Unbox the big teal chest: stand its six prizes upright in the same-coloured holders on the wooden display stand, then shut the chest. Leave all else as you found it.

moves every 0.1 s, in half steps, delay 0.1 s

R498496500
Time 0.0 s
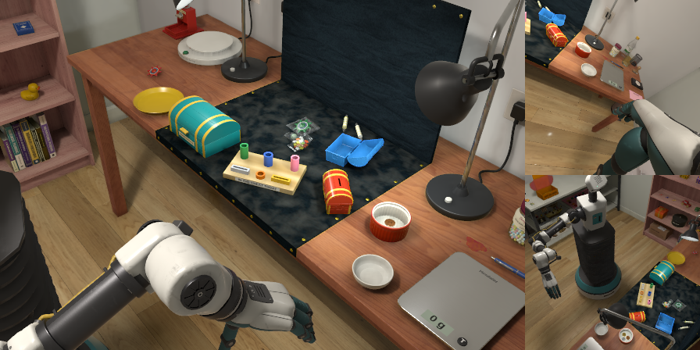C539 R499668365500600500592500538096t515488623i521606624m504606625r487607622l472604602e406648329

Rm500498500
Ri498500500m500481499r500489501l500498501
R496496502i496500500m500456485r500458494l502476507
Ri495500500m502446462r502437467l506446496
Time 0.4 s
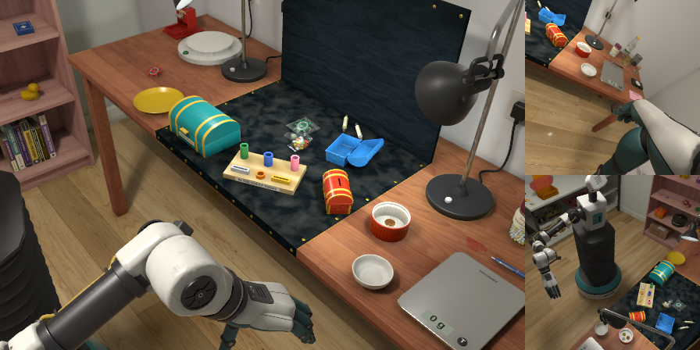C539 R499668365500600500592500538096t515488623i520606624m504593625r487598623l472602604e406648329

Rm502461457r503451448l507440468
Ri498500500m502484470l505463455
Rl501490466
Rm500499494
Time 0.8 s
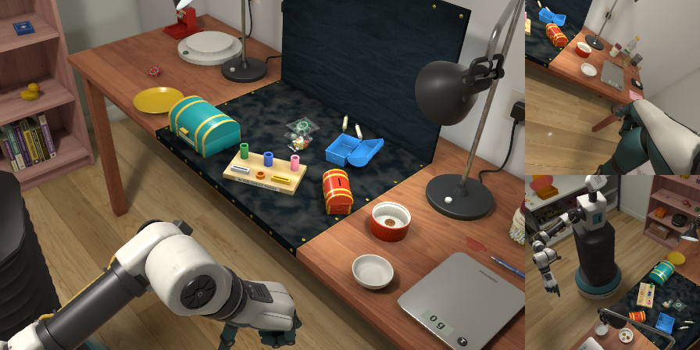C539 R499668365500600500592500538072t515488623i516605624m506544579r490540572l479537569e406648329

Rm500500496r500500498l500502495
Rm500500497r500501496l501501497 B501503502
Rr500501496 B503510506
Rr500500498l500500499 B505519513
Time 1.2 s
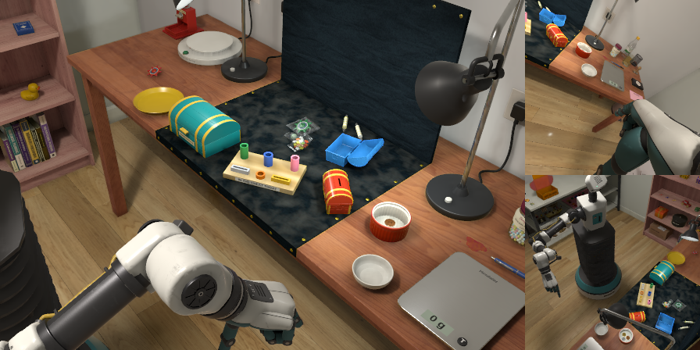C539 R500669366500600500592500538072t515488623i515606624m506544575r490540568l479539560e406648330

Rr500500499 B508529519
B510538525
B512546530
B514553535
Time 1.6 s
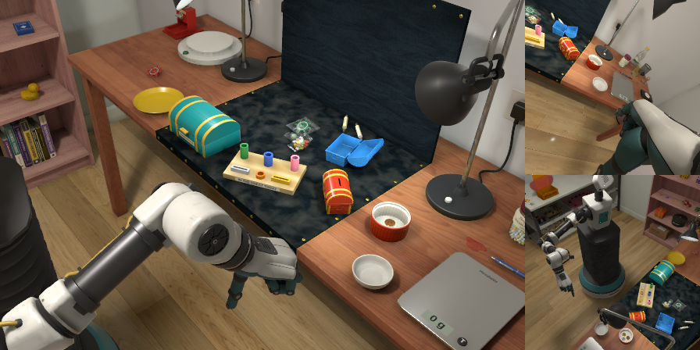C539 R501668391500600500590500544072t515488623i515606624m506544574r490540566l479539560e410648346

B515558538
B515563541
B516566544
B516567545
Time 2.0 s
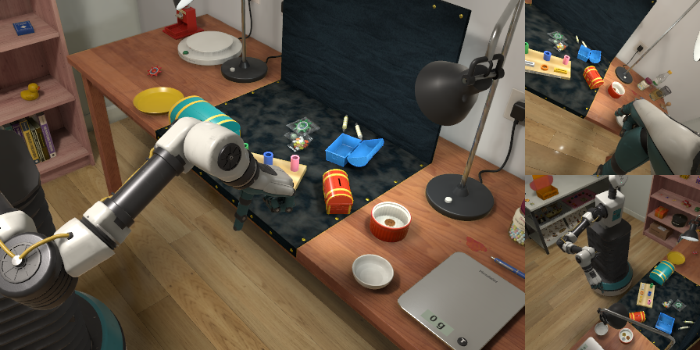C539 R501669437499600500584500554072t515488623i515606624m506544574r490540566l479539560e416648380

B516566544
B516564542
B516562541
B515558538
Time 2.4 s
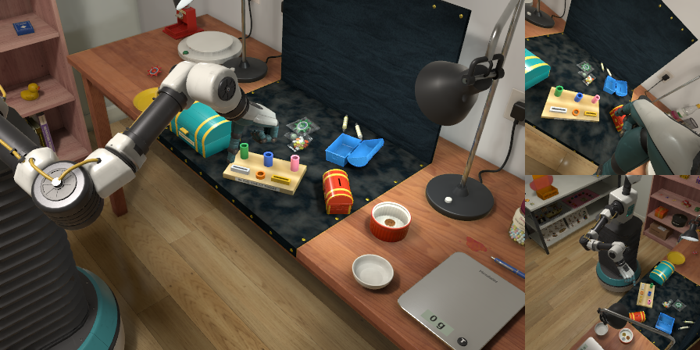C539 R494668488500600500576500565072t515488623i515606624m506544574r490540566l479539560e417648420

B513552534
B511544530
B509536524
B507527518
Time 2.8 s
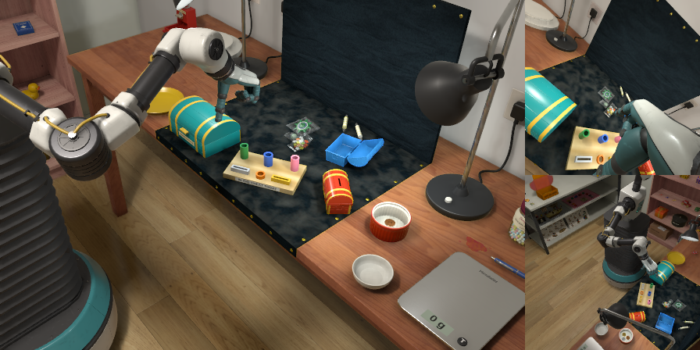C539 R484668526500600500569500572072t515488623i515606624m506544574r490540566l479539560e414648452

B505518512
B503508506
hold
hold
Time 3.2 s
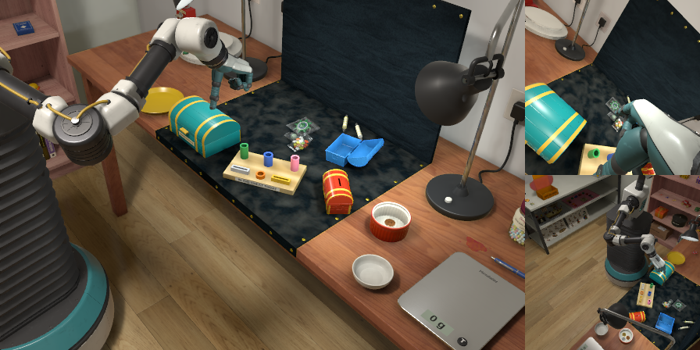C539 R481668537500600500567500574072t515488623i515606624m506544574r490540566l479539560e412648464

hold
hold
hold
hold
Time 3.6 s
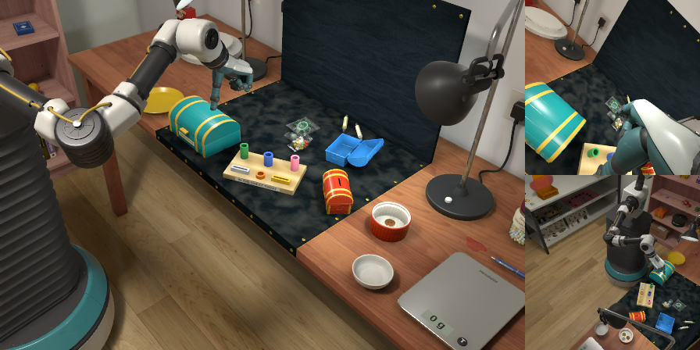C539 R481668536500600500567500574072t515488623i515606624m506544574r490540566l479539560e412648464

hold
hold
R496492500
R496480500e499494504
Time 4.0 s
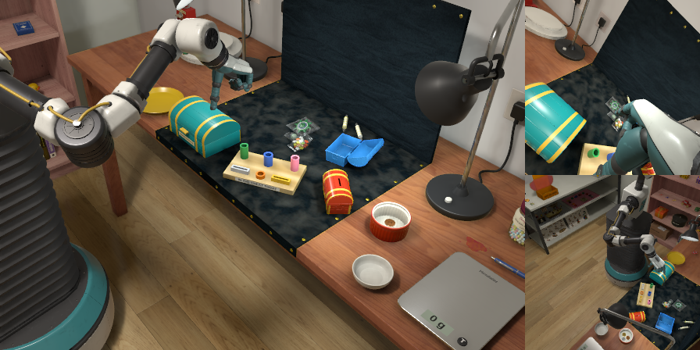C539 R481668536500600500567500574072t515488623i515606624m506544574r490540566l479539560e412648464

R496462500e497488510
R498444498502500498500e496480519
R496438499e497482527
R496440500e499482528
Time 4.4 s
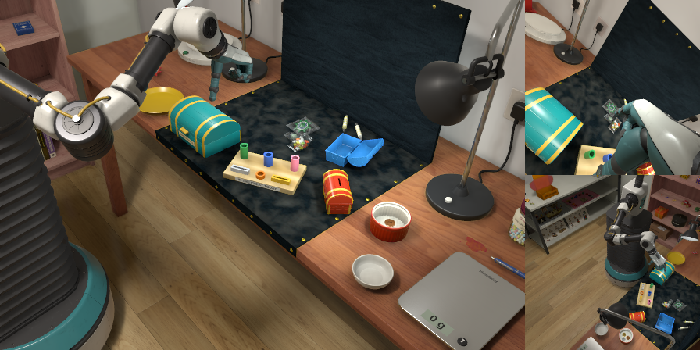C539 R481660536500600501567499574072t515488623i515606624m506544574r490540566l479539560e412646466

R496448500e499480528
R498456500e497476523
R498456500e496472519
R498456500498500500500e496472519
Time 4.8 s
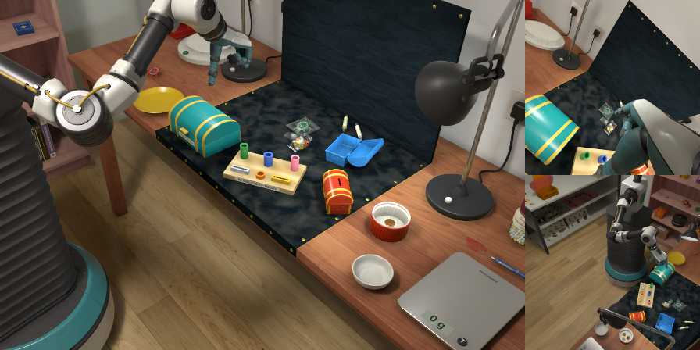C539 R481650536500600501567499574072t515488623i515606624m506544574r490540566l479539560e412640472

R496464500e494472517
R496478502e493478511
R498494500
R498500500
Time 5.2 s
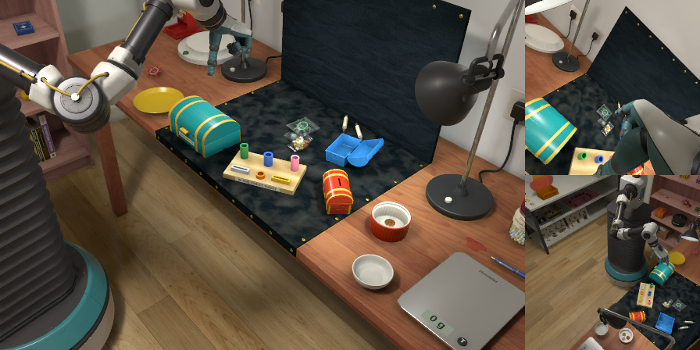C539 R481645536500600500567500574072t515488623i515606624m506544574r490540566l479539560e411636474

hold
hold
hold
R494494503500494498500t500506502i500494502
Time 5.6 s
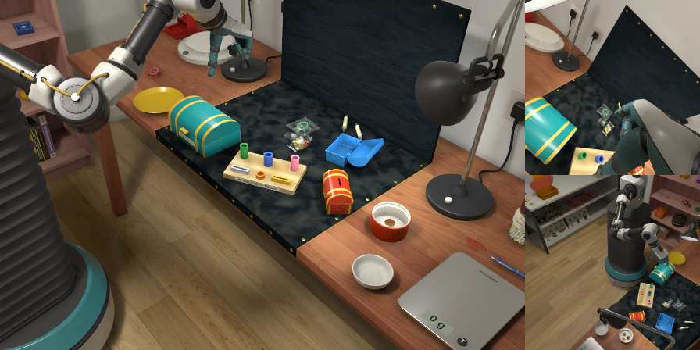C539 R481646536500600500567500574072t515488623i515606624m506544574r490540566l479539560e411636474

R493498505497486494500t500512501i500489501
R489508509495476491500t500511501i500488501
R485516512495468489500t500511500i500489500
R483522512495464489500t500510500i500488500
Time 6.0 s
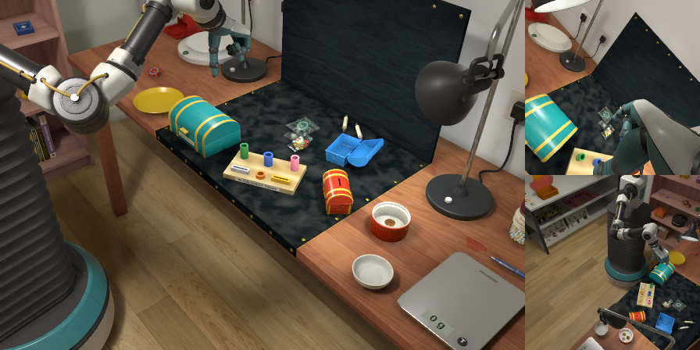C539 R480647538504600498558499581054t515500625i515593625m506544574r490540566l479539560e410637474

R483522510496462486500t500511500i500488500
R479526511496462486500t500511500i500489500
R475528511496462486500t500510500i500488500
R471532514498462486500t500510500i500488500
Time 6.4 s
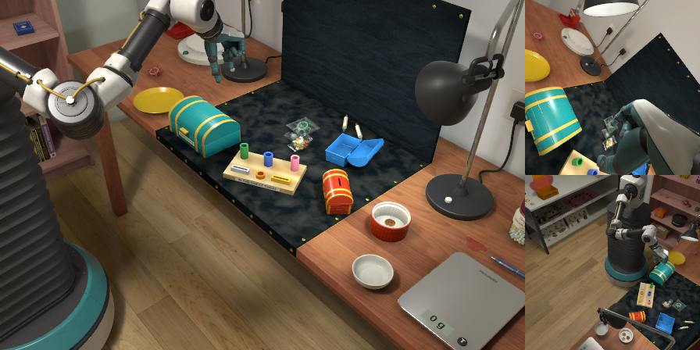C539 R477653540514599497536498593033t515513625i515578626m506544574r490540566l479539560e409637470

R469536514498462484500t500509500i500488500
R467540512500464484500t500509500i500487500
R463544511500464484500t500510500i500494500
R461548509502464484500t500512500i500494500
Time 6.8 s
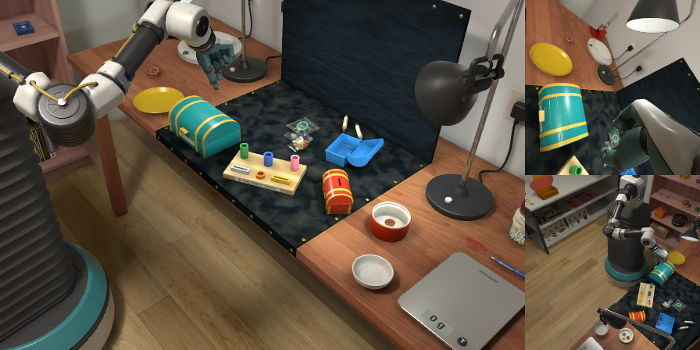C539 R472661542525597501511497599014t515524625i515562626m506544574r490540566l479539560e406636464

R457550511502464484500t500504499i501494499
R455552510502464484500t501514495i503482494m500500498r500500498l500500498
R451554510504464483500t500505499i501495499m500500499r500500499l500500499
R449556508506464483500t501513496i502491496m500500498r500500498l500500498
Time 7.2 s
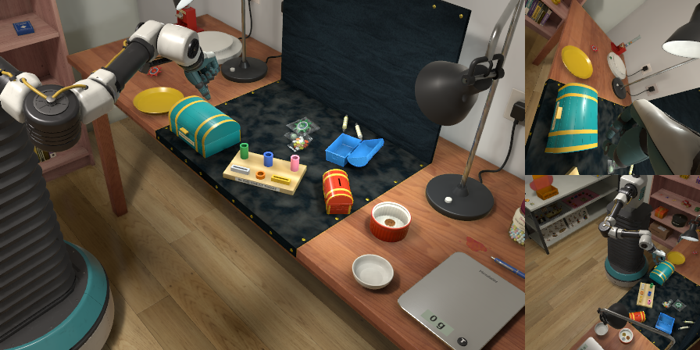C539 R464672545534593509485496599000t516537622i517550623m506544573r490540565l478539559e403632457

R449558508506464483500t501512496i501492496m500500497r500500497l501501497
R448560506506466481500t499497502i498508502m500500501r500500501l501500501
R446562505507466479500l500500502
R446560501509466479500t500496502
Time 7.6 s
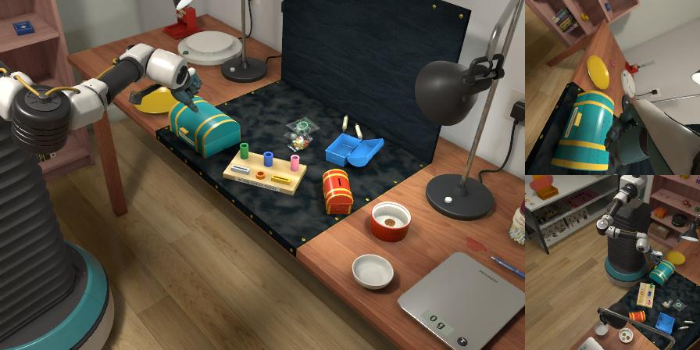C539 R455684547542588522462496592000t515538623i517554624m506544573r490540564l479539558e400629451

R445558499509468479500m500500501l500500501
R449556496509470477500
R451554494509474477500
R461544497508480483500
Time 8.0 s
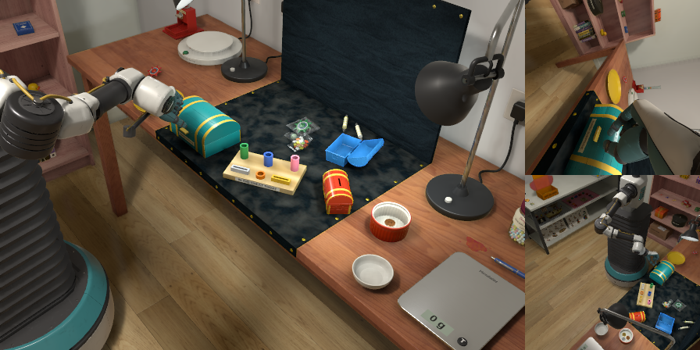C539 R445695547549579537442498582000t515536625i516558625m506544574r490540566l479539559e397630447

R474530499505486489500
R488514501
R496502502500498498500
R498498502
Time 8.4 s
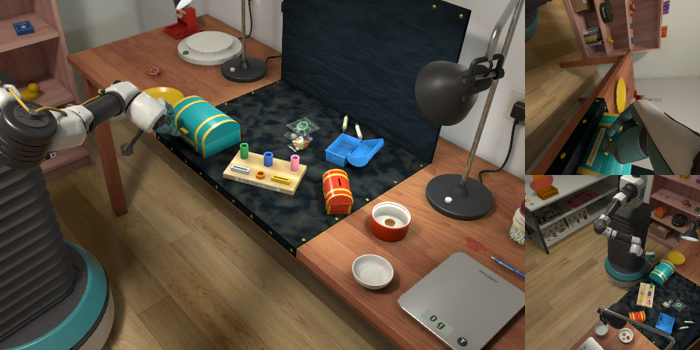C539 R441701546551574543436499577000t515536625i516558625m506544574r490540566l479539559e393634446

hold
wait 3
R496494502
hold
hold
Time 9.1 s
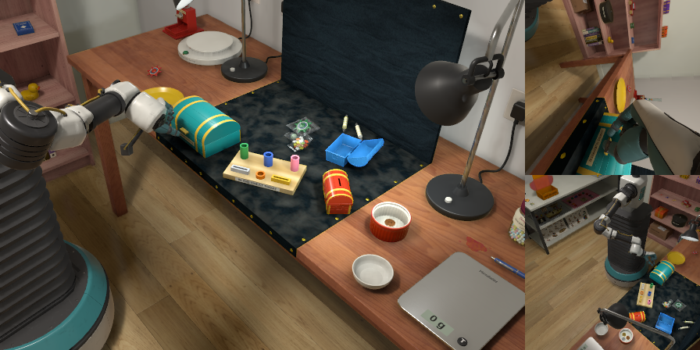C539 R441701546551574543436500577000t515536625i516558625m506544574r490540566l479539559e393634446

hold
R507510507
R514522512
R518530516
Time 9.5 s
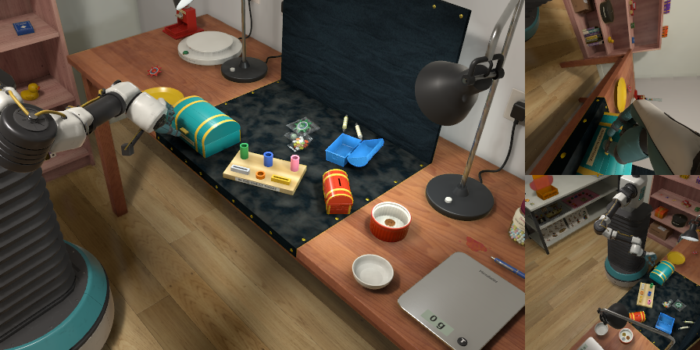C539 R442702547551574543436500577000t515536625i516558625m506544574r490540566l479539559e392636446

R516526516500500498500
R512510515
R507490511
R505466505498500502500
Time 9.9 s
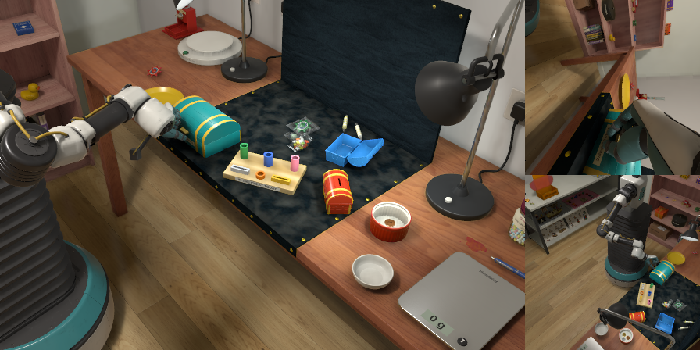C539 R445706550552574543436500577000t515536625i516558625m506544574r490540566l479539559e387650452

R505446505497500504500
R514418512493500507500
R523400523489500511500t499499500
R537394536488500514500t498499500
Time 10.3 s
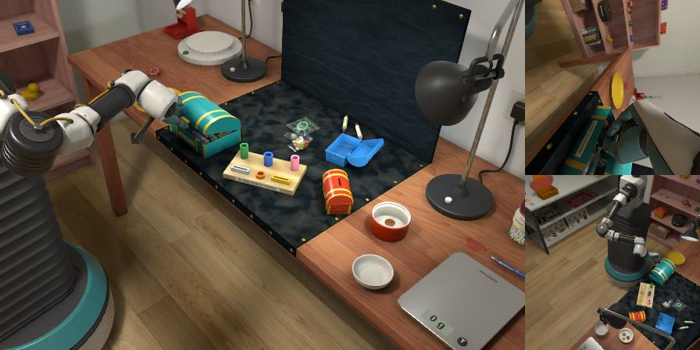C539 R447695551549577541436500577000t516536624i516558625m506544574r490540566l479539559e392643452

R550400544488500516500
R559416551488500516500
R561432553488500514500
R566448560487500512500
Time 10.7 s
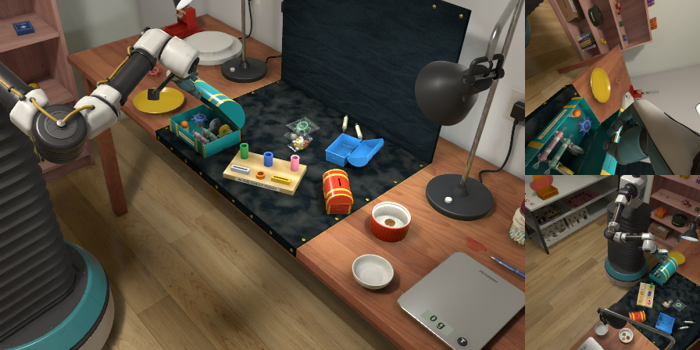C539 R457677559540585534436499577001t515535624i516558625m506544574r490540566l479539559e400648467

R572460564487500512500
R573472566490500513500t501500500
R562486559489500511500
R546496543491500507500
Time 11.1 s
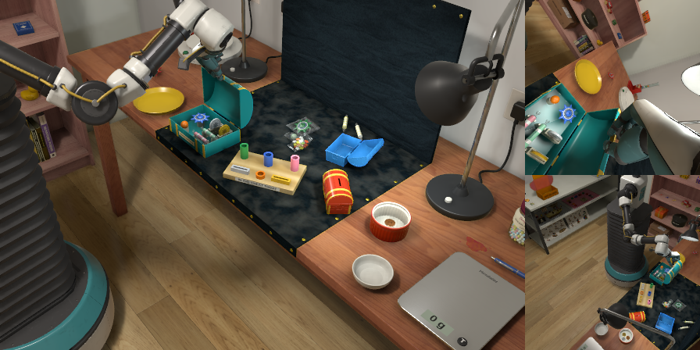C539 R471671571532591528436499577001t515535624i516558625m506544574r490540566l479539559e407651501

R530500527
R518498512496502500500
R507498505
hold
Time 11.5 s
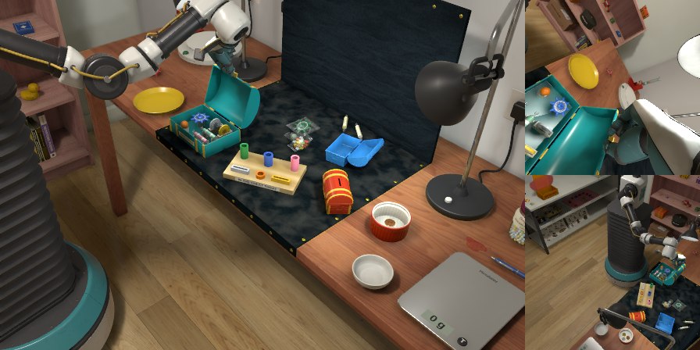C539 R477672576529593524436500577001t515535624i516558625m506544574r490540566l479539559e410644517

hold
hold
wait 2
R496496497
hold
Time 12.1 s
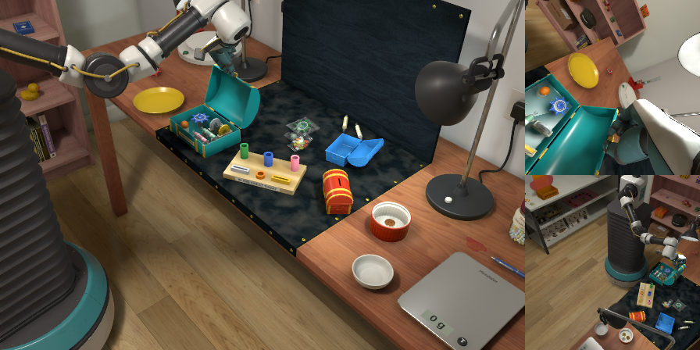C539 R477672577529593524436500577001t515535624i516558625m506544574r490540566l479539559e410643518

hold
hold
R495498491t500495500i500505500
R494504481
R491524463502500502500
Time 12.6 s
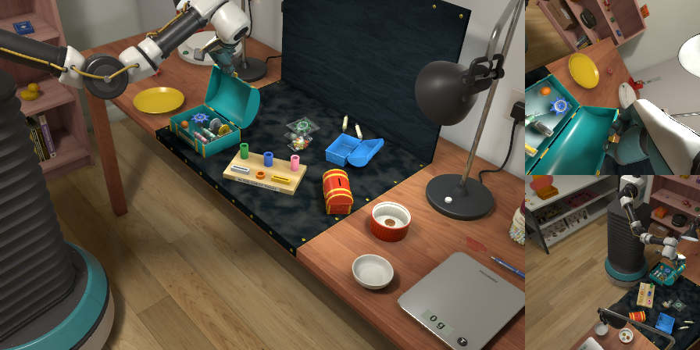C539 R477672575529593524436500577004t515533624i516560625m506544574r490540566l479539559e410644516

R490546449505502505500i499502500
R488564437507504509500
R488570435507506511500
R488572439507506511500
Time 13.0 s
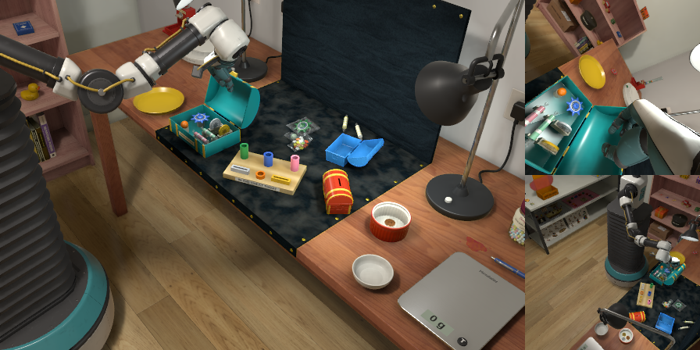C539 R475680567526593526437496578008t515530624i515563625m506544574r490540566l479539559e409648506

R491566447505504509500
R493550463505502505500
R493532479
R495514489
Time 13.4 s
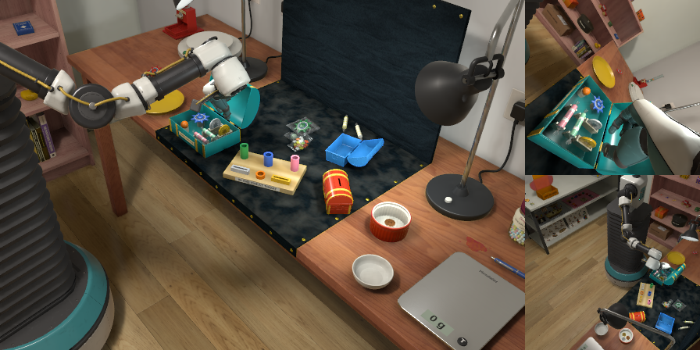C539 R474694556521593529440489579008t515530624i515563625m506544574r490540566l479539559e407651496

hold
hold
R496496500
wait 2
R496510500
R496524500
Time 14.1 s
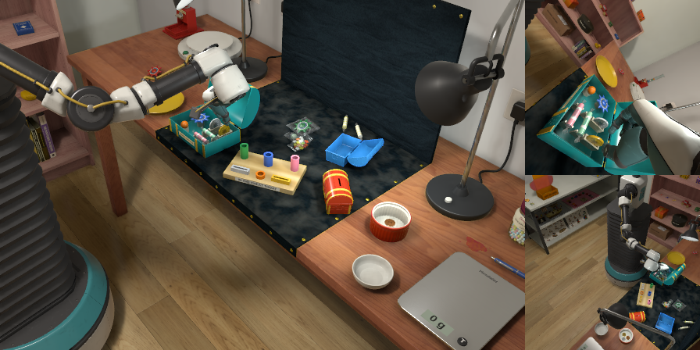C539 R474696555521593530440489579008t515530624i515563625m506544574r490540566l479539559e407652495

R498532500498500500500
R498528500
R496516500
R496504500
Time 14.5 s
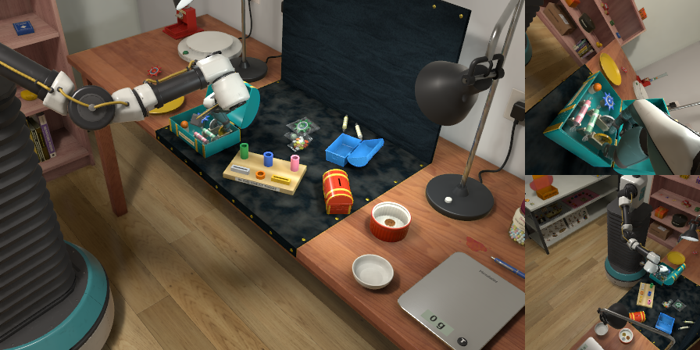C539 R474702555521593529440489579008t515530624i515563625m506544574r490540566l479539559e406652498

hold
hold
Rt500506500i501496500
hold
Ri501496500
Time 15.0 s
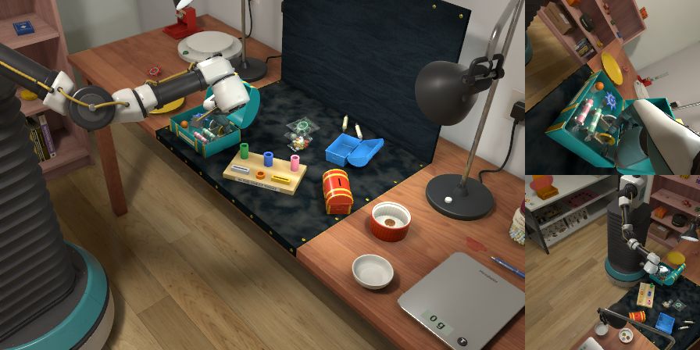C539 R474703555521593529440489579006t515532625i515562625m506544574r490540566l479539559e406653498

R498494498t500505500i500496500
Rt500505500i500496500
Rt500505500i500496500
Rt499505500i500496500
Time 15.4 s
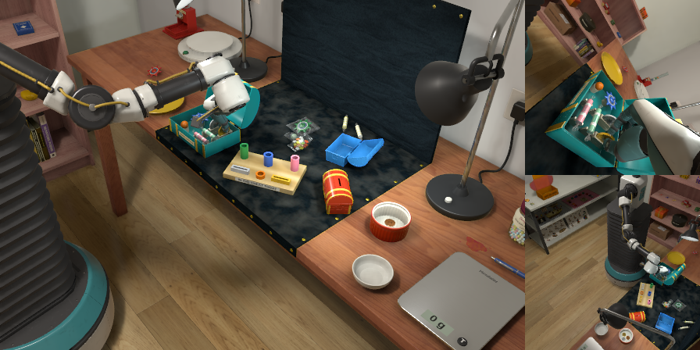C539 R474703555521593529440489579000t515539625i516557625m506544574r490540566l479539559e406653498

Rt500504499i500497499
Rt501507497i501493497m500500498r500500498l500500499
Rt502511495i502489495m500500497r500500497l500500497
R496494500m500500497l501500497
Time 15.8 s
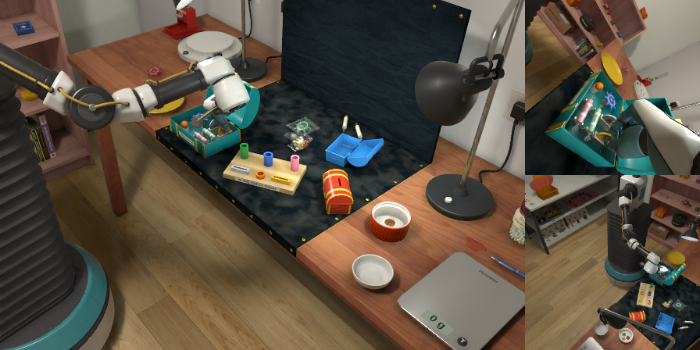C539 R474703555521593529440489579000t515540625i516556625m506544574r490540565l479539559e406653498

R496480500t501512496m500500497r500500497
R498464498500502500500m500500497r500500497l501501498
R505450489500510500500m500500497l500500498
R511448478500518500500t501511496m500500497r500500497l500500498
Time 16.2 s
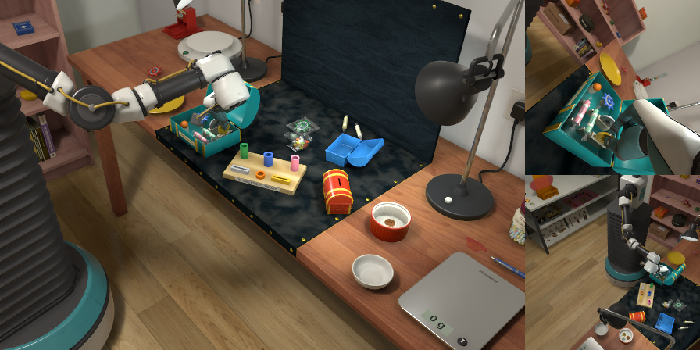C539 R474700555521593529440489580000t515541624i516555625m506544570r490540562l479540556e406652497

R522456465500528500500m500500497l500500498
R531466456502534500500m500500497r500501497l500501498
R539478445502538500500
R543486440500540500500m500500497l500501498
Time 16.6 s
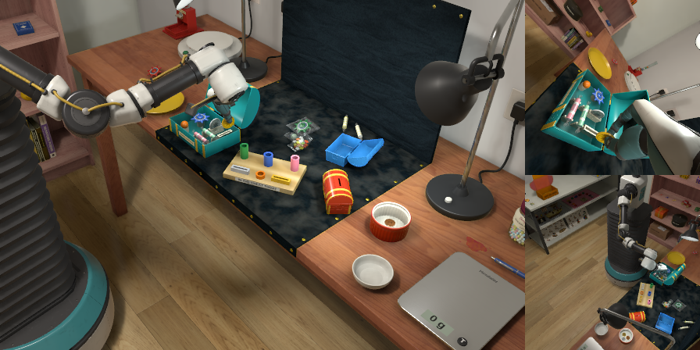C539 R478692549526593525455489588000t515541624i516555625m506544566r491540558l479540553e406650487

R548492434500542500500r499501499
R550494431500540500500
R553498427500540498500
R553502427500540498500m500501499r500501499l500501499
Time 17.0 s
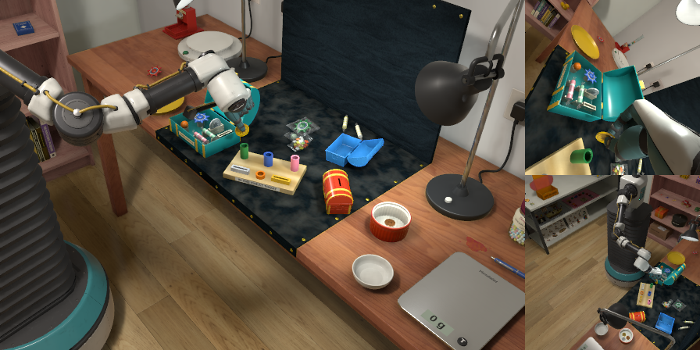C539 R490691534531594516484489598000t515541624i516555625m506544563r490541557l478541551e406646476

R555504427500540498500
R554506429500540500500
R550506433500540500500
R545508438500540498500
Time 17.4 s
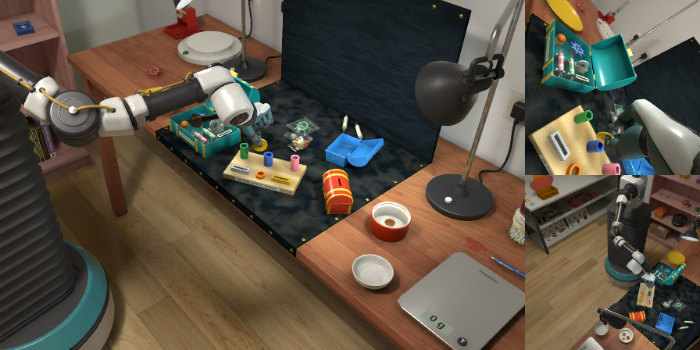C539 R500692521534594508507489599000t515541624i516555625m506545563r490542556l478542551e407643474

R541510444500540498500
R536510451500538498500
R526510463500530500500
R515508476498518500500
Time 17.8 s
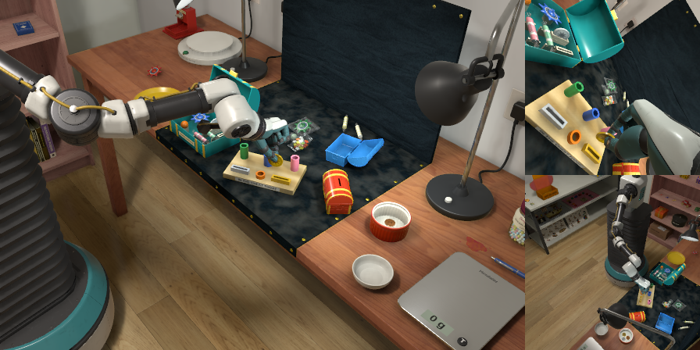C539 R509695509535594499534488593000t515541624i516555625m506545563r490542556l478542551e407643474

R506502487498508498500
R500498496
hold
hold
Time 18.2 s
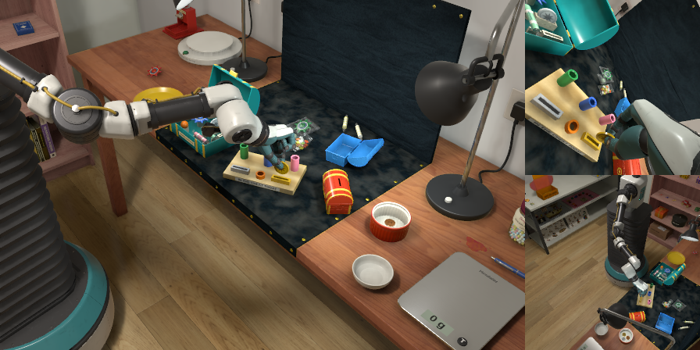C539 R511697506535593495541489590000t515541624i516555625m506545563r490542556l478542551e407644476

hold
hold
R496494500
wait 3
R494502501502502500500
R494512499
R494518499
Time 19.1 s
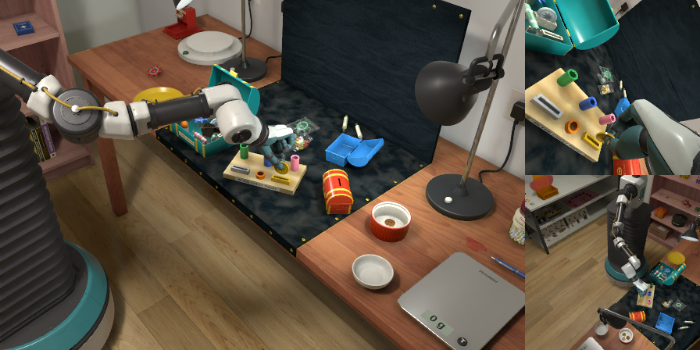C539 R511697506535593496542488590000t515541624i516555625m506545563r490542556l478542551e407644476

R494518499
R494516501
R496514500
hold
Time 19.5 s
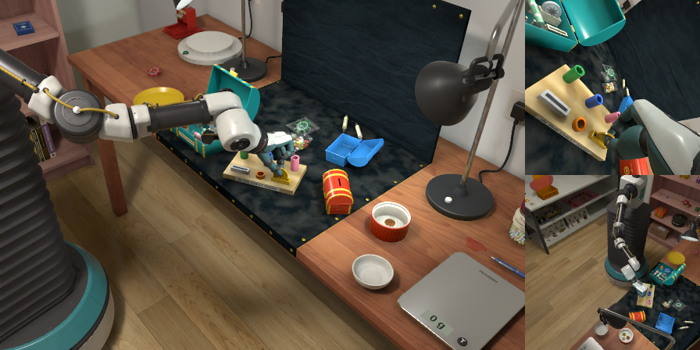C539 R511702505535593496542488590000t515541624i516555625m506545563r490542556l478542551e407645477

R496498500
hold
hold
Rt501506498i501495498
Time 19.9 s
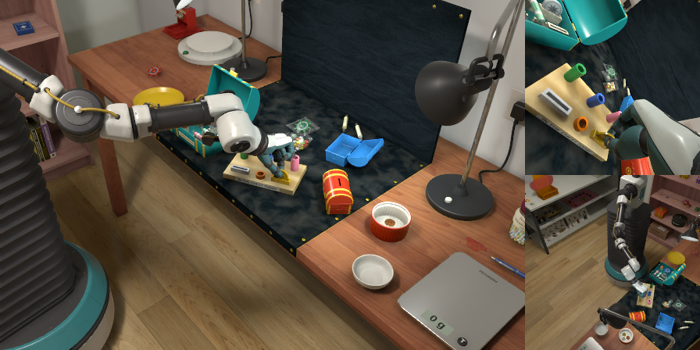C539 R511703506535593496542488590000t515541624i516555625m506545563r490542556l478542551e407645478

Rt500499500i500499500
Rt500498500i500502500
Rt500496500i499504500
Rt500491500i499508500m500500502r500499502l500499501
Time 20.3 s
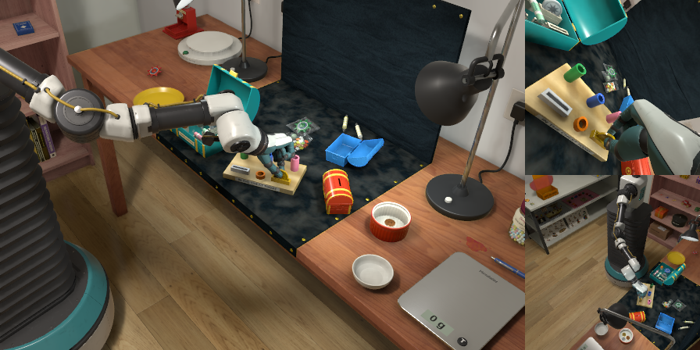C539 R511703506535593496542488590000t515539624i516557625m506545563r490542556l478542551e407645478

Rm500497504r500498506l501497503
Ri500503500m500499504r500499505l500498504
Rt500498500m500499507l501498504
R494486501r500500502l501500505
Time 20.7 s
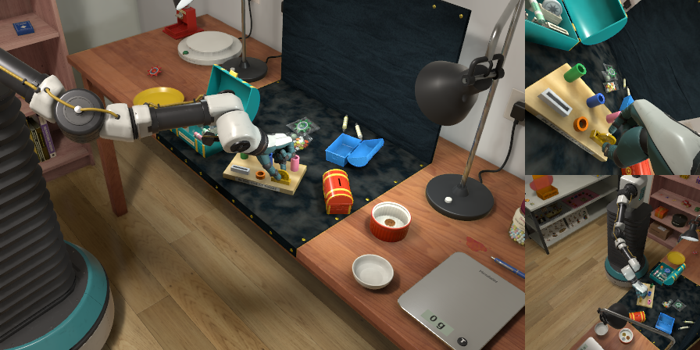C539 R511703506535593496542488590008t515531624i516563625m507544567r490541561l478540554e407645478

R492472501m500501504r500500502
R483458506500494500500m500500502r500500502
R472450520500484500500m500500502r500500502l500500502
R458454537500474500500r500500502
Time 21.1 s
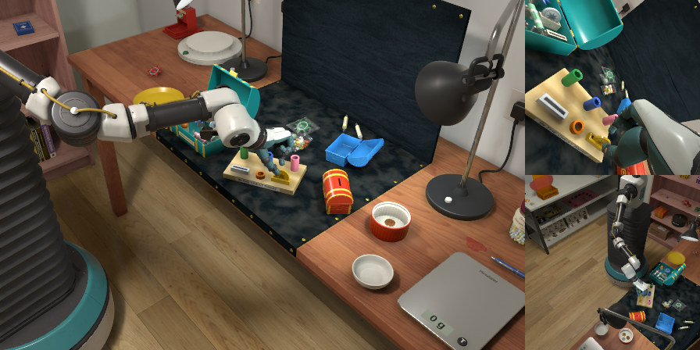C539 R510698507535593497540488591008t515530624i516563625m507544572r490541563l479540558e406645475

R452462550500466500500m500500502r500500502
R445474559500462500500
R442482568500460500500
R439488574500460500500
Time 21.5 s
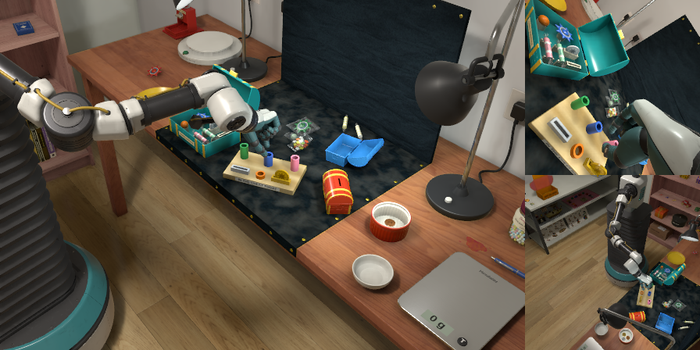C539 R501692517536593504518489598008t515530624i516563625m507543574r490541566l479539560e405643469

R435494581500460500500
R434498583500462500500
R432500587500460500500
R432502587500460500500
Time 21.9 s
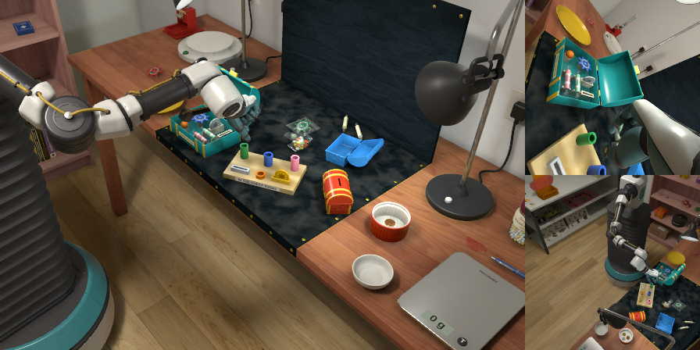C539 R489692533534593513491489599008t515530624i516563625m507543574r490541566l479539560e404646471

R436504585500460500500
R439506580500460500500
R443506576500460500500
R448508569500462500500
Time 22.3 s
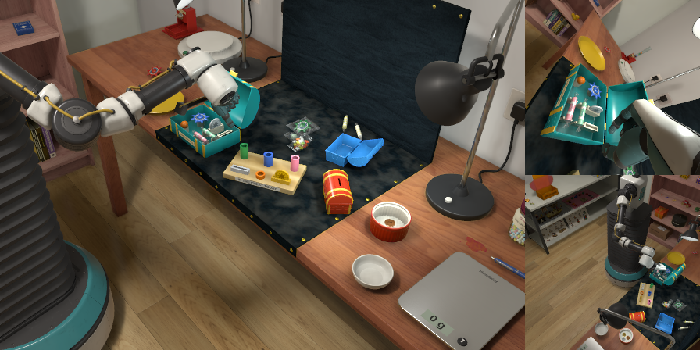C539 R476693550529593522464489593008t515530624i516563625m507543574r490541566l479539560e403652481

R453508560500462500500
R462508549500468500500
R472508534498478500500
R480506521498488500500
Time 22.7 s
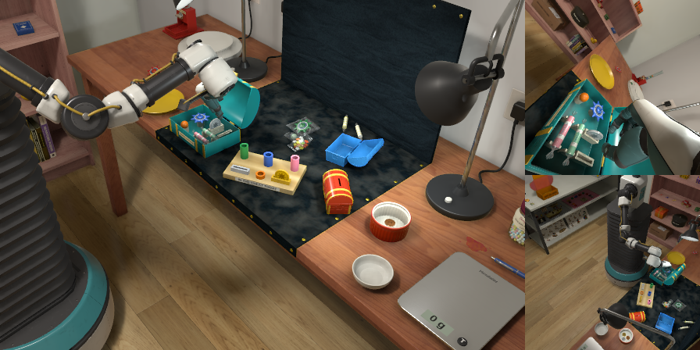C539 R468696562523593528443489582008t515530624i516563625m507543574r490541566l479539560e403656493

hold
hold
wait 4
R500498498
hold
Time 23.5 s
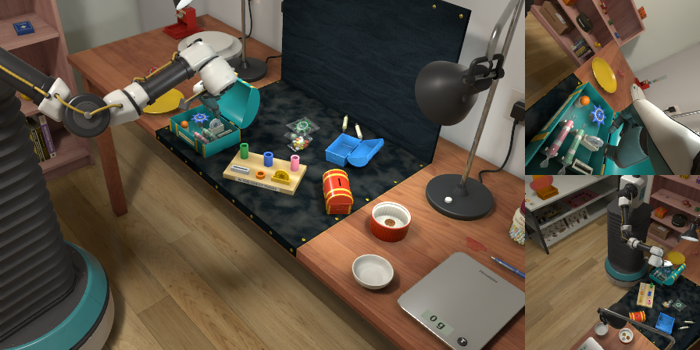C539 R467697564522593528441490580008t515530624i516563625m507543574r490541566l479539560e403657497

hold
hold
R498508500
R498522500502498500500
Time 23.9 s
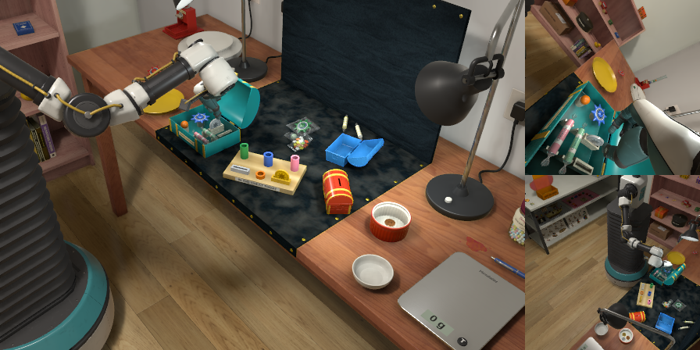C539 R467697564522593528441490580008t515530624i516563625m507543574r490541566l479539560e403657497

R498530500
R498526500
R496516500500500500500
hold
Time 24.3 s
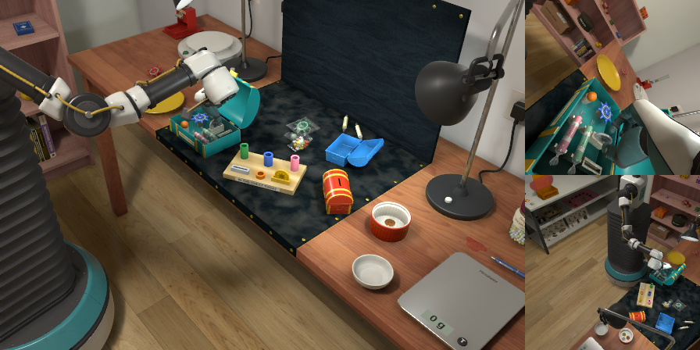C539 R467703564522593529440489579008t515530624i516563625m507543574r490541566l479539560e402657498

hold
hold
Rt500505500i500496500
R498496498
Rt500505500i500496500
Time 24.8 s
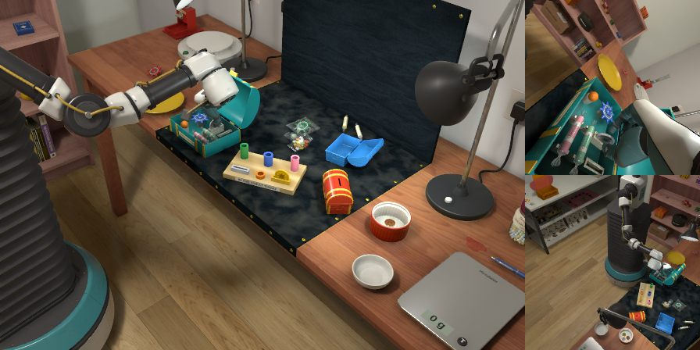C539 R467703564521593529440489579005t515533624i516561625m507543574r490541566l479539560e402658499

Rt500505500i500496500
Rt500504500i500496500
Rt500505500i501496500
Rt500505500i501496500
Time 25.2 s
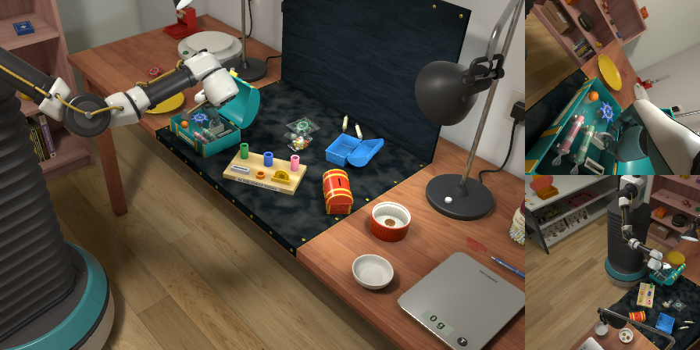C539 R467703564521593529440489579000t515538625i516557625m507543574r490541566l479539560e402658498

Rt500501500i500498500
Rt501504498i501495498m500500499l500500499
Rt501509496i501491496m500500497r500500497l500500497
R496494499t501512496i502490496l501500497
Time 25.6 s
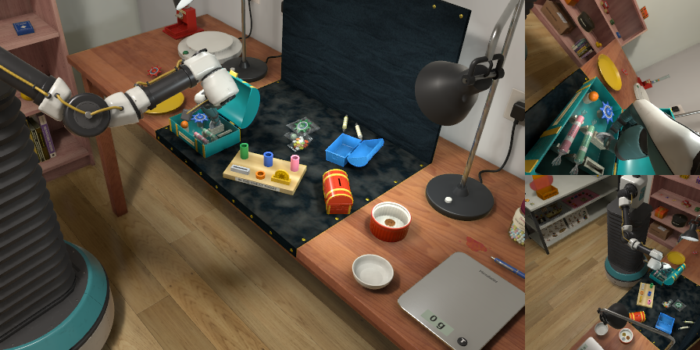C539 R467703563521593529440489579000t515539624i516555625m507543574r490541566l479539559e402658498

R496480499t501511496m500500497r500500497
R498464498500502500500m500500497r500500497l501501498
R503450490500508500500i501490496m500500497l500500498
R505446479500518498500m500500497r500500497l500500498
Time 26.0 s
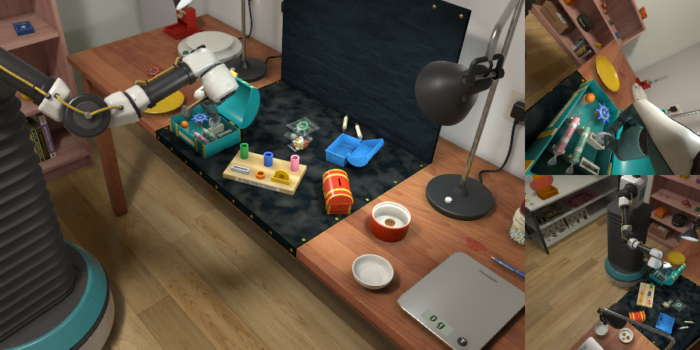C539 R467699563522593529441489580000t515541624i517555625m507544569r490541561l479540556e402657497

R510454465500528498500m500500497r500500497l500500498
R513468456502536498500
R516480448502538498500m500500497r500501498l500501498
R519486443501540496500
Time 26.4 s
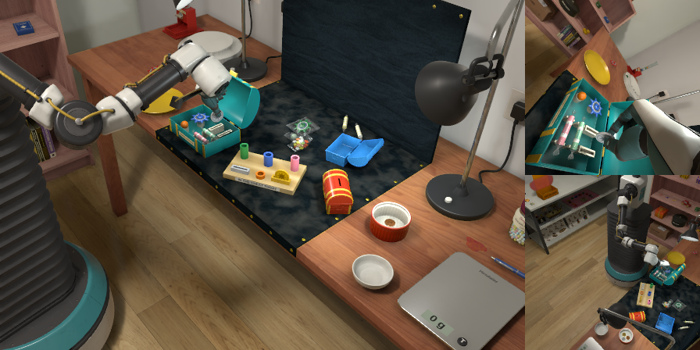C539 R470692556528593524458490590000t515540624i516554625m507544566r490540558l479540553e402655485

R522490437501540496500
R524494435501540496500m500501498r499501499l500501499
R524500431501540496500
R524502431501540496500
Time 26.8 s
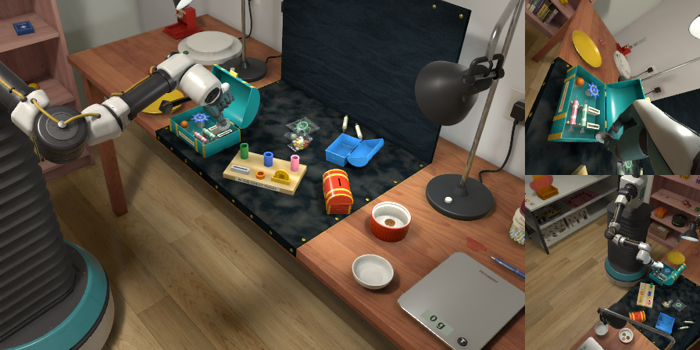C539 R475691543536592516483490598000t515540624i516554625m507544564r490542557l478541552e400650468

R526506430500540496500r500501499
R526506432500540498500
R524508437502540498500
R521510441501540496500
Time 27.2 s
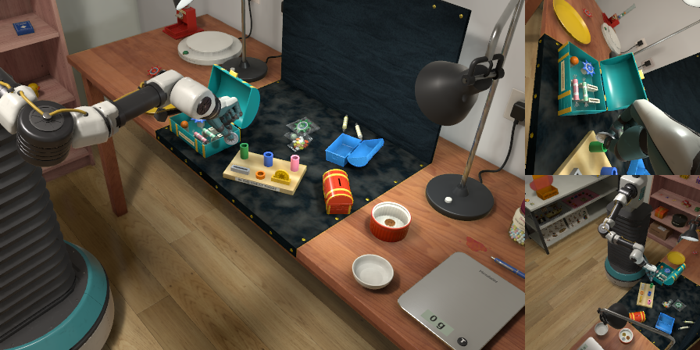C539 R481693529540591506510490599000t515540624i516554625m507545563r490543556l478542551e398640455

R518512449501540496500
R517512456500538496500
R514510464500530498500
R507508475500520498500
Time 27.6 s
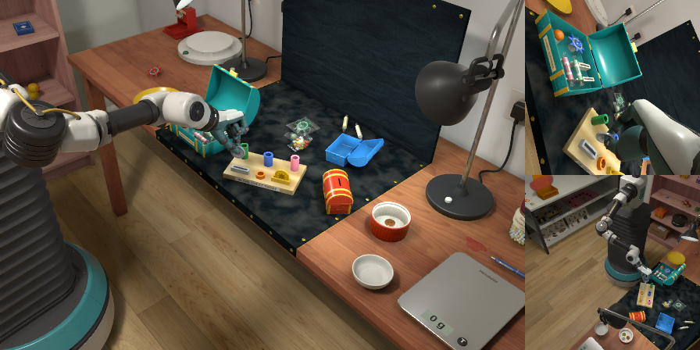C539 R485696519542590495535488593000t515540624i516554625m507545563r490543556l478542551e396636450

R502504488
hold
hold
hold
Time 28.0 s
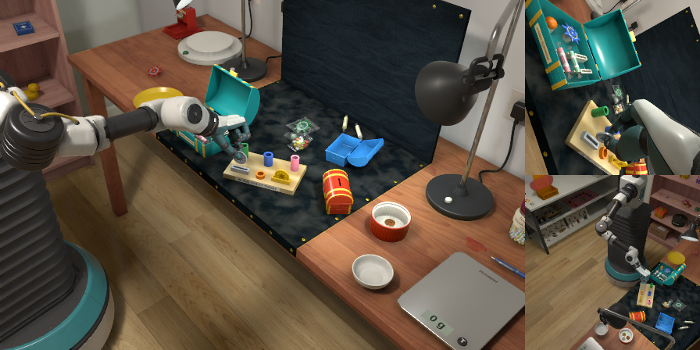C539 R486697516543590493540488591000t515540624i516554625m507545563r490543556l478542551e394638449

R496504499
R496512499498502500500
R496518499
R498518500
R498516500
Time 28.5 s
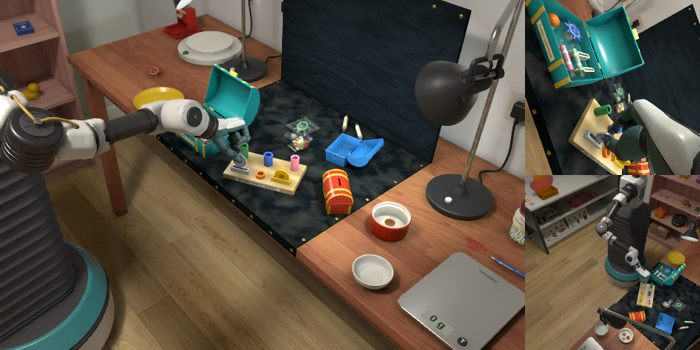C539 R485699516542590492541489590000t515540624i516554625m507545563r490543556l478542551e393641451

R496514502
hold
R496500500
R498496500
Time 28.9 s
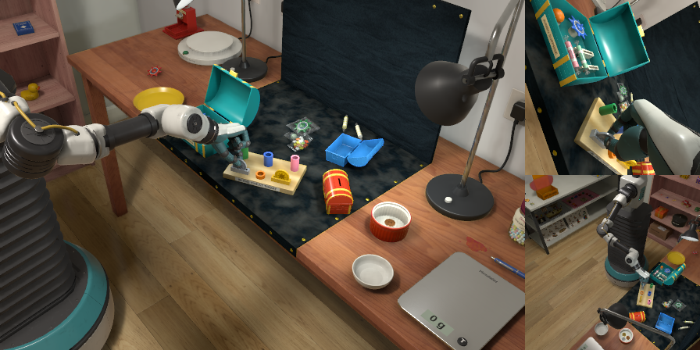C539 R485703516542590492541489590000t515540624i516554625m507545563r490543556l478542551e392645452

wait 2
Rt501505498i501495498
Rt501500500i500499500
Rt500498500i500502500
Rt500496500i500504500
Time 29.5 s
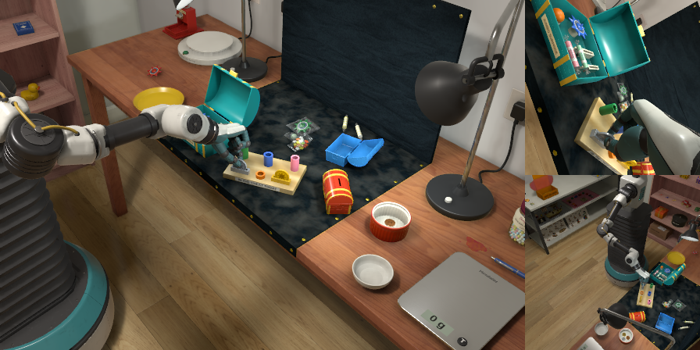C539 R485703516542590492541489590000t515539624i516555625m507545563r490543556l478542551e392645452

Rt500492500i499507500m500500502r500499502l500499501
Ri499507500m500497504r500499504l500498504
Ri499504500m500499507l500499503
Rm500500504r500499506l501499506
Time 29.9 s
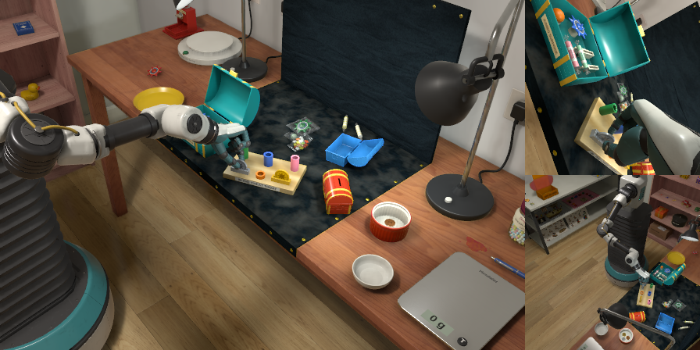C539 R485703516542590492541489590005t515532624i516561625m507544565r490542558l478540553e392645452

R496490500m500500502l501499504
R494478501m499500502r500499505l501499504
R489470507498502500500r500500502
R482472520496508500500m500500502
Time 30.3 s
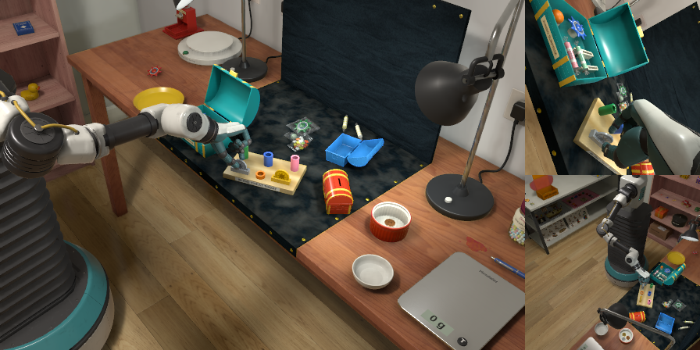C539 R485701516542590492541489590007t515531624i515563625m506543570r490540565l479539559e393642451

R471482542492518501500m500500502r500500501
R462488565488526500500m500500502
R454492586484532500500m500500502
R451494595484532500500m500501502
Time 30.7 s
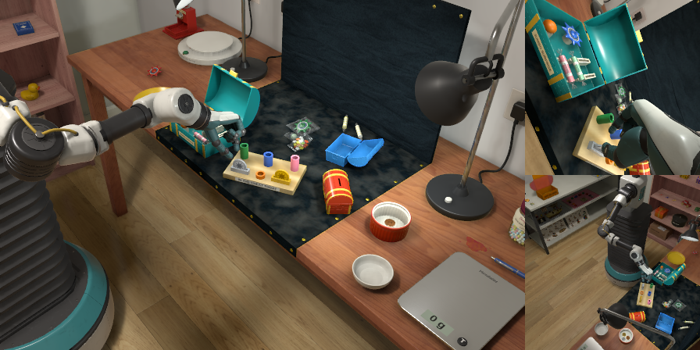C539 R480698523541590483550493586007t515531624i515563625m506543572r490540566l479539560e390652457

R448498601484532500500
R444500604484534500500
R446504601482534500500
R449506595482534500500
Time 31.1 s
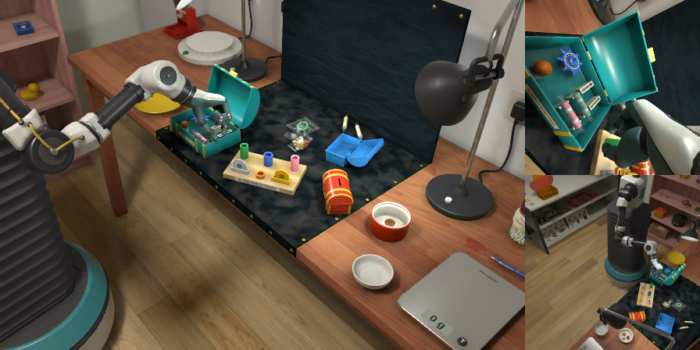C539 R471698541535587466568502573008t515531624i515563625m506544574r490540566l479539560e380675490

R459508578484530500500
R470506554488522501500
R482504531492512501500
R491502511
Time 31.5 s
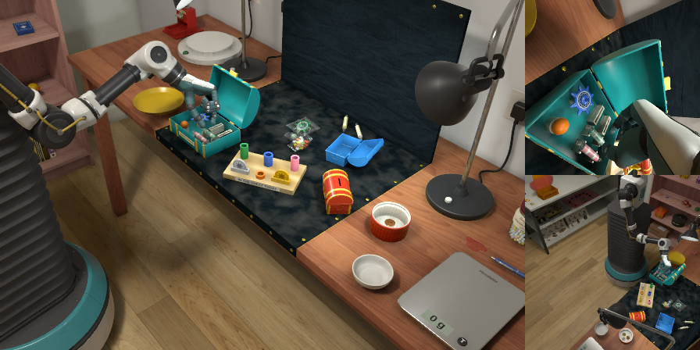C539 R463700557525583451581509557008t515531624i515563625m506544574r490540566l479539560e372678519

R496500502
hold
hold
R500510498500502498500
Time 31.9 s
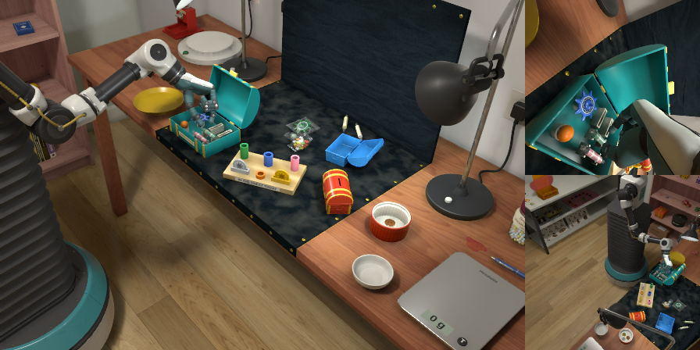C539 R462700558524582449583511555008t515531624i515563625m506544574r490540566l479539560e371677522

R503524494
R503532490
R503528490
R499518494
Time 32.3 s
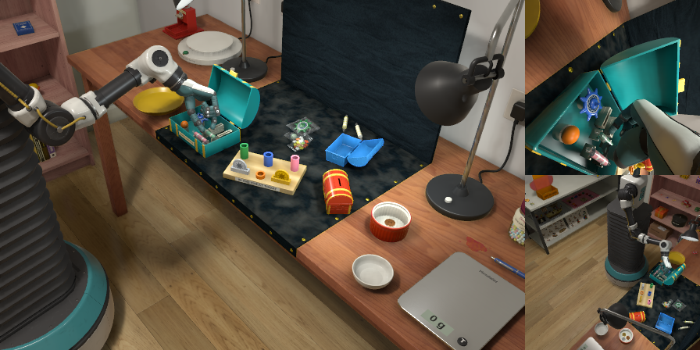C539 R463705557524582448583510555008t515531624i515563625m506544574r490540566l479539560e371678521

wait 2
R498496500
hold
Rt500505500i501497500
hold
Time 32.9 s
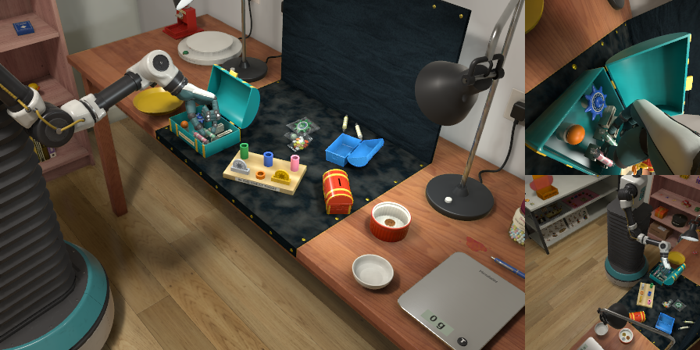C539 R463707556524582448583510555008t515531624i515563625m506544574r490540566l479539560e370678520

Ri500497500
Rt499500500i500497500
Rt500499500i500497501
Ri500496500
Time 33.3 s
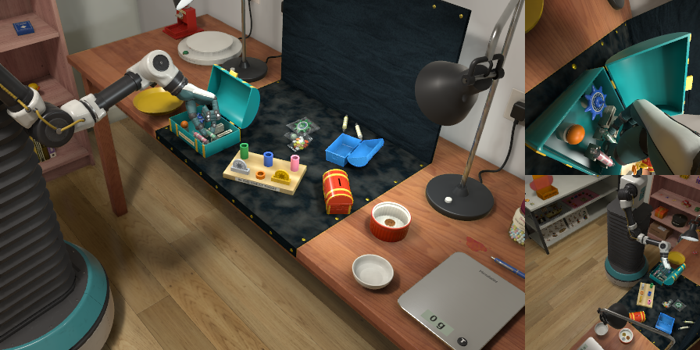C539 R463707556524582448583510555003t515534625i516560625m506544574r490540566l479539560e370678520

Rt500505499i500498499r500500499
Rt501509497i501495497m500500497r500500497l500500498
R496488502i501496498l501500497
R495474507t501508498i501494498m500500497r500500497
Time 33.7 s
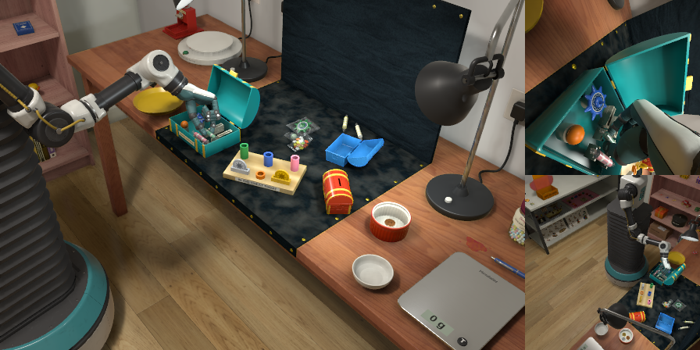C539 R463707556524582448583510555001t515535624i516558625m506544573r490540565l479539559e370678520

R499458506506502503500m500500497r500500497l501501497
R504450500519506510500t500506499i501493498m500500497r500500497
R511450489528508515500m500500497r500500497l500500498
R514458482534508516500m500500497r500501497l500500498
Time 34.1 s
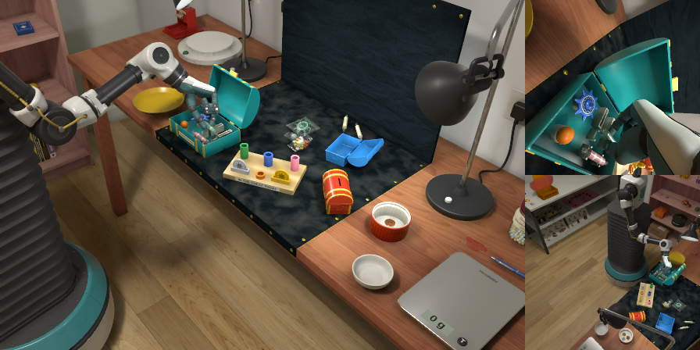C539 R463701557521585453584509554000t515536624i516558625m507544569r490540561l479540555e373677520

R517466478536508516500
R521472475538508517500t501507498m500500497l500501499
R523474475536508518500
R525476471536508518500r499501499l500501499
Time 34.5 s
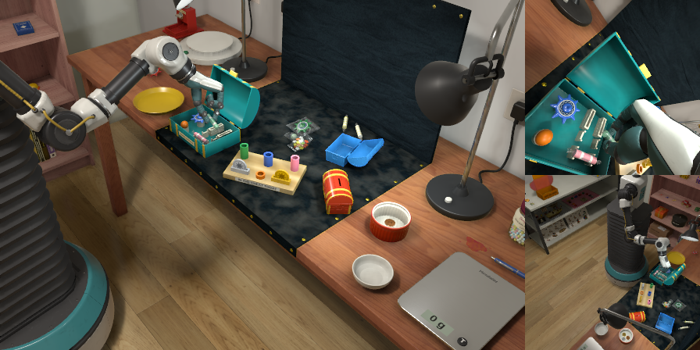C539 R466695554509596474586506551001t515535624i516558625m507544566r490541558l479540553e382674509

R524478469538510517500
R526480467538510517500
R528482466538508517500
R528482466538508517500
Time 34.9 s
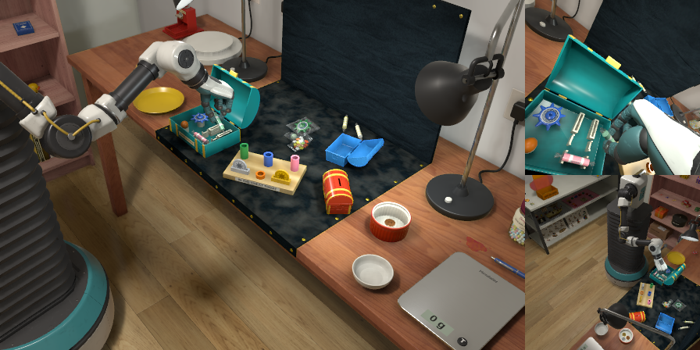C539 R471692549497600499588504547001t515535624i516558625m507544565r490542558l478541552e391667491

R528484464538508517500
R528486464538508517500
R530488464538510517500
R528490464536510518500
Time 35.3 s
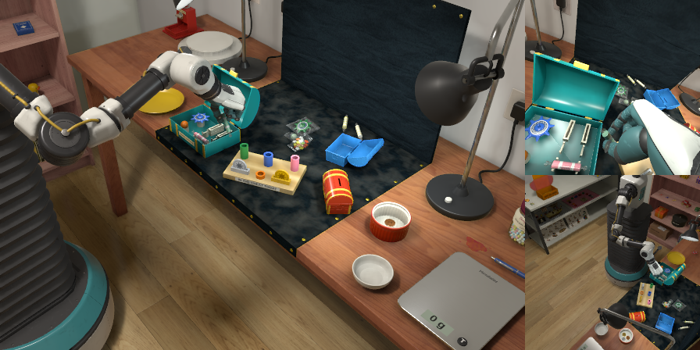C539 R477689543486596524590503543001t515535624i516558625m507544565r490542558l478541552e397655473

R528492464536510518500
R526494467538508517500
R524496469538508515500
R523496471538510515500
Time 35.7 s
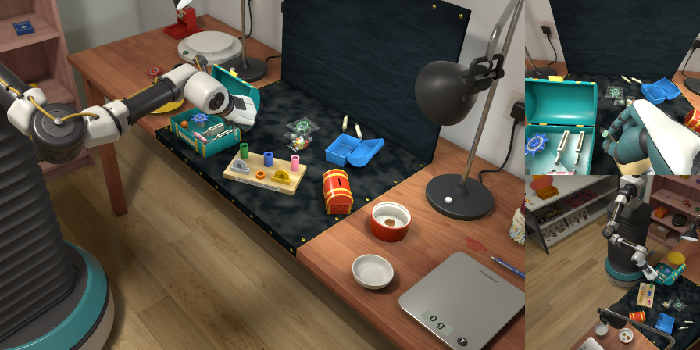C539 R482688537477584549593503538001t515535624i516558625m507544565r490542558l478541552e400645464

R521498471536510518500
R519500473536508518500
R515500478532506516500
R510502485526506511500
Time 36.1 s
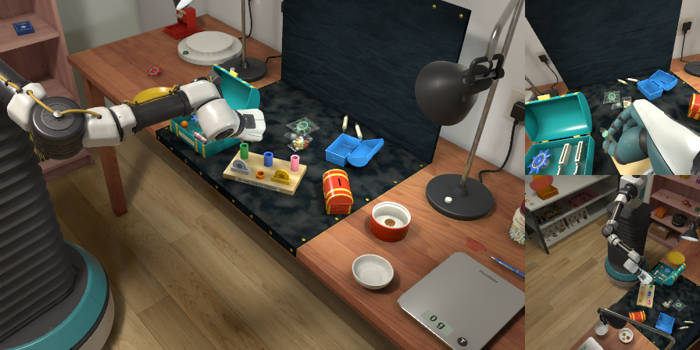C539 R488688531472564572594505532001t515535624i516558625m507544565r490542558l478541552e403642464

R505502489517504506500
hold
hold
hold
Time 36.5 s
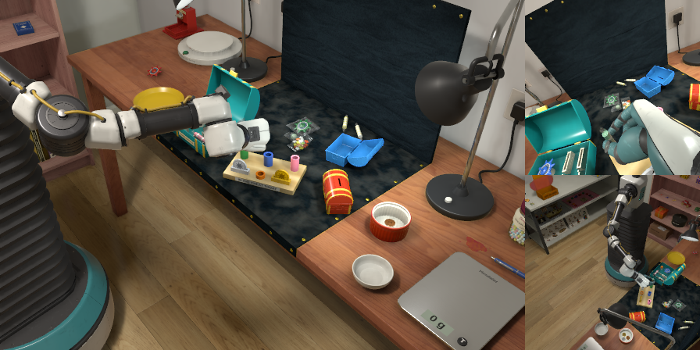C539 R489688530471555578595506531001t515535624i516558625m507544565r490542558l478541552e403642465

hold
Rt500508498i501494499
hold
R496494502
hold
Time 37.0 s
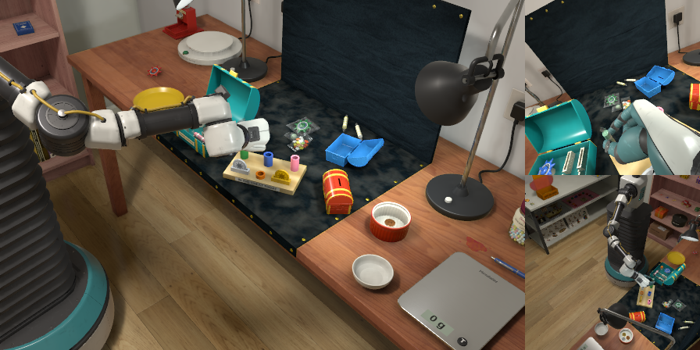C539 R489688530471555578595506531000t515536624i516559626m507544565r490542558l478541552e403642465

hold
hold
R494502499500500502500
R494510499502500502500
R494516499502500502500
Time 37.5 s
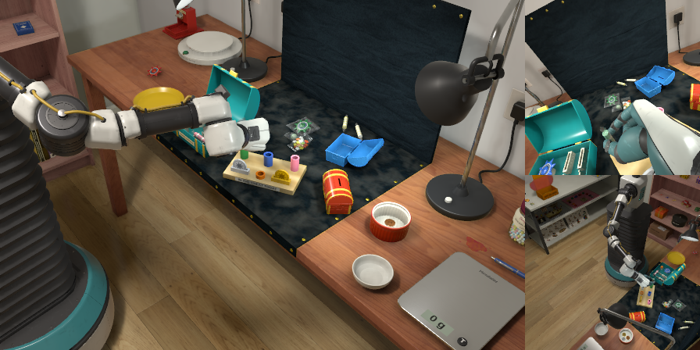C539 R489688530471555578595506531000t515537624i516559626m507544564r490542558l478541552e403642465

R496516500
R496516500
R496518500
R496522500
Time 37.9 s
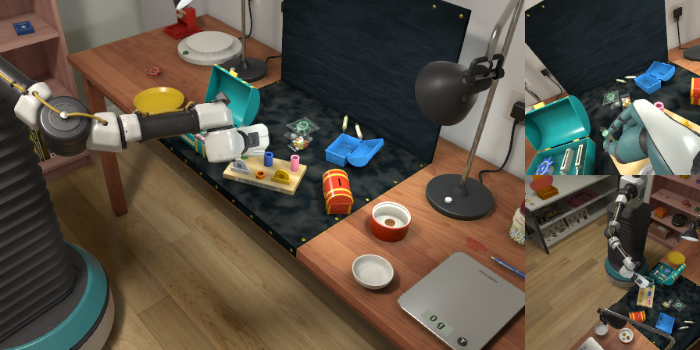C539 R489692530470554579595507531000t515537624i516559626m507544564r490542558l478541552e403644468

R496522500
R496520499
R496514500
R496506500
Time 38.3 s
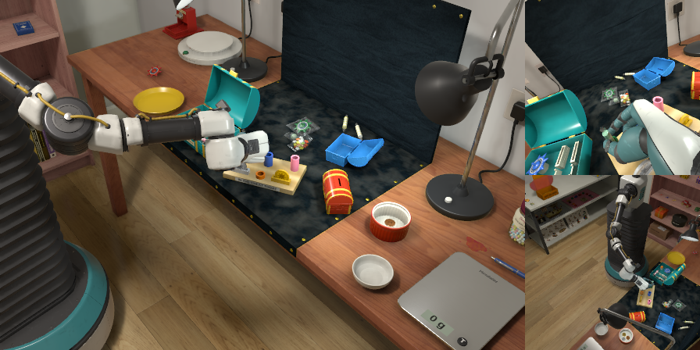C539 R489698530470554579595507531000t515537624i516559626m507544564r490542558l478541552e404647472

R496500500
hold
hold
hold
Rt500503499i500496499
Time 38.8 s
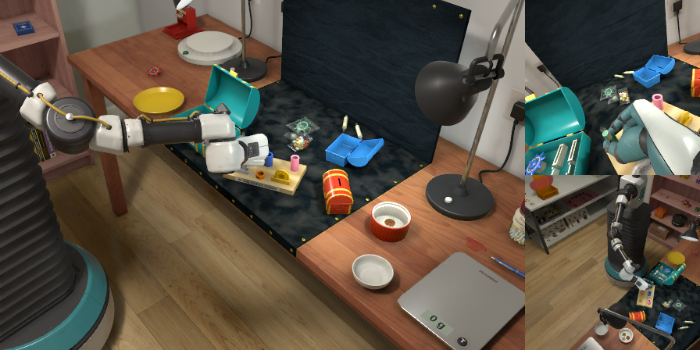C539 R489699530470554579595507531000t515537624i516559626m507544564r490542558l478541552e404647472

Rt500501500i500499500
Rt500498500i500502500
Rt500496500i500504500
Rt500496500i500504500
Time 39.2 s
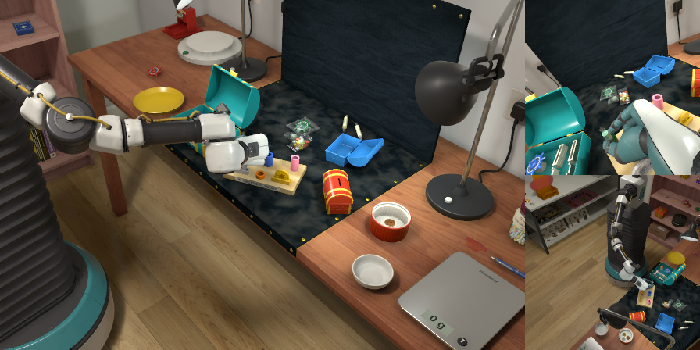C539 R489699530470554579595507531003t515535625i516561626m507544564r490542558l478541552e404647472

Rm500500502r500500501l500500501
Rt500498500r500499504
Ri499500499m500497504l501497503
Ri499499499m500498505r500500504l501498504
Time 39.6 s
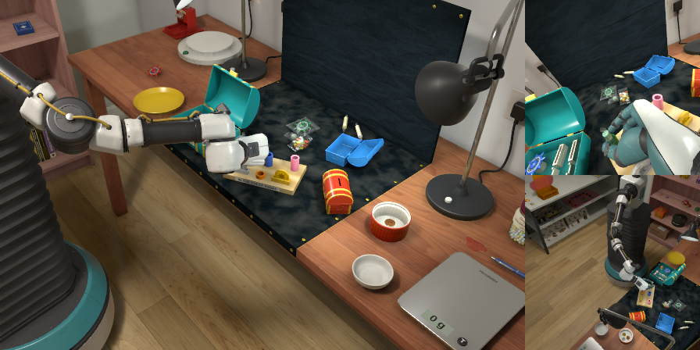C539 R489699530470554579595507531008t515531624i516564626m507544566r490541560l478541553e404647472

Rm500498504r500501503l501498503
R499490494m499502505r500500502l500500502
R504480481r500500502l500500502
R504468469496496499500
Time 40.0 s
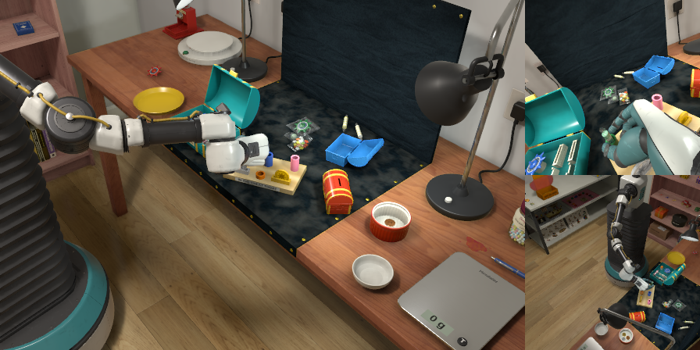C539 R489698529470554579595507531007t515531624i515564625m506542572r490541564l479538557e404647472

R500460464488490500500r500500502
R488458471480484499500m500500501r500499501l500501501
R476464487473478497500r500499501
R466474502469474496500
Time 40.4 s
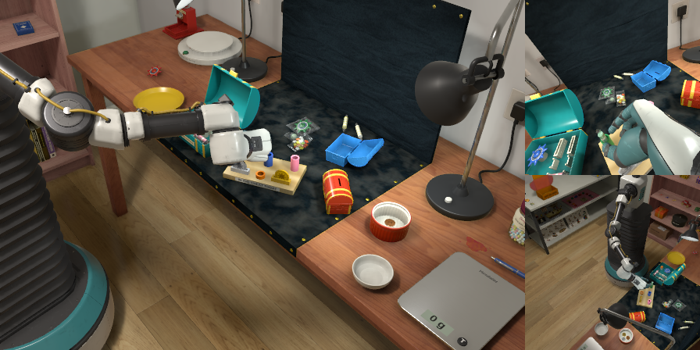C539 R488691523464563569591510539008t515531624i515564625m506543574r490540566l478539559e405641468

R463480513467474496500
R462484517467476494500
R462486519467476494500
R462490521465476494500
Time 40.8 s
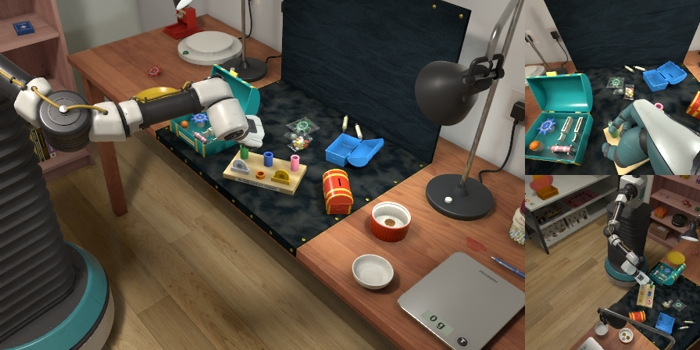C539 R482690524457576549585516550008t515531624i515564625m506543574r490540566l478539559e405640466

R465492525465476492500
R465494529465478492500
R466498531467478492500
R466498532467480490500
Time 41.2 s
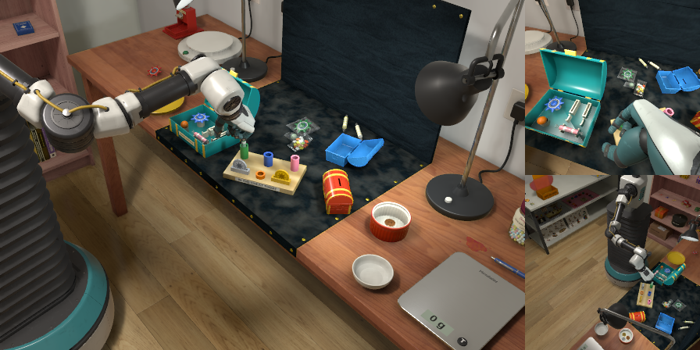C539 R475689528455586522578526557008t515531624i515564625m506543574r490540566l478539559e405643469

R468502534464482488500
R470502536464482486500
R472504538464484486500
R475506539464486484500
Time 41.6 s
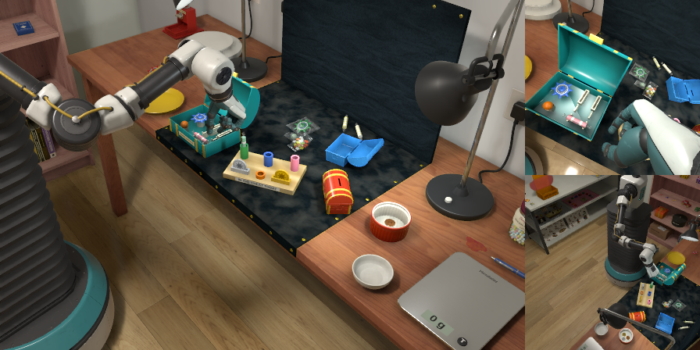C539 R470691534461592496573534560008t515531624i515564625m506543574r490540566l478539559e403652479

R475508541464488484500
R477508541464488482500
R477510543463490480500
R479512543463494478500
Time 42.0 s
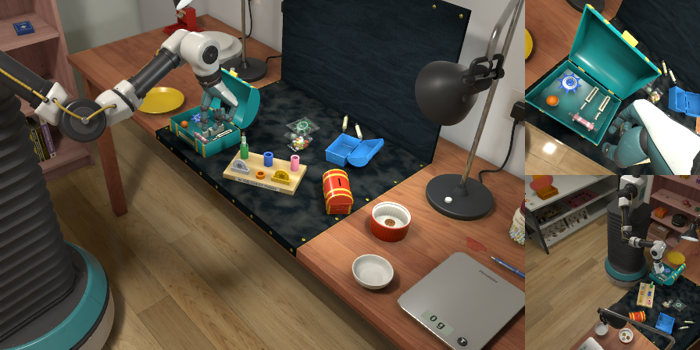C539 R466693541472591471572540557008t515531624i515564625m506543574r490540566l478539559e399661498

R479512543465496478500
R479512541465498476500
R479512539465500476500
R478512537467502474500
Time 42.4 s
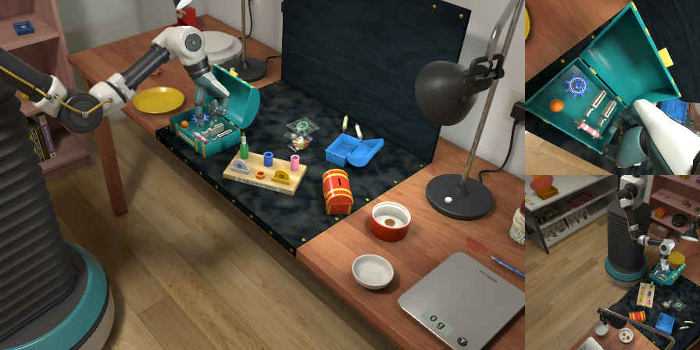C539 R463696549486585449577542548008t515531624i515564625m506543574r490540566l478539559e390667518

R474514537467504474500
R476514531473506475500
R477512525479504480500
R485506512488502487500
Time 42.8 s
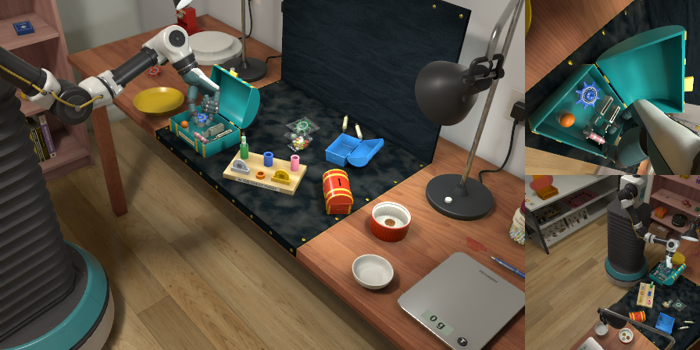C539 R459699556498573432585537537008t515531624i515564625m506543574r490540566l478539559e379669533

R493502505
hold
hold
hold
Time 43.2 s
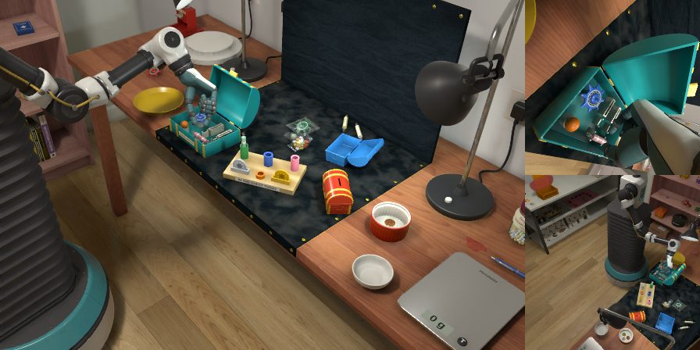C539 R458699556499572430586536536008t515531624i515564625m506543574r490540566l478539559e377670534

hold
hold
R498494498
hold
R498496498
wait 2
R498504496
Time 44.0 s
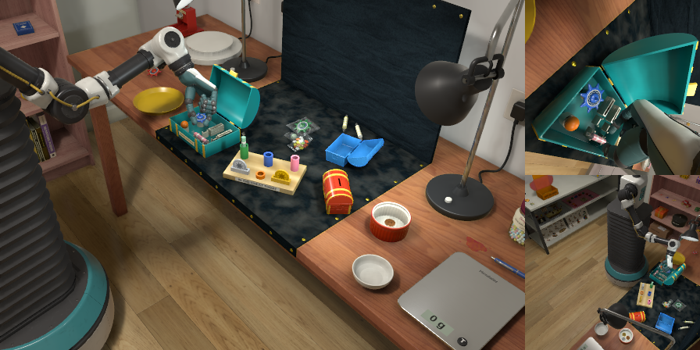C539 R458699556499572430586536536008t515531624i515564625m506543574r490540566l478539559e377670534

R499514490498500498500
R498526482
R497532476
R497528478
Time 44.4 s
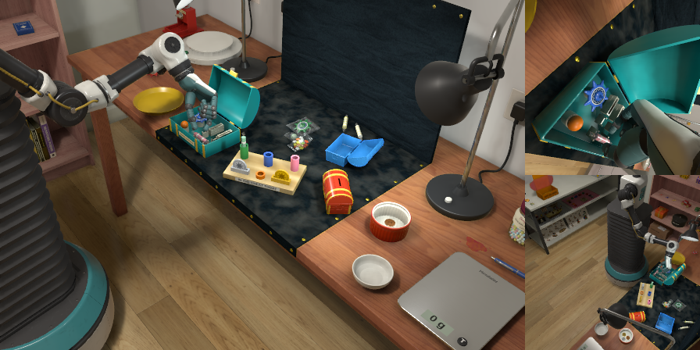C539 R458703554499571430586536536008t515531624i515564625m506543574r490540566l478539559e377671532

R498520484
R499508492
hold
hold
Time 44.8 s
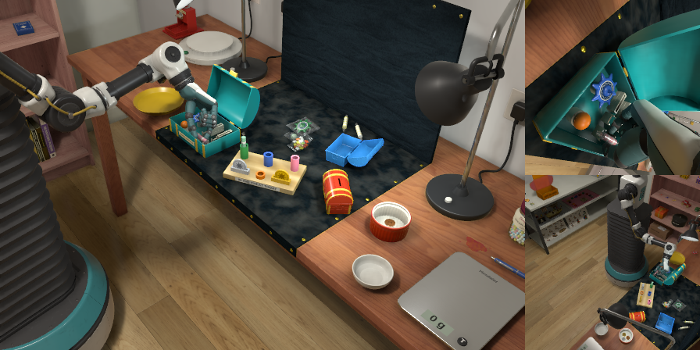C539 R458707551500571430586536536008t515531624i515564625m506543574r490540566l478539559e376673529

R496496500
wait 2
Rt501505500i501495500
hold
Rt500505500i500495500
Rt500501500i500498500
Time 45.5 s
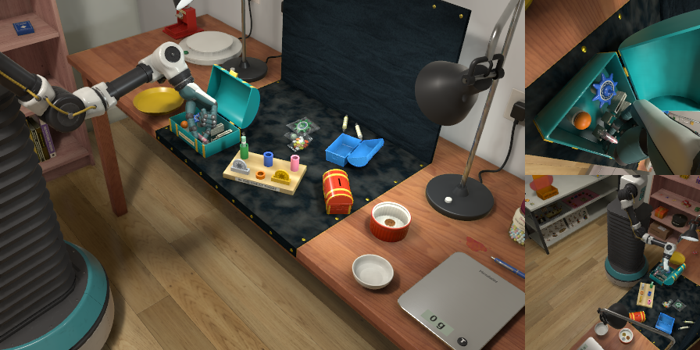C539 R458707551500571430586536536003t515534625i516560626m506543574r490540566l478539559e376673529

Rt500505498i500495498m500500499r500500499
Rt501507497i501493497m500500497r500500497l501500497
R498494502
R499484508t501508498i501493498m500500497r500500497
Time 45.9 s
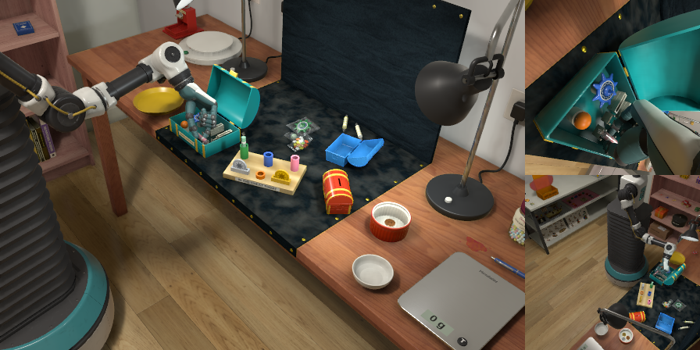C539 R458707551500571430586536536001t515535624i516558625m506544573r490540564l479539558e376673529

R500472516502502498500m500500497r500500497l500500498
R508458515509510495500m500500497l500500498
R515452508519518490500m500500497r500500497l500501498
R522454497524524485500
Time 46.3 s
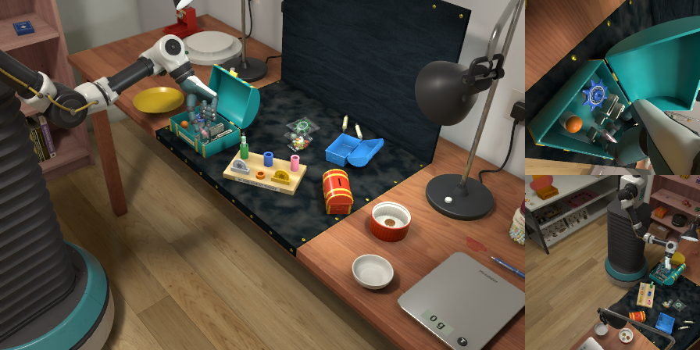C539 R459702554498574433588533534001t515536624i516559625m506544569r490540561l479540555e377671531

R525462491526526483500t500507498m500500497r500501498l500501498
R527466487526528483500
R526468485526528483500
R526468483526528483500m500501498r500501499
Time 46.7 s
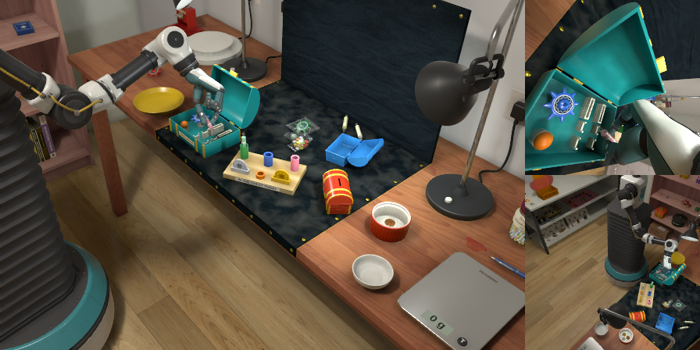C539 R465696552496585447596517521001t515536624i516559625m506544566r490541559l478541553e381670528

R526470483526528483500
R528470480526528483500
R530472478526528483500
R531472476528528482500
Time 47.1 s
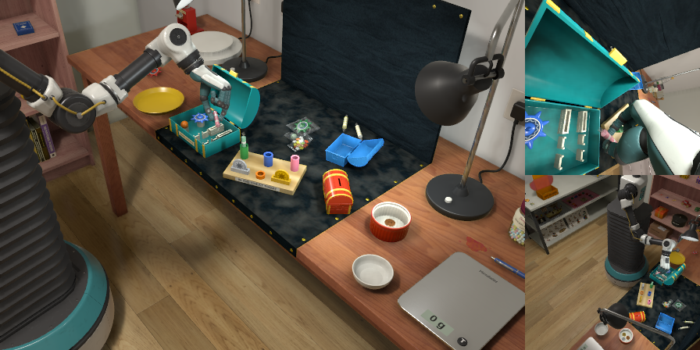C539 R471690549499594466600502502001t515536624i516559625m506545564r490542558l478541553e385669521

R533472476526528483500
R535472473526528483500
R535472473526528483500
R535474473526528483500
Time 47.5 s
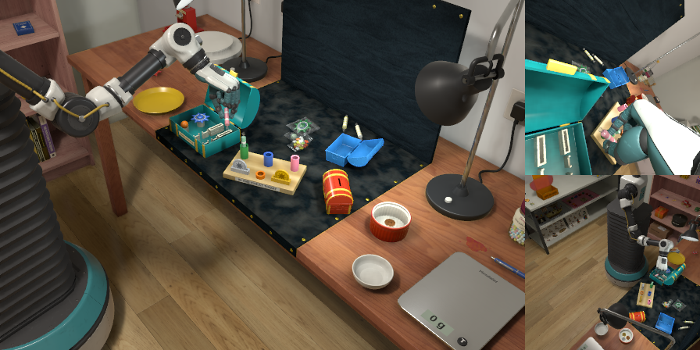C539 R478686545504598481598493484001t515536624i516559625m506545564r490542558l478541553e389669516

R535474473528528482500
R535476471526528483500
R534478469526528483500
R537480471526526483500
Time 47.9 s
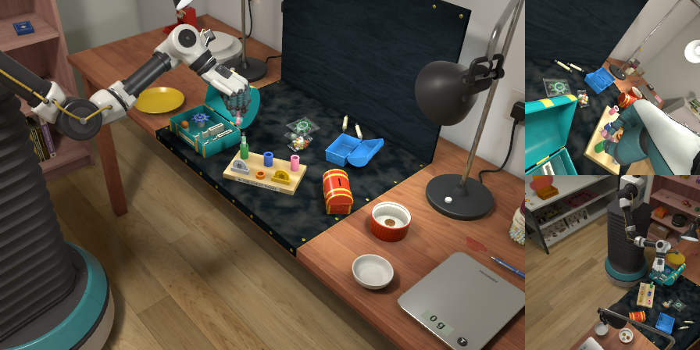C539 R486682540514599498592486464001t515536624i516559625m506545564r490542558l478541553e392667510

R537480471528528482500
R537482471528528482500
R535484471526528483500
R534484469526528483500
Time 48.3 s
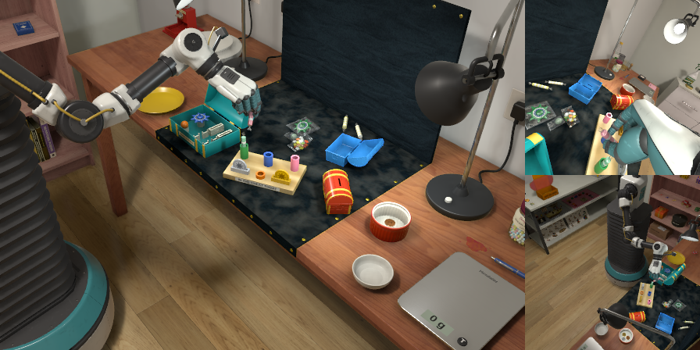C539 R494679535526596512582484444001t515536624i516559625m506545564r490542558l478541553e395665504

R535486471526528483500
R533490472526528483500
R531492474526528483500
R531492474526528483500
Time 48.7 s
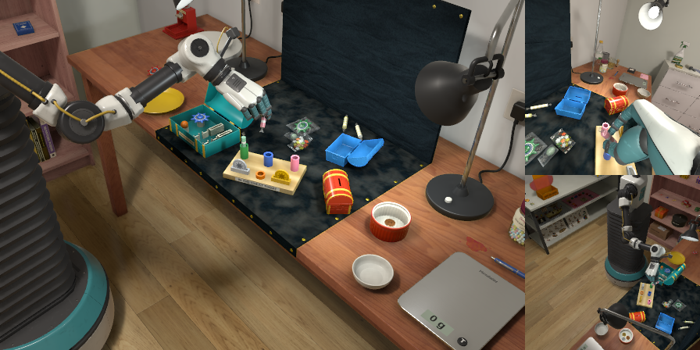C539 R502677530541589522568487427001t515536624i516559625m506545564r490542558l478541553e397663500

R529496474528528482500
R529498474528528480500
R527500476526528481500
R526502479526528483500t499507498r500501499
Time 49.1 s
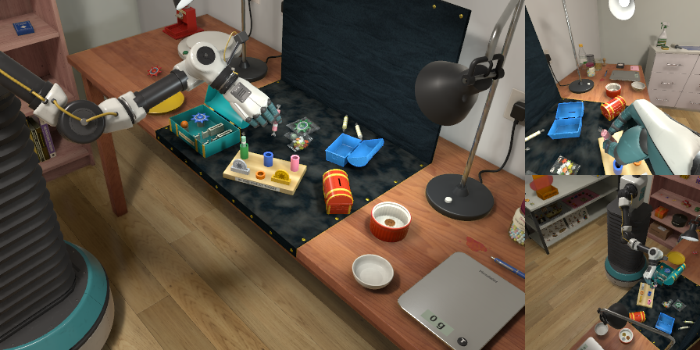C539 R509677525556578528551495414001t515536624i516559625m506545564r490542558l478541553e398662498

R522506481526528483500
R522510481526528483500
R522518481526528483500
R524528481526528483500
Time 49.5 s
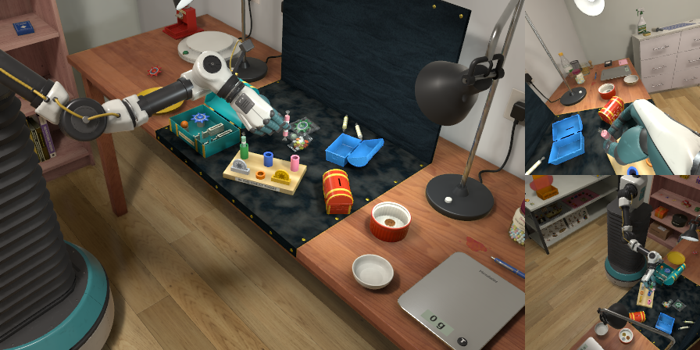C539 R515679521570565529534506406001t515536624i516559625m506545564r490542557l478541552e399661500

R522540481524526485500
R515544488517516490500
R505540493509508495500
R500522498
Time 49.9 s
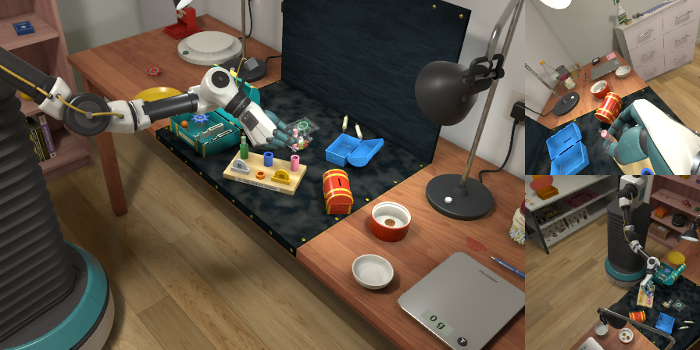C539 R519687518579555527521517404001t515536624i516559625m506545564r490542557l478541552e400660504

hold
hold
hold
R498502500502500500500
R498510500504500501500
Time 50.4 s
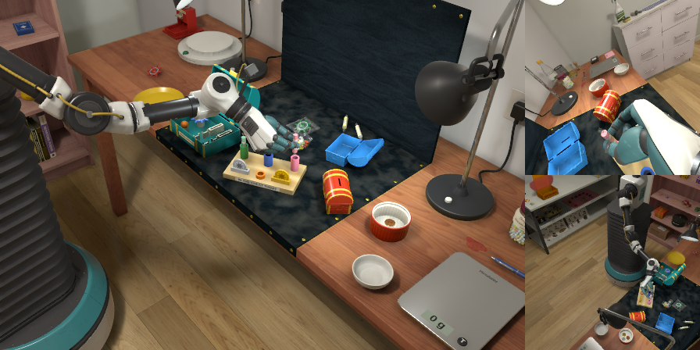C539 R519689518579555527520518404001t515536624i516559625m506545564r490542557l478541552e400660505

R498516500
R498518500
R498520500
R496520500
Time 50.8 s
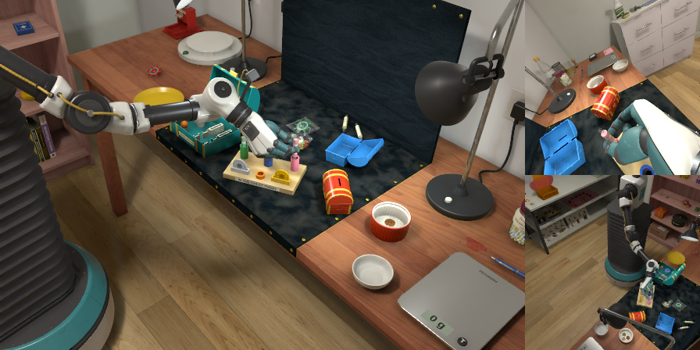C539 R520693518579555528520520404001t515536624i516559625m506545564r490542557l478541552e400660506

R496520500
R496516500
hold
R498500498
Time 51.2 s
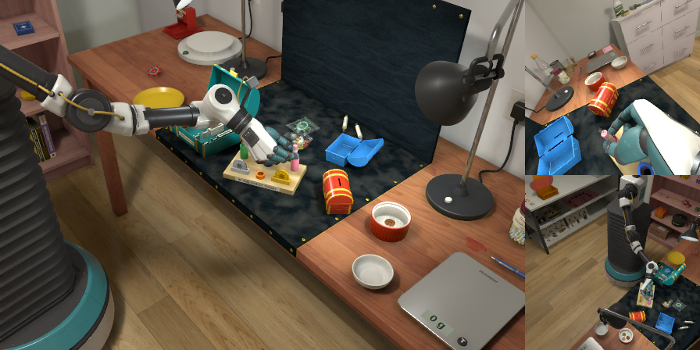C539 R520698518579555528520520404001t515536624i516559625m506545564r490542557l478541552e400660508

hold
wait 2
R496494499t500503499i501496499
R496492500t501500500i500499500
R496492500t500498500i500502500
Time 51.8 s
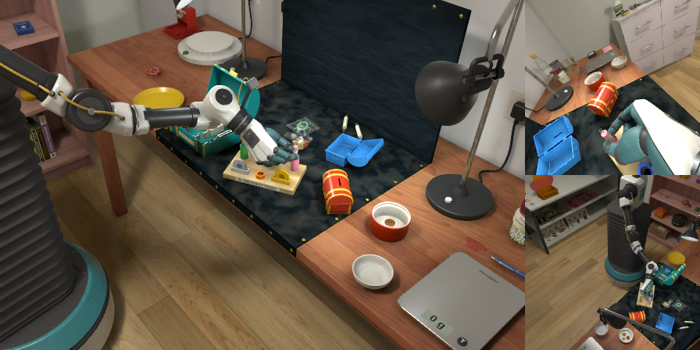C539 R520698518579555528520520404002t515535624i516559625m506545564r490542557l478541552e400660508

R496492500t500496500i499504500
R496492499t499489500i499511500m500500502r500500502l500500502
R498490498t500482500i499517500m500499505l500499504
R498480498m500500504r500497504
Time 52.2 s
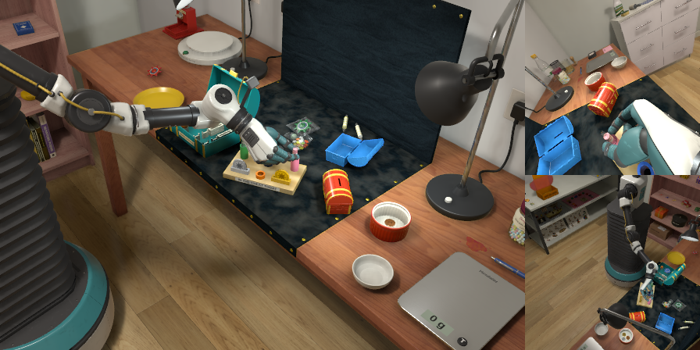C539 R520698518579555528520519404010t515530624i515564626m506545565r490542558l478541553e400660507

R496468500m500499506r500497504l500500503
R487446508496494500500t500498500m500499505r500498504
R476428517492486503500m500499504l501500502
R463432527487476506500m500500502r500500502
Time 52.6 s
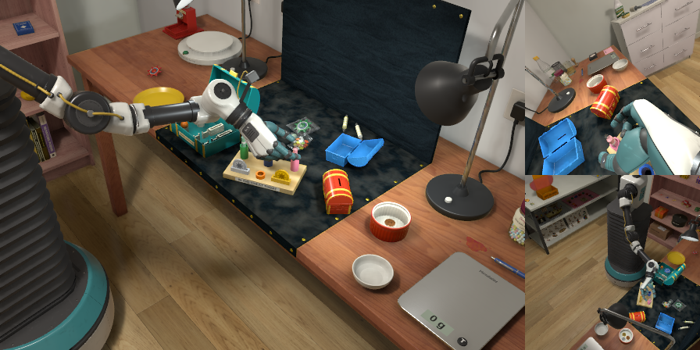C539 R519692518579555528521519404030t515516624i515578625m506544572r490539563l478540557e399661505

R456448534485468506500r500500502
R451468540483464506500l500499501
R449478543483464506500r500501501
R443488547483466506500
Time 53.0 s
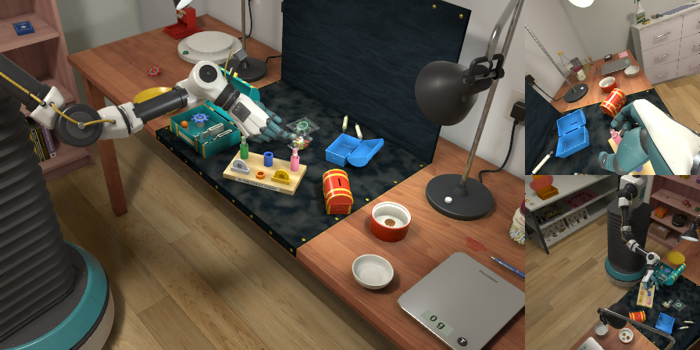C539 R511682525570561537539511408030t515516624i515578625m506543574r490539565l479540559e396664497

R440494550483466506500
R434500555483466506500
R433504557483464506500
R431510559483464506500
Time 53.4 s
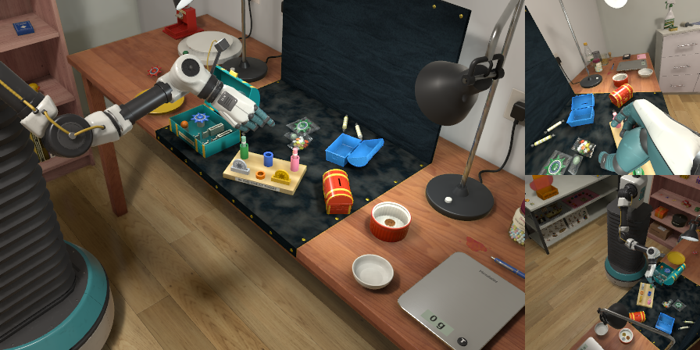C539 R499682535557569544559502419030t515516624i515578625m506544574r490540566l478539559e390668493

R431514559483466508500
R429516561483466508500
R429518561483466506500
R431520561481464506500
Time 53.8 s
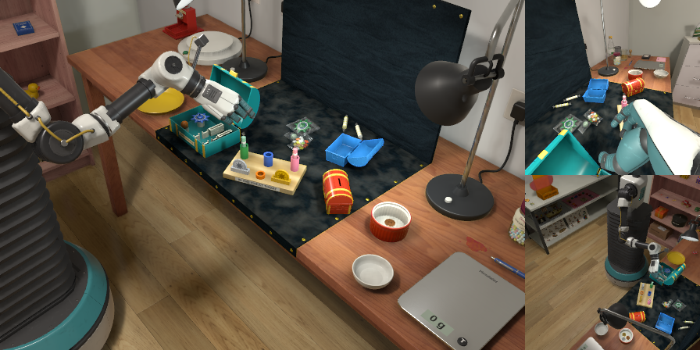C539 R486685547543577547576497435030t515516624i515578625m506544574r490540566l478539559e383673495

R433522559481464506500
R434524557483464508500
R436526554483466508500
R442524552483466506500
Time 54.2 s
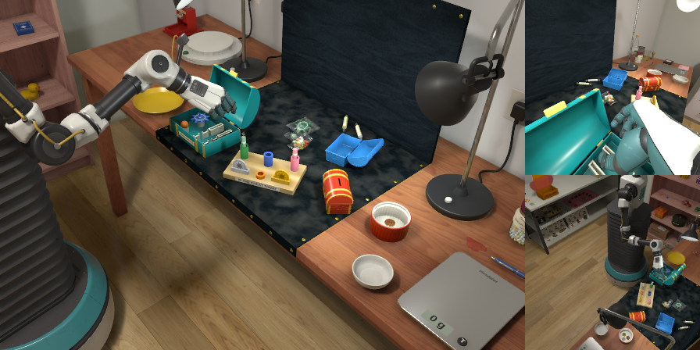C539 R472691559528585545590494456030t515516624i515578625m506544574r490540566l478539559e376678501

R446522549483466506500
R451522544483466506500
R455522540485468506500
R464518531489476505500
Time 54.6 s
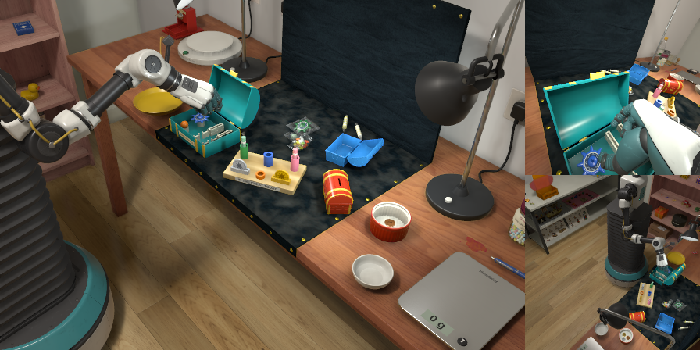C539 R461696568514591539597494478030t515516624i515578625m506544574r490540566l478539559e370680508

R474514521492484503500
R485506512
hold
hold
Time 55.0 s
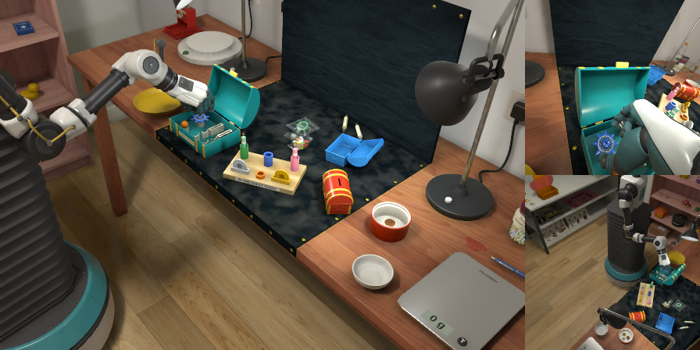C539 R456700573507593535600496491030t515516624i515578625m506544574r490540566l478539559e367681511

hold
R498510498500500502500
R500524500500502502500
R500534500
R498530500
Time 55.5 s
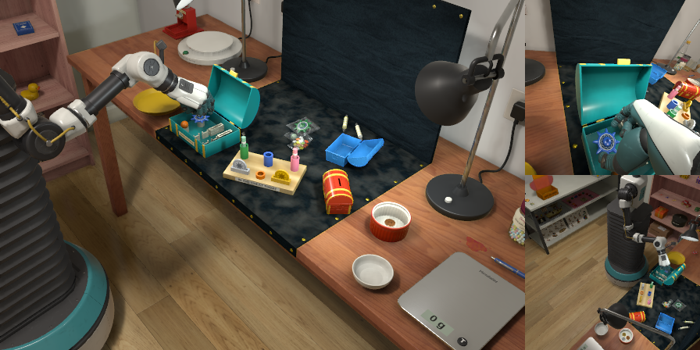C539 R456702573506594535600497491030t515516624i515578625m506544574r490540566l478539559e367681511

R496518500
hold
hold
hold
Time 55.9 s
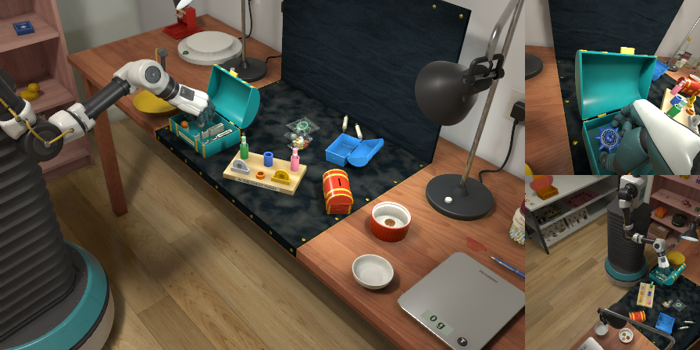C539 R456707573506594535599497490030t515516624i515578625m506544574r490540566l478539559e365682511

Rt500505500i500495500
hold
R500496500t500505500i500495500
Rt500504500i500494500
Rt500504500
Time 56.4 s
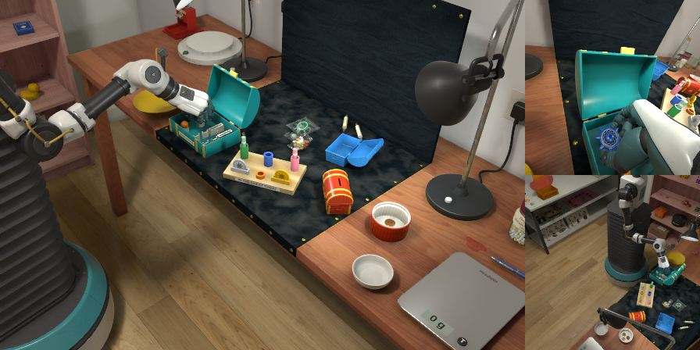C539 R456707573506593535599497490023t515521624i515573626m506543574r490540566l478539559e365681511

Rt501502499i501497499
Rt501507498i501493498m500500498r500500499l501500499
Rt501511498i502489498m500500497r500500497l501500497
R496488500t500512498m500500497
R496474500i501489498m500500497r500500497l501500497
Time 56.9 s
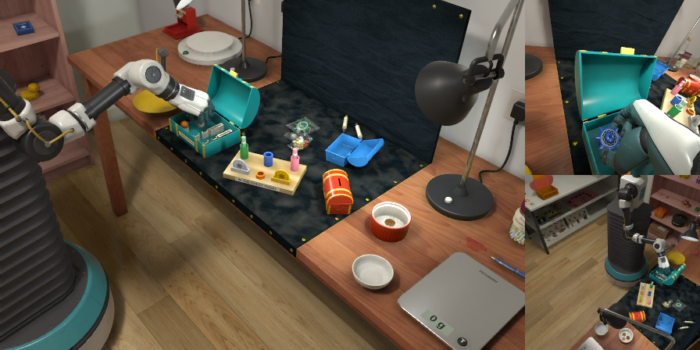C539 R456707573506593535599497490021t515522624i515571625m506544572r490540564l479539558e366681511

R501456496502496500500m500500497r500500497
R512442486500488500500t501511498m500500497l500500498
R527438472500478498500m500500497r500500497l500500498
R539438459500468498500
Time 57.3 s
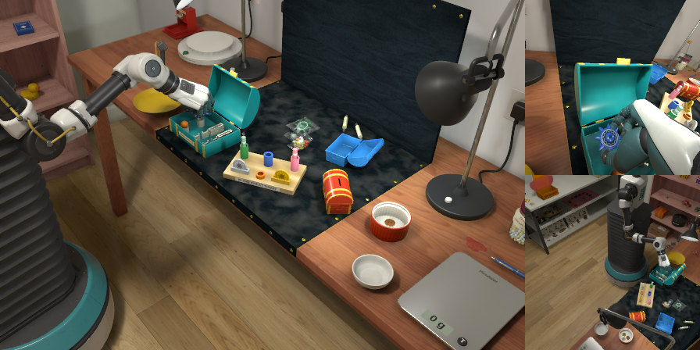C539 R457700572505593536600497493020t515522624i515571625m506544568r491540561l479539555e368681509

R550442445500462498500m500500497r500501497l500501498
R561446436498462498500
R568450431498462498500
R569456427500464500500m500501498r499501499l500501499
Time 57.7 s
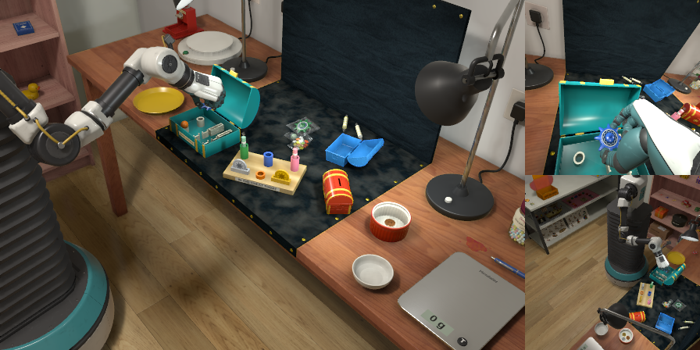C539 R466690562498594535598495517020t515522624i515571625m506544565r491541558l479540552e384672492

R571462425500464500500
R575468422500464498500
R577474422500468498500t502511498r500501499l500501499
R577484420500474498500
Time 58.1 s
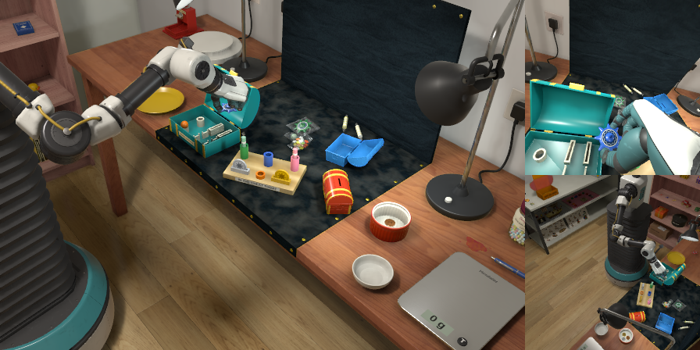C539 R481683547490594533591495541021t515522624i515571625m506545563r490541557l478541552e399655475

R575498420500484500500
R573512422
R564532430500498500500
R550554445
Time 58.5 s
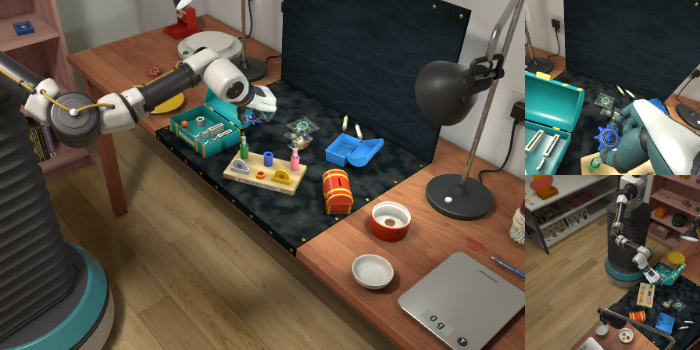C539 R496682531486594531585495552021t516522624i515571625m506545563r490542556l478542551e407645476

R532564464500500498500
R516554480
R503534492
R496514499
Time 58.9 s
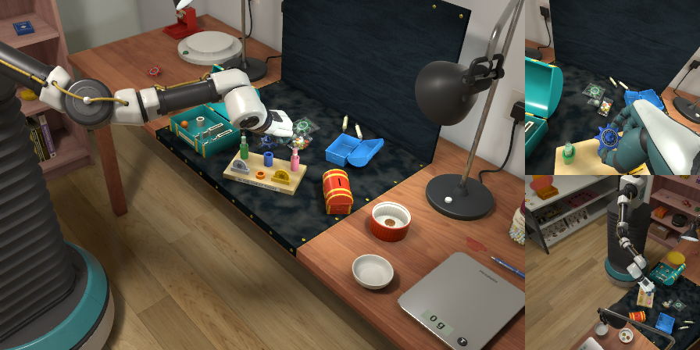C539 R505694523486594532585495552021t516522624i515571625m506545563r490542556l478542551e411642486

hold
hold
hold
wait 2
R494494499
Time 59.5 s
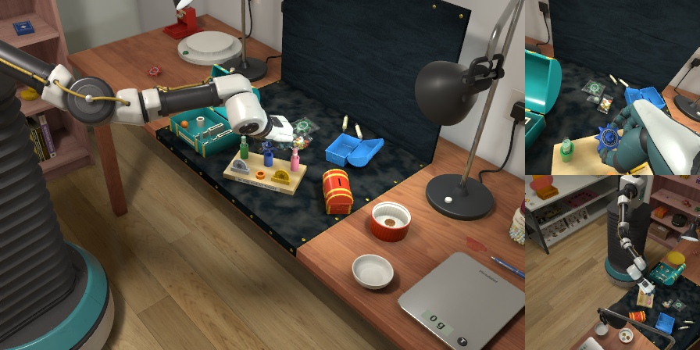C539 R505696523487594531585495552021t516522624i515571625m506545563r490542556l478542551e411642488

hold
R494494499
hold
hold
R496506500t500511498r500501500
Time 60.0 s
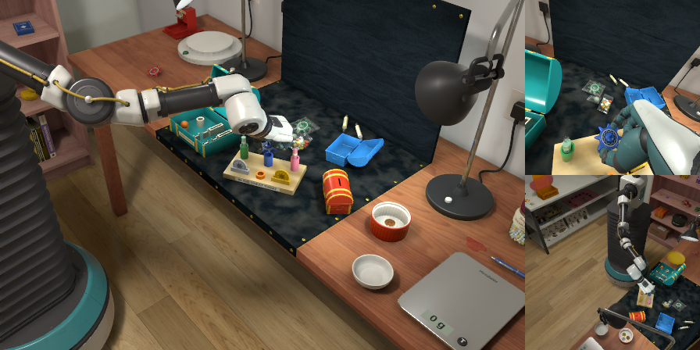C539 R504696523487594531585495552021t516522624i515571625m506545563r490542556l478542551e411643487

R496516500498500500500
R494522501
R494520501
R494510501
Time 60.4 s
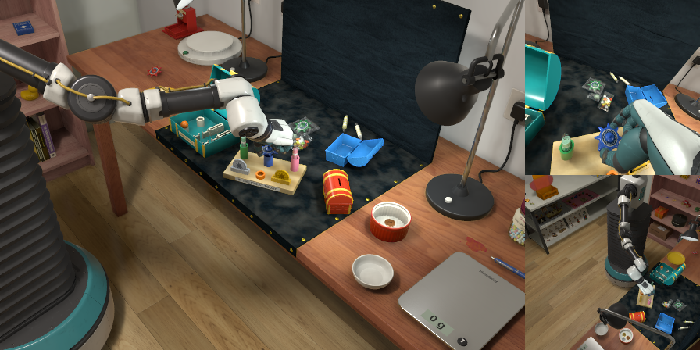C539 R505699523486594531585495552021t515522624i515571625m506545563r490543556l478542551e412642490

hold
hold
hold
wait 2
R492494501
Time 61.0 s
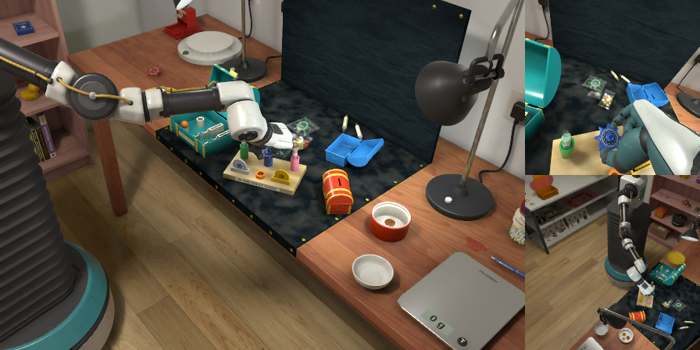C539 R505701523486594531585495552021t515522624i515571625m506545563r490543556l478542551e412642491

hold
hold
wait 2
Rt500505499i500494499
Rt501500500i500499500
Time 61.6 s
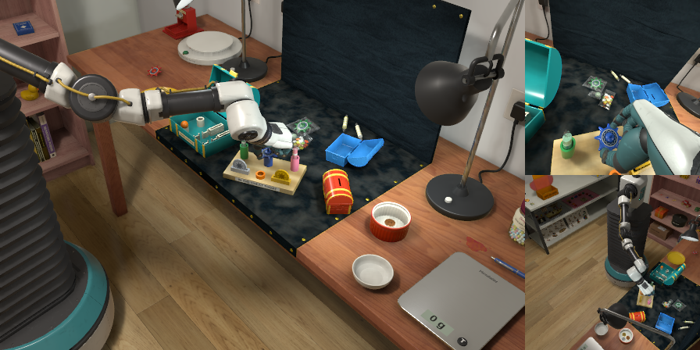C539 R504701523486594531585495552021t515522624i515571625m506545563r490543556l478542551e412643491

Rt500498500i500502500
Rt500496500i501504500
Rt500494500i501506500m500499503r500499502l500499501
Ri500505500m500500506r500498504l501497503
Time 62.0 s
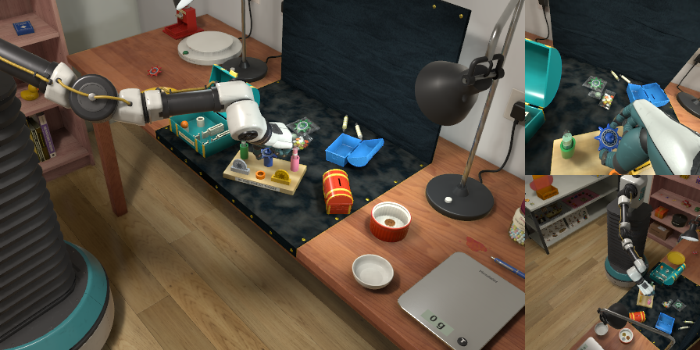C539 R504701523486594531585495552024t515520624i515574625m506545563r490543556l478542551e412643491

Rm500500506r500499503l501498505
Rt500499500m500500506r500499506
R494486499m500499505l500500502
R494474499r500499505l500500502
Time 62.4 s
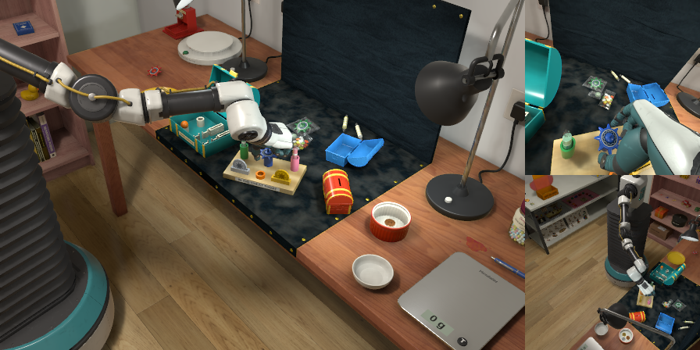C539 R504701523486594531585495552031t515515624i515578625m506544570r490541561l479539555e412643491

R488460503500494500500m500500502r500500502
R477450513500486498500r500500502l500500502
R463456525502476498500m500500501
R452466532504468498500l500500502
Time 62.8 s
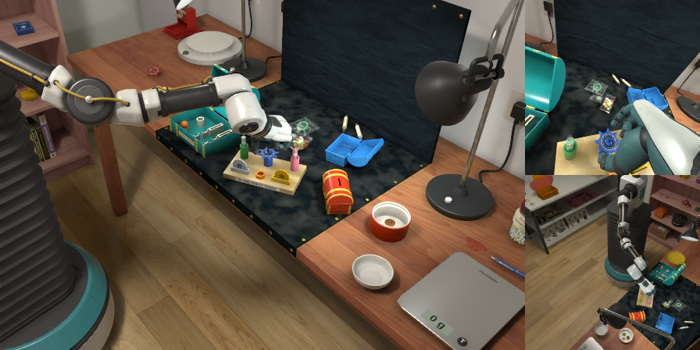C539 R503695524486594530583495555031t515515624i515578625m506544574r490540565l478539557e411643487

R444478539503462496500
R439486544503460496500
R433492547503460496500
R428494549504462498500
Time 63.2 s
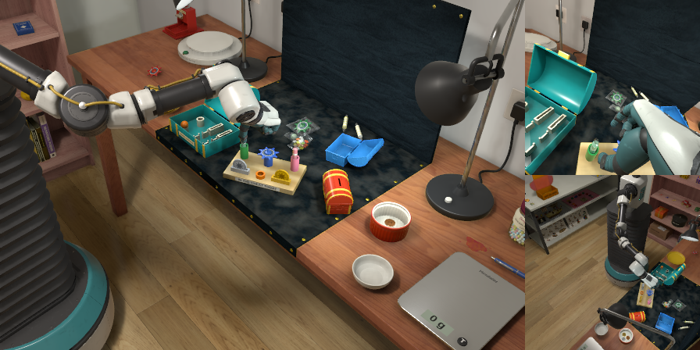C539 R493691531481594527567492573031t515515624i515578625m506543574r490540566l478539559e409645482

R424498552504462498500
R422502554504462498500
R420504556503460496500
R420506556503460496500
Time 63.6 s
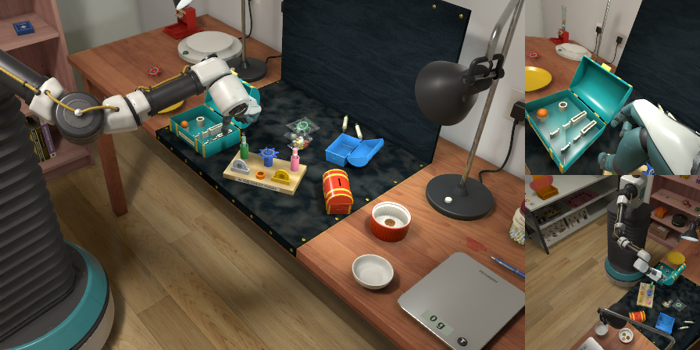C539 R479691541477594524546489588031t515515624i515578625m506543574r490540566l478539559e406648480

R422508556503462496500
R424510554504462498500
R428512551504462498500
R432512549504460498500
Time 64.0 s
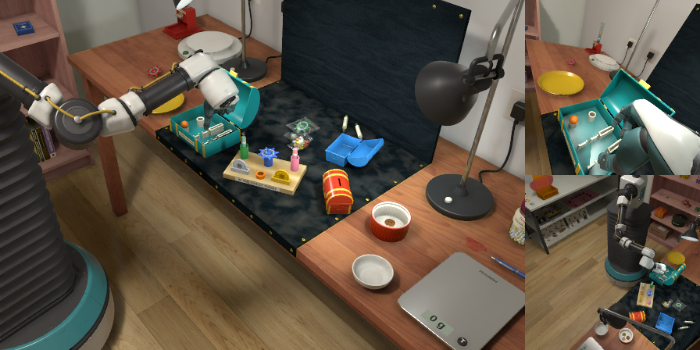C539 R464694552474595519520486597031t515515624i515578625m506543574r490540566l478539559e403653483

R437512544503460496500
R443510541503462496500
R452510534503468496500
R465510525502478498500
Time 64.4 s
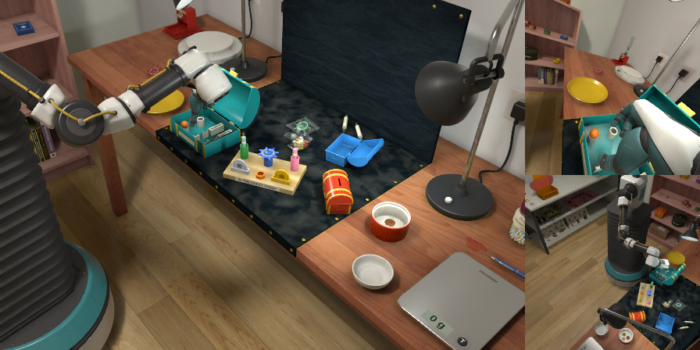C539 R452697561472595514494483598031t515515624i515578625m506543574r490540566l478539559e401658491

R477506513500488500500
hold
hold
hold
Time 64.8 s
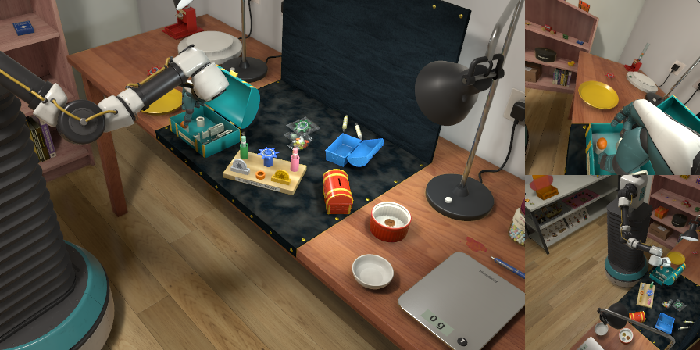C539 R447699565471595512483483597031t515515624i515578625m506543574r490540566l478539559e399660495

hold
R496496500
R496500500t500505500i500495500
R496508502
R494516503500500498500t500505500i500495500
R492518503t500504500i500495500
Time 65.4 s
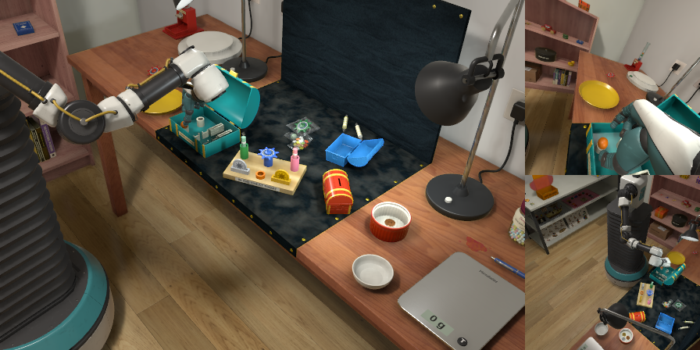C539 R447700565471595512483483597025t515519624i515574625m506543574r490540566l478539559e399661496

R492520501t500504500
R494520501t500499500i500499500
R494520503t500504499i500495499m500500499r500500499
R492516503t500502500i500499500m499500500r499500500
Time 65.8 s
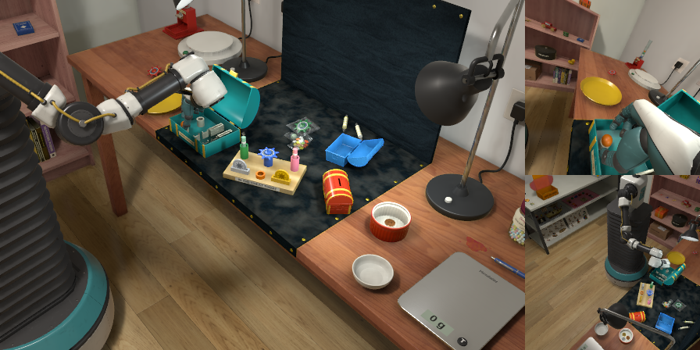C539 R446705565472595512483483597021t515521624i515571625m506543574r490540566l478539559e398662497

R492510503t500504499i500496499m499500500
R496504500t500507499i501493499m500500498r500500498l501500498
Rt500500501i500501500m500500501r501500500l501500500
Rr500500501
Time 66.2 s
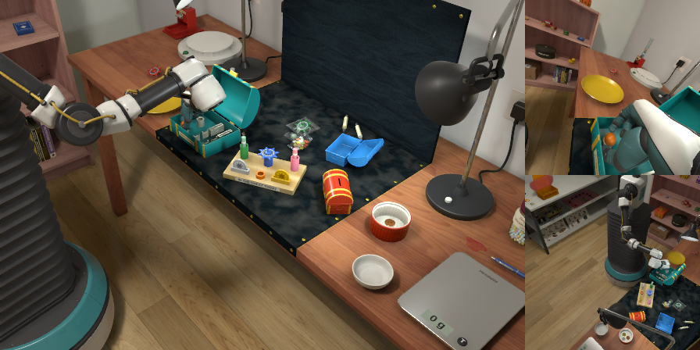C539 R445707566472595512483483597011t515528623i516565624m506543573r490540565l479539558e397663498

Ri499505501
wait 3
R500496500
hold
hold
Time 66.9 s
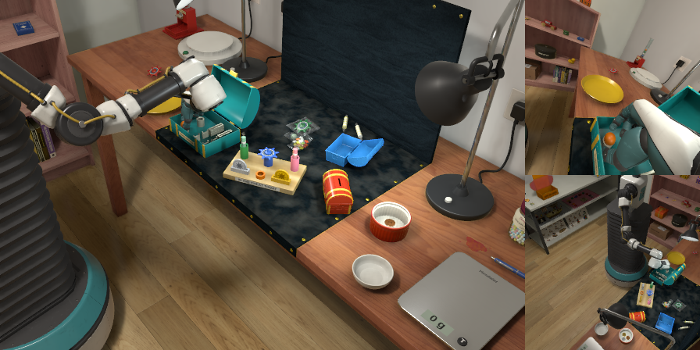C539 R446707566472595512483483597017t515524625i515570626m506543575r490540566l479539559e397663498

hold
Rt500508500i500494500
hold
R496498499t500507500i500494500
Rt499501499i500494499
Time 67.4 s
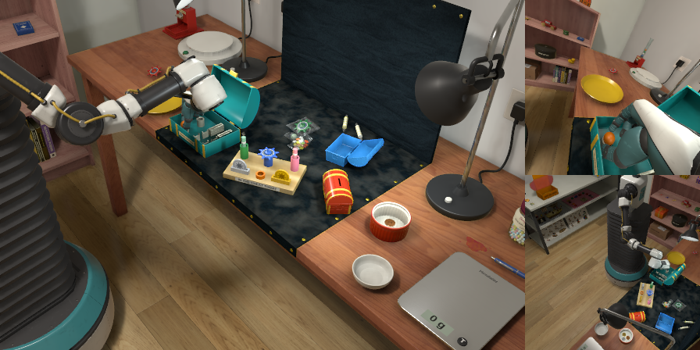C539 R446707566472595512483483597011t515529625i515566626m506543575r490540566l479539559e397663498

Rt500500499i500496500
Rt501507498i501495499m500500499r500500499
Rt501512497i501492497m500500497r500500497l500500498
Rt501512497i501492497
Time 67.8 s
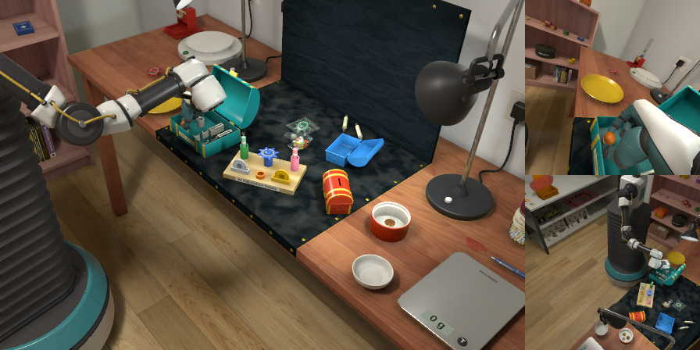C539 R446708566472595512483483597009t515529625i515563626m506543574r490540566l479539559e397663498

R498494500m500500497r500500497l501500497
R504482498m500500497r500500497
R511466491m500500497r500500497l501501498
R530454468501500492500t501510498i501492498m500500497r500500497l500500498
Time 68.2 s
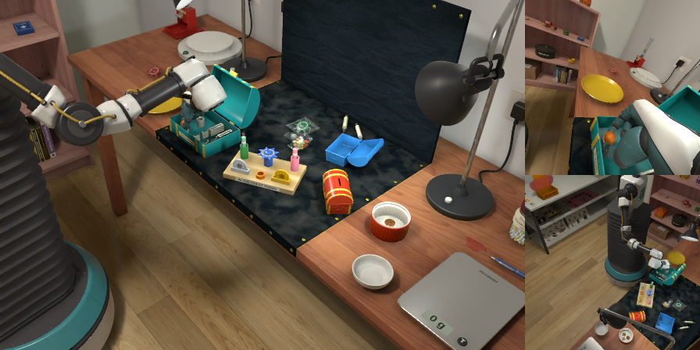C539 R446706565472595512483483597007t515531624i515563625m506544570r490540562l479539556e398662497

R550452445502498484500t501508498i501493498m500500497r500500497l500500498
R564454430505496473500t501505499i501495499m500500497r500501498l500500498
R567458423506494465500m500501498l500501499
R568464419505492459500t500505499i500495499m500501500l500501500
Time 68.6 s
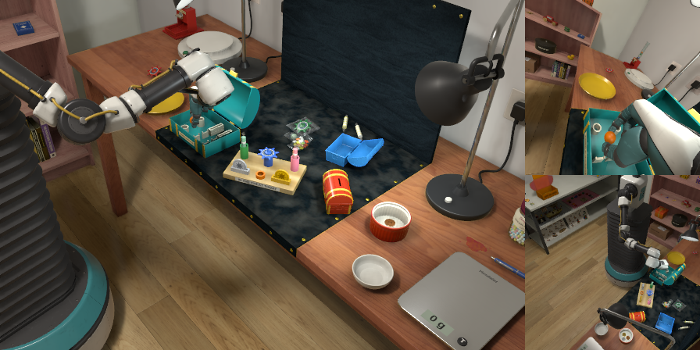C539 R455699557481597513480483597007t515531624i515563625m506544567r490540559l479540554e402657490

R570468417503492459500m500500501r500501501l500500501
R574474412503494459500
R576480412505494459500
R576486412505494459500
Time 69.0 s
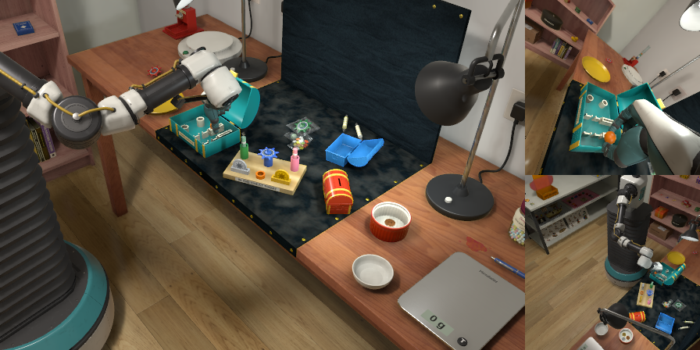C539 R471693540508599515471488595008t515531625i515564626m506544567r490541560l478540554e405649477

R574492412505494457500
R568500419505494457500
R563508424505492457500
R556524431503494461500
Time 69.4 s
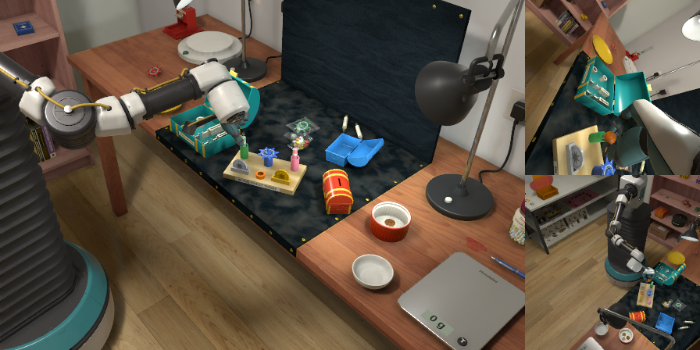C539 R487692523534592519465493593008t515531625i515564626m506544567r490541560l478540554e406641469

R549538439502496468500
R533542460501496480500
R516538482
R502522498
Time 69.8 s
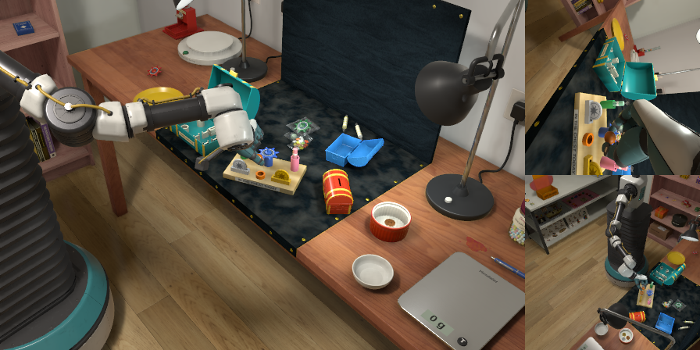C539 R498698511552582523461500592008t515531625i515564626m506544567r490541560l478540554e407640471

R496508500
hold
hold
hold
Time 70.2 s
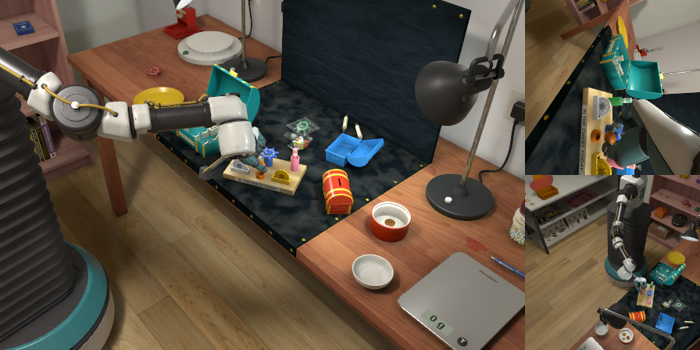C539 R499702510553582523460500592008t515531625i515564626m506544567r490541560l478540554e408641475

hold
R494494501
R492494501
hold
hold
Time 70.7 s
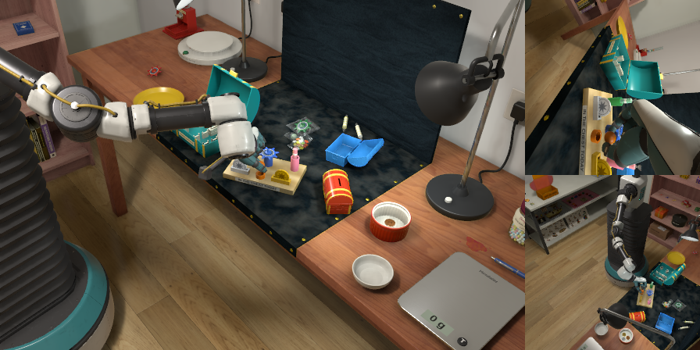C539 R499702510553582523460500592008t515531625i515564626m506544567r490541560l478540554e408641474

hold
hold
R496498500500504500500
R496500500500510500500
R496506500500514500500
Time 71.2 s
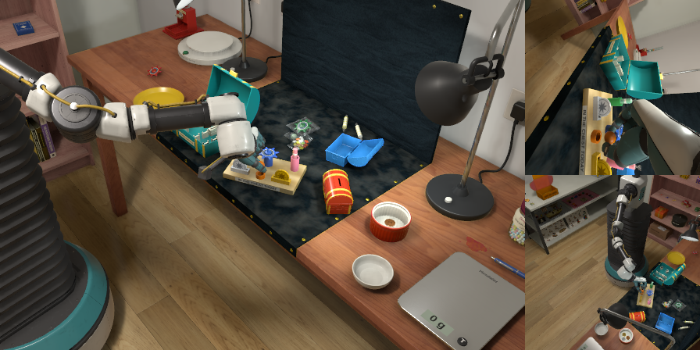C539 R499702511553582523461500592008t515531625i515564626m506544567r490541560l478540554e408642474

R498512500500516500500
R496516502500512500500
R496516502
hold
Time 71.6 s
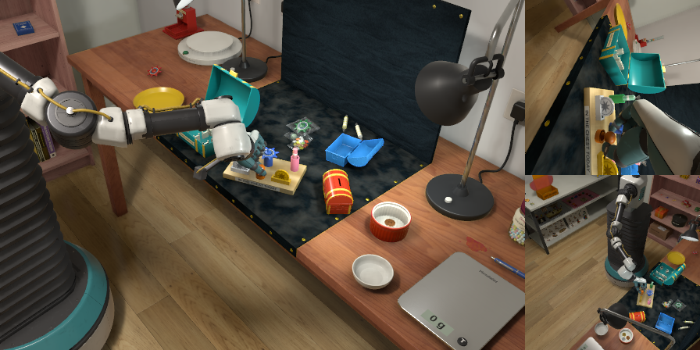C539 R499705510554582517470500595008t515531625i515564626m506544567r490541560l478540554e406644472

R496500500
hold
hold
hold
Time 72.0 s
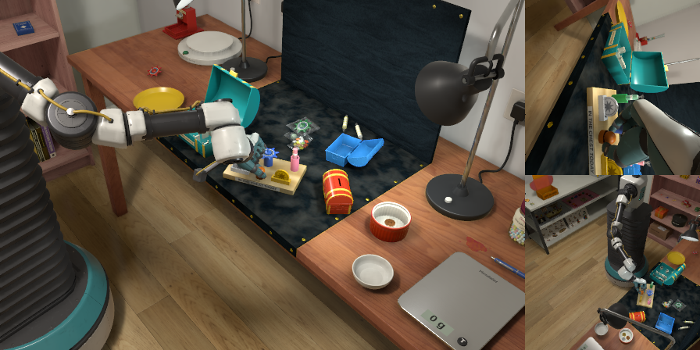C539 R499706510555582517470500595008t515531625i515564626m506544567r490541560l478540554e406644472

hold
hold
hold
R498496500
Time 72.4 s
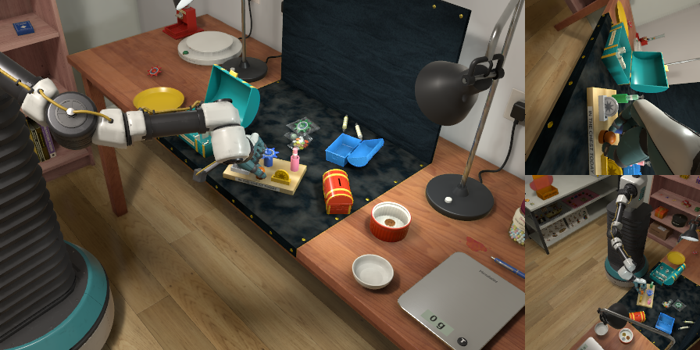C539 R499706510555582517470500595008t515531625i515564626m506544567r490541560l478540554e406644472

hold
hold
hold
Rt500502499i500497499
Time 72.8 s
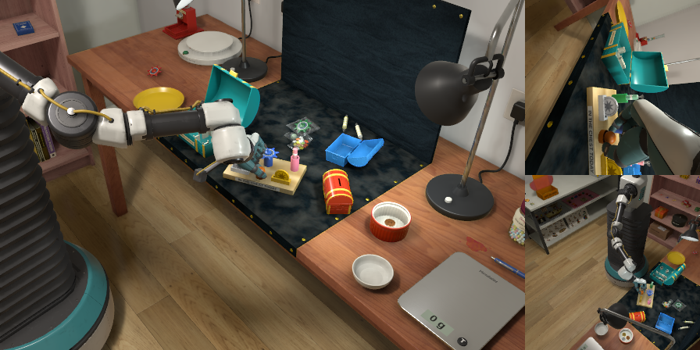C539 R499706510555582517470500595008t515531625i515564626m506544567r490541560l478540554e406644473

Rt500499500i500499500
Rt500498500i500502500
Rt500496500i500504500
Rt500490500i500511500m500500502r500500502l500500501
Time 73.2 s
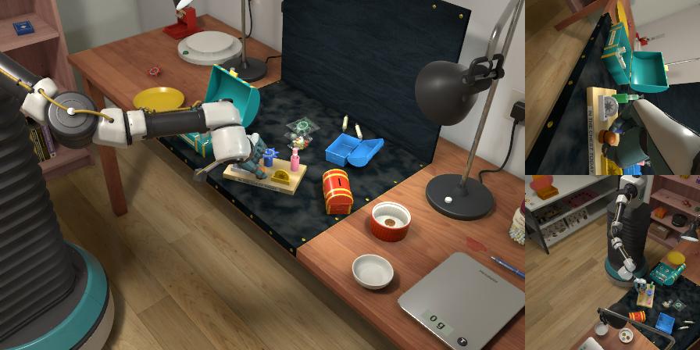C539 R499706510555582517470500595010t515530625i515564626m506544567r490541560l478540554e406644473

Ri500508500m500499503l500500502
Rm500499504r500500503l500500503
Rt500498500m500500505
Rr500500502
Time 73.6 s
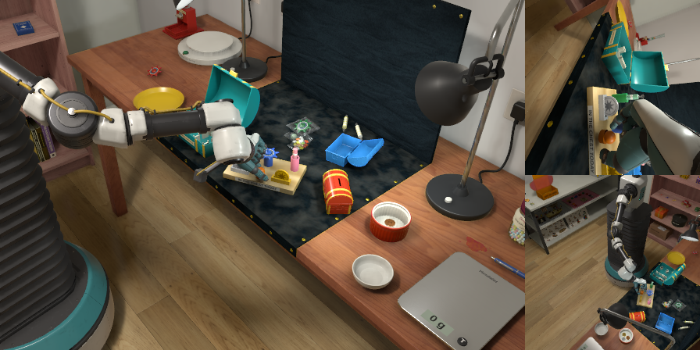C539 R499706511555582517470500595023t515520625i515573626m506543570r490541562l478540556e406644473

Rr500500502l500500502
R496488500
R496474500m500500501r500499501
R494450503r500499501l501499501
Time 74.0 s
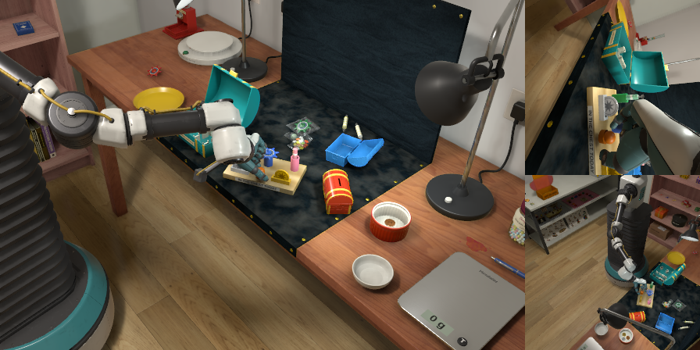C539 R499706511555582517470500595024t515520625i515574626m506543574r490541565l478540559e406644473

R493422505r500499501
R488402520498496502500
R485398538497492504500
R477404559495488509500
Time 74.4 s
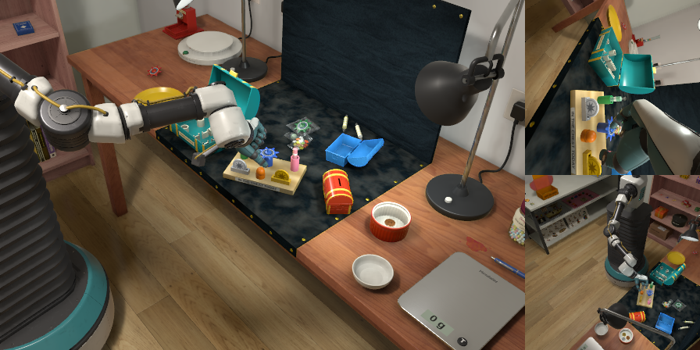C539 R499694512554582517469500595024t515520625i515574626m506543574r490540566l479539560e405639465

R475418572495486511500
R472430582495484511500
R469438591495484511500
R466446597495486509500
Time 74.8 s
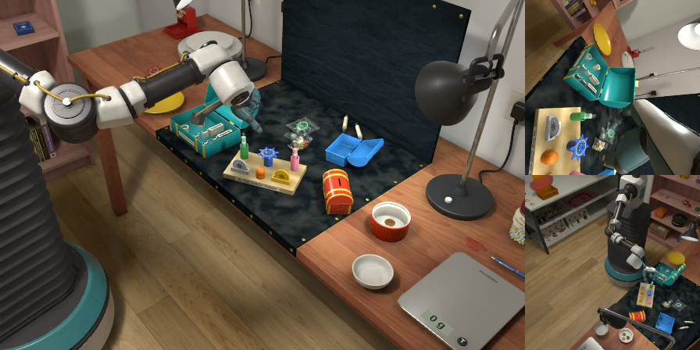C539 R494678525547586519461501592024t515520625i515574626m506543574r490540566l479539560e408637470

R466452599495486509500
R466460599495486509500
R466464603493484511500
R465472605493484511500
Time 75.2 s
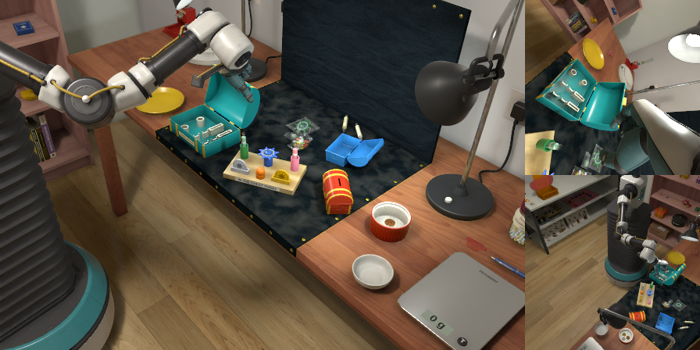C539 R487668547539590520451501587024t515520625i515574626m506543574r490540566l479539560e412642492

R465476605493484511500
R466484601493484511500
R472492596493484511500
R478500581495486509500
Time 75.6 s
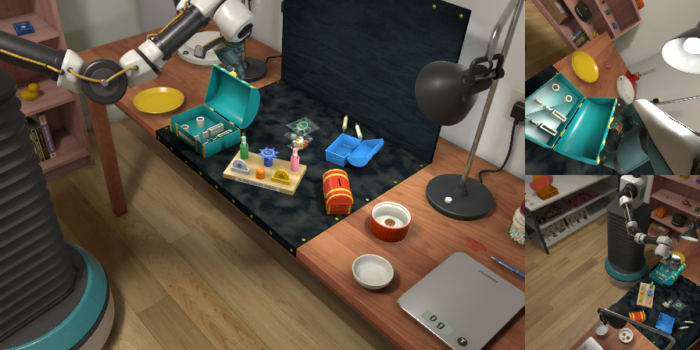C539 R482665565530593520442501582024t515520625i515574626m506543574r490540566l479539560e413640510

R485508554497490506500
R491508527
R495504509500498500500
hold
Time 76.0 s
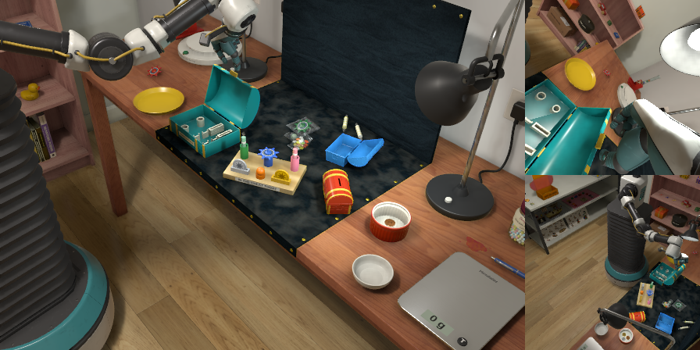C539 R479667578524595519436500577024t515520625i515574626m506543574r490540566l479539560e413635524

hold
R500508502
R505520505
R505528505
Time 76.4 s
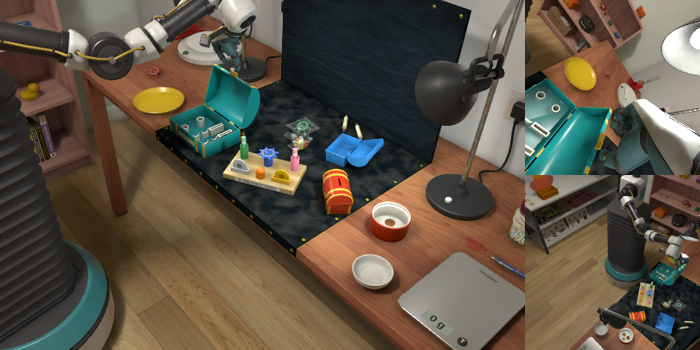C539 R479667578524595520436500577024t515520625i515574626m506543574r490540566l479539560e413634525

R505524505
R500514502
hold
hold
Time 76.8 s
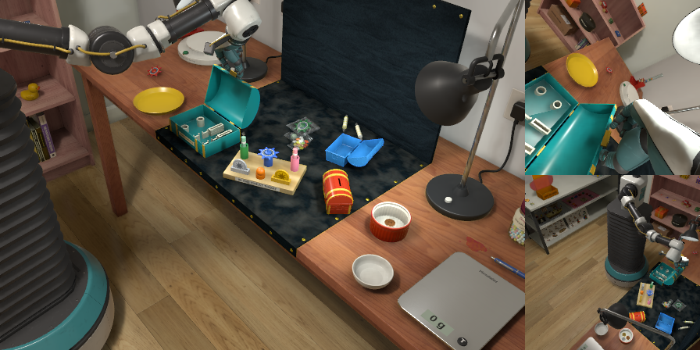C539 R481673579524595520436500577024t515520625i515574626m506543574r490540566l479539560e413632527

hold
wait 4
R494496499t501506500i500494500
hold
R494496499t500505500i500494500
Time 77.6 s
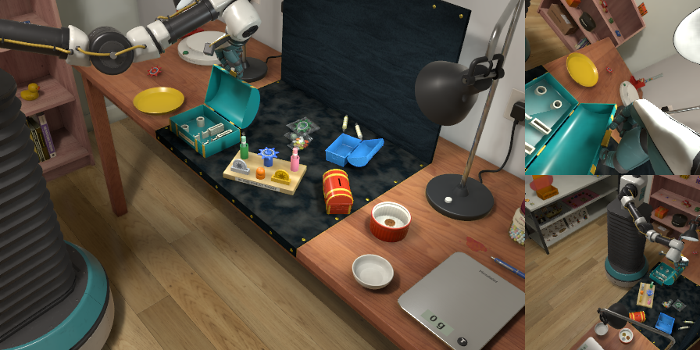C539 R481673579524595520436500577018t515524625i515570626m506543574r490540566l479539560e413633527

Rt500505500i500494500
Rt500499500i500494500
Rt500503499i500497499
Rt501508498i501493498m500500499r500500499l500500499
Rt501513497i501490497m500500497r500500497l500500497
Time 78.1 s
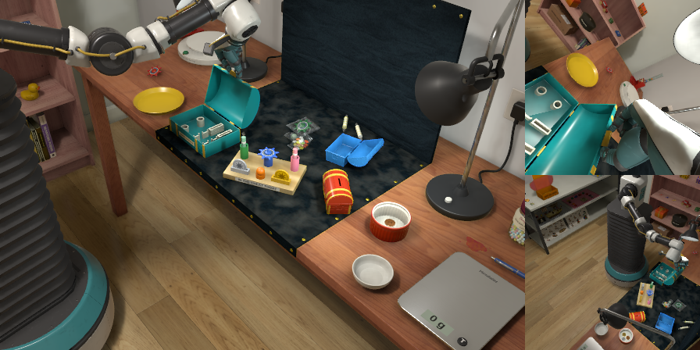C539 R480673579524595520436500577015t515525625i515566626m506543574r490540566l479539559e413633527

R491492493t501513497i502489497l501500497
R480488486501500496500t501513497i502488497m500500497r500500497
R467486474505500493500m500500497r500500497l501501497
R455484463507500491500m500500497
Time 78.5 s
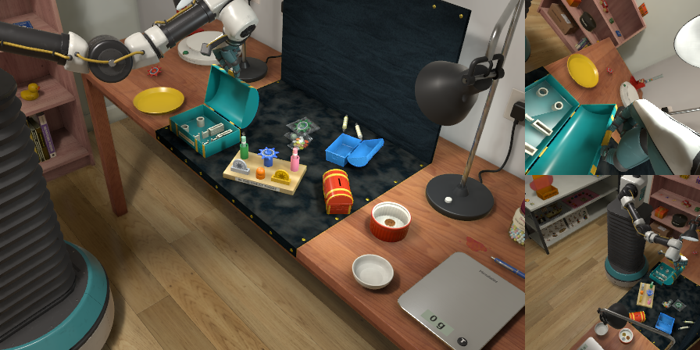C539 R479672578526595520436501577014t515526624i516566626m506543571r490540562l479539556e412636524

R446488454509500491500m500500497r500500497l500500498
R441494451509500491500m500500497r500500497l500500498
R439502449509500491500
R439510449509500489500m500500497r499501498l500501498
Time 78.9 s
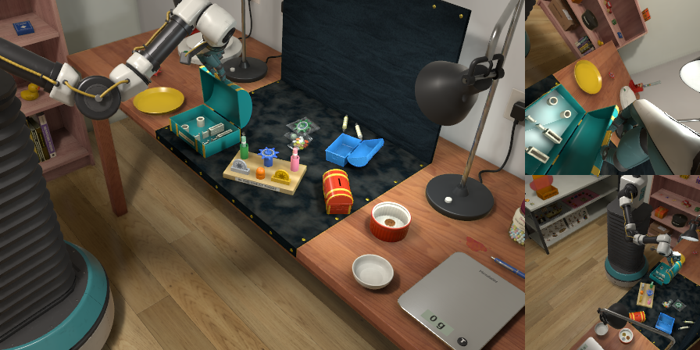C539 R469671569532591526436500577014t516526624i516566626m506544567r491540559l479540553e408650505

R439518451509500489500
R442526453509498489500
R444534457511498491500m500501498r500501499l500501499
R449542460511498491500
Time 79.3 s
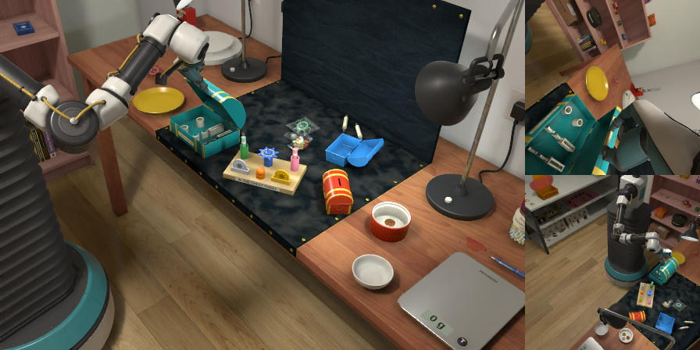C539 R458675560539587531436501577014t516526624i516566626m506544564r490541557l479541552e403652478

R451548464509500491500
R458554469509500489500t500512497r500502499
R462560472509500489500
R469566478509498489500
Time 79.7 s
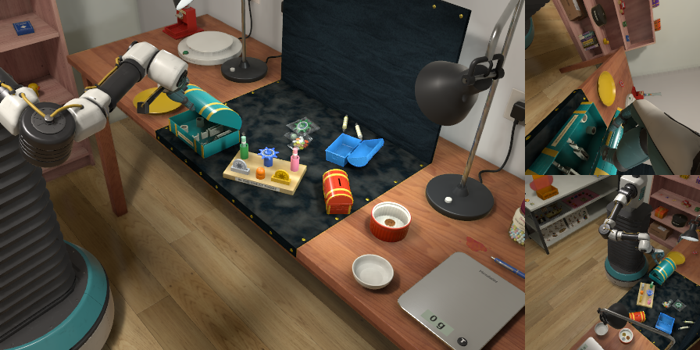C539 R449686553545582536436501577014t516526624i516566626m506545563r490543556l478542551e398642457

R475568481509498491500
R484564488509500491500
R491554493507500493500
R494538499505500493500
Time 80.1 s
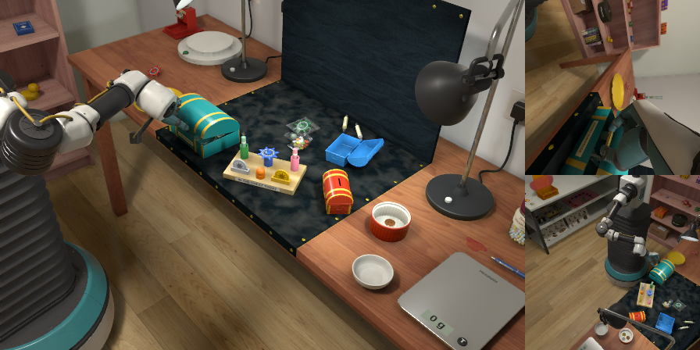C539 R445699550550576541436500577014t516526624i516566626m506545563r490543556l478542551e393642451

R496522500
R498510500
hold
hold
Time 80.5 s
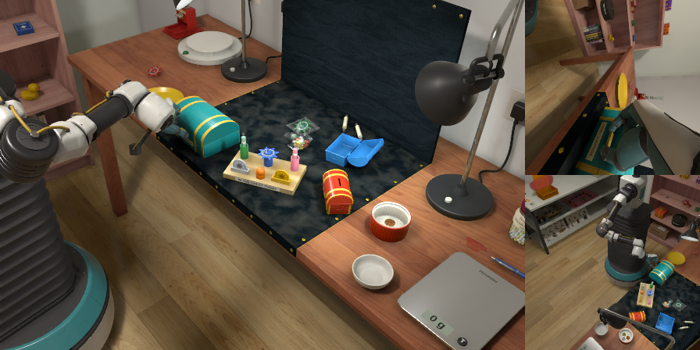C539 R445703549552574543436500577014t516526624i516566626m506545563r490543556l478542551e389647451

Rt500508499i501492498
Rt500502500i500498500
Rt500498500i500502500
Rt500496500i500503500
Rt500493500i500507500m500500501r500499501l500500501
Rt500491500i500509500m500499506r500498504l500500503
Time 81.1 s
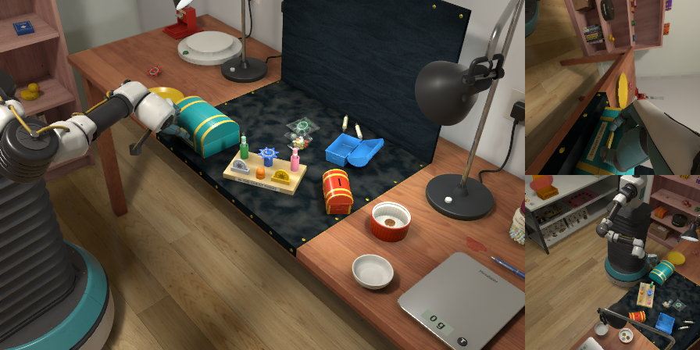C539 R445703549551574543436500577019t516523624i515569626m506545563r490543556l478542551e389647451

Rt499492500m500498507l500499503
Rt499494499i500502499m500499507r500499506l501498505
Rt499496499m500500505r500499505l500499503
Rt499499500m500501504r500499504l500500503
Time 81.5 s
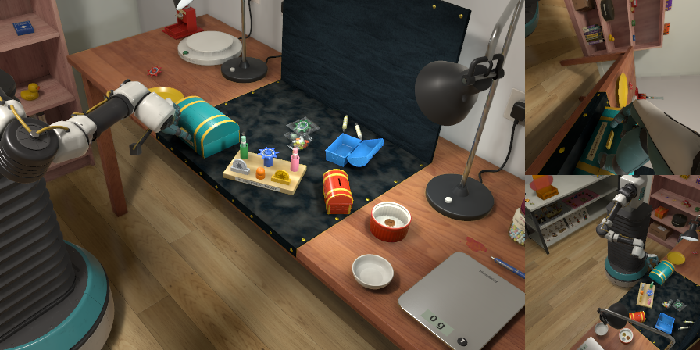C539 R445703549551574543436500577030t516514624i515576625m506543571r490541562l478540556e389647451

R498494500r500500502l500500502
R494486497t499502500r500500502
R489476493t499502500
R485458490t500503500l501500501
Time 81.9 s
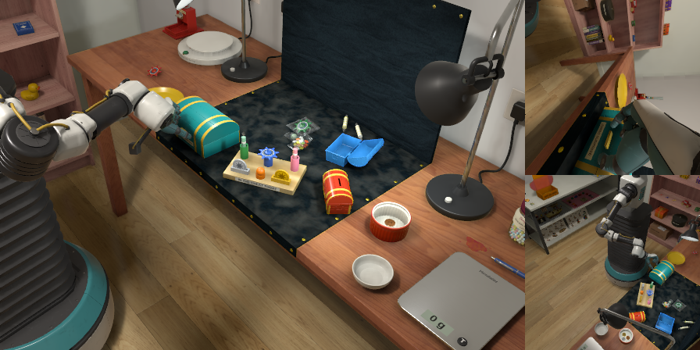C539 R444701548552574543436500577030t515515624i515576625m506544574r490540565l478540558e391642449

R485446492
R490450497
R494466501l500499501
R496482502
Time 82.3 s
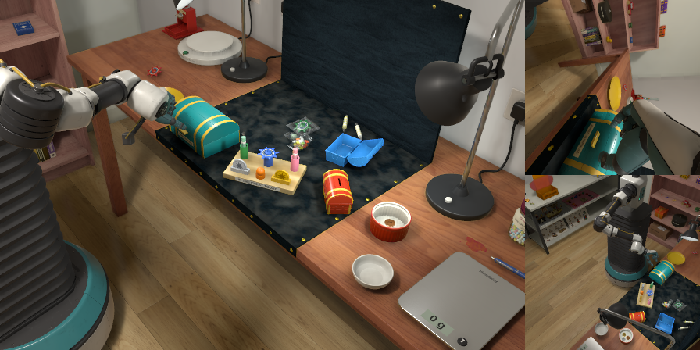C539 R443693547552574543436500577028t515517624i515576625m506544574r490540566l479540559e398623446

Re513472506
R498496502
hold
hold
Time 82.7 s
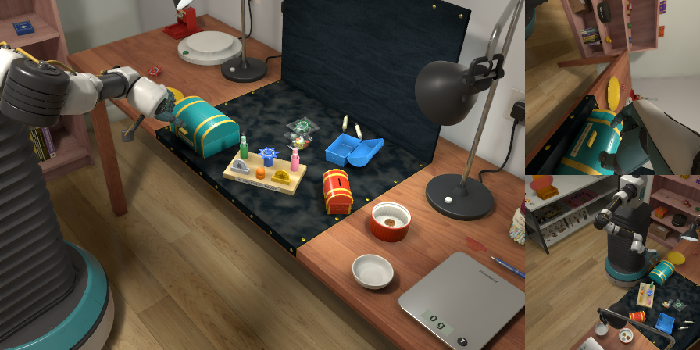C539 R443692547551574543436500577028t515517624i515576625m506544574r490540566l479539560e402614448

hold
hold
hold
hold
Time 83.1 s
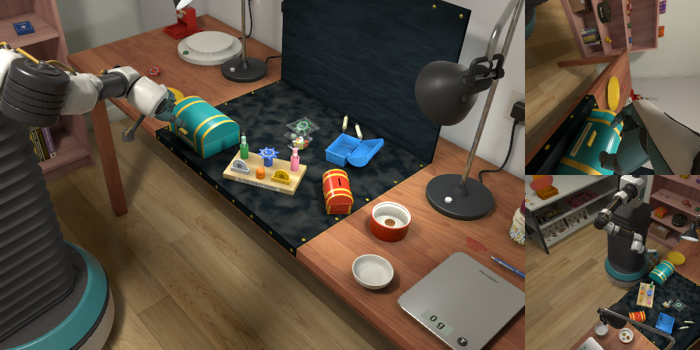C539 R443692547551574543436500577028t515517624i515576625m506544574r490540566l479539560e402614448

hold
hold
hold
hold
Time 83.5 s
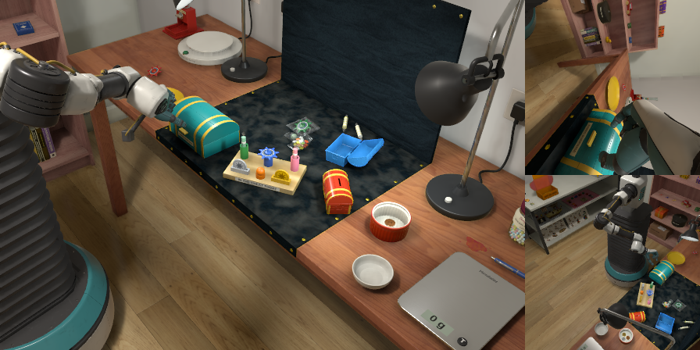C539 R443692547551574543436500577028t515517624i515576625m506544574r490540566l479539560e402614448

done
